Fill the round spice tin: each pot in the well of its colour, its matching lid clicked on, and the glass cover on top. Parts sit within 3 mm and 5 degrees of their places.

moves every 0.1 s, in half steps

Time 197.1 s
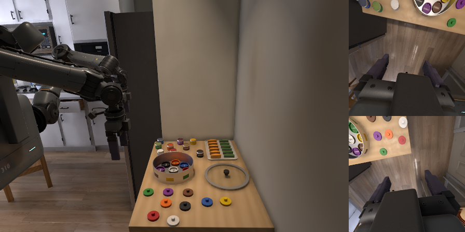C520 R445595422500600500495500400094e381503372 L425596528500600500495500400094e351513543

hold
hold
R500496500
R500492500e500492500 Le502496504
R500490500e500488500 L500502500
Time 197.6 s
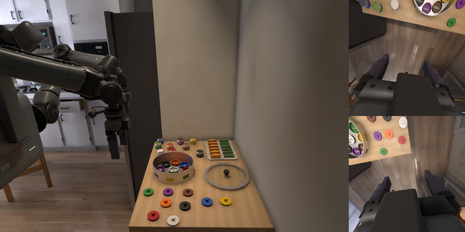C520 R445594422500600500495500400094e381502372 L425596528500600500495500400094e351513543

R500488500e502486500 Le504492506
R500484500e500484500 Le504490506
R500478500e500478500 Le505488508
R500476500e500476500 Le507486510
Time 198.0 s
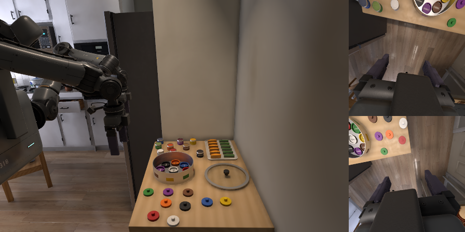C520 R445590422500600500495500400094e381498372 L425596528500600500495500400094e352511545

R500476500e500474500 Le507486510
R500474500e500472500 Le507484512
R500470500e500468500 Le509482511
R500466500e500466500 Le509480511
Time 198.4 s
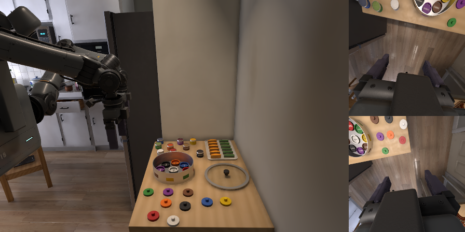C520 R445583422500600500495500400094e381492372 L425596528500600500495500400094e354507547

R500464500e500464500 Le511478511
R500462500e502462500 Le513478511
R500460500e502460500 Le513478511
R500460500e500460500 Le513478511
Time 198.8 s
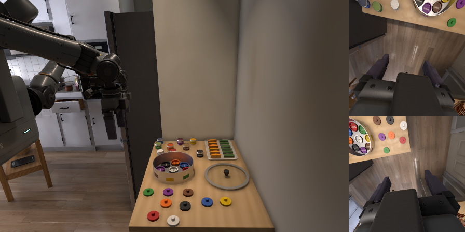C520 R445575422500600500495500400094e381483372 L425596528500600500495500400094e357502549

R500458500e498460500 Le513478511
R500456500e498460500 Le513478509
R500456500e498460500 Le515478509
R500456500e498460500 Le515476509
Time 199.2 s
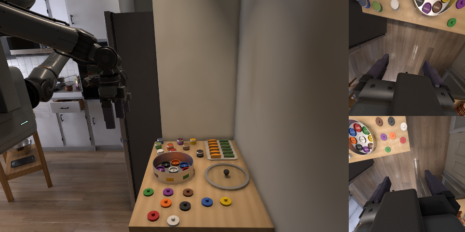C520 R445565422500600500495500400094e380474372 L425596528500600500495500400094e360497551

R500454500e498458500 Le515476509
R500456500e500458500 Le517478509
R500460500e500460500 Le517476507
R500462500e500460500 Le517478507
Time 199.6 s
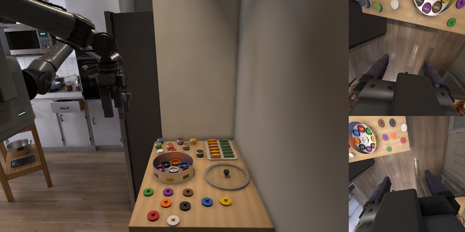C520 R445555422500600500495500400094e380465372 L425596528500600500495500400094e364492553

R500460500e500460500 Le517478507
R500460500e500460500 Le516478505
R500460500e500460500 Le516478505
R500460500e500460500 Le516478505
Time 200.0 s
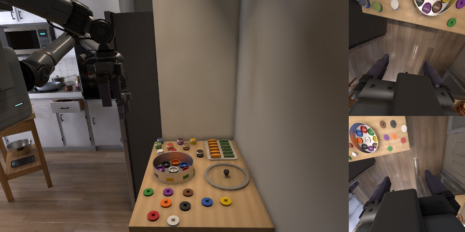C520 R445547422500600500495500400094e380456372 L425596528500600500495500400094e367487554

R500462500e502460500 Le516478505
R500464500e502460500 Le518478503
R500466500e502462500 Le518478503
R500468500e504462500 Le518480503
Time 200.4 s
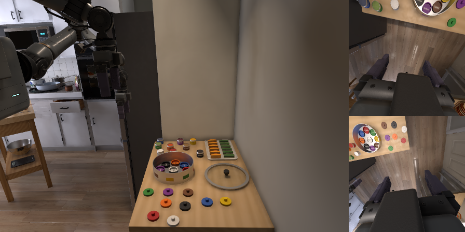C520 R445538422500600500495500400094e380447372 L425596528500600500495500400094e372482555

R500470500e504466500 Le516480503
R500474500e502470500 Le512484501
R500476500e500476500 Le510488501
R500478500e500480500 L500498500e508488501
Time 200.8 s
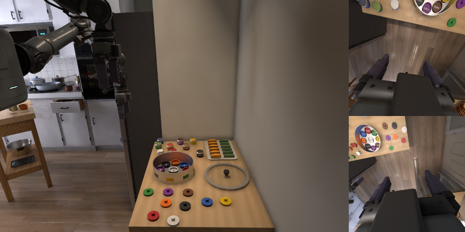C520 R445532422500600500495500400094e381441372 L425596528500600500495500400094e375478555

R500482500e500482500 Le506490500
R500486500e500486500
R500488500e500488500 L500498500
R500490500
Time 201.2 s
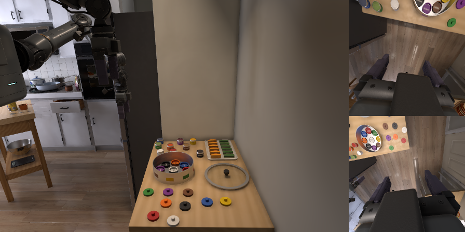C520 R445529422500600500495500400094e381437372 L425596528500600500495500400094e376476555

hold
hold
hold
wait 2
L502500498498500498500
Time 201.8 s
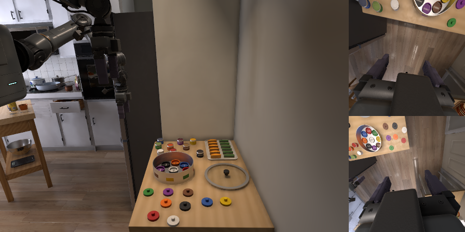C520 R445529422500600500495500400094e381437372 L425596528500600500495500400094e376476555

L506502498498502496500
L510504495496504494500
L514506495493504492500e487522515
L516508495493506490500e480530522
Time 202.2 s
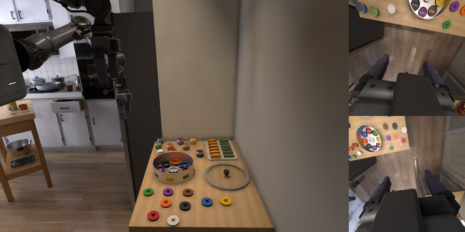C520 R445529422500600500495500400094e381437372 L428597527505600496492496400094e374479557

L517508493491506489500e476532522
L521508490491506487500e474536522
L523510492491508485500e472542522
L525510492489508483500e466546523
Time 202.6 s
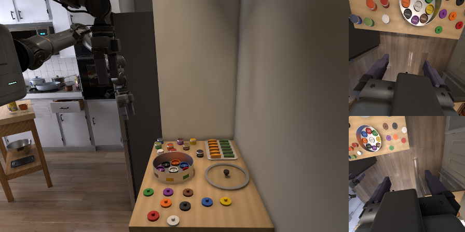C520 R445529422500600500495500400094e381437372 L432599525515598488485490402094e369487562

L529510492488508481500e464552523
L531510492490508479500e461560521
L534510493490506477500e457566519
L534512493490506475500e455574515
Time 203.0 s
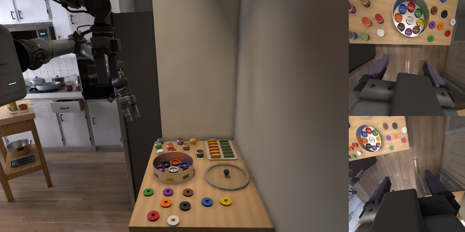C520 R445529422500600500495500400094e381437372 L439601524530593479478485404094e360500567

L536510495494506474500e453574512
L536512497494504474500e456584505
L536512499496502474500e456588499
L534514501498500472500e451588494
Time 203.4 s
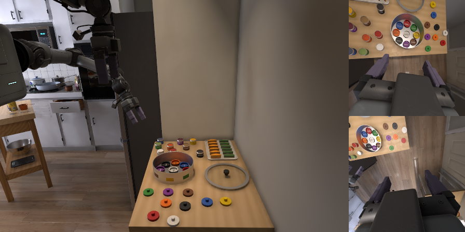C520 R445529422500600500495500400094e381437372 L446604523545586475473486405094e351517568

L532514502498500472500e453592486
L528518504500498476500e454596477
L527520506502496476500e458596469
L523522506502494478500e459594463
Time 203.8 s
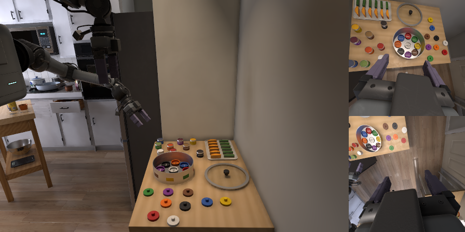C520 R445529422500600500495500400094e381437372 L453608524563574476472492404094e341538563

L519526507505492482500e462592455
L516528503507492483500e466590446
L514532501507492485500e469586440
L508538499505492490500e473584434
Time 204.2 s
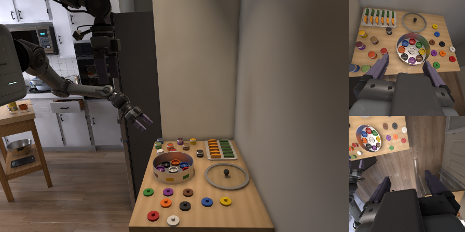C520 R445529422500600500495500400094e381437372 L457615525572567482477499403094e333558552

L506540494505492492500e476578428
L501542490508490493500e478572423
L501540490508488497500e482566421
L498538498506486502500e488560419
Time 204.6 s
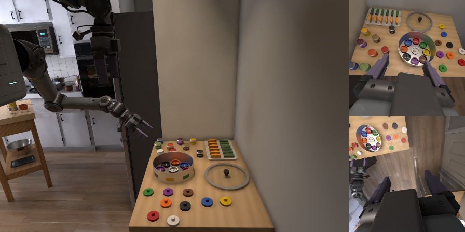C520 R445529422500600500495500400094e381437372 L457624523575565492485505401094e328574535

L497532510506480504500e490552419
L492530521507474508500e494546418
L484526529505470512500e496540418
L477522534503468514500e500532422
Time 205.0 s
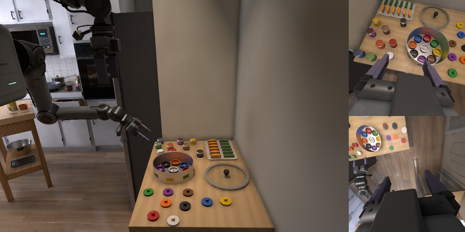C520 R445529422500600500495500400094e381437372 L455631528571570509504508400094e327585517

L471520534499466518500e504528425
L464518531495464518500e507524429
L460516525493464519500e507518433
L455518517492468521500e509514439
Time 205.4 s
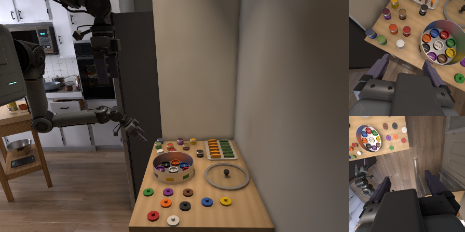C520 R445529422500600500495500400094e381437372 L447634534557579522526507404094e328590501

L454516508487472519500e510510447
L456516499487474517500e508508453
L460516495487478515500e507504459
L467514490487482513500e508502467
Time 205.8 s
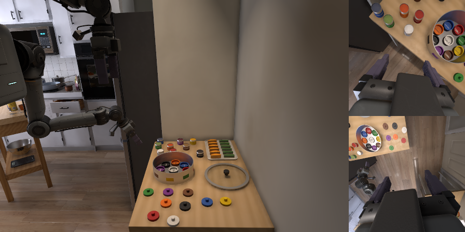C520 R445529422500600500495500400094e381437372 L438638534542588523544502410094e330592490

L473510492491486511500e506502475
L479508492493490509500
L483504493494494506500
L492502497
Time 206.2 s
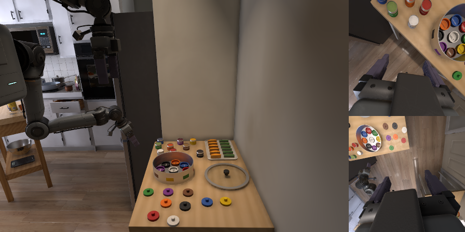C520 R445529422500600500495500400094e381437372 L432640532534592520551500414094e331592485

hold
hold
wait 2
B500501498
B500509490
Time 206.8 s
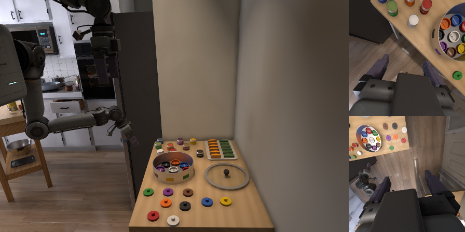C520 R445529422500600500495500400094e381437372 L432640532534592520551500414094e331592485

B501521477
B502534464
B503544452
B504553442
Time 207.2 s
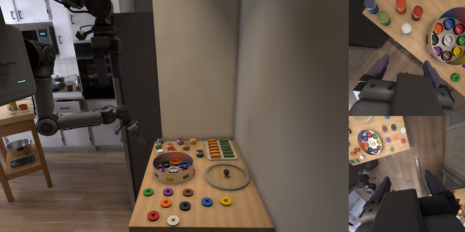C520 R446529423500600500484500401094e377437381 L445640534536592517542500409094e339592498

B504559435
B505561432
B505561432
B505558435
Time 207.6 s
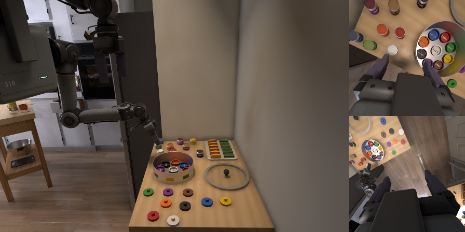C520 R448529426500600500464500407094e372437398 L470640534538592509522500402094e359592521

B504552442
B503544451
B502534463
B501522476
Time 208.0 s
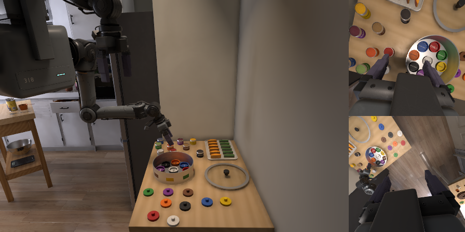C520 R450529427500600500450500413094e371437412 L489640531539592503507500400094e377592536

B500509489
hold
hold
hold
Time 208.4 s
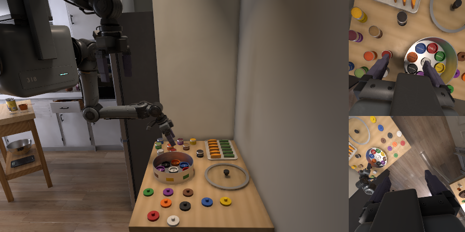C520 R450529427500600500449500414094e370437413 L490640530539592502505500400094e379592537

hold
hold
L499514518499500510500
L497530538500500520500
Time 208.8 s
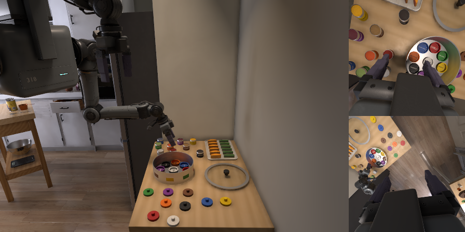C520 R450529427500600500449500414094e370437413 L490642533534594502505500400094e380592535

L496540550498500528500
L492546559498500532462
L492548557499500534500
L492548555499500534500
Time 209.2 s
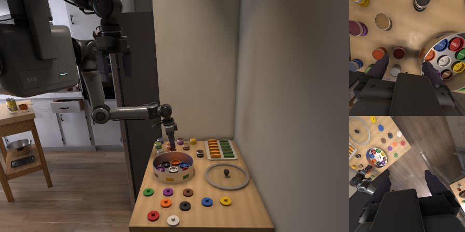C520 R450529427500600500449500414094e370437414 L489651544514599501505500400094e392593531

L495544542498500526500
L496540526499500516500
L495530512
L500516504
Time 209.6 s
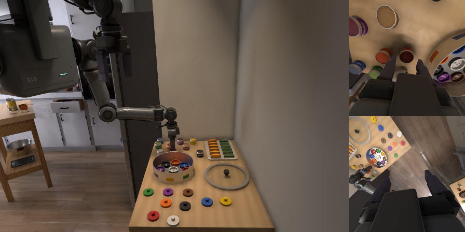C520 R450529427500600500449500414094e370437413 L488660551500600500504500400056e400592534

L500510500
hold
L500502500
hold
hold
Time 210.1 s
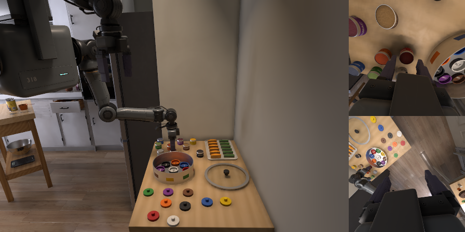C520 R450529427500600500449500414094e370437413 L488661551500600500504500400056e401592534

L500526500
L500548500500500500481
L500538500
L502516500
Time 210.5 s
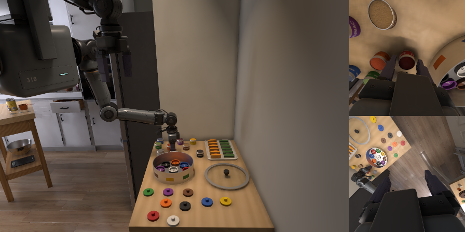C520 R450529427500600500449500414094e370437414 L488668551500600500505500400056e402592536

L502506500
hold
hold
hold
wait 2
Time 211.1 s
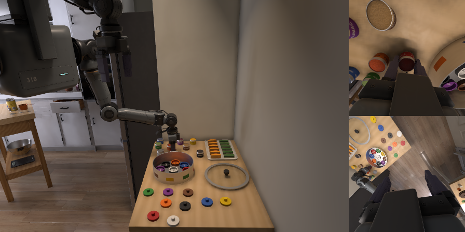C520 R450529427500600500449500414094e370437414 L489669551500600500505500400043e402592536

L498476500
L500448498
L503428492
L508418479
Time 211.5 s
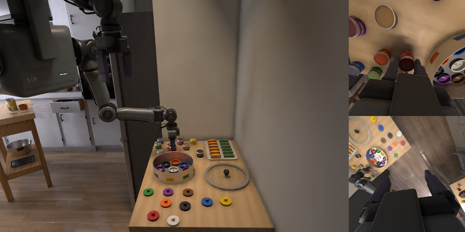C520 R450529427500600500449500414094e370437414 L489659550501600500504500400043e400592534

L519430454
L529450428
L535472413
L537488409
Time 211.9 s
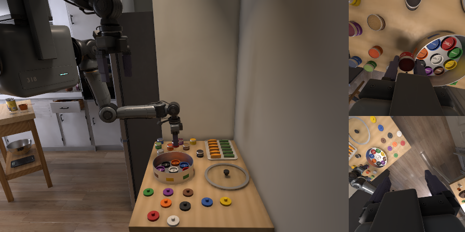C520 R450529427500600500449500414094e370437414 L494647536500600500505500400043e404592531

L535498407
L537500407
L537504407
L535510409
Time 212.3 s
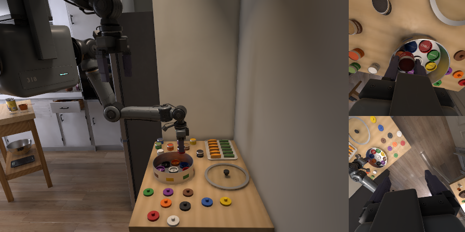C520 R450529427500600500449500414094e370437414 L501647518500600500505500400043e412590527

L530528419
L527546434
L515556461
L507554483
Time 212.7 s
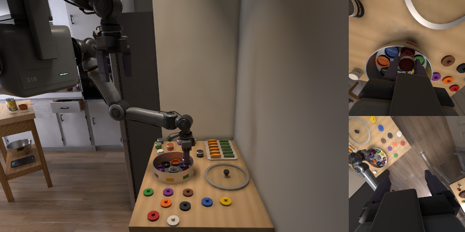C520 R450529427500600500449500414094e370437414 L508657500500600500505500400043e421586523

L500540498
L500520498
L500508500
L500506500
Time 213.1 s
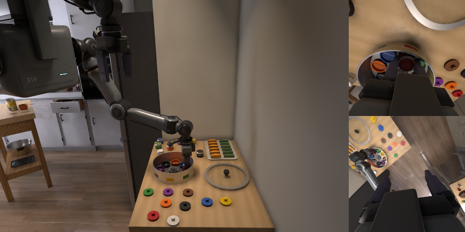C520 R450529427500600500449500414094e370437414 L508662500500600500505500400043e423585522

hold
hold
hold
L500504502
L502508502
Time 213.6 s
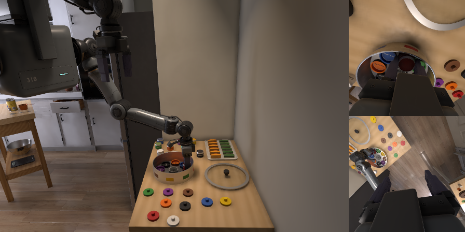C520 R450529427500600500449500414094e370437413 L508663500500600500505500400043e423585522

L502514502
L500520500
L500520500
L500516500
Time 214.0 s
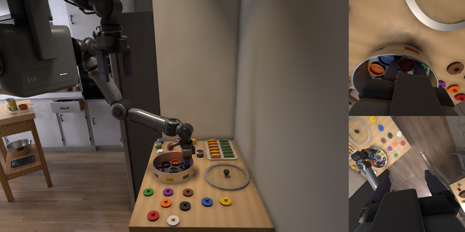C520 R450529427500600500449500414094e370437413 L508667500500600500505500400043e424585522

L502506500
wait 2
L500500500500500500510
L500500500500500500506
hold
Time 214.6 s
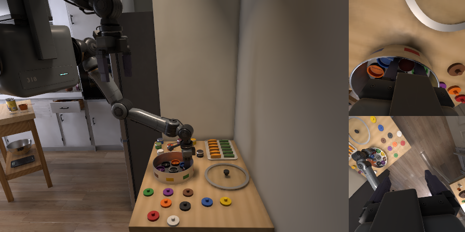C520 R450529427500600500449500414094e370437414 L508668500500600500505500400043e425584522

hold
hold
hold
hold
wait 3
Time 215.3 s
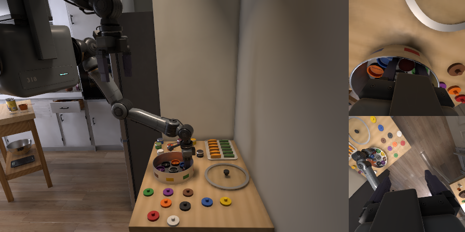C520 R450529427500600500449500414094e370437414 L508668500500600500504500400049e425584522

L500474502
L496448506500498500500
L488436527502490500500
L474440552502478498507
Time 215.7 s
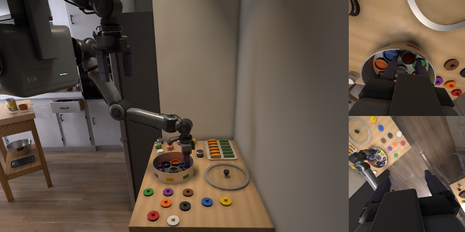C520 R450529427500600500449500414094e370437413 L507659503500600500508500400049e420587524

L466460575502470498500
L459480587504468498500
L457494596504466496500
L453502596504464496500
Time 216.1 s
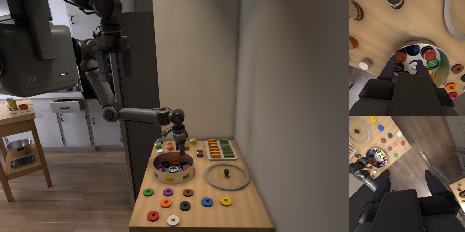C520 R450529427500600500449500414094e370437413 L499653521503600502531501405056e407591530

L455506596504464498500
L457506596504466498500
L457504594504466496500
L455504594504466496500
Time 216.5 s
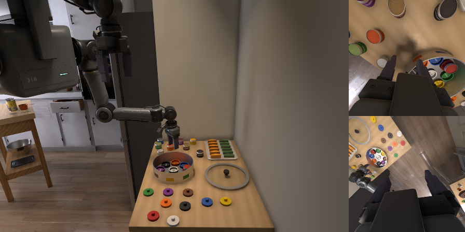C520 R450529427500600500449500414094e370437413 L489654542505600506556502417056e396593535

L455504596504466496500
L455504594504466496500
L455504594504466498500
L457504594504466498500
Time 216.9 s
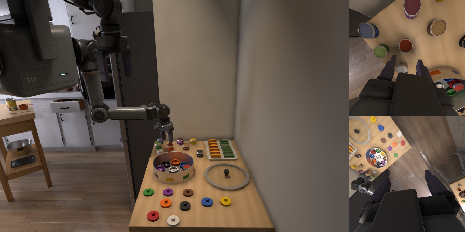C520 R450529427500600500449500414094e370437413 L479655564506599510576502435056e388593536

L457504594504466496500
L455506594504466496500
L457508590504468496500
L462510581502470498500
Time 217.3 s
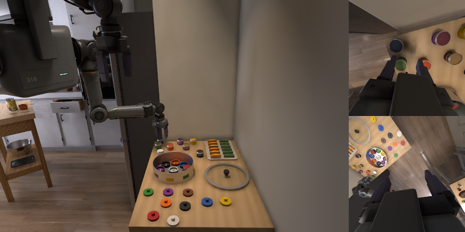C520 R450529427500600500449500414094e370437413 L470656582506599513589501454056e386593536

L474516556502480498500
L488520531502490498500
L493520511
L498514504
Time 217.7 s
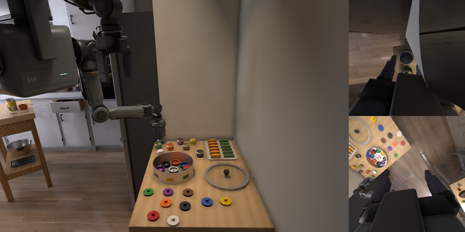C520 R450529427500600500449500414094e370437413 L465660593506599514594499466056e388593535

L500508500
L502506500
hold
L500500500
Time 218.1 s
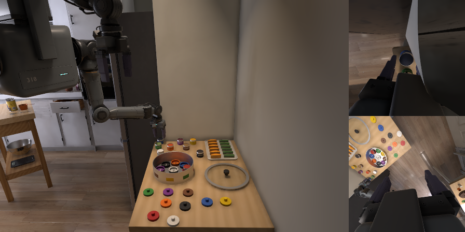C520 R450529427500600500449500414094e370437414 L465661593506599514594500465056e388593535

hold
hold
L502526500
L502546498500498500481
L502538498e504500506
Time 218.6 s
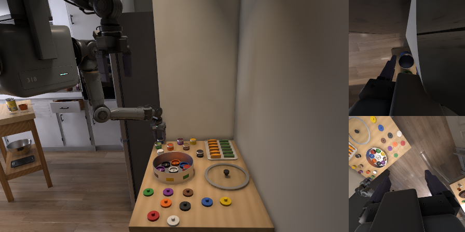C520 R450529427500600500449500414094e370437414 L466667593506599514594500466056e390593535

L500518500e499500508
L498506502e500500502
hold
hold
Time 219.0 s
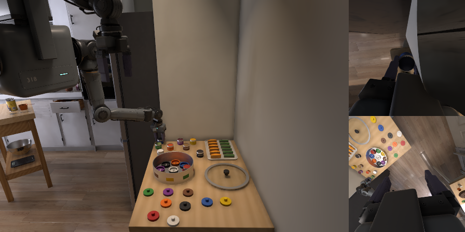C520 R450529427500600500449500414094e370437414 L466669593505599515594500466042e390593536

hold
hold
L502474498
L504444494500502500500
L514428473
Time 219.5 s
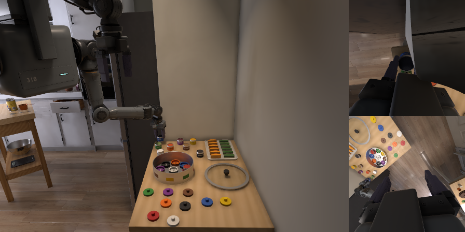C520 R450529427500600500449500414094e370437413 L466661592506599515594500466044e388593536

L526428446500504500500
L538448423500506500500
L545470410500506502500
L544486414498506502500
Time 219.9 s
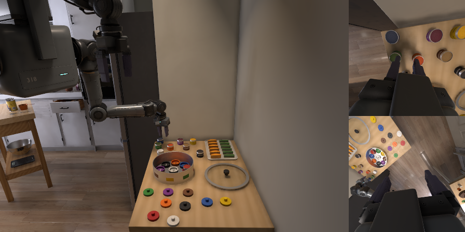C520 R450529427500600500449500414094e370437414 L475651574506599515592500462037e385593539

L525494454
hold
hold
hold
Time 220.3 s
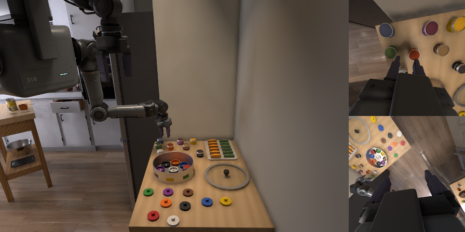C520 R450529427500600500449500414094e370437414 L477650571506599514592500461037e387592540

hold
hold
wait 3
L489504519504494500500
L479508538506488500519
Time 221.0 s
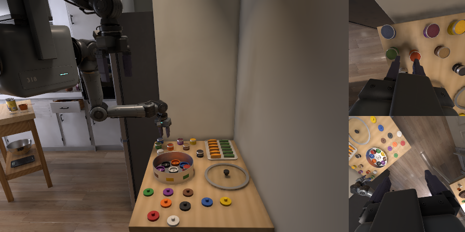C520 R450529427500600500449500414094e370437413 L476651572506599515593500463037e386592541

L466514559508482497500
L461518571512478495500
L458520573512476497500
L463522567510478497500
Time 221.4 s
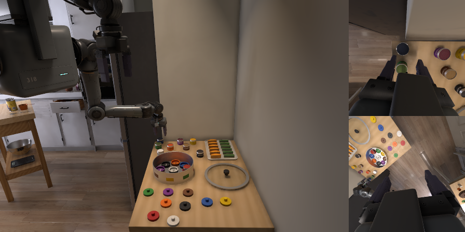C520 R450529427500600500449500414094e370437413 L467655589504597524598501480056e382592543

L475524546508486497500
L486526523504494500500
L497520508502498500500
L500514502
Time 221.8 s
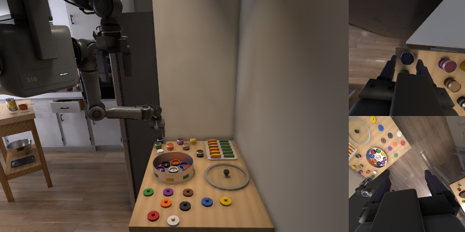C520 R450529427500600500449500414094e370437413 L464660594504596527599500485056e381592542

L500508500
L500506498
hold
hold
hold
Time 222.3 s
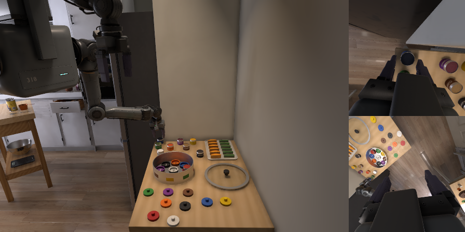C520 R450529427500600500449500414094e370437414 L464661593504596527599500485056e382592542

L504504498
L508512495
L508526495
L502538498500500500481
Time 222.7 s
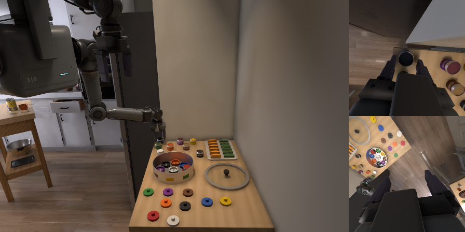C520 R450529427500600500449500414094e370437414 L465665593504596527599500485056e383592542

L500532500
L500516500
L500506500
L500502500
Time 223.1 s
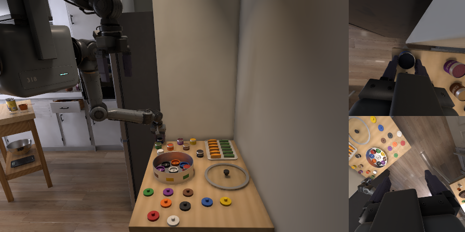C520 R450529427500600500449500414094e370437414 L465669593504596527599500485047e385592541

L500500500
hold
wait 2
L500470500
L504440494
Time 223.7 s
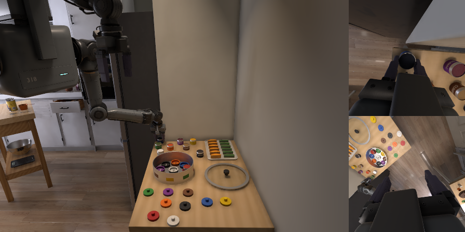C520 R450529427500600500449500414094e370437414 L465666592504596527599500485043e384592541

L516428473500502500500
L528430444500504500500
L538450421500506500500
L545472408500506500500
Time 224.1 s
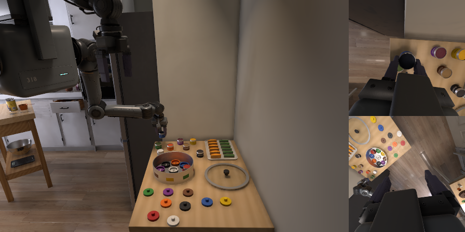C520 R450529427500600500449500414094e370437413 L471652581505596527598500482043e382591548

L549486402500506500500
L551492402498506500500
L550494400498508500500
L550494400500508500500
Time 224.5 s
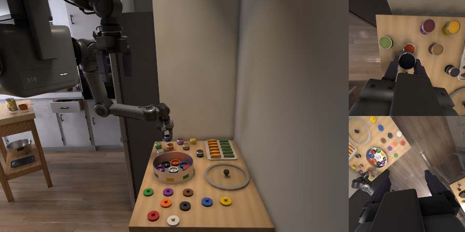C520 R450529427500600500449500414094e370437414 L482650559506596527597500477043e391590553

L548494400500506500500
L550492400498506500500
L550492400498508500500
L549494402500508500500
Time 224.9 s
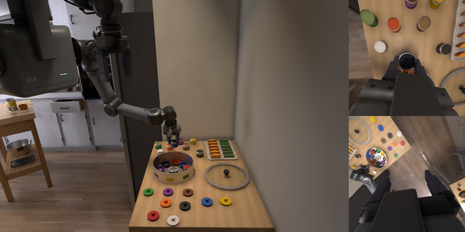C520 R450529427500600500449500414094e370437414 L492648537508596527596500472043e406589550

L548494400500506500500
L549498404498506500500
L538518423498506500500
L526542446500506500500
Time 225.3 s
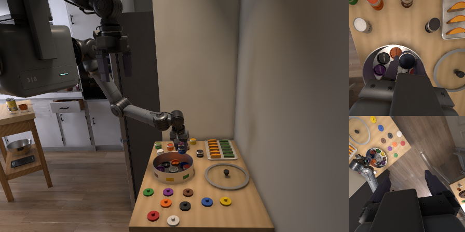C520 R450529427500600500449500414094e370437414 L503649517508596526595501468043e418587538

L512558473
L503560490
L498544500
L498522502
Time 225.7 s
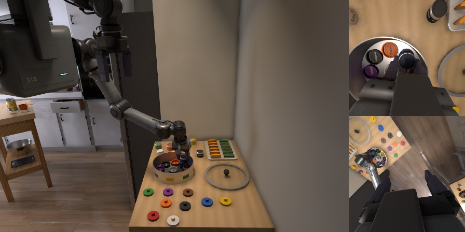C520 R450529427500600500449500414094e370437414 L504660513509596526594501466043e419587530

L500508502
L500506502
hold
hold
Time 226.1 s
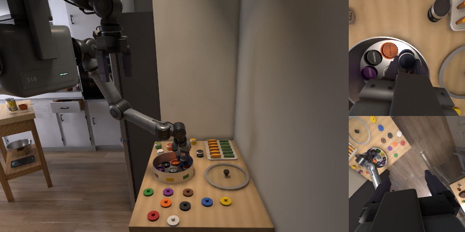C520 R450529427500600500449500414094e370437414 L504663513509596526594500466043e419587529

hold
L500502498
L500508498
L500516500
L500520500e500500498
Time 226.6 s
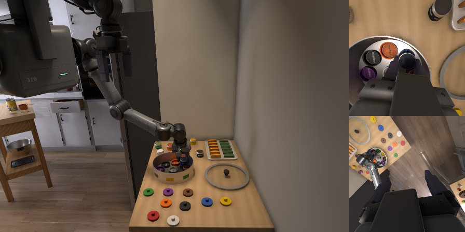C520 R450529427500600500449500414094e370437413 L504664513509596526594501466043e419587528

L500518498
L500514500
hold
hold
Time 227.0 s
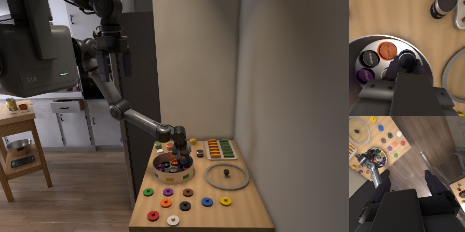C520 R450529427500600500449500414094e370437414 L504668513509596526594500466043e420587527

hold
L498500500500500500510
L500500500500500500506
L500500500
hold
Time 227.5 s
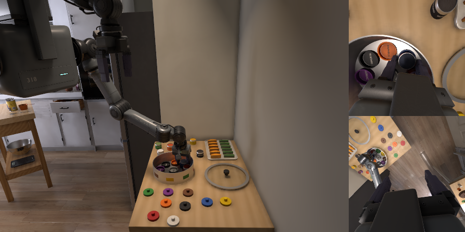C520 R450529427500600500449500414094e370437414 L504667513509596526594500466053e420587527

hold
hold
hold
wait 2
L500474500
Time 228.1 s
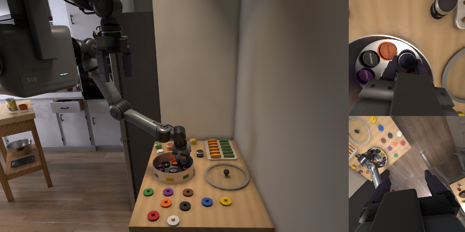C520 R450529427500600500449500414094e370437414 L504667513509596526594500466049e420587527

L500446504
L500430522500498500500
L497432544500496500507
L498452572500494500500
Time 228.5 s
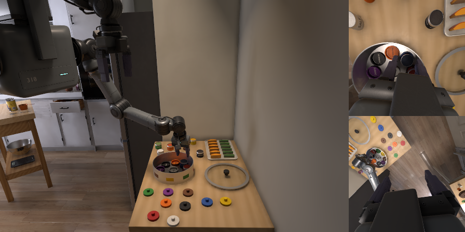C520 R450529427500600500449500414094e370437413 L504654518509596526594500467049e418588536

L497476594500492500500
L496494603500492500500
L498504604500492500500
L498508604500492500500
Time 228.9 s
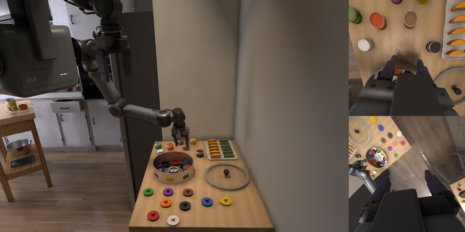C520 R450529427500600500449500414094e370437413 L503651540508596526596500473056e413588543

L496510605500492500500
L496510605502492500500
L496510603502492500500
L498508602500494500500
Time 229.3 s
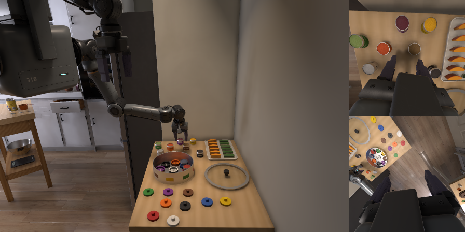C520 R450529427500600500449500414094e370437413 L502653560506596527598500478056e411589546

L496510603500494500500
L498512598502492500500
L497514591502492500500
L497518562
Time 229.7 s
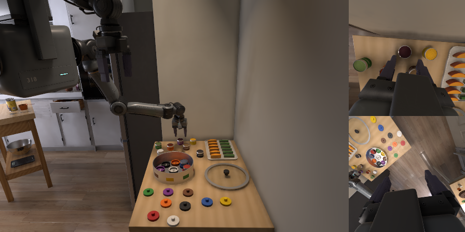C520 R450529427500600500449500414094e370437413 L502656585504596527599500484056e414587548

L498522532500498500500
L501520512
L500514504
L498510500
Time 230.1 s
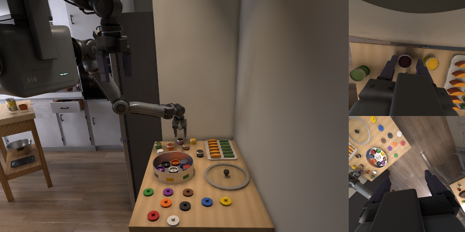C520 R450529427500600500449500414094e370437413 L502660589504596527599500485056e416586548

L500506500
hold
L500500500
hold
hold
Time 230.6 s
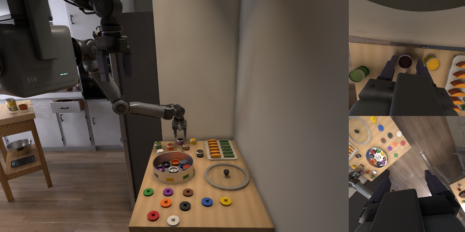C520 R450529427500600500449500414094e370437414 L502661589504596527599500485056e416586548

L500524500
L500546500500500500481
L500538500
L500518502
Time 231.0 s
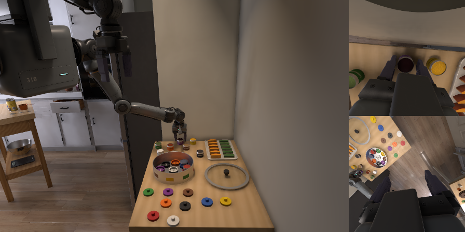C520 R450529427500600500449500414094e370437414 L501668589504596527599500485056e419586547

L500506500
hold
hold
L500500500
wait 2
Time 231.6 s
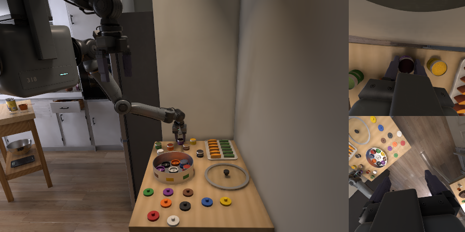C520 R450529427500600500449500414094e370437414 L501669589504596527599500485042e419586547

L500472500
L498444496500502500500
L495436482500512500500
L487440465500522500500
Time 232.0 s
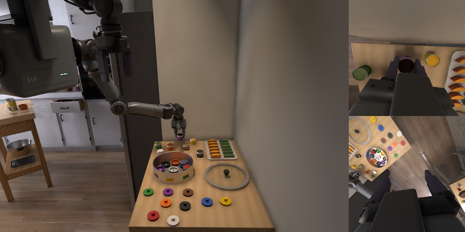C520 R450529427500600500449500414094e370437414 L501657587506596527598500479042e414587548

L482454447500528500500
L479468437500534502500
L479482431500536502500
L477490430500536500500
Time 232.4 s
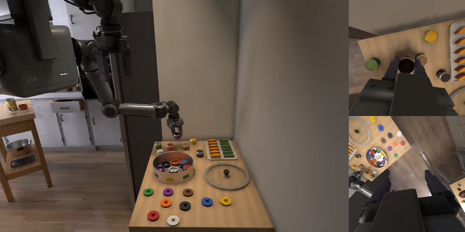C520 R450529427500600500449500414094e370437414 L496651573512596525589500454042e402590548

L476494428500538500500
L476496428498538500500
L477496430498536500500
L476496428500536500500
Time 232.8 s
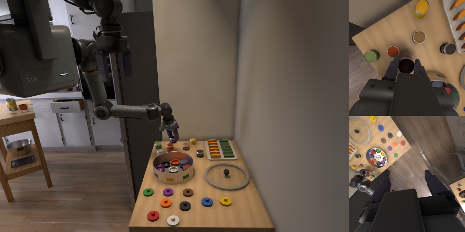C520 R450529427500600500449500414094e370437414 L490650556519596520572500431042e391592545

L476496428500536500500
L476496428500536500500e464498503
L476498428500536500500e468498504
L477496430500536500500e472498498
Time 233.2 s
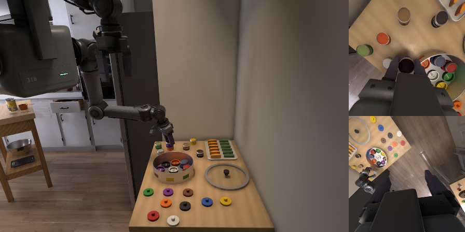C520 R450529427500600500449500414094e370437414 L485649540524596515550500414042e383591546

L476496426498536500500e474498496
L474496426498536500500
L474496428500536500500
L474498428500536500500
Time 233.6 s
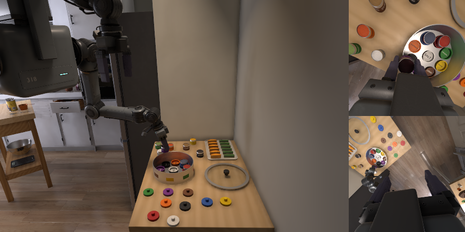C520 R450529427500600500449500414094e370437414 L479648524527596507524500403042e378591547

L476500428500538500500
L477508430500538502500
L477526436500536500500
L482540445498534500500
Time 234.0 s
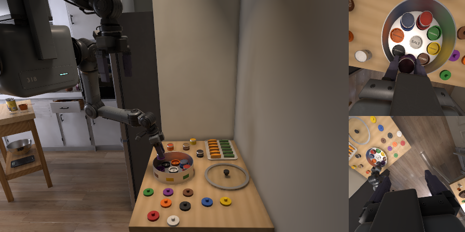C520 R450529427500600500449500414094e370437414 L474652509528596500496501400042e377590548

L487552465498526500500
L495552482498518500500
L498538496
L500520500500502500500
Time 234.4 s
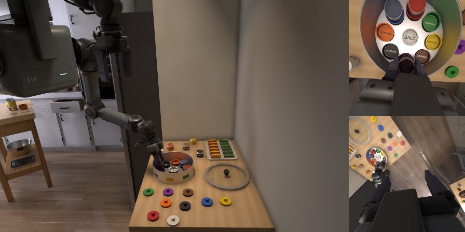C520 R450529427500600500449500414094e370437414 L473661505527596496485500401042e378591546

L500510500
L500506502
hold
hold
hold
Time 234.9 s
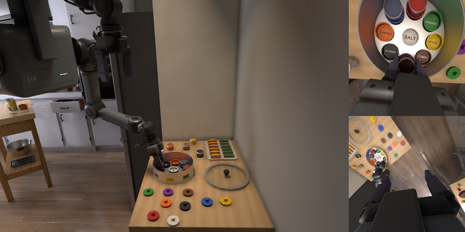C520 R450529427500600500449500414094e370437414 L473662506527596496485500401042e378591547

L500502500
L500508500
L500516500
L500522500
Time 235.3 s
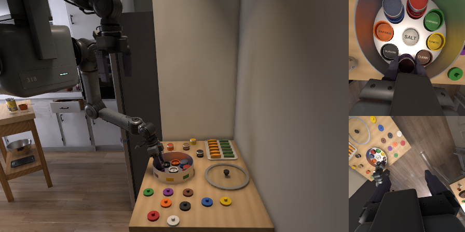C520 R450529427500600500449500414094e370437413 L473665506527596496485500401042e378591547

L500520500
L500514500
hold
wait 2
L500500500500500500510
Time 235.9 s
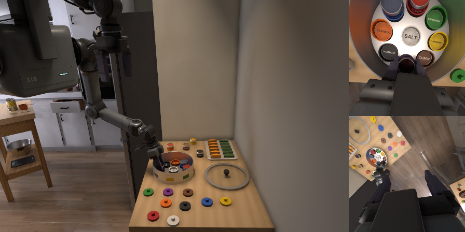C520 R450529427500600500449500414094e370437413 L473668506527596496485500401042e379591547

L500500500500500500507
hold
hold
hold
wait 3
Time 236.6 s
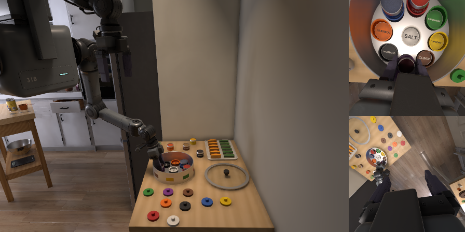C520 R450529427500600500449500414094e370437413 L473668506527596496485500401049e379591547

L500472502
L504444506
L518436529500494504500
L532442556501488508507
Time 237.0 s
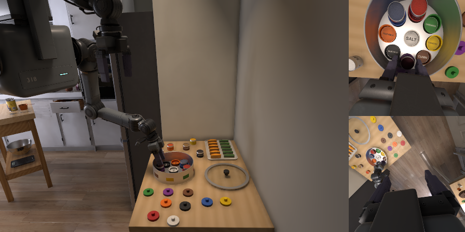C520 R450529427500600500449500414094e370437413 L474658508526596496487500401049e377591545

L546462577499486510500
L551486588499484512500
L553500592501482514500
L553504594501482514500
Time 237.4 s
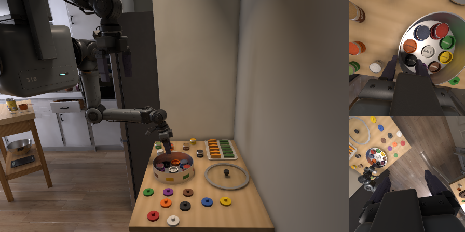C520 R450529427500600500449500414094e370437413 L485653527518598498499499400056e386593533

L555506594501484512500
L553508592501484512500
L555506592501482512500
L553506592499482512500
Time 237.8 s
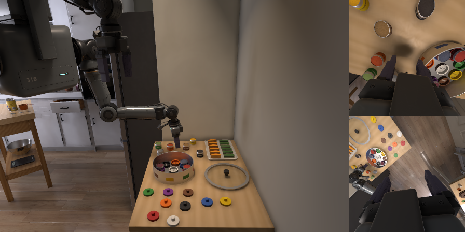C520 R450529427500600500449500414094e370437413 L497655547508600500512499401056e404591535

L553508590499484510500
L548512583501486510500
L533518558503490508500
L519522533502494504500
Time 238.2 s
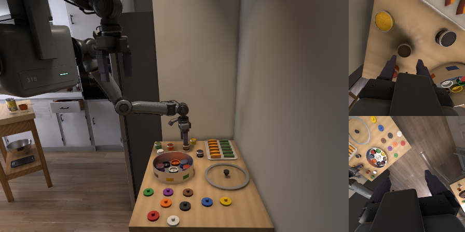C520 R450529427500600500449500414094e370437413 L508658565500600500523500403056e422585543

L505522512
L502514504
L500510500
L500506500
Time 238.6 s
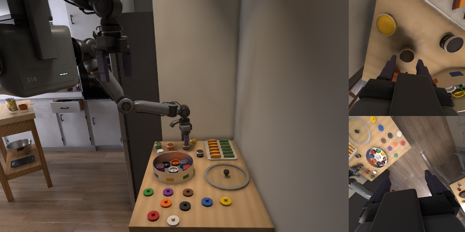C520 R450529427500600500449500414094e370437413 L508661566500600500524500403056e424584545

hold
hold
L498526500
L498548500500500500481
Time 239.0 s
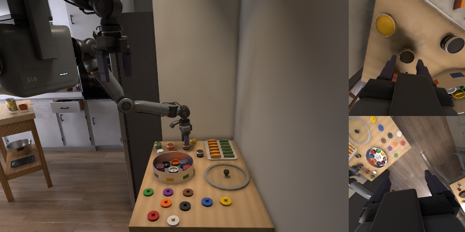C520 R450529427500600500449500414094e370437413 L508664566500600500524500403056e424584545

L498538498
L502518498
L502506500
hold
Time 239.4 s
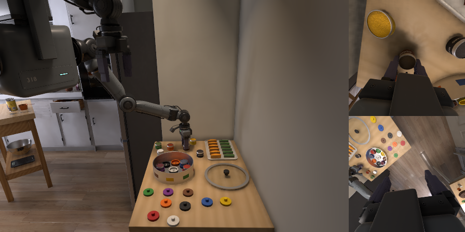C520 R450529427500600500449500414094e370437414 L508669566500600500524501403043e426583546

hold
hold
L500500500500500500494
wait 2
L500472500
L498444494
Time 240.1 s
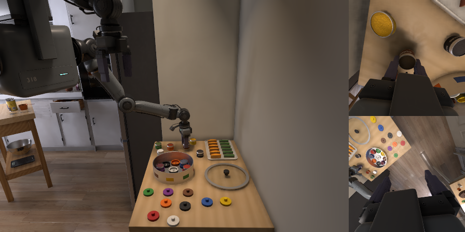C520 R450529427500600500449500414094e370437413 L508665566500600501524501403043e425583546

L488432475498496500500
L476430450498492500500
L466446426500488502500
L459466413500486502500
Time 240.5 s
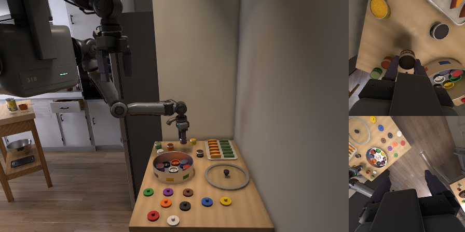C520 R450529427500600500449500414094e370437414 L503652554500600500530500405043e416588538

L455482407500486500500
L455490405500488500500
L455492405500488502500
L457490405498486500500
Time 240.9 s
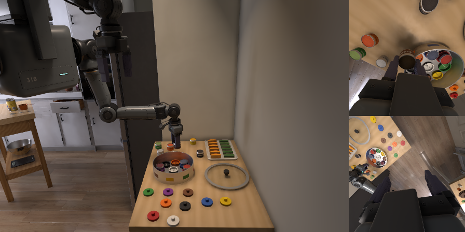C520 R450529427500600500449500414094e370437414 L492649533500600501540501408043e403592531

L455490405498486500500
L454492403500488500500
L457492405500488500500
L457492407498486502500
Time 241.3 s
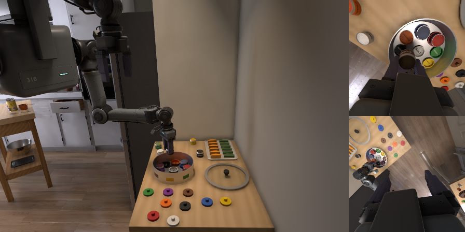C520 R450529427500600500449500414094e370437414 L482647512500600500549500413043e394593530

L457496407498486502500
L459506409500488500500
L464532423500488500500
L473554442500490500500
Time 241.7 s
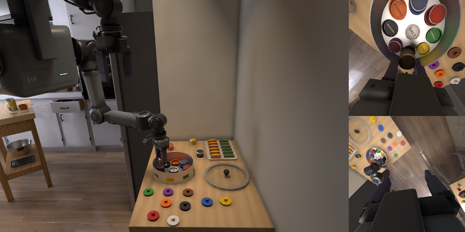C520 R450529427500600500449500414094e370437414 L474652493500600501557501418043e391593530

L485560467498494500500
L495558488
L500540500
L500520502
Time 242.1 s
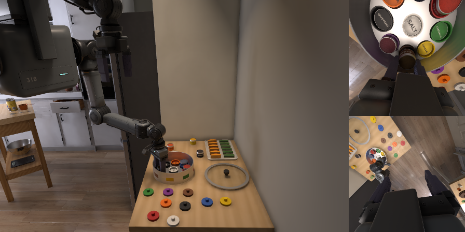C520 R450529427500600500449500414094e370437414 L472662490500600500559500419043e391593528

L500510502
L500506500
hold
hold
hold
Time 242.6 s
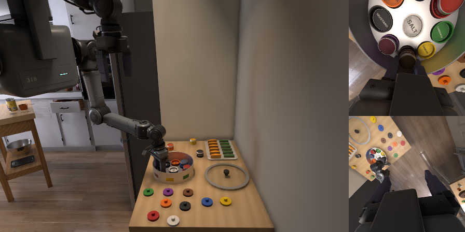C520 R450529427500600500449500414094e370437413 L472663491500600500559500419043e391593528

L500504500
L500508500
L498516500
L500520500
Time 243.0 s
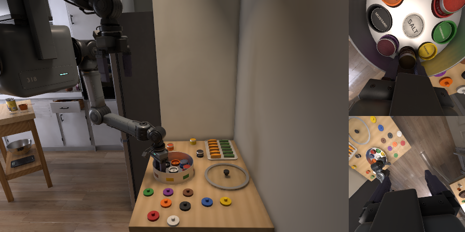C520 R450529427500600500449500414094e370437413 L472666491500600500559500419043e391593527

L500518500
L500514500
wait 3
L500500500500500500510
L500500500500500500506
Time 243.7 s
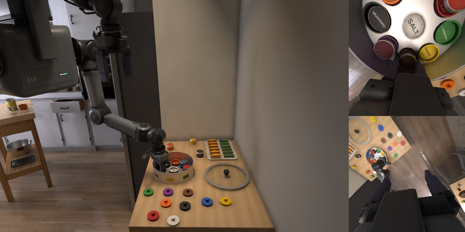C520 R450529427500600500449500414094e370437413 L472668491500600500559500419043e392593527

hold
hold
hold
hold
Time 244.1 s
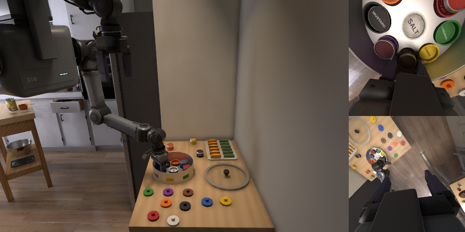C520 R450529427500600500449500414094e370437413 L472668491500600500559500419049e392593527

hold
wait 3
L502476500
L504450504
L521436518502498498500
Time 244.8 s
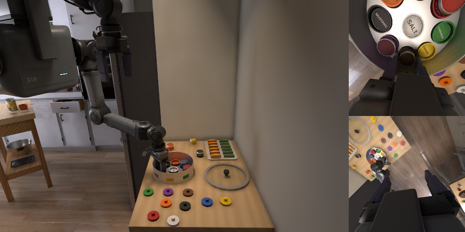C520 R450529427500600500449500414094e370437413 L473663491500600500559500419049e391593528

L539436537504498498507
L560452554504500496500
L571472561504500496500
L575488566504500496500
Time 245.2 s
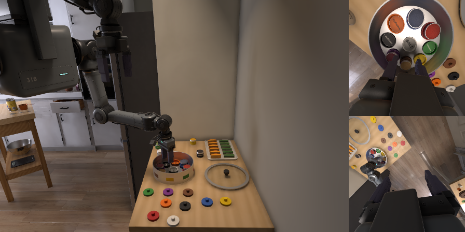C520 R450529427500600500449500414094e370437413 L485652502503600502559500420054e398593530

L577496568504500496500
L575500568504500496500
L575500568504500496500
L575498568504500494500
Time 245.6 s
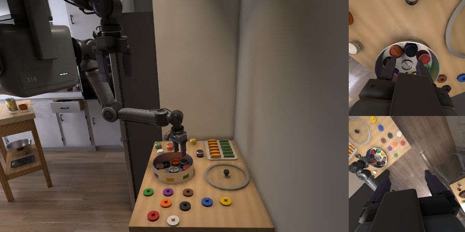C520 R450529427500600500449500414094e370437413 L502652517506600505559500419056e410590531

L577498568504500494500
L575500568504500496500
L575500566504500496500e566472525
L573508565504500494500
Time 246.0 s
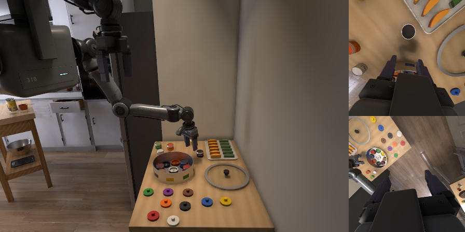C520 R450529427500600500449500414094e370437413 L519652532509599507559500419056e424585534

L569518561504500494500
L545532541
L524538522502500498500
L507534508
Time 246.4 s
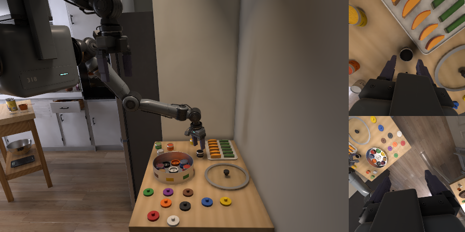C520 R450529427500600500449500414094e370437414 L529658541512599509559500420056e436578537

L502520502
L502510500
hold
hold
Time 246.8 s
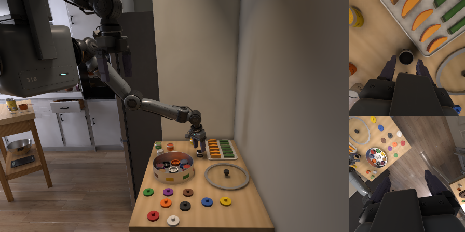C520 R450529427500600500449500414094e370437414 L530661542512599509559500420056e438577537

hold
L498526500
L498548500500500500481
L500538500
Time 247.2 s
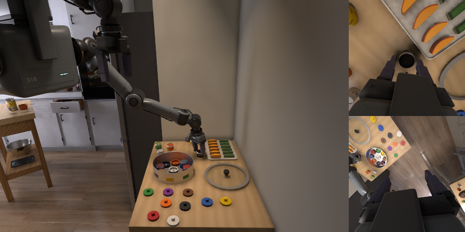C520 R450529427500600500449500414094e370437414 L530668542512599509559500420056e440575536

L502518500
hold
L498504500
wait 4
L498476498
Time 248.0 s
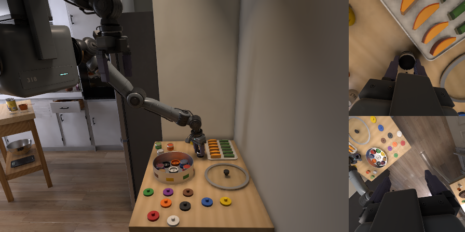C520 R450529427500600500449500414094e370437414 L530669542512599509559500420042e442574536

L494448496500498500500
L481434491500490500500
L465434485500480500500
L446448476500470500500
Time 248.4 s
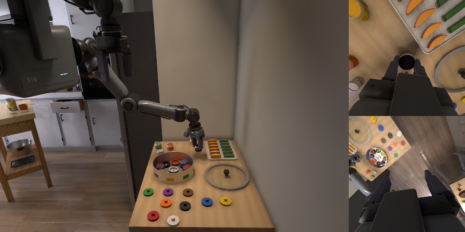C520 R450529427500600500449500414094e370437413 L526656540512599510565500424042e431582537

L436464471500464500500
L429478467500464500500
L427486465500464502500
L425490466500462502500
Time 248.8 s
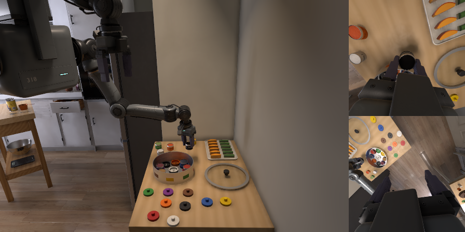C520 R450529427500600500449500414094e370437414 L511650533509599513583500445042e416588536

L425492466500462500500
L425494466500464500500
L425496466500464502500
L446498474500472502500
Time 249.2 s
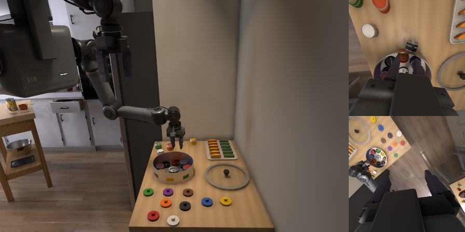C520 R450529427500600500449500414094e370437413 L494648525505599515596500471037e405591540

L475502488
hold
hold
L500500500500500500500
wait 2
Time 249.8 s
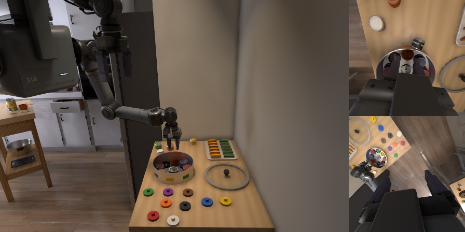C520 R450529427500600500449500414094e370437414 L491648524504599515597500476037e403591541

hold
hold
L513498511490502503523
L528496522480504506500
L534496527475508508500
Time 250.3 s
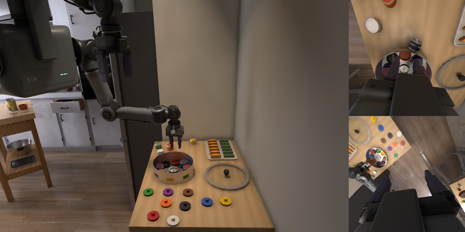C520 R450529427500600500449500414094e370437414 L495648527501600505596500474037e404591536

L537500531473508510500
L537506533471508510500
L535510531471508510500
L524518520471508510500
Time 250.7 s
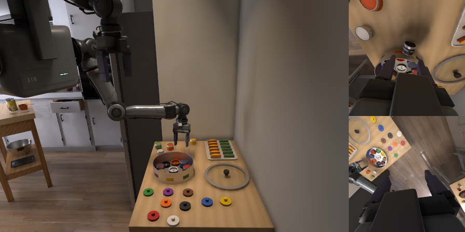C520 R450529427500600500449500414094e370437414 L502650534492598483595502467060e417588525

L515524511471508510500
L504530500471508510500
L500530496471508510500
L498530494473506508500
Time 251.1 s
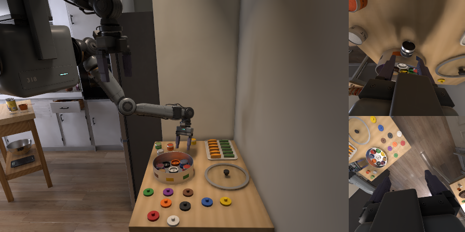C520 R450529427500600500449500414094e370437414 L503656533483591461592501461060e430582524

L498526496479506508500
L498518496486504505500
L500508500
hold
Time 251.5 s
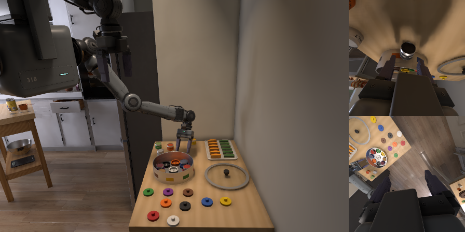C520 R450529427500600500449500414094e370437413 L503660533479586454591500459060e436579528

L500502502
hold
hold
L500514498500504500496
L500530498500506500500
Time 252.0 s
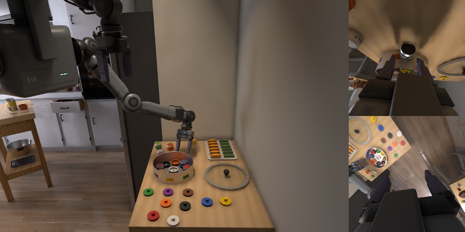C520 R450529427500600500449500414094e370437413 L503661533479586454591500458060e437578528

L500536498500504500500
L500534500
L500530500
L500524500
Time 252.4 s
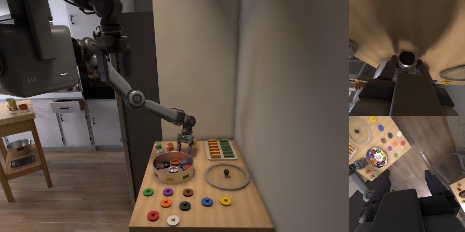C520 R450529427500600500449500414094e370437414 L503669533478586455590500456056e441575533

L502516500
L500510500
hold
hold
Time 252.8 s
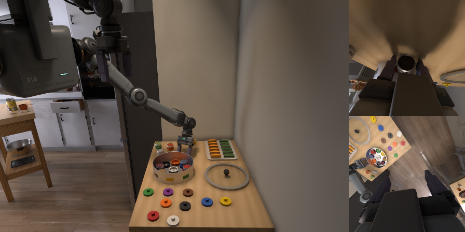C520 R450529427500600500449500414094e370437413 L503671533478586455590500456056e443573535

L500502500500500500481
hold
hold
hold
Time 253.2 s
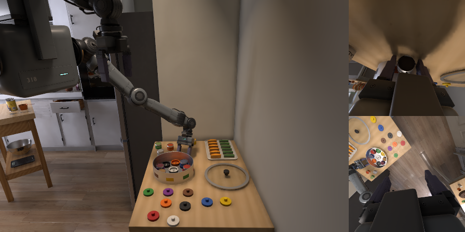C520 R450529427500600500449500414094e370437414 L503671533478586455590500456056e443573536

hold
hold
hold
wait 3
L505488508504502498500
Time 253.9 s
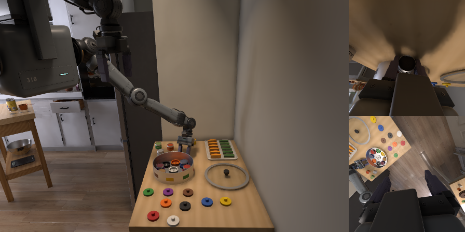C520 R450529427500600500449500414094e370437414 L503671533478586455590500456042e443573536

L507480517508504493500
L508482521513508487500
L508484521519512481500
L510488521522514478500
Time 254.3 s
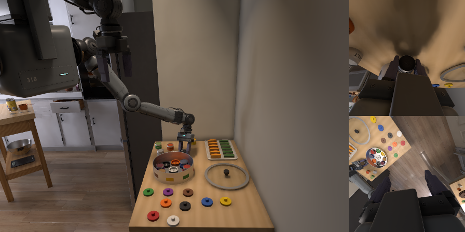C520 R450529427500600500449500414094e370437414 L505667538486593467586495450042e435579530

L510490523524514478500
L512492527524512478500
L510494527522512478500
L510494527522514476500
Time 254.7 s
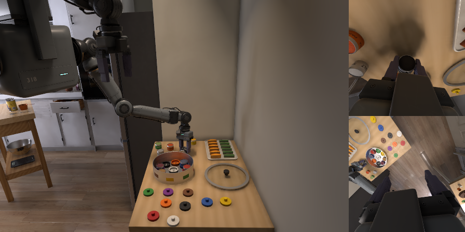C520 R450529427500600500449500414094e370437414 L507665543498599483580491441042e425585528

L510496527522514476500
L508498527522514478500
L510496529524512478500
L510496529524512476500
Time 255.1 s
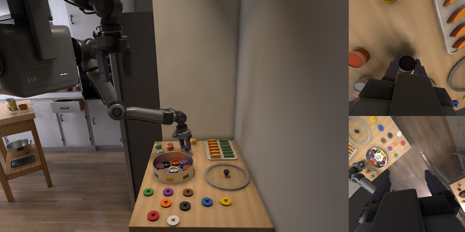C520 R450529427500600500449500414094e370437413 L510664550517598503571489430042e415589531

L510496527522514476500
L510496529522514478500
L510496529522514478500
L510496527522514476500e463504537
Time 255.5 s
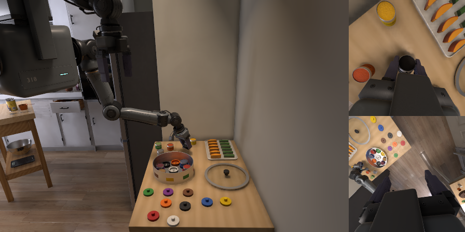C520 R450529427500600500449500414094e370437413 L512663556535592516561491421042e406591537

L508498525524512476500
L508500525524512476500
L510504523522514478500
L508510521522514478500
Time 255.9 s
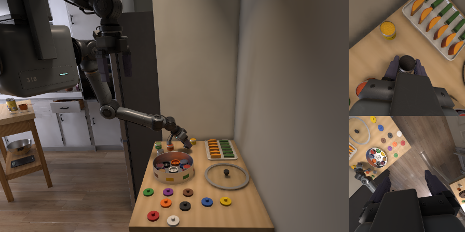C520 R450529427500600500449500414094e370437413 L514664561553580527551496414042e400591545

L507512517522512478500
L505518508517510483500
L502522502509506489500
L500518502504502496500
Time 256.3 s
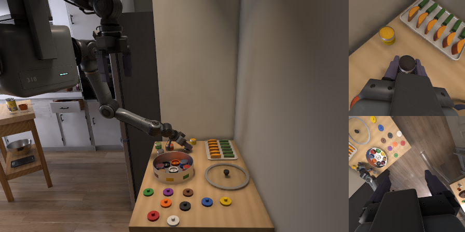C520 R450529427500600500449500414094e370437413 L515668563563571532545500411042e399591547

L500510502
L502504500
hold
hold
L500504498500500502514
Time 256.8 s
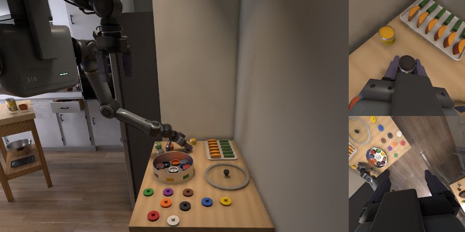C520 R450529427500600500449500414094e370437414 L515669563563570532546500411042e400591547

hold
hold
hold
hold
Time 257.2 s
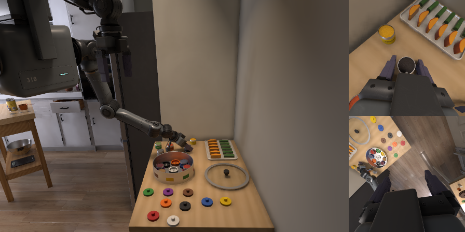C520 R450529427500600500449500414094e370437413 L515669563563571532546500411056e400591546

L500498500
hold
hold
L500498500
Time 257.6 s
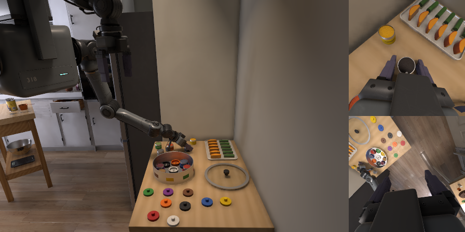C520 R450529427500600500449500414094e370437414 L515669563563571532546500411056e400591546

L500488500
L500478500
L500474500
L500474500
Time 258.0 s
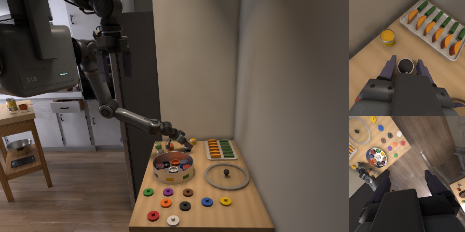C520 R450529427500600500449500414094e370437413 L515664563563571532545500411056e398591547

L498484500493496511500
L496494498486494521500
L496496498484492525500
L492498497484492527500
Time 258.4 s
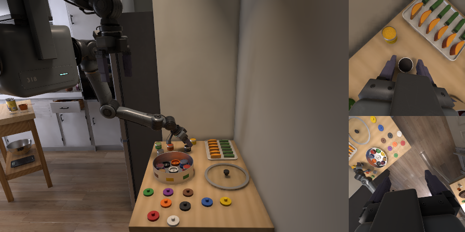C520 R450529427500600500449500414094e370437413 L514663563549583527550499413056e400591547

L494498496482492527500
L494498496482492527500
L492498497484492527500
L492496495484492529500
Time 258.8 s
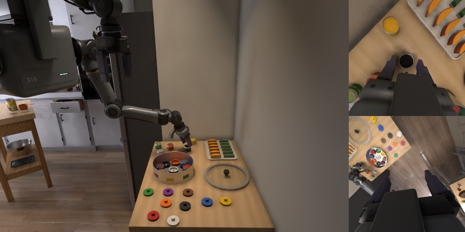C520 R450529427500600500449500414094e370437413 L512662562529594518555499417056e407590543

L492496495482492529500
L494496494482492527500
L494498496489494517500
hold
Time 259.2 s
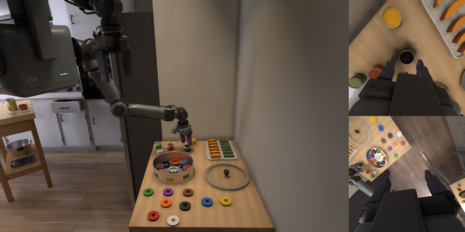C520 R450529427500600500449500414094e370437414 L511661561513599509559500420056e416588540

hold
L500500500
L502504500
L500526500
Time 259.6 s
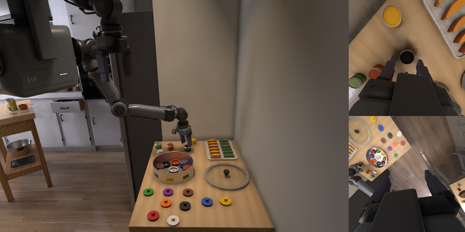C520 R450529427500600500449500414094e370437414 L511663561513599509559500420056e417588540

L502544502500500500481
L500536500
L502518500
hold
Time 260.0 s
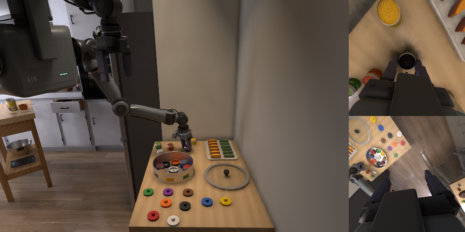C520 R450529427500600500449500414094e370437414 L511669561513599509559500420043e419587540

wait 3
L500500500500500500494
hold
hold
L500474500
L498448496500498500500
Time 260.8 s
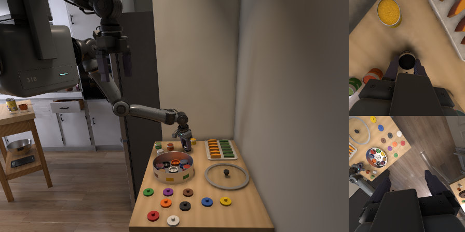C520 R450529427500600500449500414094e370437413 L511667561513599509559500420042e418587540

L489438487500490500500
L480440473500482500500
L471452460500474502500
L464464453500468502500
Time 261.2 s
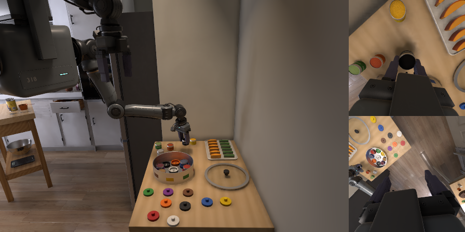C520 R450529427500600500449500414094e370437413 L507654555511599511569500428042e411589539

L462476449500466500500
L460486445500466500500
L458492443500466500500
L458494443500466500500
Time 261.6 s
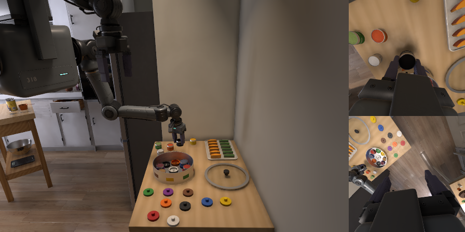C520 R450529427500600500449500414094e370437414 L499650545509599514584500446042e404591540

L460494445498466500500
L460494443498466500500
L458494443500466502500
L458494443500466502500
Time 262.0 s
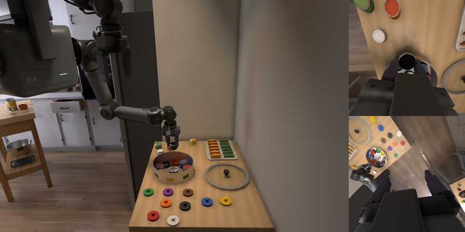C520 R450529427500600500449500414094e370437414 L488649531504599515596500473042e400591543

L460496443500466500500
L460504445500466500500
L469524456500470500500
L478544470498476500500
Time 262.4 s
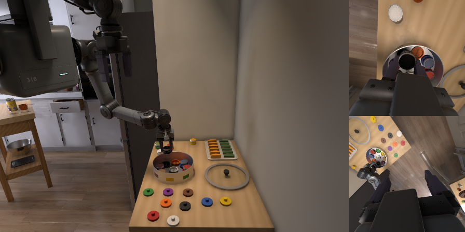C520 R450529427500600500449500414094e370437414 L480651519501599516600500498042e400591544

L487554483498486500500
L496554494
L502538500
L502520500
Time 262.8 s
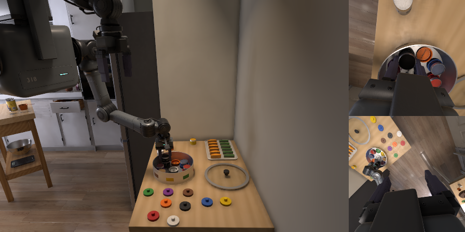C520 R450529427500600500449500414094e370437414 L478662517499599515600500505042e398592536

L500510502
hold
L500502500
hold
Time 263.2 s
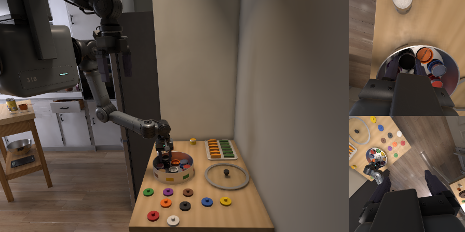C520 R450529427500600500449500414094e370437414 L478663517500599515600500505042e398592535

hold
hold
L500504500
L498508500
L498516500
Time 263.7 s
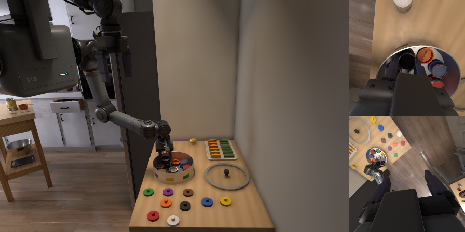C520 R450529427500600500449500414094e370437413 L478664517500599515600500505042e397592534

L500522500
L502518500
L500512500
L500506500
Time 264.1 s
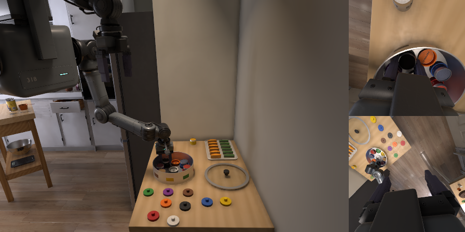C520 R450529427500600500449500414094e370437413 L478668517499599515600500505042e397593531

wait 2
L500500500
L500500500500500500510
L500500500500500500507
hold
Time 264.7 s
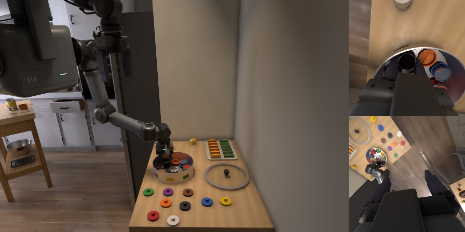C520 R450529427500600500449500414094e370437414 L478668517500599515600500504042e397593531

hold
hold
hold
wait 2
L500476500
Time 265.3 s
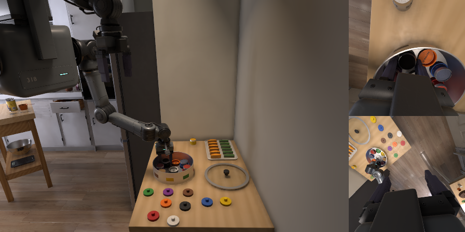C520 R450529427500600500449500414094e370437413 L478668517499599515600500505049e397593531

L500450500
L502436504
L501436510500502502500
L503454536498512502500
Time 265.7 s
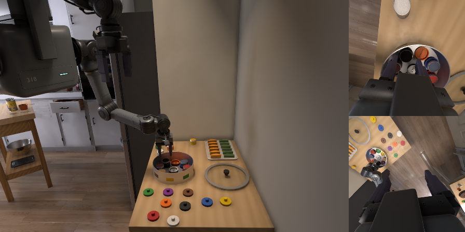C520 R450529427500600500449500414094e370437413 L479654519500599515600500502049e399592541

L507478564494522502507
L508496582492526503500
L511504591492530503500
L512508597492532503500
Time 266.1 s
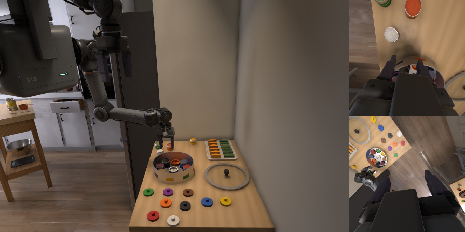C520 R450529427500600500449500414094e370437413 L481653538500600509598502481056e393592539

L512510597492530501500
L512510597494530500500
L509510596494530502500
L509510592492530503500
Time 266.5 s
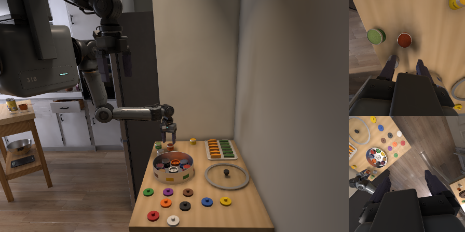C520 R450529427500600500449500414094e370437413 L483656559500600503591501459056e396593534

L508514582494526500500
L506518556496518500500
L504520530
L503520512500502500500
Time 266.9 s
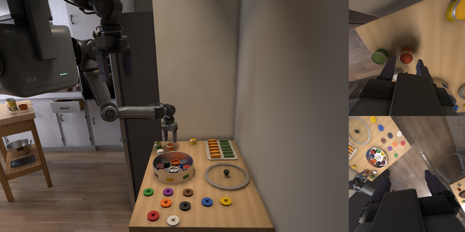C520 R450529427500600500449500414094e370437413 L484660570500600500586500449056e402592534

L500514504
L500508502
L500506500
hold
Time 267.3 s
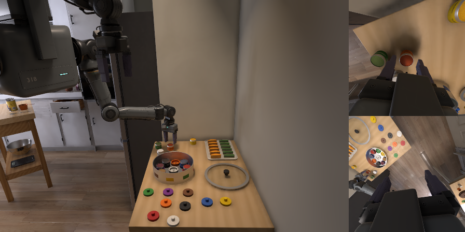C520 R450529427500600500449500414094e370437413 L484662570500600500586500449056e403592534

hold
hold
L502526500
L502548500500500500481
L502538500
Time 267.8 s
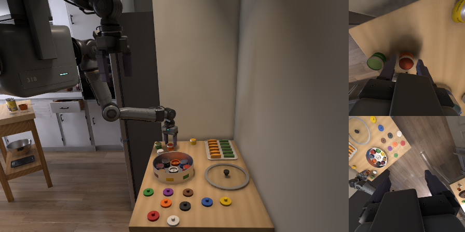C520 R450529427500600500449500414094e370437414 L485667570500600500586500449056e405591534

L502516502
L500506502
hold
hold
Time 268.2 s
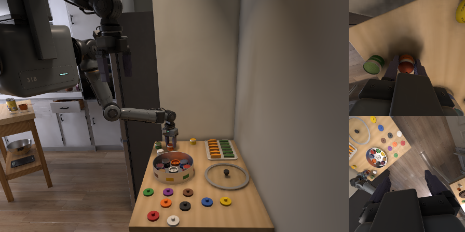C520 R450529427500600500449500414094e370437414 L485669570500600500586500449043e406591534

L500500498
hold
L500500500500500500494
hold
hold
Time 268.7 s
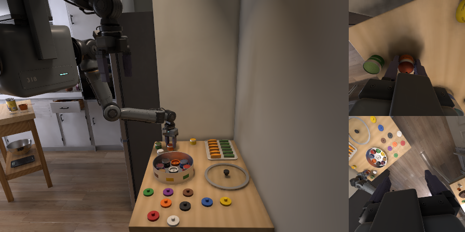C520 R450529427500600500449500414094e370437413 L485669570500600500586500449043e405591534

L500472498
L502442494
L506426469500492500500
L512426441500484500500
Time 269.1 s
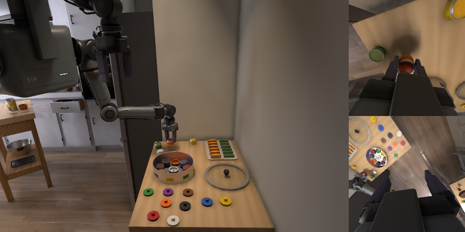C520 R450529427500600500449500414094e370437414 L486657565500600500588500452043e402592534

L516446417500478500500
L519466402500476502500
L518480394498476502500
L520486394498476500500
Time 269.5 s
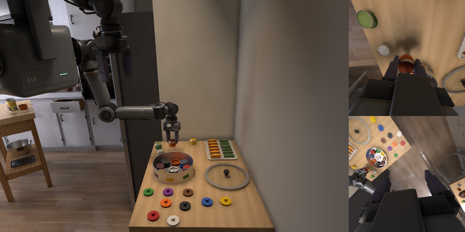C520 R450529427500600500449500414094e370437414 L489649543500600500595500469043e401592534

L520490396500476500500
L519494404500476500500
L513516433498482500500
L507540461498490500500
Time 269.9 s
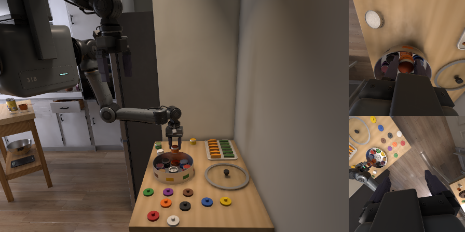C520 R450529427500600500449500414094e370437414 L493651526499600500599501484043e405591530

L501558484e498500470
L502560494
L500544500500500498500
L500522500
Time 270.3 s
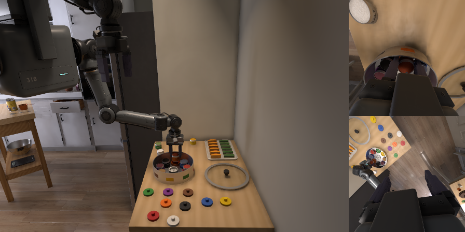C520 R450529427500600500449500414094e370437414 L493662524500600500599500485043e405591525

L500510502
L500504502
hold
hold
L498504498
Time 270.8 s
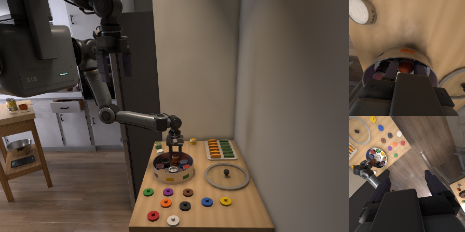C520 R450529427500600500449500414094e370437413 L493663524500600500599500485043e405591524

L496510498
L498518498
L500522500
L500518500
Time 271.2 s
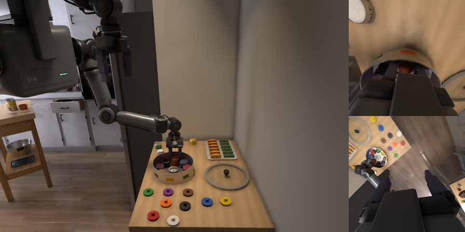C520 R450529427500600500449500414094e370437413 L492667524500600500599500485043e406591523

L500514500
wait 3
L500502500500500500510
L500502500500500500506
hold
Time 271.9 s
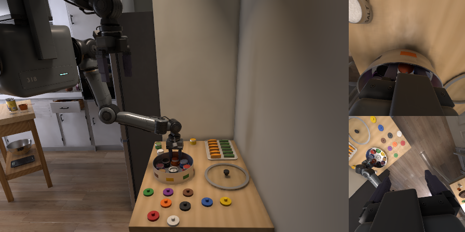C520 R450529427500600500449500414094e370437413 L492668524500600500599500485043e406591523

hold
hold
hold
hold
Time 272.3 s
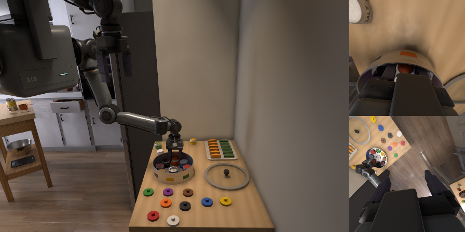C520 R450529427500600500449500414094e370437413 L492669524500600500599500485049e406591522

hold
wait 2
L500474500
L500448502
L502436506
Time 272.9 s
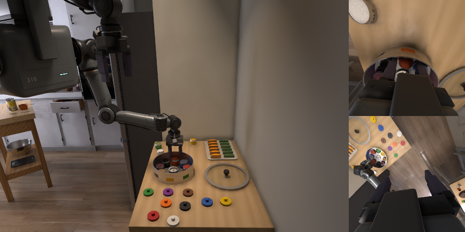C520 R450529427500600500449500414094e370437413 L492661524500600500599500485049e405591524

L505436510502502500500
L517454535506508500500
L531478564508512497507
L540494583510514497500
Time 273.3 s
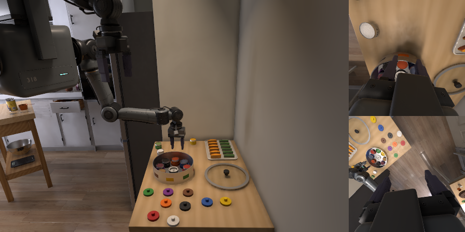C520 R450529427500600500449500414094e370437413 L497653534502600504598499478049e407591531

L545502589512516497500
L545506593512518495500
L545506593512518495500
L545504593512516495500
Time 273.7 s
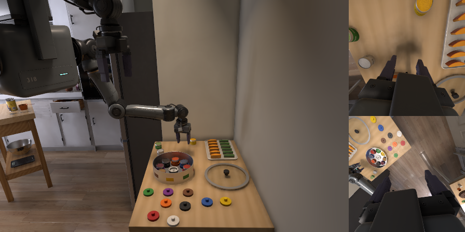C520 R450529427500600500449500414094e370437413 L506654552505599512594499467056e415589537

L547502593512516495500
L545504593512518495500
L545506591512518495500
L543508587512516495500
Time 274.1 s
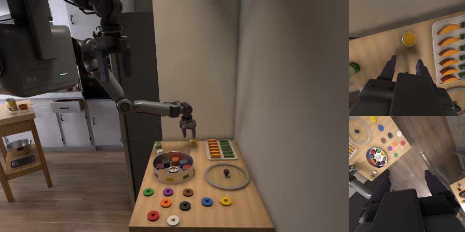C520 R450529427500600500449500414094e370437413 L516655573510598519589500455056e424584544

L540510577510514495500
L526516554506510498500
L514520529504504498500
L505520510
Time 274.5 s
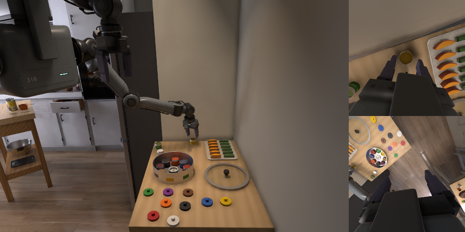C520 R450529427500600500449500414094e370437413 L523658585514596523585500448056e432579549

L500514502
L500510500
hold
L500502500
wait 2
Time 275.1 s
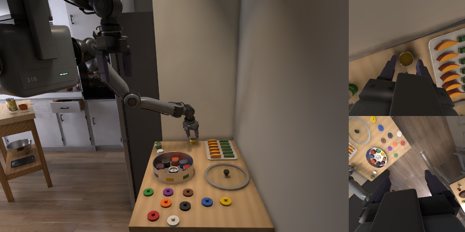C520 R450529427500600500449500414094e370437414 L523661585514596524586500448056e433578549

hold
L500524498
L498546498500500500481
L498538498
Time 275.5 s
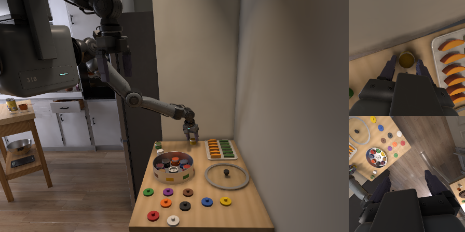C520 R450529427500600500449500414094e370437414 L523667585514596524586500448056e436576549

L500518500
hold
L500502500
hold
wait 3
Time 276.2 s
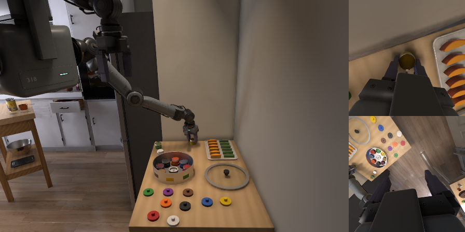C520 R450529427500600500449500414094e370437413 L523669585514596524586500448043e437575549

L500474500
L500446496500502500500
L495438484500512500500
L490442471500520500500
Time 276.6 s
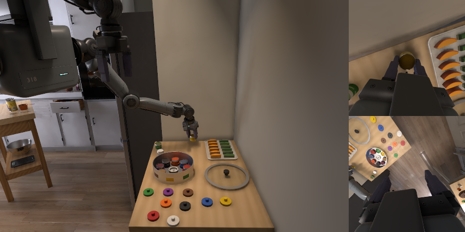C520 R450529427500600500449500414094e370437413 L522659584516596523583500445043e430580548

L485454457500528502500
L484468447500536502500
L481480441500538500500
L479488437500536500500
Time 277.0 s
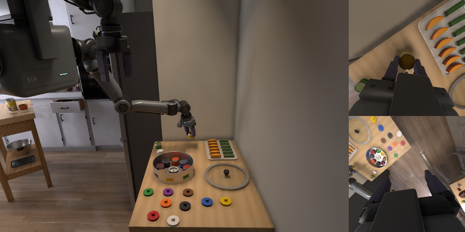C520 R450529427500600500449500414094e370437413 L519651573520596519567500426043e419586546

L479494437500536500500
L481496437500538500500
L479496437498538500500
L479498435498536500500
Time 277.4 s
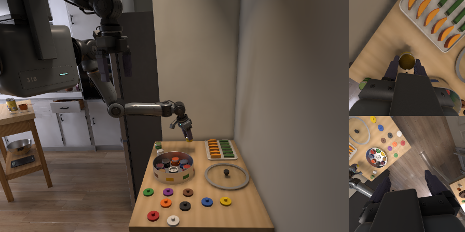C520 R450529427500600500449500414094e370437414 L514650558525596512543500410043e410589542

L479498435500536500500
L477498438500536500500e471508490
L479496437500536500500
L479498437500538500500
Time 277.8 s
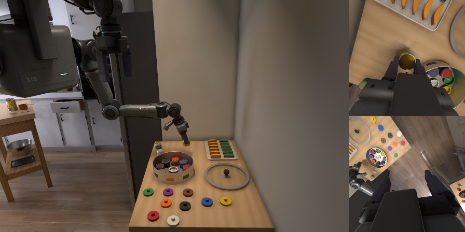C520 R450529427500600500449500414094e370437414 L509649544527596505516501401043e404591540

L479498435498538500500
L477496436498536500500
L477496438500536500500
L477498438500536500500
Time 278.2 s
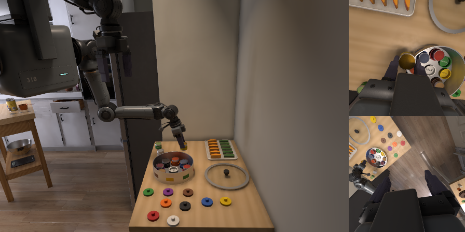C520 R450529427500600500449500414094e370437414 L504649530528596497488500401043e399592535

L477498438500538500500
L477496436500538500500
L477496436500536500500
L477498436500536502500
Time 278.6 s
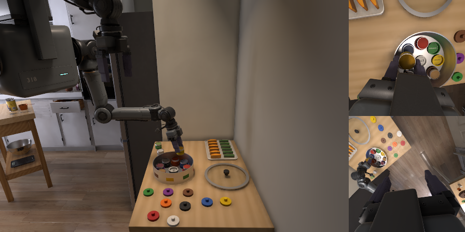C520 R450529427500600500449500414094e370437414 L498648516526596489460501408043e396593531

L477498438500536502500
L477496438498536500500
L477496438498538500500
L477500438500538500500
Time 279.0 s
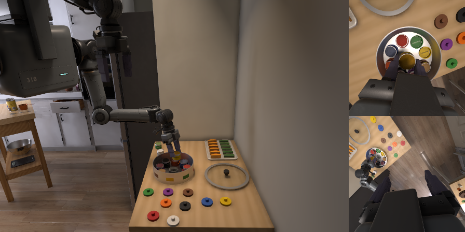C520 R450529427500600500449500414094e370437414 L493647502521596482436500424043e396593526

L477506438500536500500
L475514440500536500500
L478526448500538500500
L483540457500536500500
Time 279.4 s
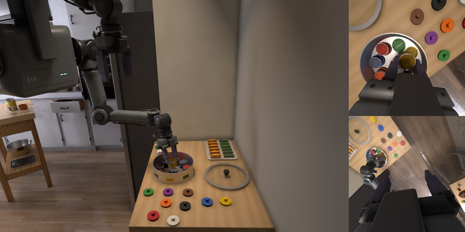C520 R450529427500600500449500414094e370437414 L488651489515596477416501445043e397592525

L490550475498526500500
L495550488498516500500
L498536498500508500500
L500520500
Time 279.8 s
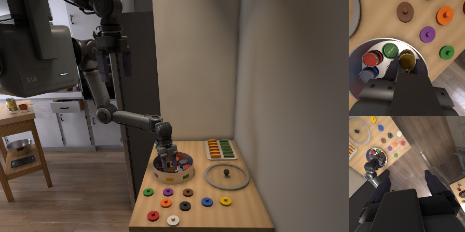C520 R450529427500600500449500414094e370437414 L486660485512596475409500458043e401592529

L500510500
L500504500
hold
hold
L498504500
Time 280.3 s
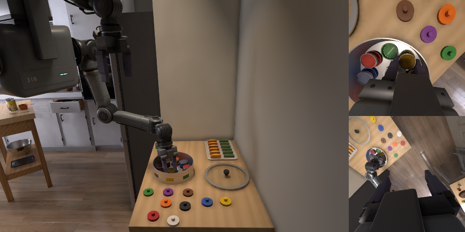C520 R450529427500600500449500414094e370437414 L486662485512596475409500458043e401592530

L496510498
L496518500
L500522502
L502520500
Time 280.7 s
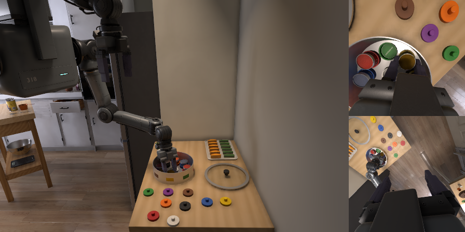C520 R450529427500600500449500414094e370437413 L486666485512596475409500458043e402592532

L500514498
L500506500
hold
hold
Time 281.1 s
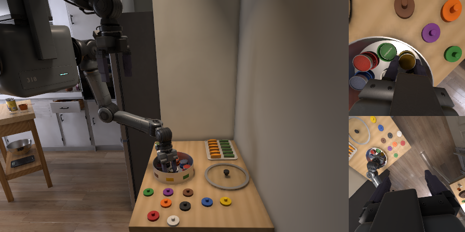C520 R450529427500600500449500414094e370437413 L486668485512596475409500458043e402592532

L500502502500500500510
L500502502500500500506
hold
hold
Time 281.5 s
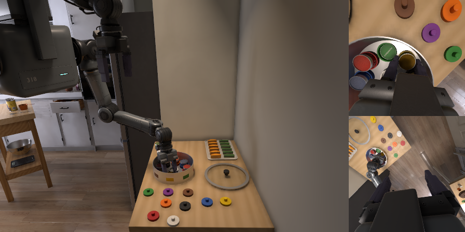C520 R450529427500600500449500414094e370437413 L486668485512596475409500458049e402592532

hold
hold
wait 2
L500462498
L500428498
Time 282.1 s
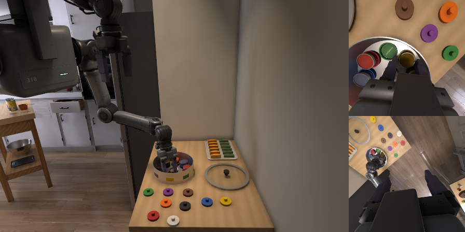C520 R450529427500600500449500414094e370437414 L486662485512596475409500458049e401592531

L500422498
L500432500
L500460500
L500488500
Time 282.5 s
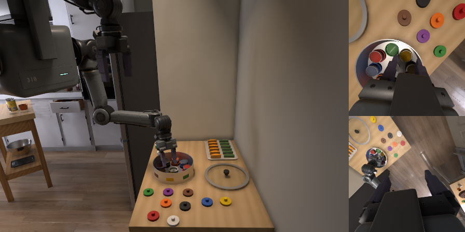C520 R450529427500600500449500414094e370437413 L486651485512596475409500458049e398592523

hold
hold
hold
hold
B502497500
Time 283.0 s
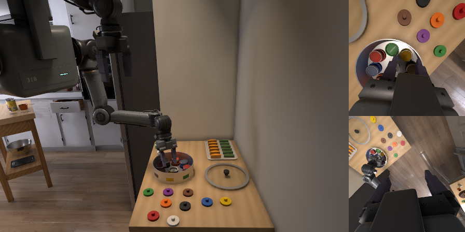C520 R450529427500600500449500414094e370437414 L486651485512596475409500458049e398592523

B506488500
B513475500
L500500494 B519462500
B524454500
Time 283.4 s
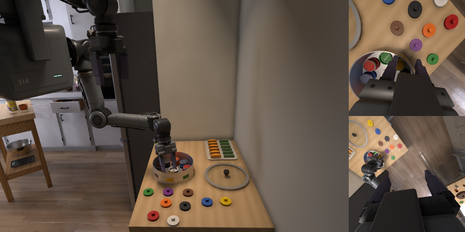C520 R449529416500600500449500414094e370437402 L485651474512596475409500458049e398592512

B526450499
B527449499
B525453500
B521460500
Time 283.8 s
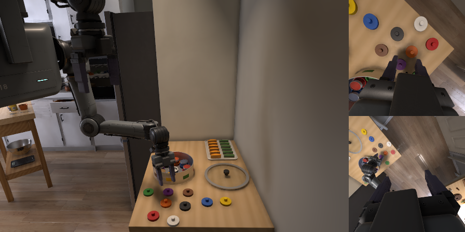C520 R447529388500600500448500414094e368437377 L484651445512596475409500458049e396592487

B515470500
B509483500
hold
hold
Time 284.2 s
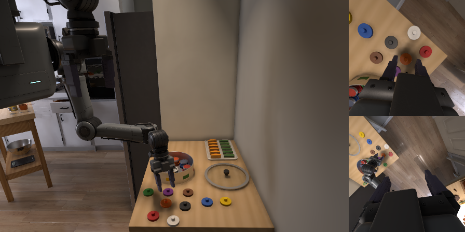C520 R447529381500600500448500414094e368437367 L483651439512596475409500458049e396592477

hold
hold
hold
hold
L496500528500492502500
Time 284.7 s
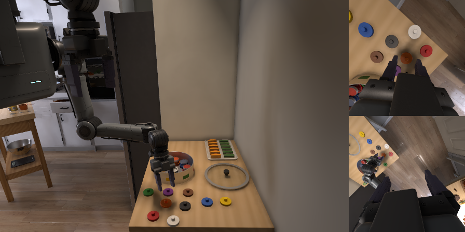C520 R447529381500600500448500414094e368437368 L483651439512596475409500458049e396592477

L492500559502482504507
L488502583502474506500
L487502595502468506500
L486504601505464508500
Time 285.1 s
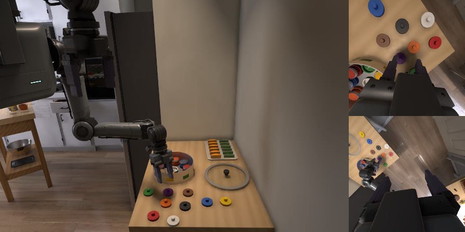C520 R447529381500600500448500414094e368437368 L482651453513597478417498445049e391593476

L488502603505464508500
L488500603505466508500
L486502601505464508500
L488502601504464506500
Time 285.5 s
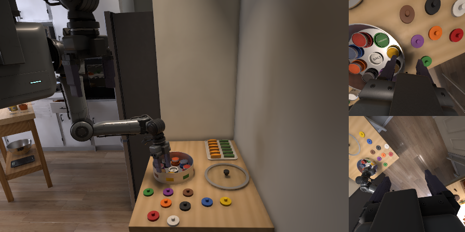C520 R447529381500600500448500414094e368437368 L478651479512598485438495422056e389592475

L488502603504464506500
L486500603505464508500
L486500601505466508500
L486502601505466508500
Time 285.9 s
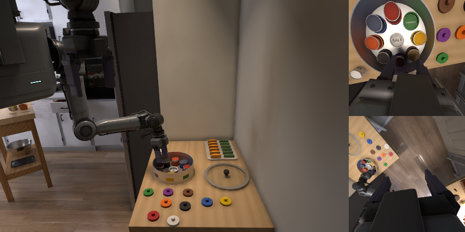C520 R447529381500600500448500414094e368437368 L475652501510599490462495408056e391593476

L486500603505464508500
L486500601503464508500
L486502601505464508500
L486502601505464508500
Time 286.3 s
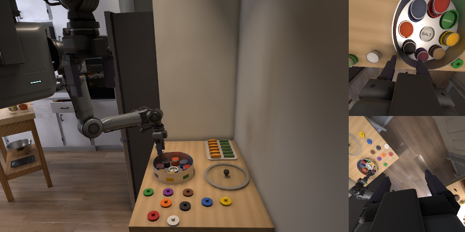C520 R447529381500600500448500414094e368437368 L472652524506600495489496401056e395593483

L484502602505466508500
L486508599504466506500
L485518593504466506500
L489532567502474506500
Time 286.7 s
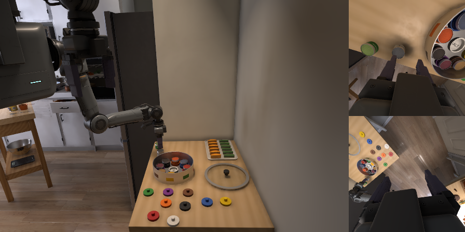C520 R447529381500600500448500414094e368437368 L469654546502600499516499401056e398592495

L495540539502484504500
L499532514502492502500
L498518504
L500510498
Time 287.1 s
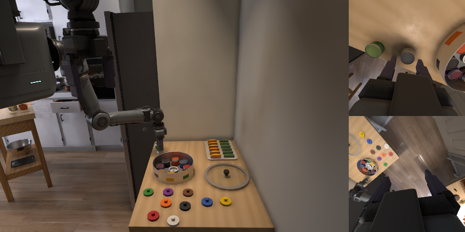C520 R447529381500600500448500414094e368437368 L468661551500600500524500403056e398591501

L500506498
hold
hold
L500500500
hold
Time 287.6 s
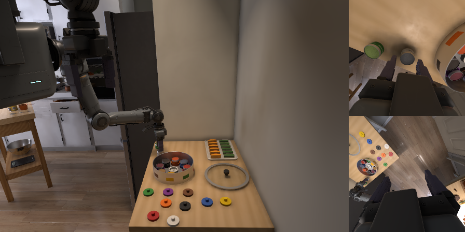C520 R447529381500600500448500414094e368437368 L468662551500600500524500403056e397591502

L500504500
L500526500
L500544498500500500482
L498536498
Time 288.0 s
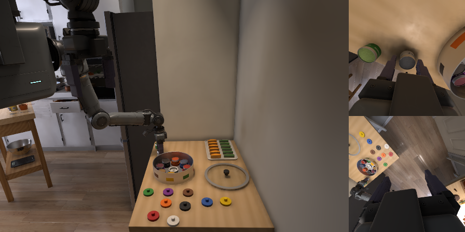C520 R447529381500600500448500414094e368437368 L468668551499600500524500403056e397590504

L500518500
hold
L500504498
hold
L500504498500500498494
hold
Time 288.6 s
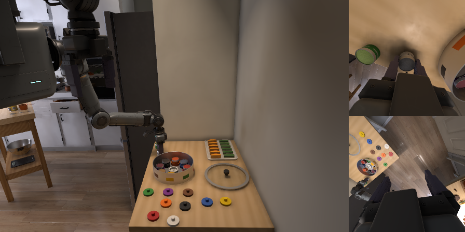C520 R447529381500600500448500414094e368437368 L468669551500600500524500403043e397590505

L500504498500500500500
hold
hold
L500478498
L502450494
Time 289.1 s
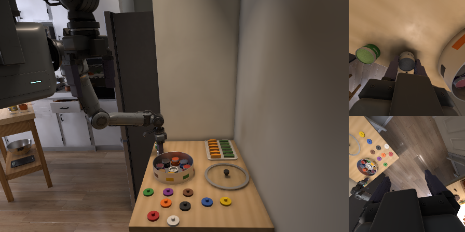C520 R447529381500600500448500414094e368437368 L468667551500600500524500403043e397590504

L510430479
L521424456
L529438434
L536458419
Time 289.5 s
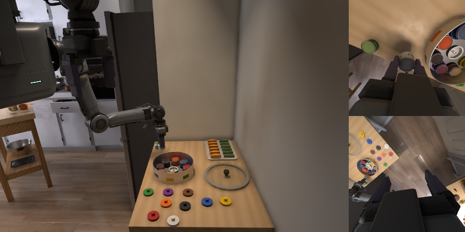C520 R447529381500600500448500414094e368437368 L471653544501600500524500403043e398592494

L539474411
L541482407
L543484406
L541486409
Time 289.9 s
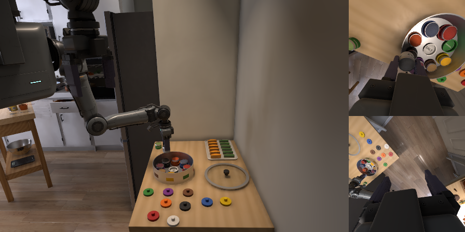C520 R447529381500600500448500414094e368437368 L481647522500600501524501403043e399592488

L539492411
L536506417
L526530444
L514554473
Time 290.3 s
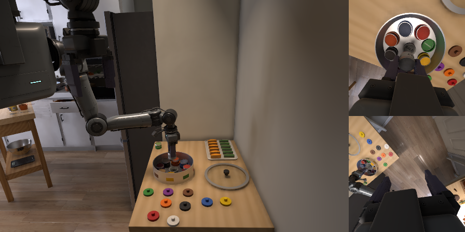C520 R447529381500600500448500414094e368437368 L489649504500600501524501403043e401592487

L503564492
L500558498
L500540502
L500520502
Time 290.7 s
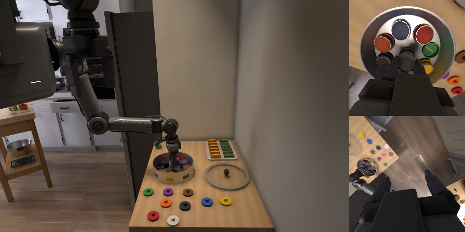C520 R447529381500600500448500414094e368437368 L489661503500600500524500403043e402591491

L500508500
L500506500
hold
hold
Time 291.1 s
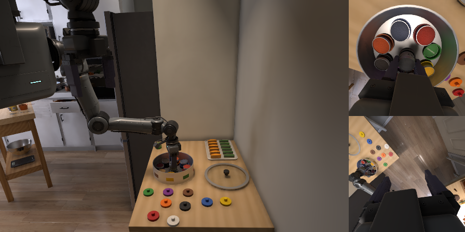C520 R447529381500600500448500414094e368437368 L489663503500600500524500403043e402591492

hold
hold
L500482498502500494500
L500470498503500488500
L498486500501500490500
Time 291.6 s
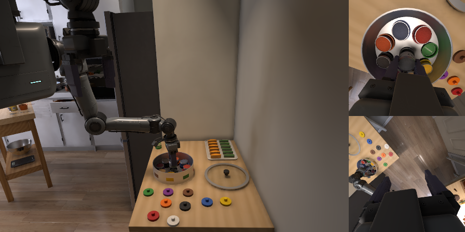C520 R447529381500600500448500414094e368437368 L489659503506600502524500403043e399592491

L500506500
L502514500e501498516
L500514500502500500500e501498516
L498510502
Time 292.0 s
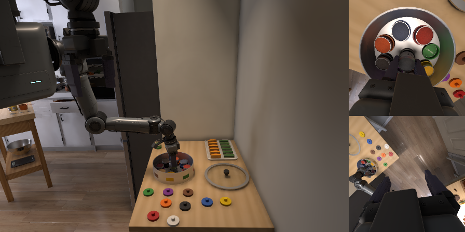C520 R447529381500600500448500414094e368437368 L489662503507600502524501403043e398592494

L500506498
hold
hold
hold
L500504500
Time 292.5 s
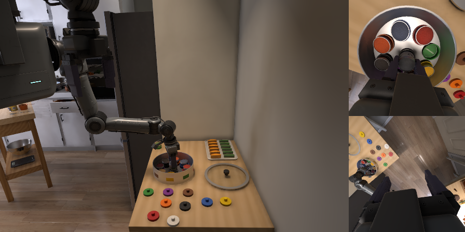C520 R447529381500600500448500414094e368437368 L489662503507600502524500403043e398592494

L500508500
L500516500
L500522500
L500520500
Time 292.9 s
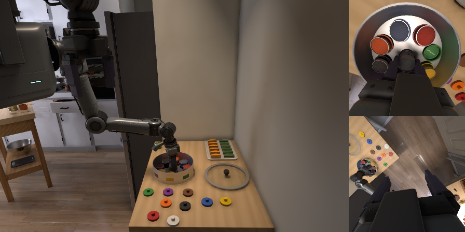C520 R447529381500600500448500414094e368437368 L489665503507600502524500403043e399591495

L500516500
hold
hold
hold
L500500500500500500510
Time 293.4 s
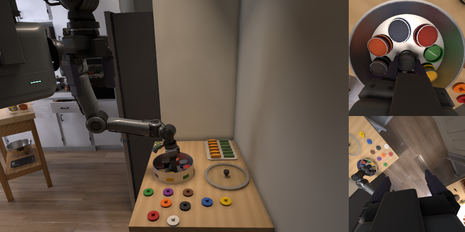C520 R447529381500600500448500414094e368437368 L489668503507600502524500403043e399591495

L500500500500500500506
hold
hold
hold
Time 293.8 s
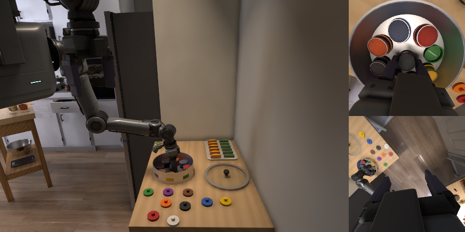C520 R447529381500600500448500414094e368437368 L489668503507600502524500403048e399591495

L500500500
hold
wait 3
L500476502
L498450506
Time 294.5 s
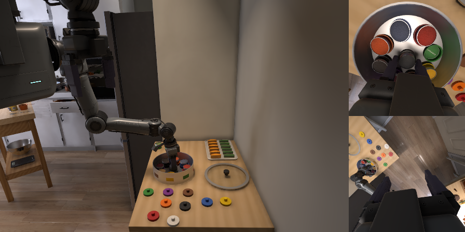C520 R447529381500600500448500414094e368437368 L489664503507600502524500403049e399591495

L492438529
L482442554500500502507
L474462576
L471482591498500502500
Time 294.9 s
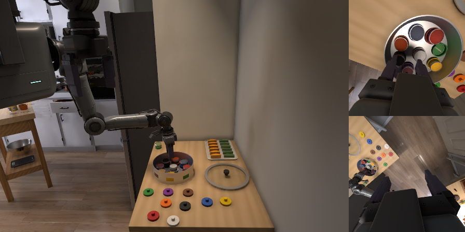C520 R447529381500600500448500414094e368437368 L486654514506600502524500403053e397592491

L467496597498500504500
L467502595
L467506595500500502500
L467508597500500504500
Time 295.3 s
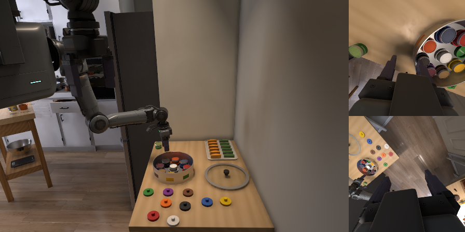C520 R447529381500600500448500414094e368437368 L477654538504600501524500403056e399591494

L469504599
L469504597500500502500
L467506595500500502500
L469506595500500502500
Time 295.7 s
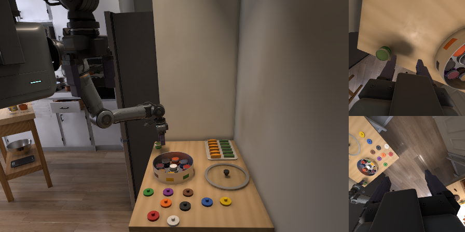C520 R447529381500600500448500414094e368437368 L470656560502600500523500403056e402589504

L469508591500500504500
L472510582
L480516558
L490522531
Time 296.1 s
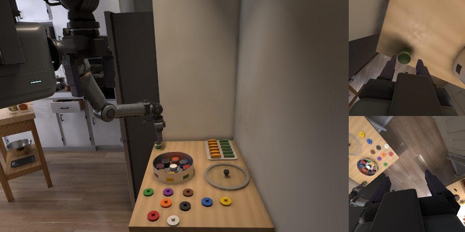C520 R447529381500600500448500414094e368437368 L465659575500600500523500403056e403585516

L497520510
L500514502
L500510500
L500506500
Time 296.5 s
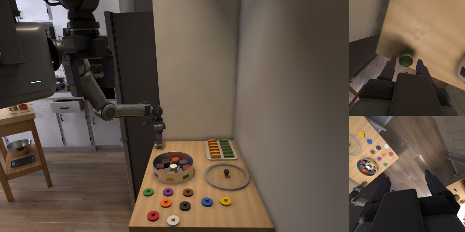C520 R447529381500600500448500414094e368437368 L465662576501600500524500403056e403584518

hold
hold
hold
L498524500
L498546500500500500481
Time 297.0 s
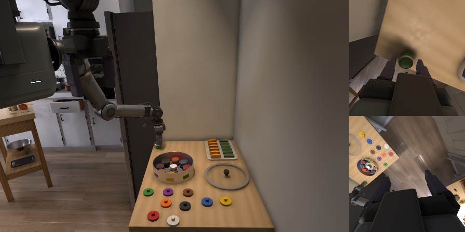C520 R447529381500600500448500414094e368437368 L465665576500600500523500403056e403584519

L498538500
L500518500500500500500
L500506500
hold
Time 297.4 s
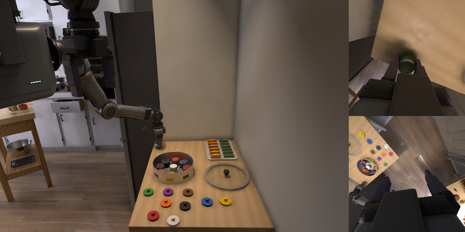C520 R447529381500600500448500414094e368437368 L465669576500600500524500403043e403583521

hold
hold
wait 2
L502474500
L504448494500502500500
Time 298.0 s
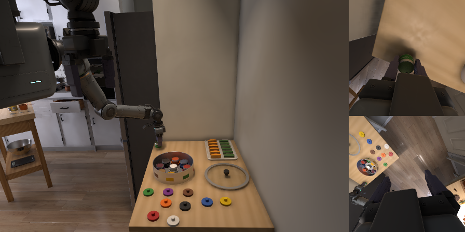C520 R447529381500600500448500414094e368437368 L465667576500600500523500403043e403583520

L512432475500510500500
L518430450500520500500
L529446430500528500500
L535468413498532502500
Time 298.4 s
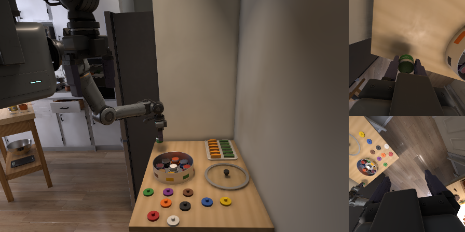C520 R447529381500600500448500414094e368437368 L470652563501600501507501400043e403587510

L541484405498534502500
L543492404500534500500
L541494405500534500500
L541494403498534500500
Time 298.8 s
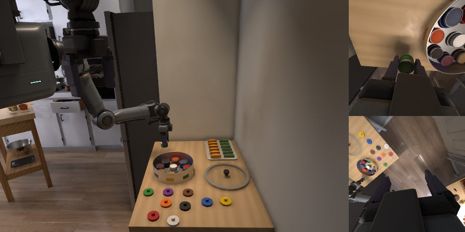C520 R447529381500600500448500414094e368437368 L479650542500600501481501402043e405589500

L539496405498534500500
L539496405500534500500
L541496403500534500500
L541494405498534500500
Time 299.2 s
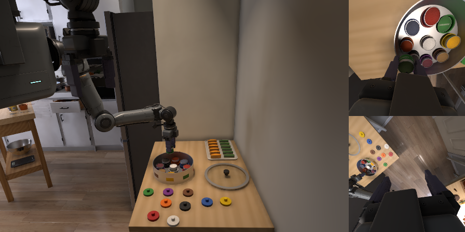C520 R447529381500600500448500414094e368437368 L488649520500600500455500411043e407590494

L541494405498534500500e527496484
L539494405500534500500
L539498407500534500500
L539504407498534500500
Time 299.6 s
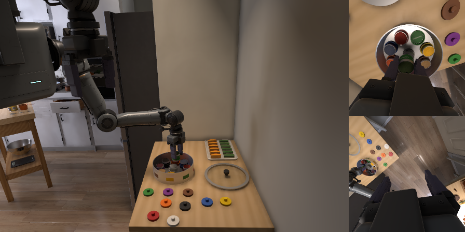C520 R447529381500600500448500414094e368437368 L496649499500600500433500425043e413589491

L538522415498532500500
L531542427500530498500
L517554459500522498500
L505556484498512500500
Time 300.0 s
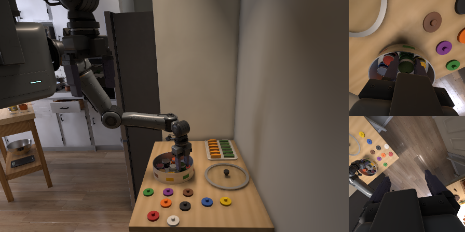C520 R447529381500600500448500414094e368437368 L502658486500600500420500440043e419586495

L502542498
L500522500500502498500
L500510502
hold
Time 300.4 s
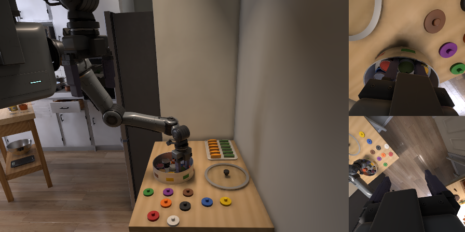C520 R447529381500600500448500414094e368437368 L502663486501600500419500441043e420585498

L500502500
hold
hold
hold
L500502500
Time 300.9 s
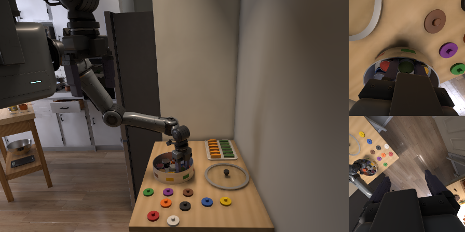C520 R447529381500600500448500414094e368437368 L502663486501600500419501441043e420585498

L500508500
L500516500
L500520500
L500518500
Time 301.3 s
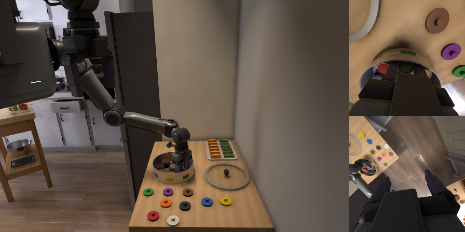C520 R447529381500600500448500414094e368437368 L502667486500600500419500441043e421584499

L500514500
hold
hold
hold
L500500500500500500510
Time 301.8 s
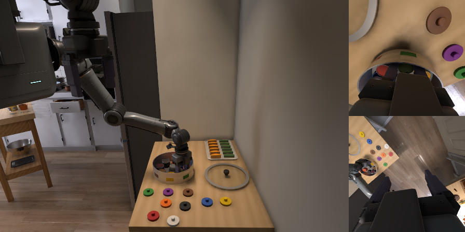C520 R447529381500600500448500414094e368437368 L502668486501600500419501441043e421584499

L500500500500500500506
hold
hold
hold
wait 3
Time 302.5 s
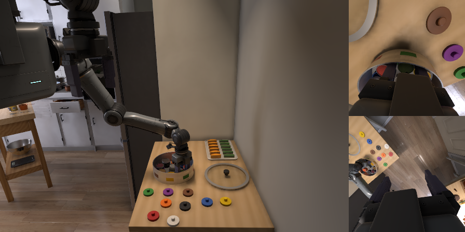C520 R447529381500600500448500414094e368437368 L502668486501600500419501441049e421584499

L500472498
L500442498
L500426496
L497426488500496502500
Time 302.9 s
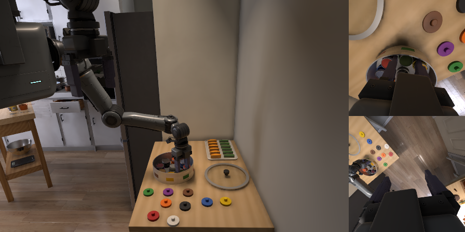C520 R447529381500600500448500414094e368437368 L502658485501600500419501441049e419586496

L493452458500486502500
L488480427500476500478
L481500403500468500500
L480508395500466500500
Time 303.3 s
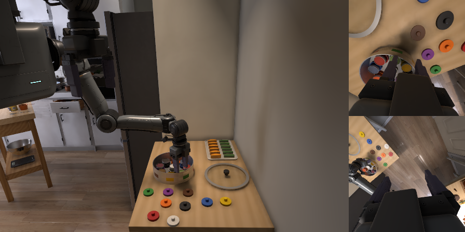C520 R447529381500600500448500414094e368437368 L500651474501600500428501431049e415588486

L482512391500466500500
L482512391498466500500
L482512391498466500500
L482512391500466500500
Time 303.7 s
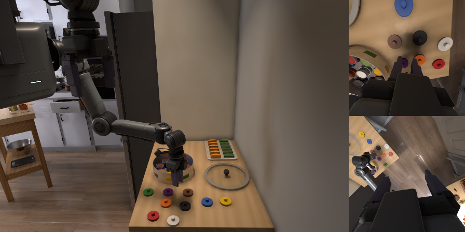C520 R447529381500600500448500414094e368437368 L495654447500600500452500412027e413588479

L482512391500466500500
L480512395500466500500
L482518399498468500500
L485526409498472500500
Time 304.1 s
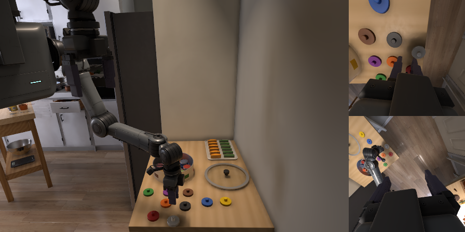C520 R447529381500600500448500414094e368437368 L490657424500600500476500403027e416586471

L490532445500482500500
L496534476500492498500
L500526496
L500512500
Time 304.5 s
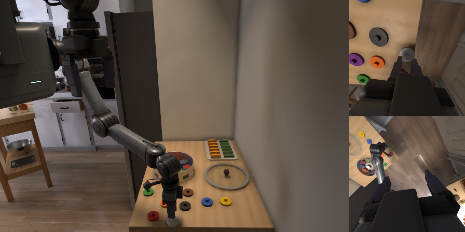C520 R447529381500600500448500414094e368437368 L489664416501600500485500401027e419584467

L500504500
hold
hold
L500522500
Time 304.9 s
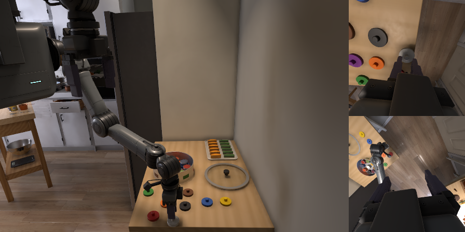C520 R447529381500600500448500414094e368437368 L489664416501600500485500401027e419584467

L500542500500500502473
L502534500
L502516500
L500506500
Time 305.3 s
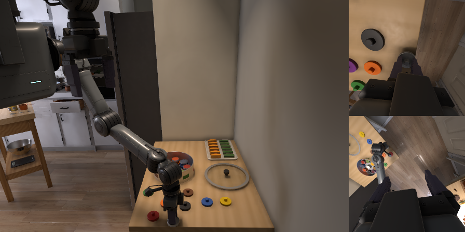C520 R447529381500600500448500414094e368437368 L489671416500600500485500401027e422583465

hold
hold
hold
hold
hold
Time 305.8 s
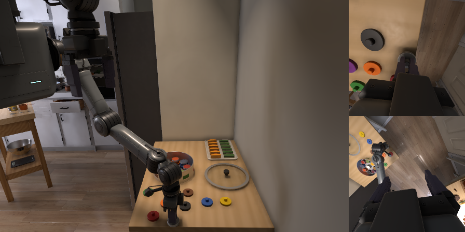C520 R447529381500600500448500414094e368437368 L489671416500600500485500401013e422583465

L500474500
L500448504
L500434524500496500500
L498432552500492500500
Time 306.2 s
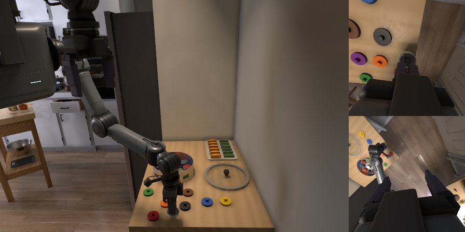C520 R447529381500600500448500414094e368437368 L489660419500600500487500401013e417585468

L498446578500490500500
L499466592500488500500
L500484600502486500500
L500492602502488500500
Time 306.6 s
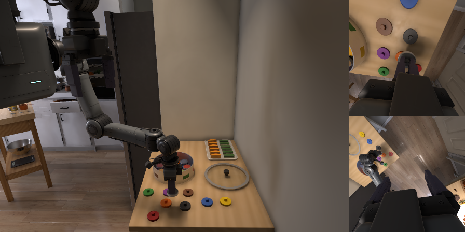C520 R447529381500600500448500414094e368437368 L489653440501600500496500400013e408590476

L500494604500488500500
L498494602500486500500
L498496602502486502500
L500496602502488502500
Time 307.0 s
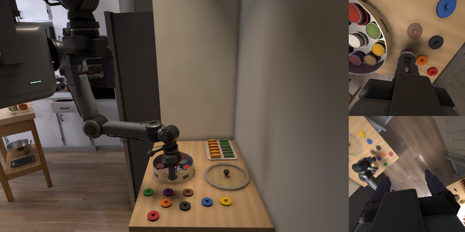C520 R447529381500600500448500414094e368437368 L489652463500600500506500400013e402592481

L502494602500488500500
L500494600500488500500
L498496600502488500500
L500498602502486500500
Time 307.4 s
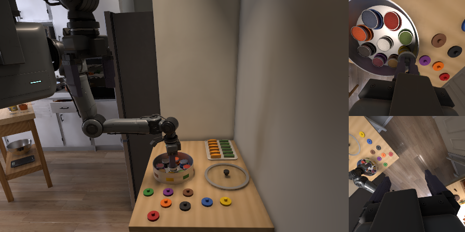C520 R447529381500600500448500414094e368437368 L489651486500600500515500401013e399592484

L500504600500486500500
L501514590500488500500
L499530562502492500500
L498540532502496500500
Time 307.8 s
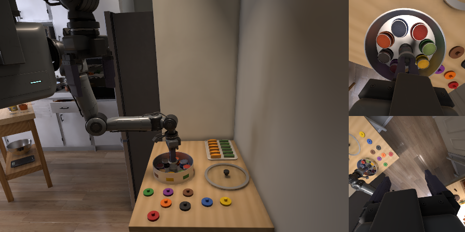C520 R447529381500600500448500414094e368437368 L489655502500600500523500403013e401592488

L499534512500498500500
L500518502
L502508500
L502506500
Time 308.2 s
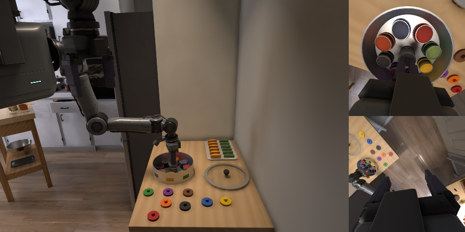C520 R447529381500600500448500414094e368437368 L489660503500600500524500403013e401592490

hold
hold
hold
L500504498
L500508498
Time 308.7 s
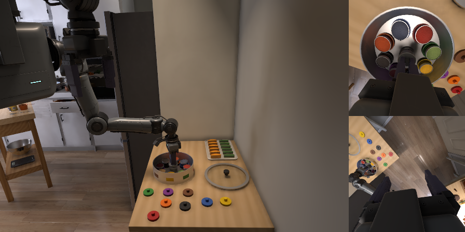C520 R447529381500600500448500414094e368437368 L489660503500600500523500403013e401591490

L498514500
L498520500e501498514
L494526498
L490528499
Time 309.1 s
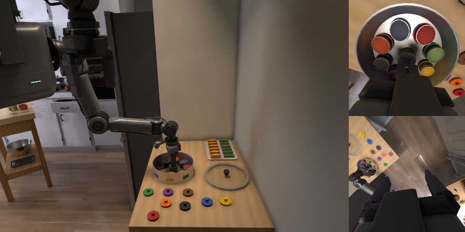C520 R447529381500600500448500414094e368437368 L489663503500600500523500403013e402591492

L488528497
hold
hold
hold
L494514498500500500510
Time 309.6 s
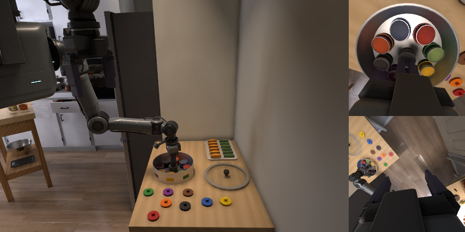C520 R447529381500600500448500414094e368437368 L489663503500600500523500403013e401591492

L500502498500500500514
L500498500
hold
hold
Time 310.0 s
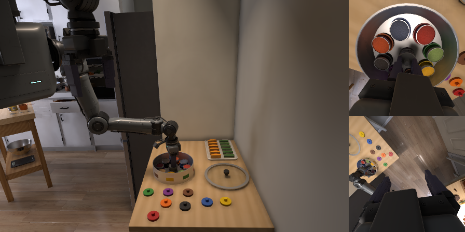C520 R447529381500600500448500414094e368437368 L489663503500600500523500403027e402591492

hold
hold
L500476498
L499454492
L498454468
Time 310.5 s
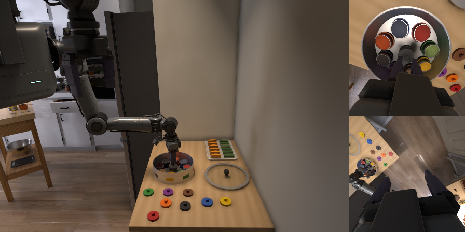C520 R447529381500600500448500414094e368437368 L489657502501600500523500403027e401592490

L494466442
L490484417
L489500405
L486508401
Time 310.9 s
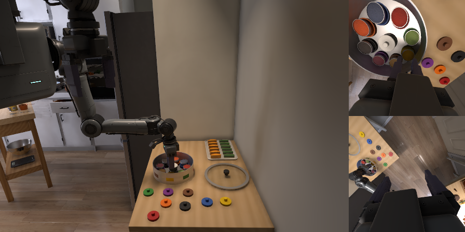C520 R447529381500600500448500414094e368437368 L486654483500600500523500403027e397592485

L486508401
L488508399
L488508399
L488508399
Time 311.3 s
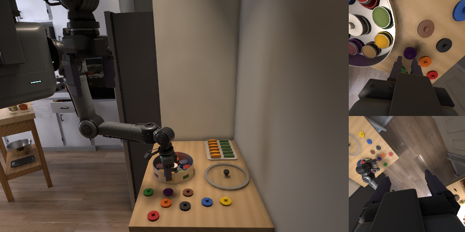C520 R447529381500600500448500414094e368437368 L483656460500600501523500403027e396592483

L488510401
L489514411
L490520427
L495530456
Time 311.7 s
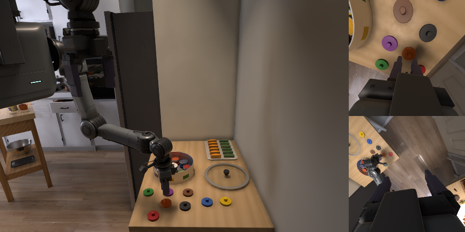C520 R447529381500600500448500414094e368437368 L481659443500600501523500403027e399592480

L499538484
L500528498
L500512498
hold
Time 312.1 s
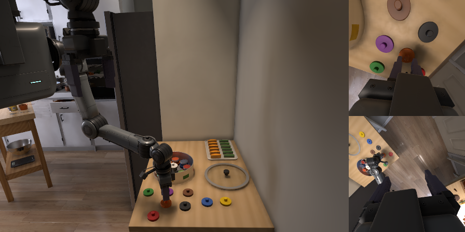C520 R447529381500600500448500414094e368437368 L481664441500600500524500403027e401592480

hold
hold
L500522500
L500542500500500500473
L500534500
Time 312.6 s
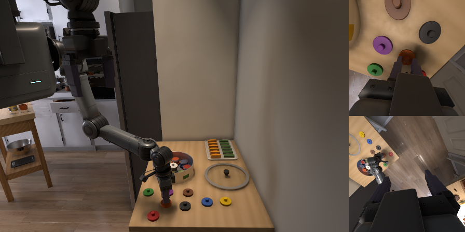C520 R447529381500600500448500414094e368437368 L481669441500600500523500403027e402591480

L500518502
hold
hold
hold
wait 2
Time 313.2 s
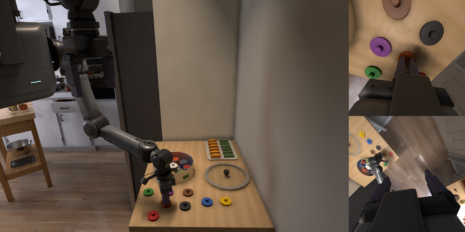C520 R447529381500600500448500414094e368437368 L481671441500600500523500403013e403591480

L500474502
L500446506500498500500
L504428530500492500500
L506426558500486500500
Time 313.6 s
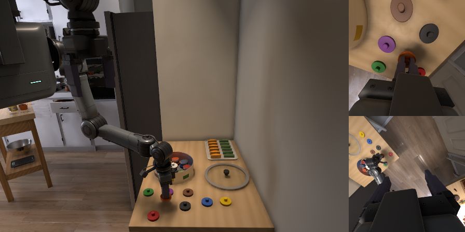C520 R447529381500600500448500414094e368437368 L481661444501600500526500403013e399592480

L510444583500482502500
L514466599500480502500
L514480607502480500500
L512488607502478500500
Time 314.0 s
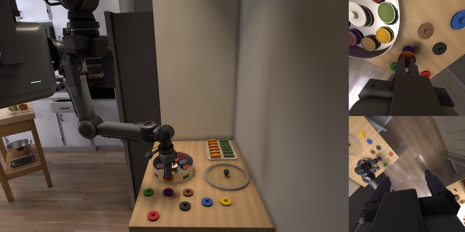C520 R447529381500600500448500414094e368437368 L484652465500600500540500408013e395592482

L514490607500478500500
L516490607500480500500
L516490609502478500500
L514490609502478500500
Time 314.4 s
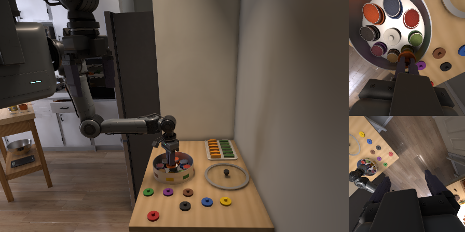C520 R447529381500600500448500414094e368437368 L487650486500600500553500415013e397592484

L514490609502478500500
L514494607500478500500
L514506603500480500500
L513522593502482500500
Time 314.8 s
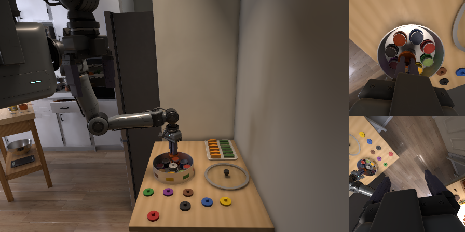C520 R447529381500600500448500414094e368437368 L491649513500600500568500426013e403591489

L509538564502484500500
L504548532500490500500
L501540510500496500500
L500520502
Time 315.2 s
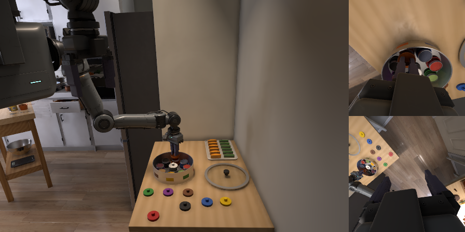C520 R447529381500600500448500414094e368437368 L492658522500600500573500432013e408590493

L500508500
L500506498
hold
hold
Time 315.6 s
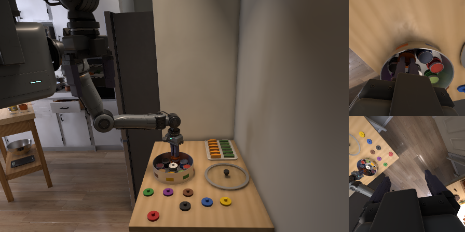C520 R447529381500600500448500414094e368437368 L492659522500600500573500432013e407590493

L500500500
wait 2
L500504500
L498508500
L498514500
L498520500e499500510
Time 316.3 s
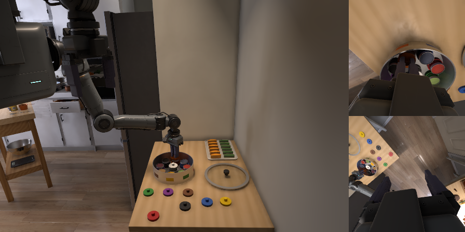C520 R447529381500600500448500414094e368437368 L492661522500600500573500432013e408590493

L496526498
L490530497
L488530495
L486530495500500500500
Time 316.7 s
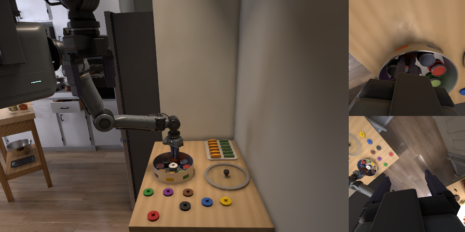C520 R447529381500600500448500414094e368437368 L492663522500600500574500432013e407590494

L488528495
hold
L488524495500500502510
L492512497
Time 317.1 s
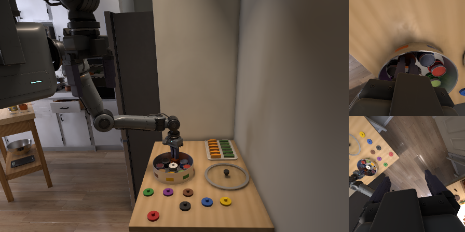C520 R447529381500600500448500414094e368437368 L492663522501600501574500432013e407590494

L498500498498500502514
L498496500
L500496500
hold
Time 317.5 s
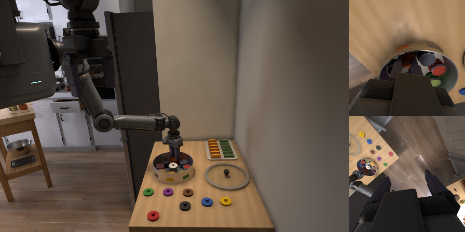C520 R447529381500600500448500414094e367437368 L492663522500600500574500433027e407590494

hold
hold
L498474496
L493450488
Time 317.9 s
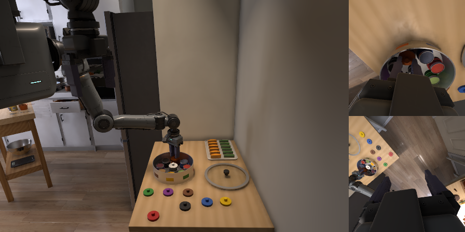C520 R447529381500600500448500414094e367437368 L491659521500600500574500432027e407590494

L481450461502500498500
L467462434506500498500
L455482415506500496500
L451496409506500496500
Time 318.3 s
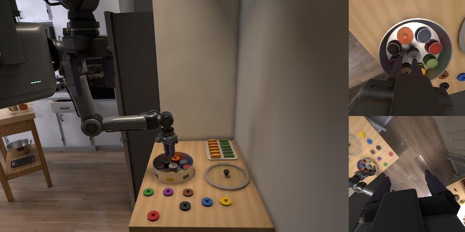C520 R447529381500600500448500414094e368437368 L484652506503600504574500432027e395593489

L449508406506500496500
L453510407506500496500
L453512407504500496500
L453512407504500494500
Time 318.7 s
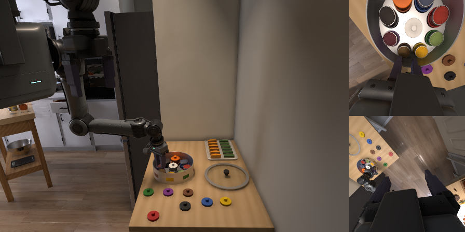C520 R447529381500600500448500414094e368437368 L473654485507599508574500433027e381593492

L451512406506500494500
L451512409506500496500
L455518413504500496500
L460526423502500496500
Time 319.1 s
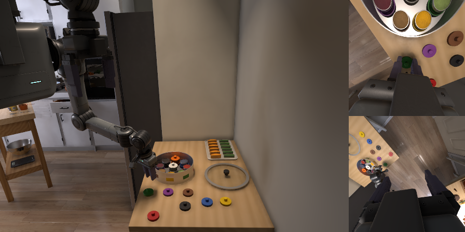C520 R447529381500600500448500414094e368437368 L463657468511599512574500433027e378591504

L474534452502500498500
L490534481
L498524494
L498514498
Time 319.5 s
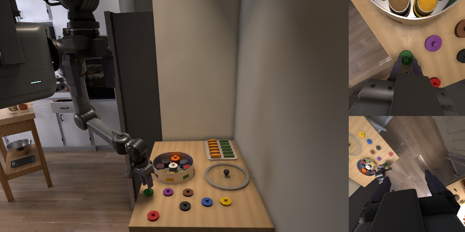C520 R447529381500600500448500414094e368437368 L459664461512598513574500433027e381591505

hold
hold
hold
L502522500
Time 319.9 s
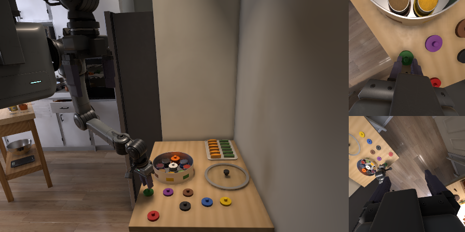C520 R447529381500600500448500414094e367437368 L460664461512598513574500433027e381591505

L502542500500502500473
L502534500
L502516500
L500506500
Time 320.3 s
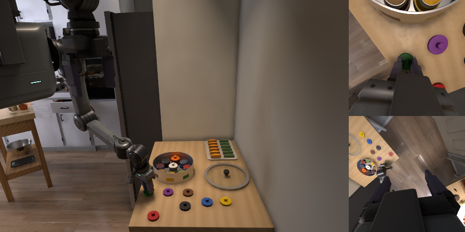C520 R447529381500600500448500414094e367437368 L460671461512598513573500432020e381591503

hold
hold
hold
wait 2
L500474502
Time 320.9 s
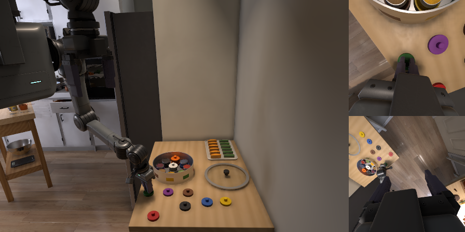C520 R447529381500600500448500414094e368437368 L460671461512598513573500432013e381591503

L504446504
L525428516500506500500
L546424529500514500500
L565440541500518500500
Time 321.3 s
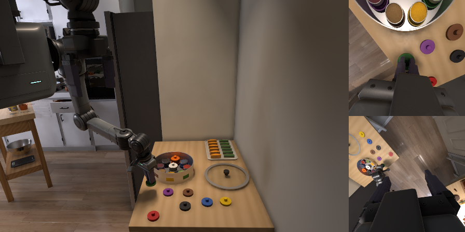C520 R447529381500600500448500414094e367437368 L463658464513598512571500430013e381591504

L578460550502520500500
L586474554502522500500
L591480557500522500500
L589484555500522500500
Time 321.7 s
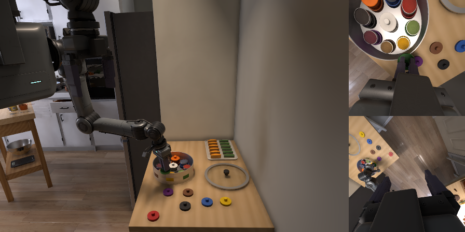C520 R447529381500600500448500414094e367437368 L484650476514599510557500418013e389592496

L587488556500522500500
L576502548500520498500
L559520538500516498500
L532540524502510500500e535492515
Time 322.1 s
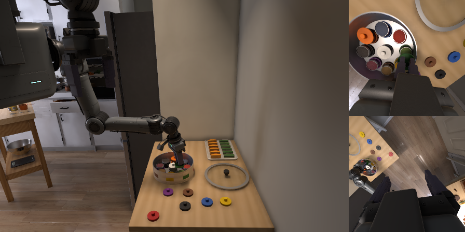C520 R447529381500600500448500414094e367437368 L500650487516599507544500410013e402591492

L511548509e517494517
L500538502e505496510
L500522498
L500510500
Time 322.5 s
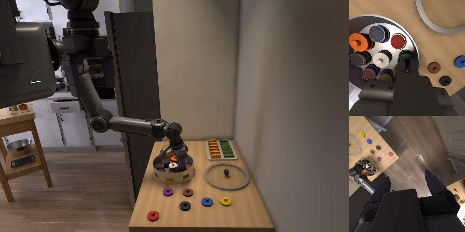C520 R447529381500600500448500414094e368437368 L502658488516598508543501410013e405590495

L500504500
hold
L500500500
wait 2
L498504500
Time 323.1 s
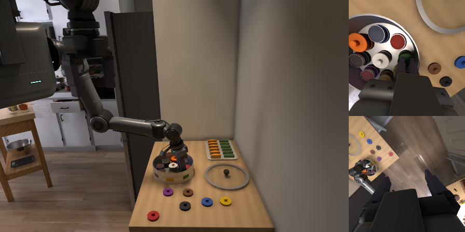C520 R447529381500600500448500414094e368437368 L502659488516598508543500410013e405590495

L498508500
L498516500
L498522500
L494526500
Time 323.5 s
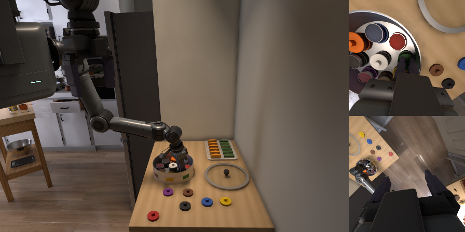C520 R447529381500600500448500414094e368437368 L501662488516598508543500410013e405590495

L490528501
L488530501
L488530501
L488528501500502502500
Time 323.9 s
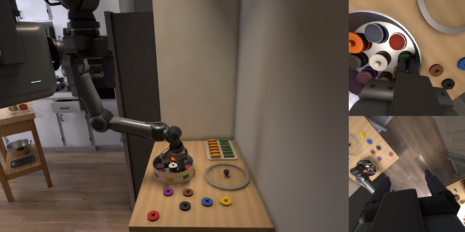C520 R447529381500600500448500414094e368437368 L501663488517598508543500410013e404590495

hold
L488526501500500502510
L494514500
L498502500500500502514
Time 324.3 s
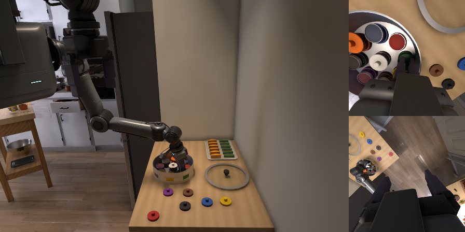C520 R447529381500600500448500414094e368437368 L501663488516598508543500409020e404590495

L500500500
hold
L500498500
hold
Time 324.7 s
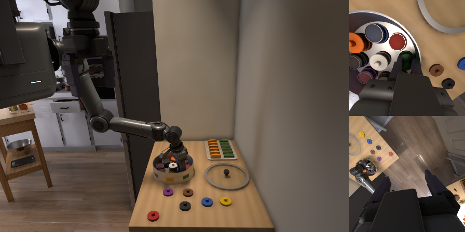C520 R447529381500600500448500414094e368437368 L501662488516598508542500409027e405590495

hold
hold
L500478498
L501456492
L504454468498500502500
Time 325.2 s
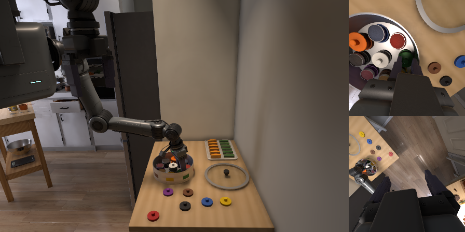C520 R447529381500600500448500414094e368437368 L501657487516598508542500409027e404591494

L502466442496500506500
L502484416497500508500
L503502404497500508500
L502510398497500508500
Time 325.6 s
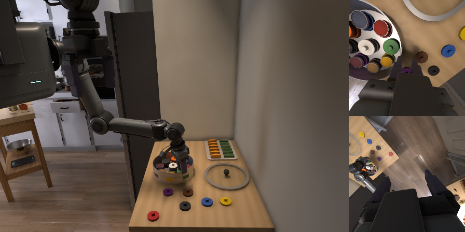C520 R447529381500600500448500414094e368437368 L502654470511599505542500409027e408590488

L502510398495500508500
L502512398495500508500
L502514398497500508500
L503520406497500508500
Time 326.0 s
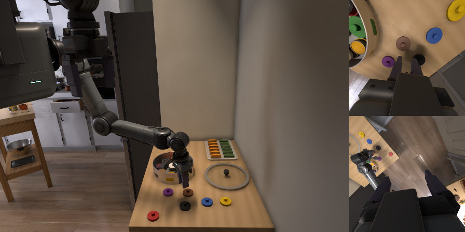C520 R447529381500600500448500414094e368437368 L502656450505600503542500409027e416587478

L502526420497500508500
L500532452496500504500
L500532480
L498524496
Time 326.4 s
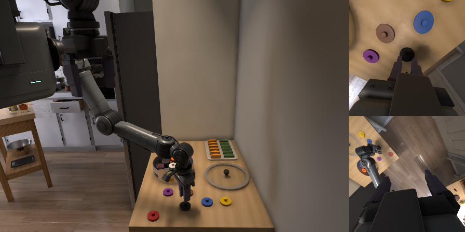C520 R447529381500600500448500414094e368437368 L502662436500600500543500409027e422584471

L500510498
L500504500
hold
hold
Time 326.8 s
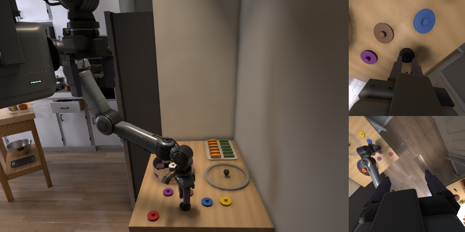C520 R447529381500600500448500414094e368437368 L502664436501600500542500409027e422584470

L500522500
L500542502500500500473
L500534502
L502516500
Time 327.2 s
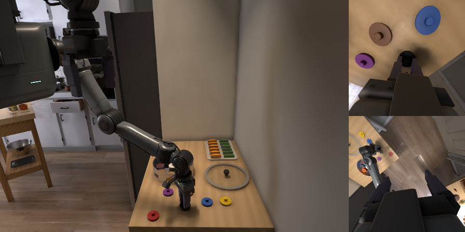C520 R447529381500600500448500414094e368437368 L502671436501600500543500409027e425582469

L500506500
hold
hold
L500502500
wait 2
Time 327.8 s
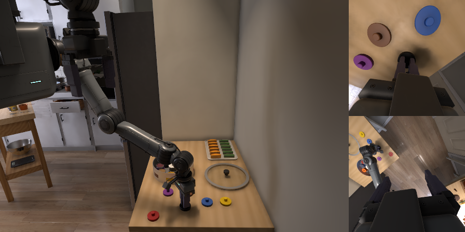C520 R447529381500600500448500414094e368437368 L502671436501600500543500409013e425582469

L498476500
L498448504
L494432525
L486428547500498502500
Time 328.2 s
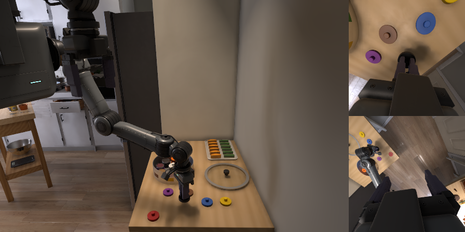C520 R447529381500600500448500414094e368437368 L501659439501600500543500410013e420585472

L477444572500494502500
L475464588500492502500
L471480598500494500500
L471488598502494500500
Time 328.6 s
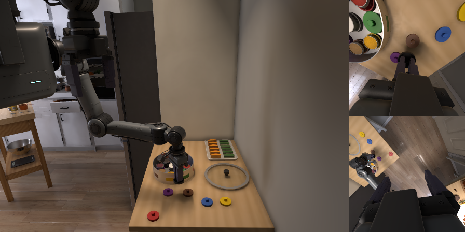C520 R447529381500600500448500414094e368437368 L495652459501600500547499412013e409590479

L469492599502494502500
L473490598500494500500
L471492598500494500500
L471492598502494500500
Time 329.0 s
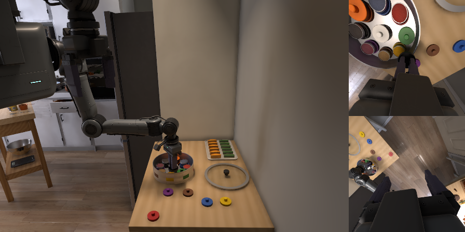C520 R447529381500600500448500414094e368437368 L490650478500600500551500414013e399592483

L471492598502492500500
L471492598500492500500
L471494596500494502500
L471496596500494502500
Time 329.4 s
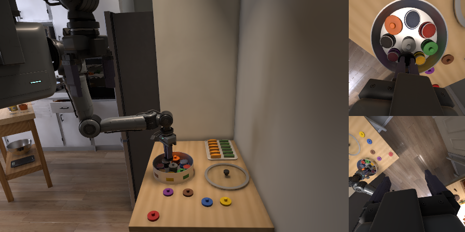C520 R447529381500600500448500414094e368437368 L483648503500600500556500417013e394593485

L473508594502494500500
L476526582502494500500
L484540555
L492546527500498500500
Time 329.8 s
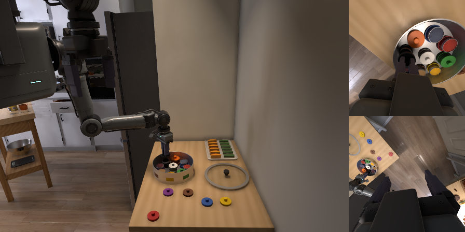C520 R447529381500600500448500414094e368437368 L479655518500600500558500419013e394593487

L497536508500498500500
L500520502
L502510500
L500506500
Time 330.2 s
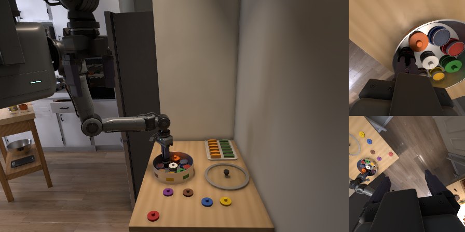C520 R447529381500600500448500414094e368437368 L478659519500600500559500419013e394593489

L500502500
hold
hold
L500504498
L498508498
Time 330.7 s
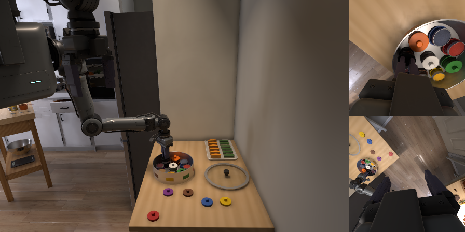C520 R447529381500600500448500414094e368437368 L478660518500600500559500419013e394593489

L498514500
L498520500
L496526498
L490530497e493500511
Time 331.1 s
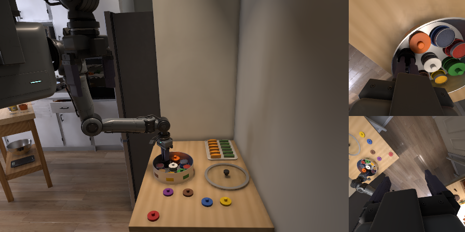C520 R447529381500600500448500414094e368437368 L478663518500600500559500419013e394592489

L490528495
hold
hold
hold
L494512498500500502510
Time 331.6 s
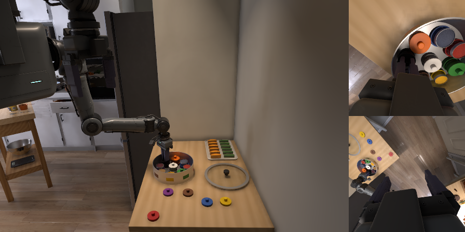C520 R447529381500600500448500414094e368437368 L478663518501600501559500419013e393592490

L498500500500500502514
L500496500
hold
hold
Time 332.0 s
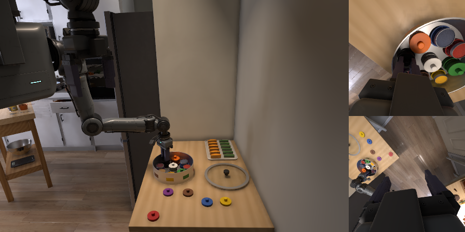C520 R447529381500600500448500414094e368437368 L478663519500600501559501419027e394593490

hold
hold
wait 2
L502478496
L507456485
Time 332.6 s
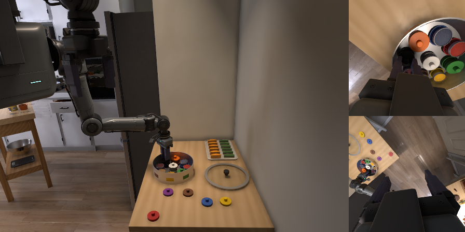C520 R447529381500600500448500414094e368437368 L478659518500600501559501419027e394592490

L521454458500502500500
L533462431500506500500
L541476413500508500500
L543490408500508500500
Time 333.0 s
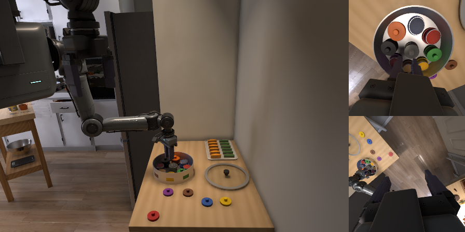C520 R447529381500600500448500414094e368437368 L486652502500600501555501417027e396592487

L545498406498510500500
L545500404498510500500
L545500406500508500500
L545500406500508500500
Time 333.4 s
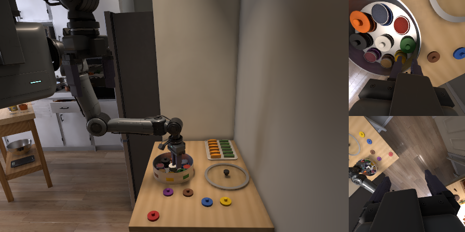C520 R447529381500600500448500414094e368437368 L496652481500600501549501413027e404591485

L545502406500508500500
L545508406500508498500
L540524417498508498500
L533540429498508500500
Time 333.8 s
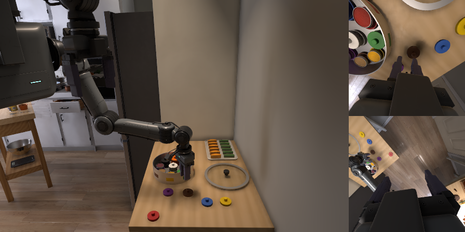C520 R447529381500600500448500414094e368437368 L505656461500600500544500410027e416587480

L519546458
L509544483
L500532498
L500514500
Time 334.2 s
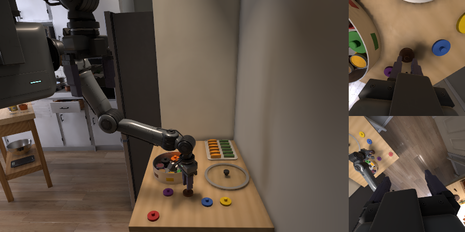C520 R447529381500600500448500414094e368437368 L507664458500600500543500410027e422585478

L500504500500502500500
hold
hold
hold
L500522500
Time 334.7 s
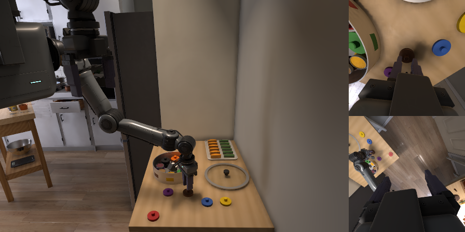C520 R447529381500600500448500414094e368437368 L507664458500600500542500409027e422585478

L500542500500500500473
L500534500
L500518500
hold
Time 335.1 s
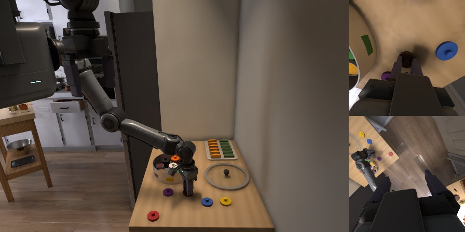C520 R447529381500600500448500414094e368437368 L507671457500600500542501409027e425583477

hold
hold
hold
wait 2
L500474500
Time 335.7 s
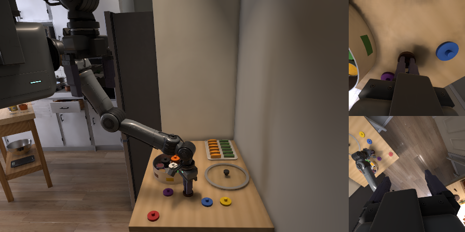C520 R447529381500600500448500414094e368437368 L507671457500600500542500409013e425583478

L498448502500498500500
L483432517500490500500
L466424533500482500500
L450436552500474500500
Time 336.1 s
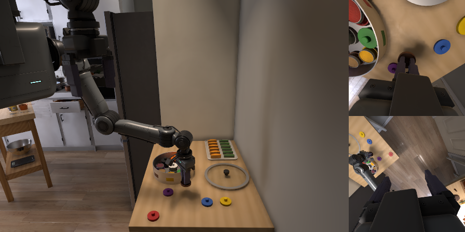C520 R447529381500600500448500414094e368437368 L503657461501600500548500412013e415588480

L439454563500470502500
L431468569500468502500
L431476571500468500500
L429482574500468502500
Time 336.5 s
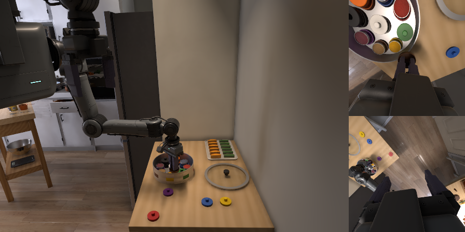C520 R447529381500600500448500414094e368437368 L489648476501600500568499426013e398592483

L429490572500468502500
L437510565502470500500
L448532554502474500500
L470548532500480502500
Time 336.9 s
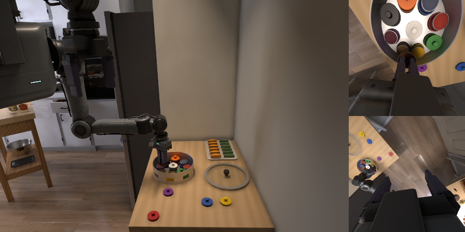C520 R447529381500600500448500414094e368437368 L475650490500600500582500443013e385593485

L489552513500488500500
L498538502
L498522500
L502510500500500500500
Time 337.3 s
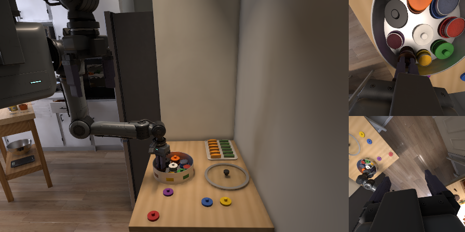C520 R447529381500600500448500414094e368437368 L474659492500600500585500448013e384593484

L500504498
L500502500
hold
hold
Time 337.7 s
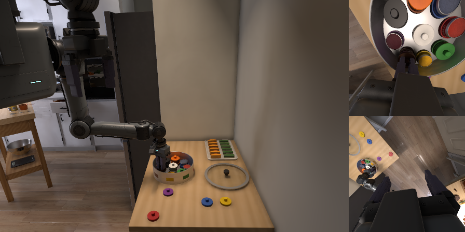C520 R447529381500600500448500414094e368437368 L474660492500600500585500448013e384593484

hold
L498502498
L498508498
L498516498
L500520500
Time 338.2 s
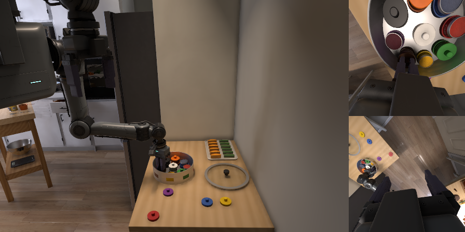C520 R447529381500600500448500414094e368437368 L474661492500600500585500448013e384593484

L494526500
L490528499
L488528499
hold
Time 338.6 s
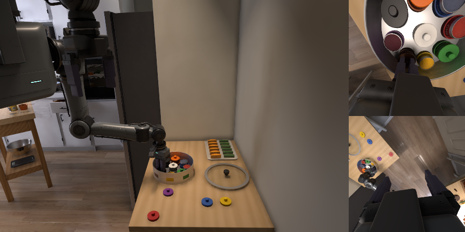C520 R447529381500600500448500414094e368437368 L474663492501600500585500448013e384593484

hold
L494512500500500502510
L498500500500500502514
L500498500
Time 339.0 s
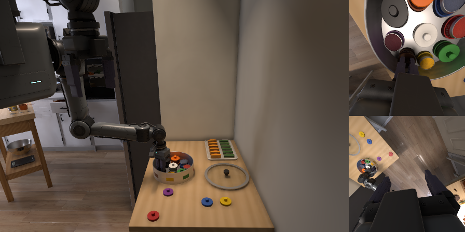C520 R447529381500600500448500414094e368437368 L474663492500600500585500448013e384593484

hold
hold
L500498500
hold
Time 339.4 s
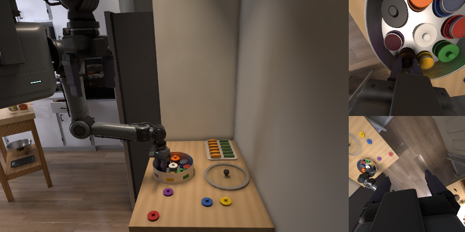C520 R447529381500600500448500414094e368437368 L474663492500600500585500448027e385593484

hold
hold
L500476498
L499452490500502500500
L497452462500512500500
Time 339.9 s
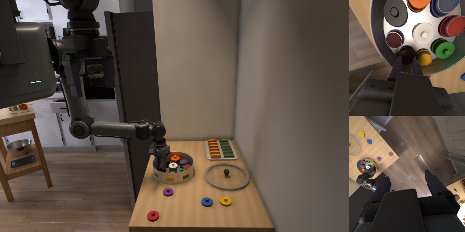C520 R447529381500600500448500414094e368437368 L474657491500600500585500447027e384593485

L495468432500524500500
L493486410500530500500
L492502398500534500500
L492508392500536500500
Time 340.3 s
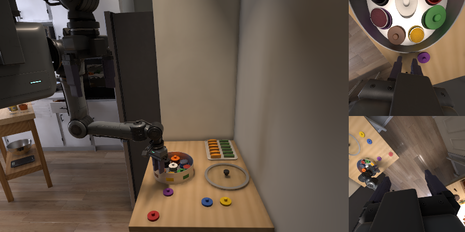C520 R447529381500600500448500414094e368437368 L472653475500600501574500433027e383593486

L492508392498534500500
L492508392498534500500
L492508392500536500500
L494508394500536500500
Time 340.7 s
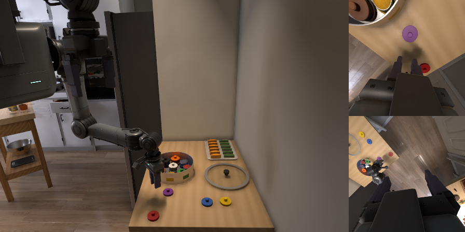C520 R447529381500600500448500414094e368437368 L470655448500600501550501413027e388593485

L494510394498534500500
L492516398498532500500
L491522412498528500500
L496530446498518500500
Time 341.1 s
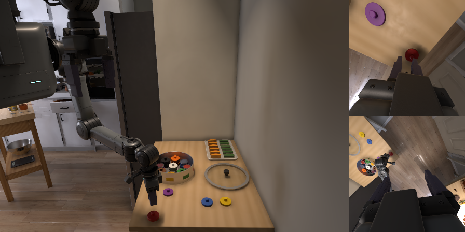C520 R447529381500600500448500414094e368437368 L469658428500600501530500405027e395592479

L498534476500508500500e519498492
L500524494500504500500
L500510500
hold
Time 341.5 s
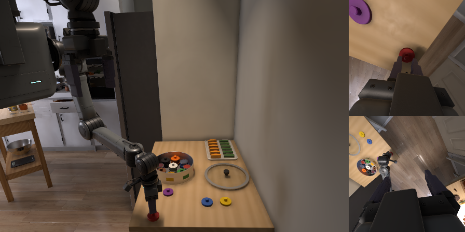C520 R447529381500600500448500414094e368437368 L468664423500600500523500403027e398592478

hold
hold
hold
L502524502
L502542502500500500473
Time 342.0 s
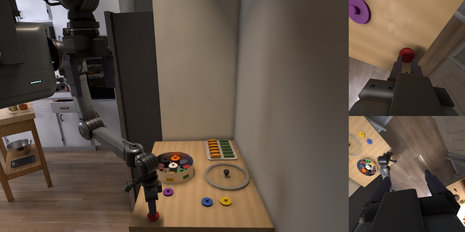C520 R447529381500600500448500414094e368437368 L468666423500600500523500403027e398592477

L502534500
L502518500
hold
hold
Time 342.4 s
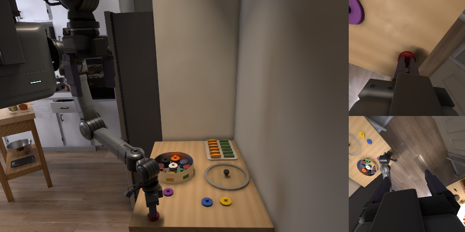C520 R447529381500600500448500414094e368437368 L468671423500600500523500403013e399592477

hold
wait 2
L500478502
L500452506
L512432521
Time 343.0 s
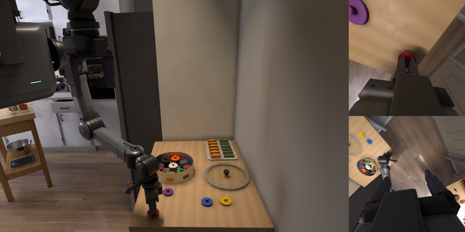C520 R447529381500600500448500414094e368437368 L469666424501600500523500403013e398592478

L521428540
L533444564
L540466581
L545482589
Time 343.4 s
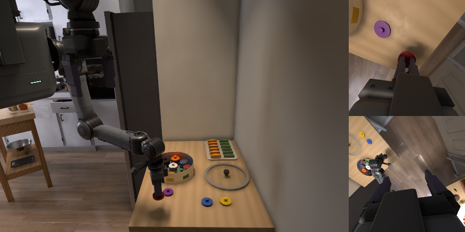C520 R447529381500600500448500414094e368437368 L475654437500600500523500403013e396592480

L547490591
L547494591
L547494591
L547494589
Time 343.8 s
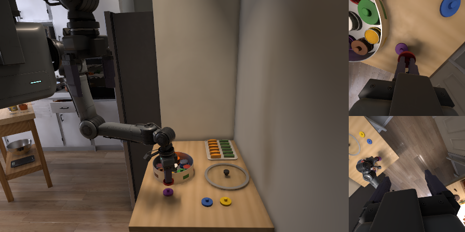C520 R447529381500600500448500414094e368437368 L486652457500600500523500403013e399592481

L549494591
L547494591
L547492591
L547494591
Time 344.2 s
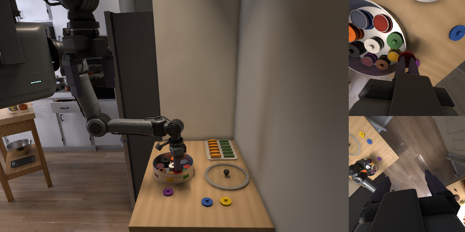C520 R447529381500600500448500414094e368437368 L496650477500600500523500403013e407591484

L547498591
L545506587
L540516579
L528528556
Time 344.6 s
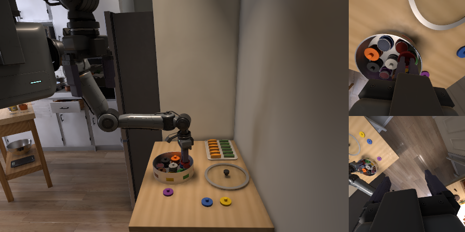C520 R447529381500600500448500414094e368437368 L506652496500600500523500403013e417587490

L514538529
L505532510
L502518502
L502510500
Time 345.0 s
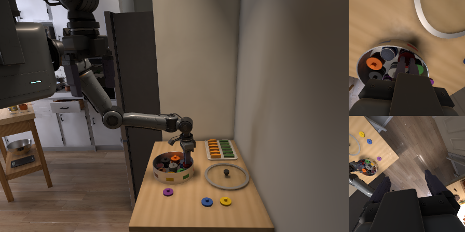C520 R447529381500600500448500414094e368437368 L509658500500600500523500403013e421585492

hold
L500502498
hold
hold
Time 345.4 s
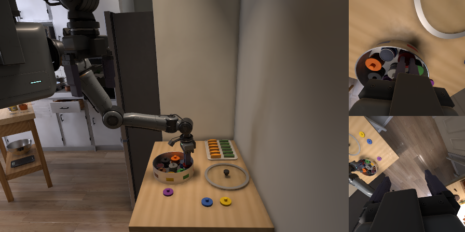C520 R447529381500600500448500414094e368437368 L508659500500600500523500403013e421585493

hold
L498504500
L496508500
L498514500
L498520500e507496510
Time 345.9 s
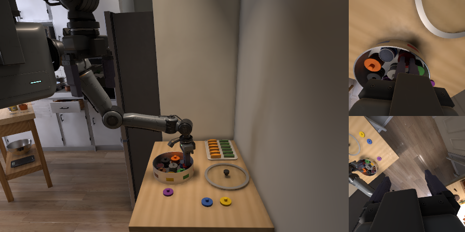C520 R447529381500600500448500414094e368437368 L508661500500600500523500403013e421585493

L494526500
L490530499
L488530499
hold
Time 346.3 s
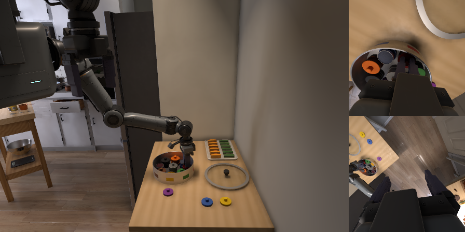C520 R447529381500600500448500414094e368437368 L508663500501600500523500403013e421585494

hold
L494512498500498502510
L498500498500498502514
L500496500
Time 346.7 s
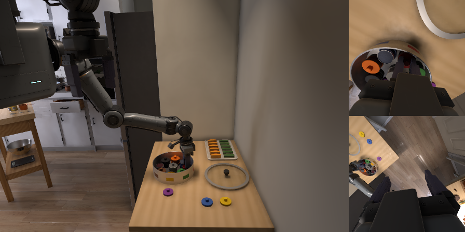C520 R447529381500600500448500414094e368437368 L508663500500600500524500403027e421585494

L502496500
hold
hold
hold
L504474496
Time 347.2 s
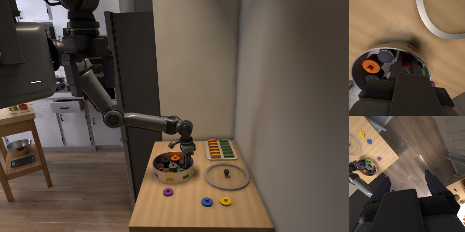C520 R447529381500600500448500414094e368437368 L508662500500600500524500403027e421585494

L509448487500502498500
L525434464502504494500
L538434443501506492500
L551438430501508488500
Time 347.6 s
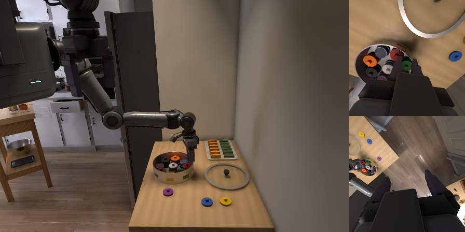C520 R447529381500600500448500414094e368437368 L515647491506600501520500402027e422585490

L552448424501508488500
L554452420501506488500
L556454419501508488500
L556456421501508488500
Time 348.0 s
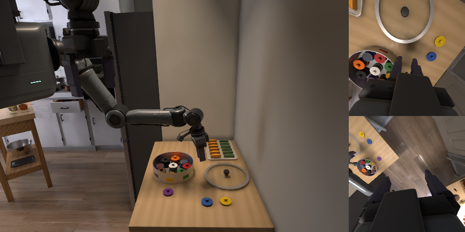C520 R447529381500600500448500414094e368437368 L527637473515599501514499401027e428582485

L556456421501508488500
L556454419501506488500
L556454419501506488500
L554454420503508488500
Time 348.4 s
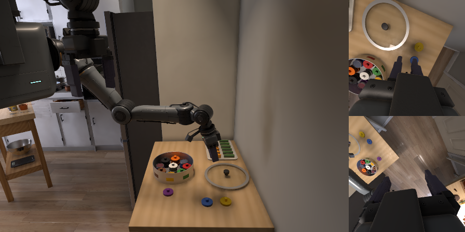C520 R447529381500600500448500414094e368437368 L539627455524597502509500400027e438575480

L554456422501508488500
L549466430501506490500
L540478443501506492500
L523500464
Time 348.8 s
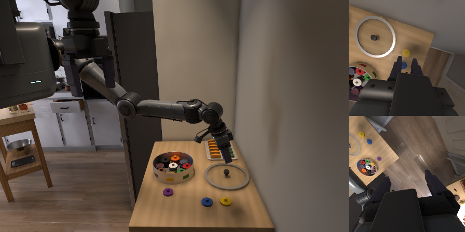C520 R447529381500600500448500414094e368437368 L549620441531595502505501400027e447566473

L507518485
L500518498
L500510500
hold
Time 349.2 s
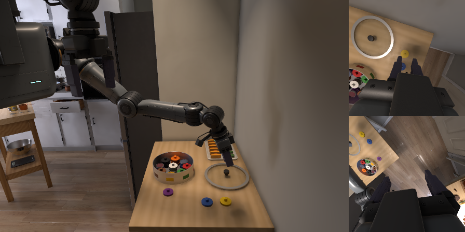C520 R447529381500600500448500414094e368437368 L549623440531595502504500400027e448564472

hold
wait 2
R500504500 L500504500
R500512500e500512500 L500512500e500512504
R500524500e500526500 L500524500e500526504
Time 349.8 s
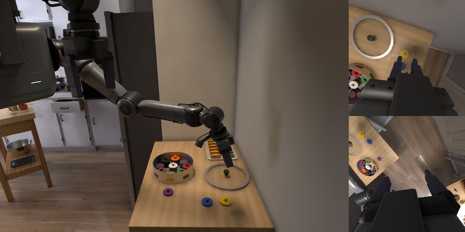C520 R447530381500600500448500414094e368438368 L549625440531595502504500400027e448565472

R500534500e500536500 L500536500e500538502
R500544500e500542500 L500544500e500542500
R500554500e504546498 L500552500e500542500
R500552500e504544498 L500552500e500542500
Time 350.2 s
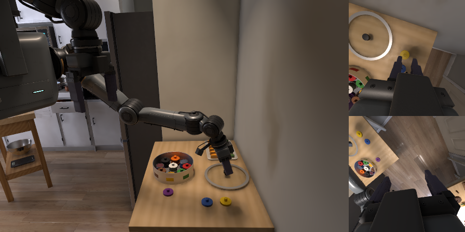C520 R447540381500600500448500414094e368447367 L549635440531595502504500400027e449574472

R500544500e500542500 L500544500e500542500
R500540500e498540500 L500538500e498542500
R500538500e500540500 L500540500e500542500
R500538500e500540500 L500540500e500542500
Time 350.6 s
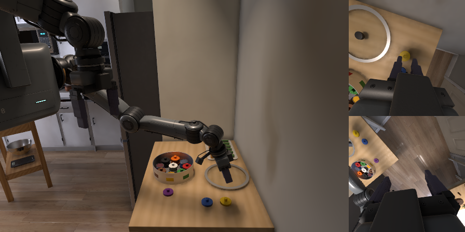C520 R447550381500600500448500414094e368456367 L549644440531595502504500400027e449583472

R500540500e500540500 L500538500e500542502
R500542500e500540500 L500542500e500542500
R500542500e500540500 L500542500e500542500
R500540500e500540500 L500540498e500542500
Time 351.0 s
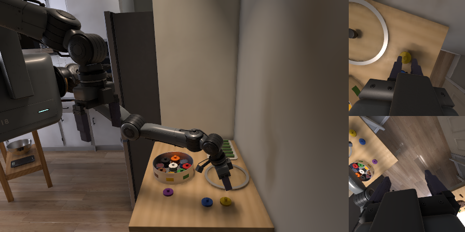C520 R447559381500600500448500414094e368466367 L549654440531595502504500400027e449593472

R500540500e500540500 L502540500e500542500
R500540500e500540500 L500540500e500542500
R500534500e498538500 L500534500e498542502
R500522500e496532502 L500522500e498536502
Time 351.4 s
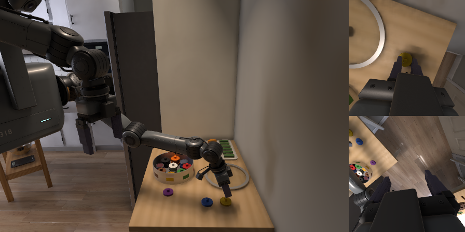C520 R447568381500600500448500414094e368475367 L549662440531595502504500400027e449602472

hold
R500502500 L500502500
hold
hold
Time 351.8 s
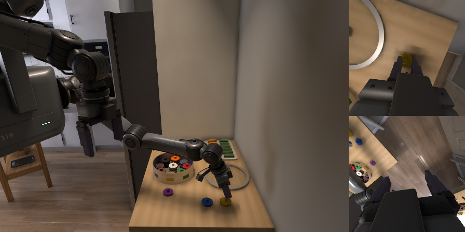C520 R447569381500600500448500414094e368476368 L549663440531595502504500400027e448604472

L500502500
L500504500
L500520502
L498540504500500500473
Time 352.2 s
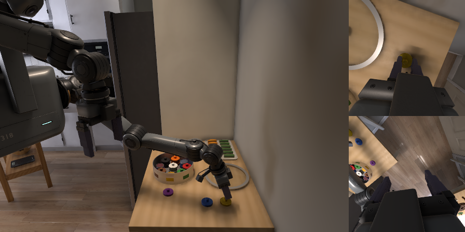C520 R447569381500600500448500414094e368477368 L549665440531595502504500400027e449604472

L498536502
L500520500
hold
L500502500
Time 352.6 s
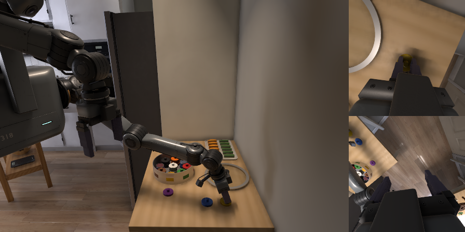C520 R447569381500600500448500414094e368477368 L549670440531595502504500400015e449603472

hold
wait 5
L498502502
hold
hold
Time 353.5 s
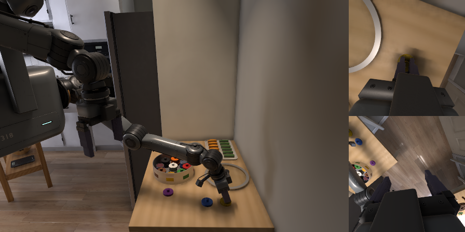C520 R447569381500600500448500414094e368477368 L549670440531595502504500400013e449604472

hold
L498474500
L494444504
L477426518500498500500
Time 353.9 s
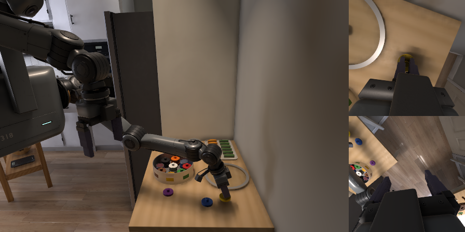C520 R447569381500600500448500414094e368477368 L548662441531595502505500400013e447605473

L452426534500496500500
L428446550500492500500
L416468561500492500500
L411482565500492500500
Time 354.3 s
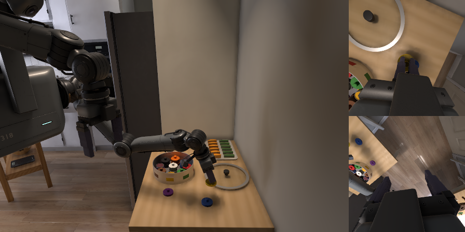C520 R447569381500600500448500414094e368477368 L532651453532595503510500400013e434618480

L409488565500492502500
L411490563500492502500
L411490565502492502500
L409492565502492502500
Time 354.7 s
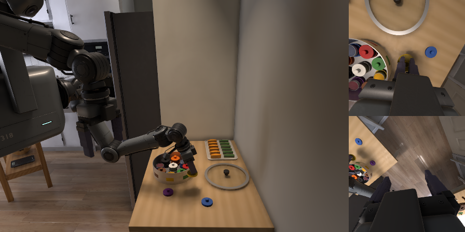C520 R447569381500600500448500414094e368477368 L512648467531595505516500401013e416627485

L409492565500492500500
L409492565500490500500
L412494561500492502500e418516498
L432506549500494502500e429510495
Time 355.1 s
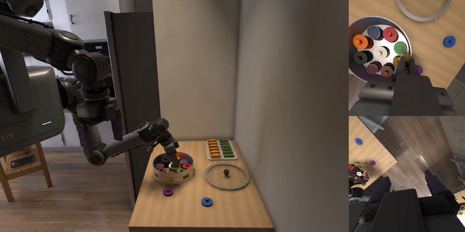C520 R447569381500600500448500414094e368477368 L493647481531595507522500402013e396632487

L452524534500494500500e442504502
L475544518
L490554507
L500542500
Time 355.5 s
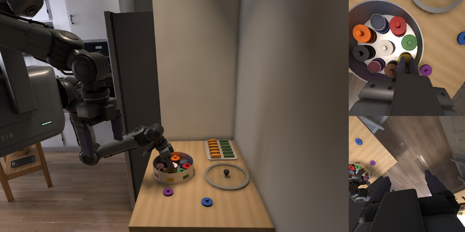C520 R447569381500600500448500414094e368477368 L488656485530595508524500403013e386633489

L502522500
L500510500
L500506500
hold
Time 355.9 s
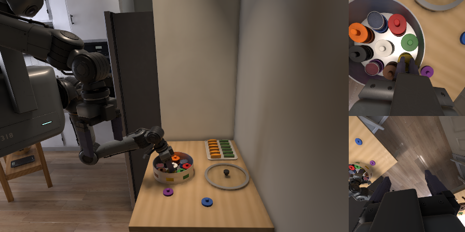C520 R447569381500600500448500414094e368477368 L488659485531595507524500403013e385633490

hold
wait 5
L500502498
L498508498
L498514500
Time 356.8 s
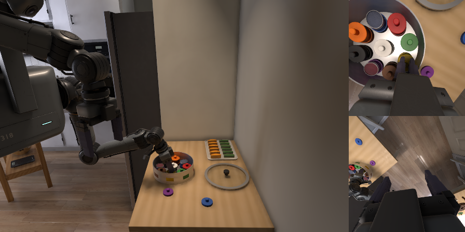C520 R447569381500600500448500414094e368477368 L488660484530595507524500403013e385633491

L498520500
L496526500
L490528501
L488528501500500502500
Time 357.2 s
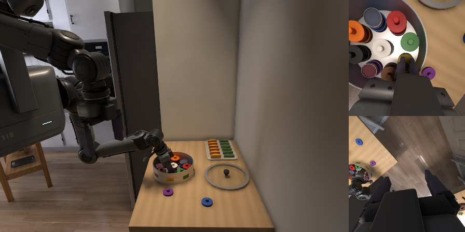C520 R447569381500600500448500414094e368476368 L488662485532595507524499403013e383632492

hold
hold
L494512500500500504510
L500500500500500504514
L500498500
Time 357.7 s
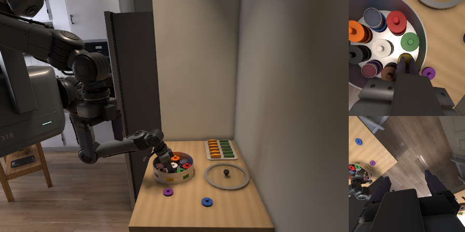C520 R447569381500600500448500414094e368477368 L488662484531595508524500403013e384633492

hold
hold
hold
hold
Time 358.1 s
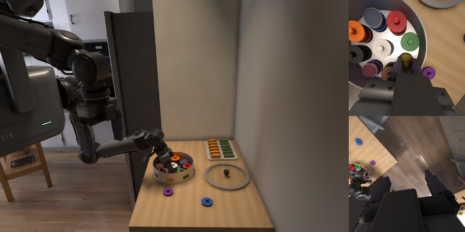C520 R447569381500600500448500414094e368477368 L488662485531595508524500403027e384632492

L500476500
L500452496
L501448482500504500500
L497460464500508500500
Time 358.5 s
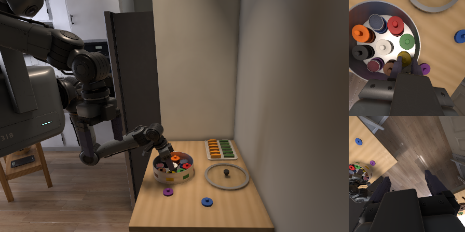C520 R447569381500600500448500414094e368477368 L488653482531595507522500402027e387633489

L493486436500514500500
L489512415500518500500
L487532413500520502500
L490540423500518500500
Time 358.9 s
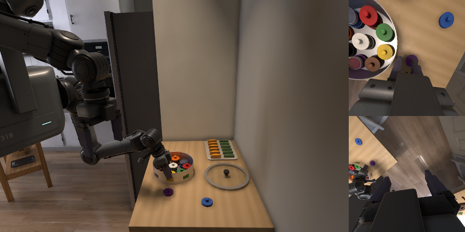C520 R447569381500600500448500414094e368477368 L485656464531595503508501400027e388633490

L494542450500512500500
L497540482
L500526496498502500500
L500512500
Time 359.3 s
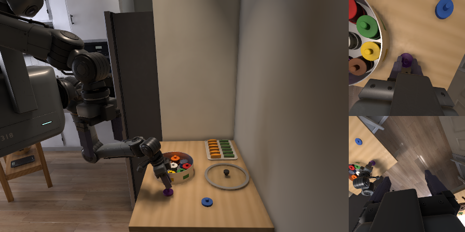C520 R447569381500600500448500414094e368477368 L485663460531595502504500400027e387632494

L500504500
hold
L500500500
hold
L500504500
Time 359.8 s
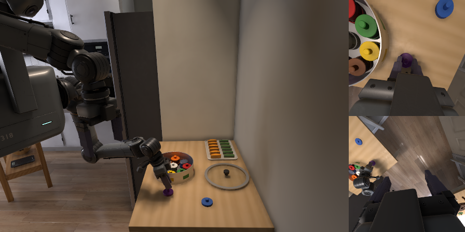C520 R447569381500600500448500414094e368477368 L485663460531595501504500400027e387632494

L500522500
L500538502500500500473
L498534502
L498518500
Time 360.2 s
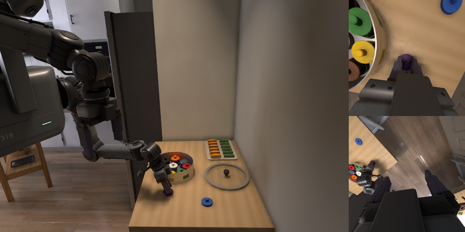C520 R447569381500600500448500414094e368477368 L484670460531595502504500400027e387632496

L500508498
hold
L500500500
hold
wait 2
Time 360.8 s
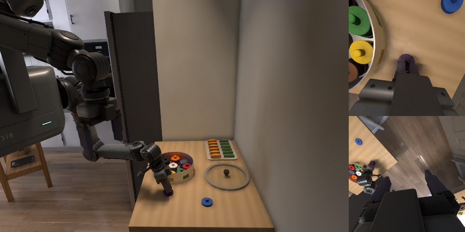C520 R447569381500600500448500414094e368477368 L484670460531595501504500400013e387632497

L500474500
L500448502
L499426508500496500500
L494418523500492500500e501504462
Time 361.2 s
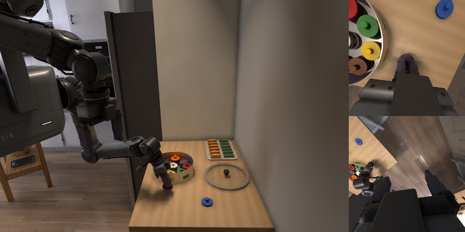C520 R447569381500600500448500414094e368477368 L484663460531595501505500400013e387632493

L488430551500482500500
L480452578500472502500
L475474594502466502500
L473490598502466500500
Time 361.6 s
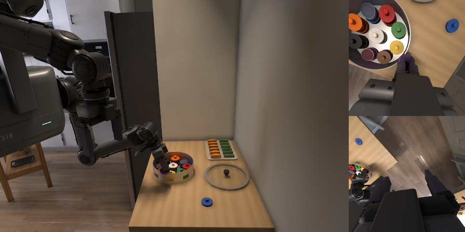C520 R447569381500600500448500414094e368477368 L481649473530595506521499402013e383633490

L474498600502466500500
L471504598500466500500
L473512596500466500500
L477522590502468500500
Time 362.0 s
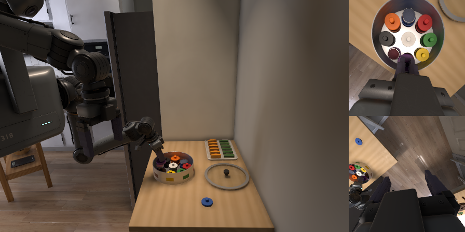C520 R447569381500600500448500414094e368477368 L474649498527595515548500412013e376632493

L483534564502476500500
L490542533500486500500
L497534510500494500500
L500520502
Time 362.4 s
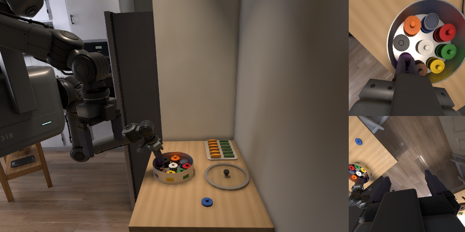C520 R447569381500600500448500414094e368477368 L472657507525595518559500419013e372631496

L500508500
L500504498
hold
hold
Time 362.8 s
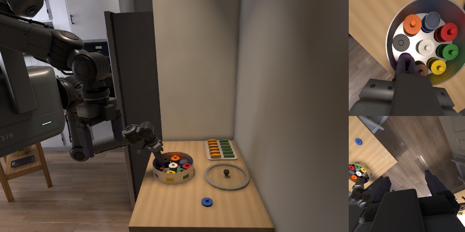C520 R447569381500600500448500414094e368477368 L472658507525595518559500419013e371631497

hold
L500504500
L498510500
L498516500
L498522498
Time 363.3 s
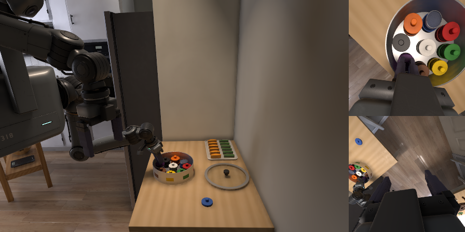C520 R447569381500600500448500414094e368477368 L472661507525595518559500419013e370630497

L494526498
L490528499
L488532499
hold
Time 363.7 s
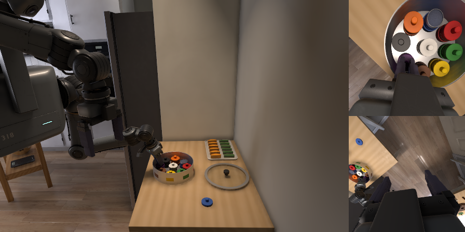C520 R447569381500600500448500414094e368476368 L472662507527594519559499419013e368630499

hold
L494516498498500504510
L500502500498500504514
L500500500
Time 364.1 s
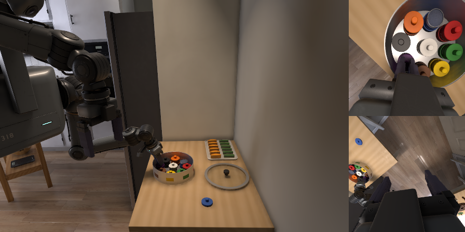C520 R447569381500600500448500414094e368477368 L472662507526595519559500419013e369630498

hold
hold
hold
hold
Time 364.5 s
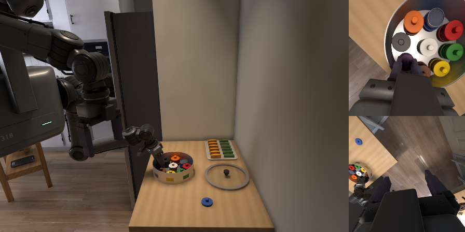C520 R447569381500600500448500414094e368477368 L472662507525595518559500419027e370630497

L504478496
L509456489
L528454470500504500500
L546464448500510500500
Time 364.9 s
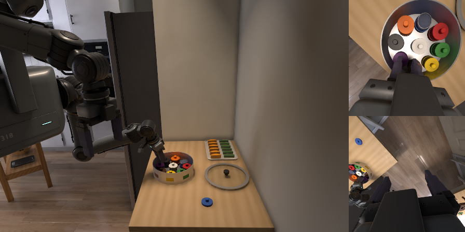C520 R447569381500600500448500414094e368477368 L474655504525595518558500418027e375631497

L561478433500512500500
L564494425500512500500
L566502423500514500500
L566504425500514500500
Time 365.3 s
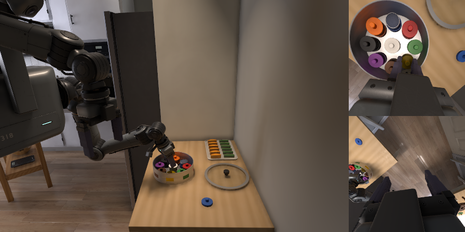C520 R447569381500600500448500414094e368477368 L490653485527595515548500412027e391632498

L566506425500512500500
L564506423500512500500
L564506423498514500500
L566506423498514498500
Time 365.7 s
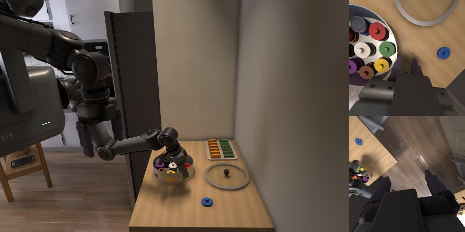C520 R447569381500600500448500414094e368477368 L505654468528595512540500408027e407630494

L566504425500514498500
L564504425500514500500
L564506423498512500500
L564510425498512500500
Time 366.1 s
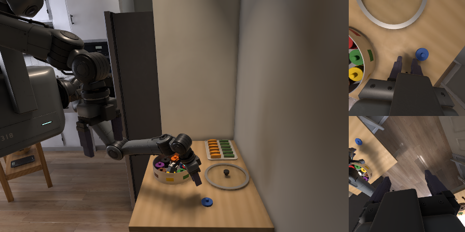C520 R447569381500600500448500414094e368477368 L519656451529595510530500405027e422625486

L559516431500512500500
L550522442500512498500
L529528464
L511532487
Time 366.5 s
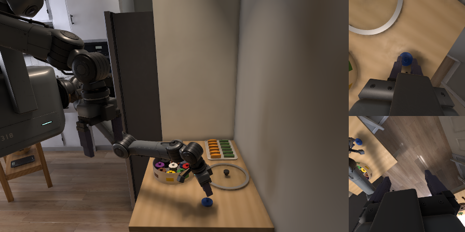C520 R447569381500600500448500414094e368477368 L528661441530595508524501403027e433619479

L502526498
L500514500
L500504500500502500500
hold
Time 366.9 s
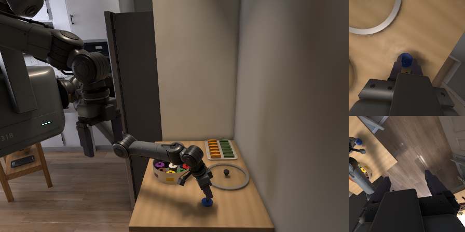C520 R447569381500600500448500414094e368477368 L529663441530595508524500403027e433619479

hold
L500522500
L500542502500500500473
L498536502
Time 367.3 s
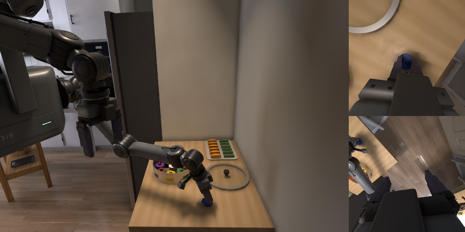C520 R447569381500600500448500414094e368477368 L528669441530595508524501403027e433619480

L500518500
hold
L500502500
hold
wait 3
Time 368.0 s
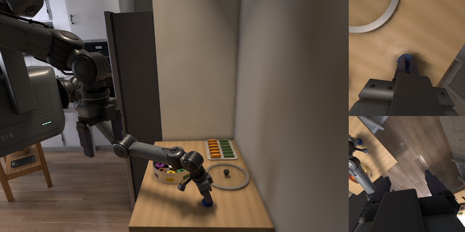C520 R447569381500600500448500414094e368477368 L529670441530595508524500403013e432619480

L498476500
L496448506
L494430525500498500500
L488428549500494500500
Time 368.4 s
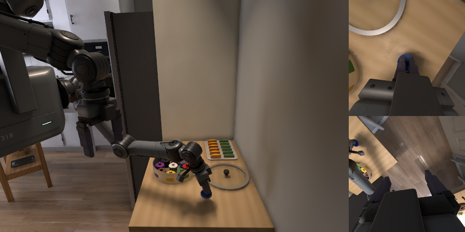C520 R447569381500600500448500414094e368477368 L528660443530595508524500403013e431620481

L477446572500494500500
L473468588500494500500
L469482599500492502500
L470490601500492502500
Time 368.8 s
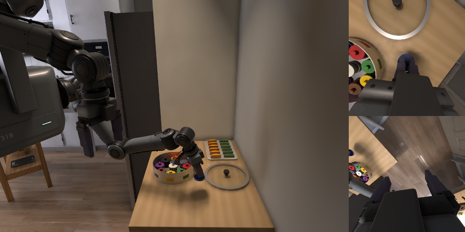C520 R447569381500600500448500414094e368477368 L521651465530595509530500404013e424624486

L469494599500492500500
L469494597502492500500e463514515
L469494599502492500500
L471494598500492500500
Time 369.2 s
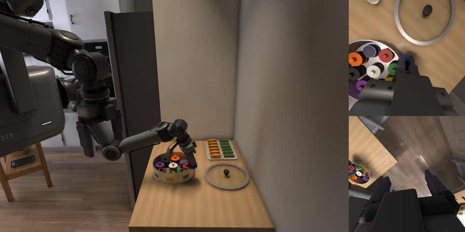C520 R447569381500600500448500414094e368477368 L515650487529595511535500406013e415627490

L469496599500492500500
L469496599502492500500
L469504597502494502500
L473516586500494500500
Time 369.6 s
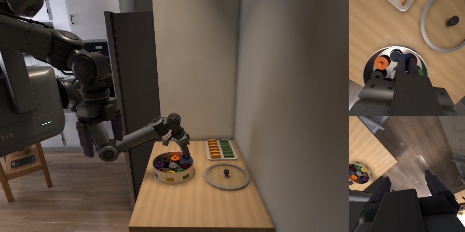C520 R447569381500600500448500414094e368477368 L508650508528595512540500408013e409629491

L483530560500494500500
L490540533
L497532512
L498518504
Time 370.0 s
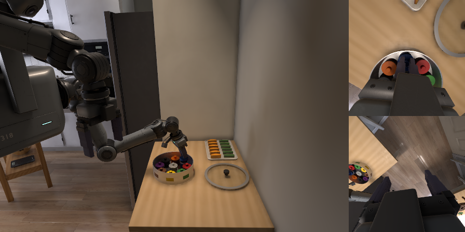C520 R447569381500600500448500414094e368477368 L506657515528595513542500409013e406630492

L500510500
hold
L502502498
hold
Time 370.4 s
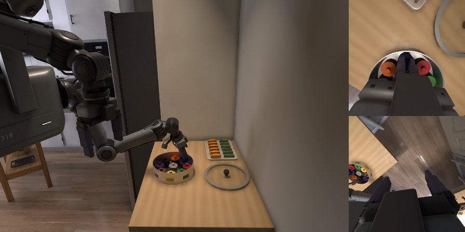C520 R447569381500600500448500414094e368477368 L506658515528595513542500409013e405630493

hold
hold
L498504500
L498508500
L498514500
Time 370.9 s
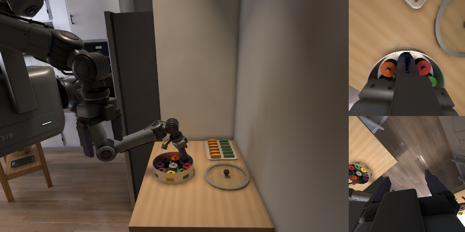C520 R447569381500600500448500414094e368477368 L506660515528595513542500409013e405630493

L498520498
L494526498
L490530499
L490528497
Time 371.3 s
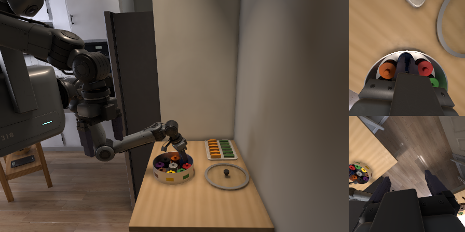C520 R447569381500600500448500414094e368476368 L506662515529595513542500409013e403630494

hold
hold
hold
L496514498498498504510
L500502498498498504514
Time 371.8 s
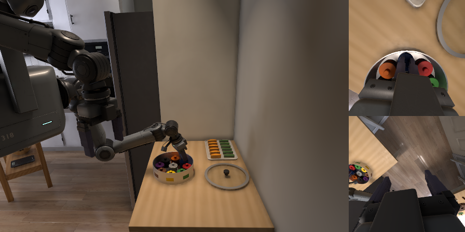C520 R447569381500600500448500414094e368477368 L506662515529595513542500409013e403631494

L500498500500500502500
hold
hold
hold
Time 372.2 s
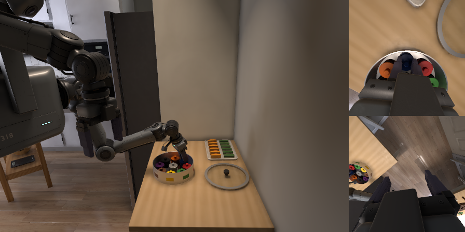C520 R447569381500600500448500414094e368477368 L506662515528595514542500409027e404630494

hold
L506476498
L517456491
L548454478502500496500
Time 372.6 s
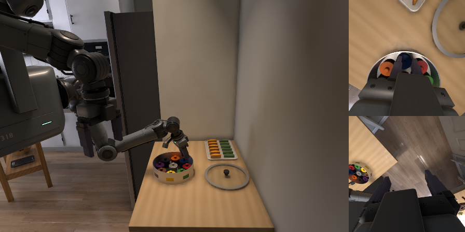C520 R447569381500600500448500414094e368477368 L509655513529595514542500409027e407630493

L577468464502500494518
L593484455504500494500
L599496452504500494500
L599504452502500494500
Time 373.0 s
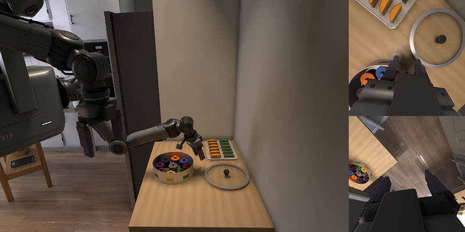C520 R447569381500600500448500414094e368477368 L529653503533593516542501409045e421624498

L600506450501500492500
L600508450503500492500
L599508452503500492500
L591510455501500492500
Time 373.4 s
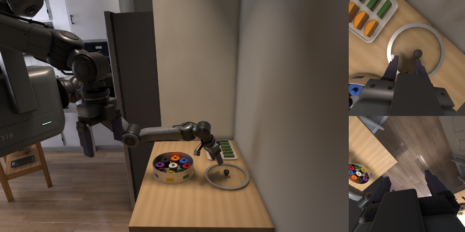C520 R447569381500600500448500414094e368477368 L551654493538591518543501410045e439613497

L577516462502502494500
L546524476502502496500
L517526489
L502522496
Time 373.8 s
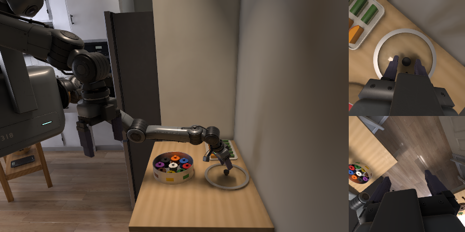C520 R447569381500600500448500414094e368477368 L560658489540590519542501409045e448605493

L500512496
L502504498
hold
hold
hold
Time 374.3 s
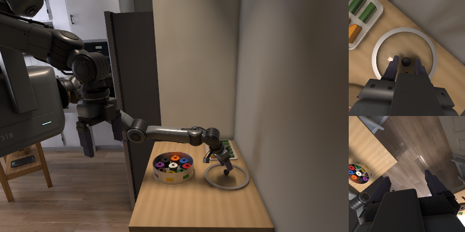C520 R447569381500600500448500414094e368477368 L560660489540590519542500409045e449605492

L500530500
L500556500500500500460
L500544498500500500460
L502518500500500500460
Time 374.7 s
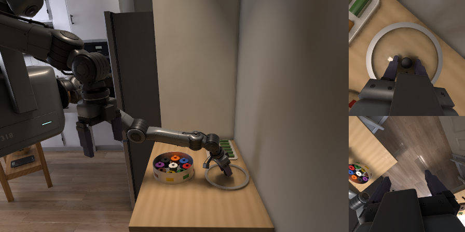C520 R447569381500600500448500414094e368477368 L560668488540590519542500409045e449604491

hold
L498502500
L498502500500500500463
hold
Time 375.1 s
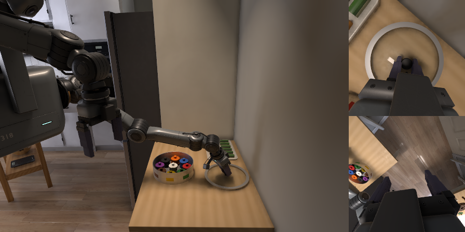C520 R447569381500600500448500414094e368477368 L560669488540590519542500409029e450604491

hold
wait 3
L500476500
L496450500
L482426505
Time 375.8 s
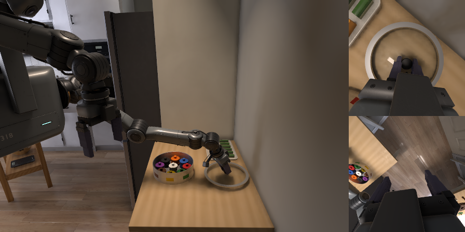C520 R447569381500600500448500414094e368477368 L559664488540590519542500409029e448605492

L461418509
L435432513
R500500500 L417450518
L407464521
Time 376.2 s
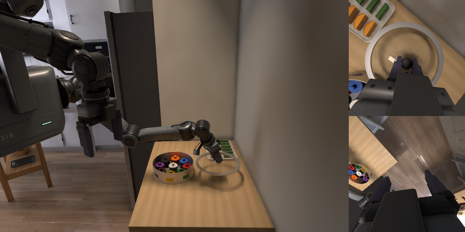C520 R447569381500600500448500414094e368477368 L546649491540590519542500409029e436615497

L403472521
L403478521
L403480521
L403478521
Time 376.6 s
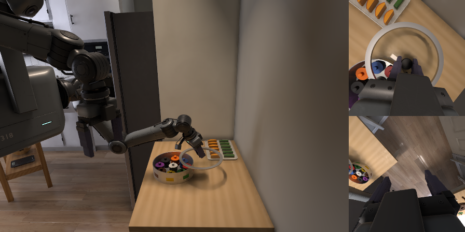C520 R447569381500600500448500414094e368477368 L524644496540590519542500409029e418625500

L405478519e421530492
L405480519e421526484
L403484521e419522484
L409498521e415516487
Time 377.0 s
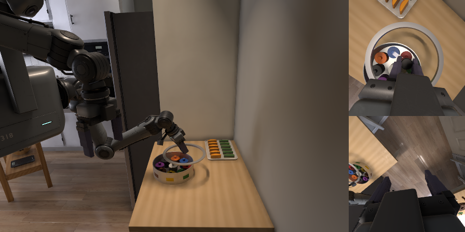C520 R447569381500600500448500414094e368477368 L503640501540590519542500409029e401631498

L419516518e415510490
L447534510e432504501
L474544504
L492532503
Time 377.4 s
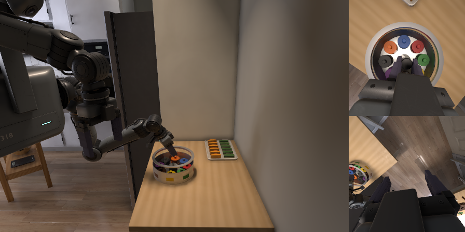C520 R447569381500600500448500414094e368477368 L491647503540590519542500409029e386632498

L498518502
L502508500
hold
L500500500
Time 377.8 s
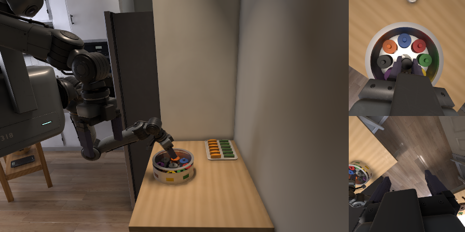C520 R447569381500600500448500414094e368477368 L491649504540590519542500409029e384632499

hold
hold
hold
L500502500
L498506500
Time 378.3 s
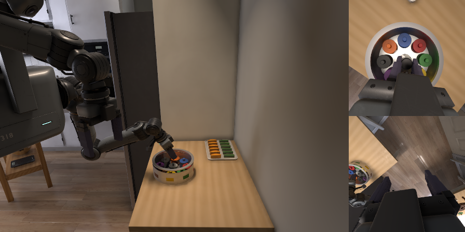C520 R447569381500600500448500414094e368477368 L490650503540590519542500409029e384631499

L498510500
L500512500
L502512500
L500510500
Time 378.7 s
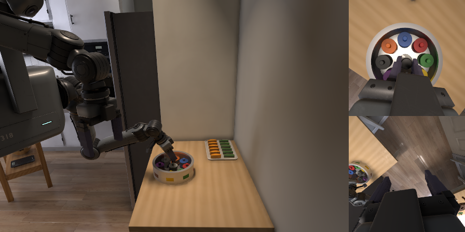C520 R447569381500600500448500414094e368477368 L490653504540590519542500409029e383631501

L500508498
hold
hold
L498492500
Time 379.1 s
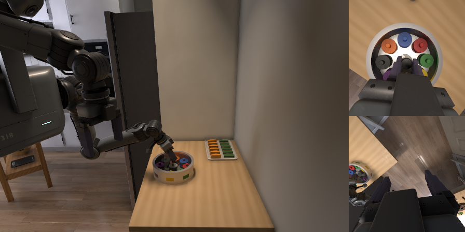C520 R447569381500600500448500414094e368477368 L490653504540590519542500409029e383631501

L498480500
L502478498
L502486500
hold
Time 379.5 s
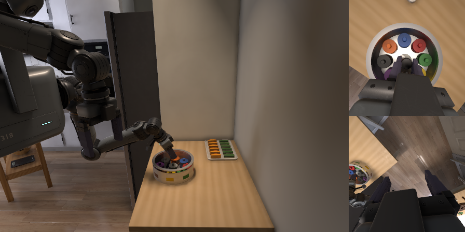C520 R447569381500600500448500414094e368477368 L490649503540590519542500409029e384632499

hold
hold
L500500502
L500504502
L500508502
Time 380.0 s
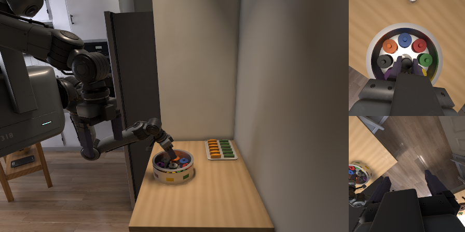C520 R447569381500600500448500414094e368477368 L490650504540590519542500409029e384631499

L500508500
L500508500
L500510500
hold
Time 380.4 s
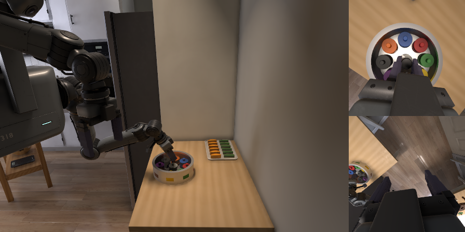C520 R447569381500600500448500414094e368477368 L490653504540590519542500409029e383631500

hold
L500502500500500500513
hold
hold
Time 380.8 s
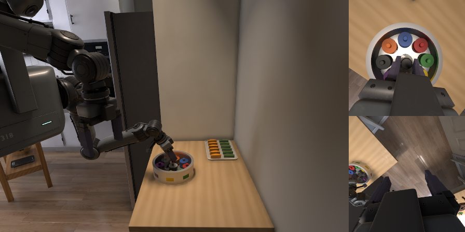C520 R447569381500600500448500414094e368477368 L490653504540590519542500409041e383631500

hold
L500496500500500500540
L500478500500500500540
L500458498500500498538
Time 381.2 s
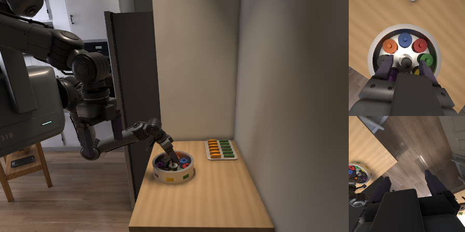C520 R447569381500600500448500414094e368477368 L490649504540590519542500409078e383631500

L502450500501500490500
L504450502505500482500
L506450504506498473500
L508448503506498467500
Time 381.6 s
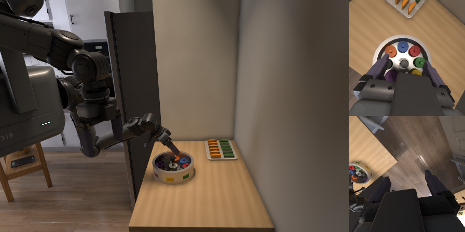C520 R447569381500600500448500414094e368477368 L491638504554581522543496410094e381630506

L506450504506500467500
L506452504506502469500
L506458502504502474500
L504466502504500478500
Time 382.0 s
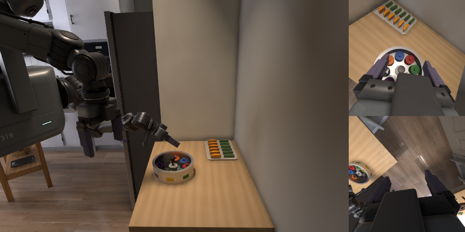C520 R447569381500600500448500414094e368477368 L492628505570567525541491409094e379616535

L504476498503500482500
L504486496
hold
hold
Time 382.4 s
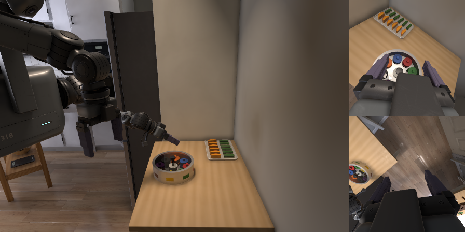C520 R447569381500600500448500414094e368477368 L493626504574562525540489409094e387598553

hold
hold
hold
hold
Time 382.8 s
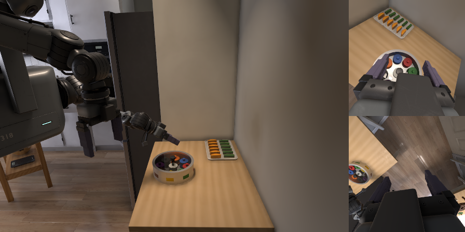C520 R447569381500600500448500414094e368477368 L493626504574562525540489409094e387598553

hold
hold
hold
hold
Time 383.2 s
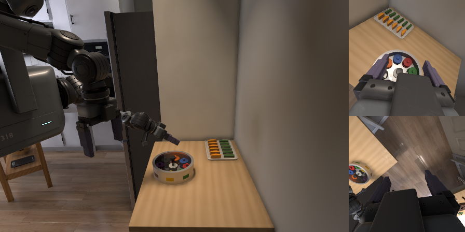C520 R447569381500600500448500414094e368477368 L493626504574562525540489409094e387599553

hold
hold
hold
hold
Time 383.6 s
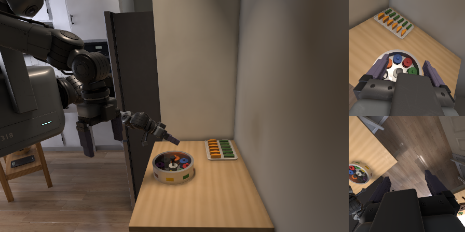C520 R447569381500600500448500414094e368477368 L493626504574562525540489409094e387599553

done
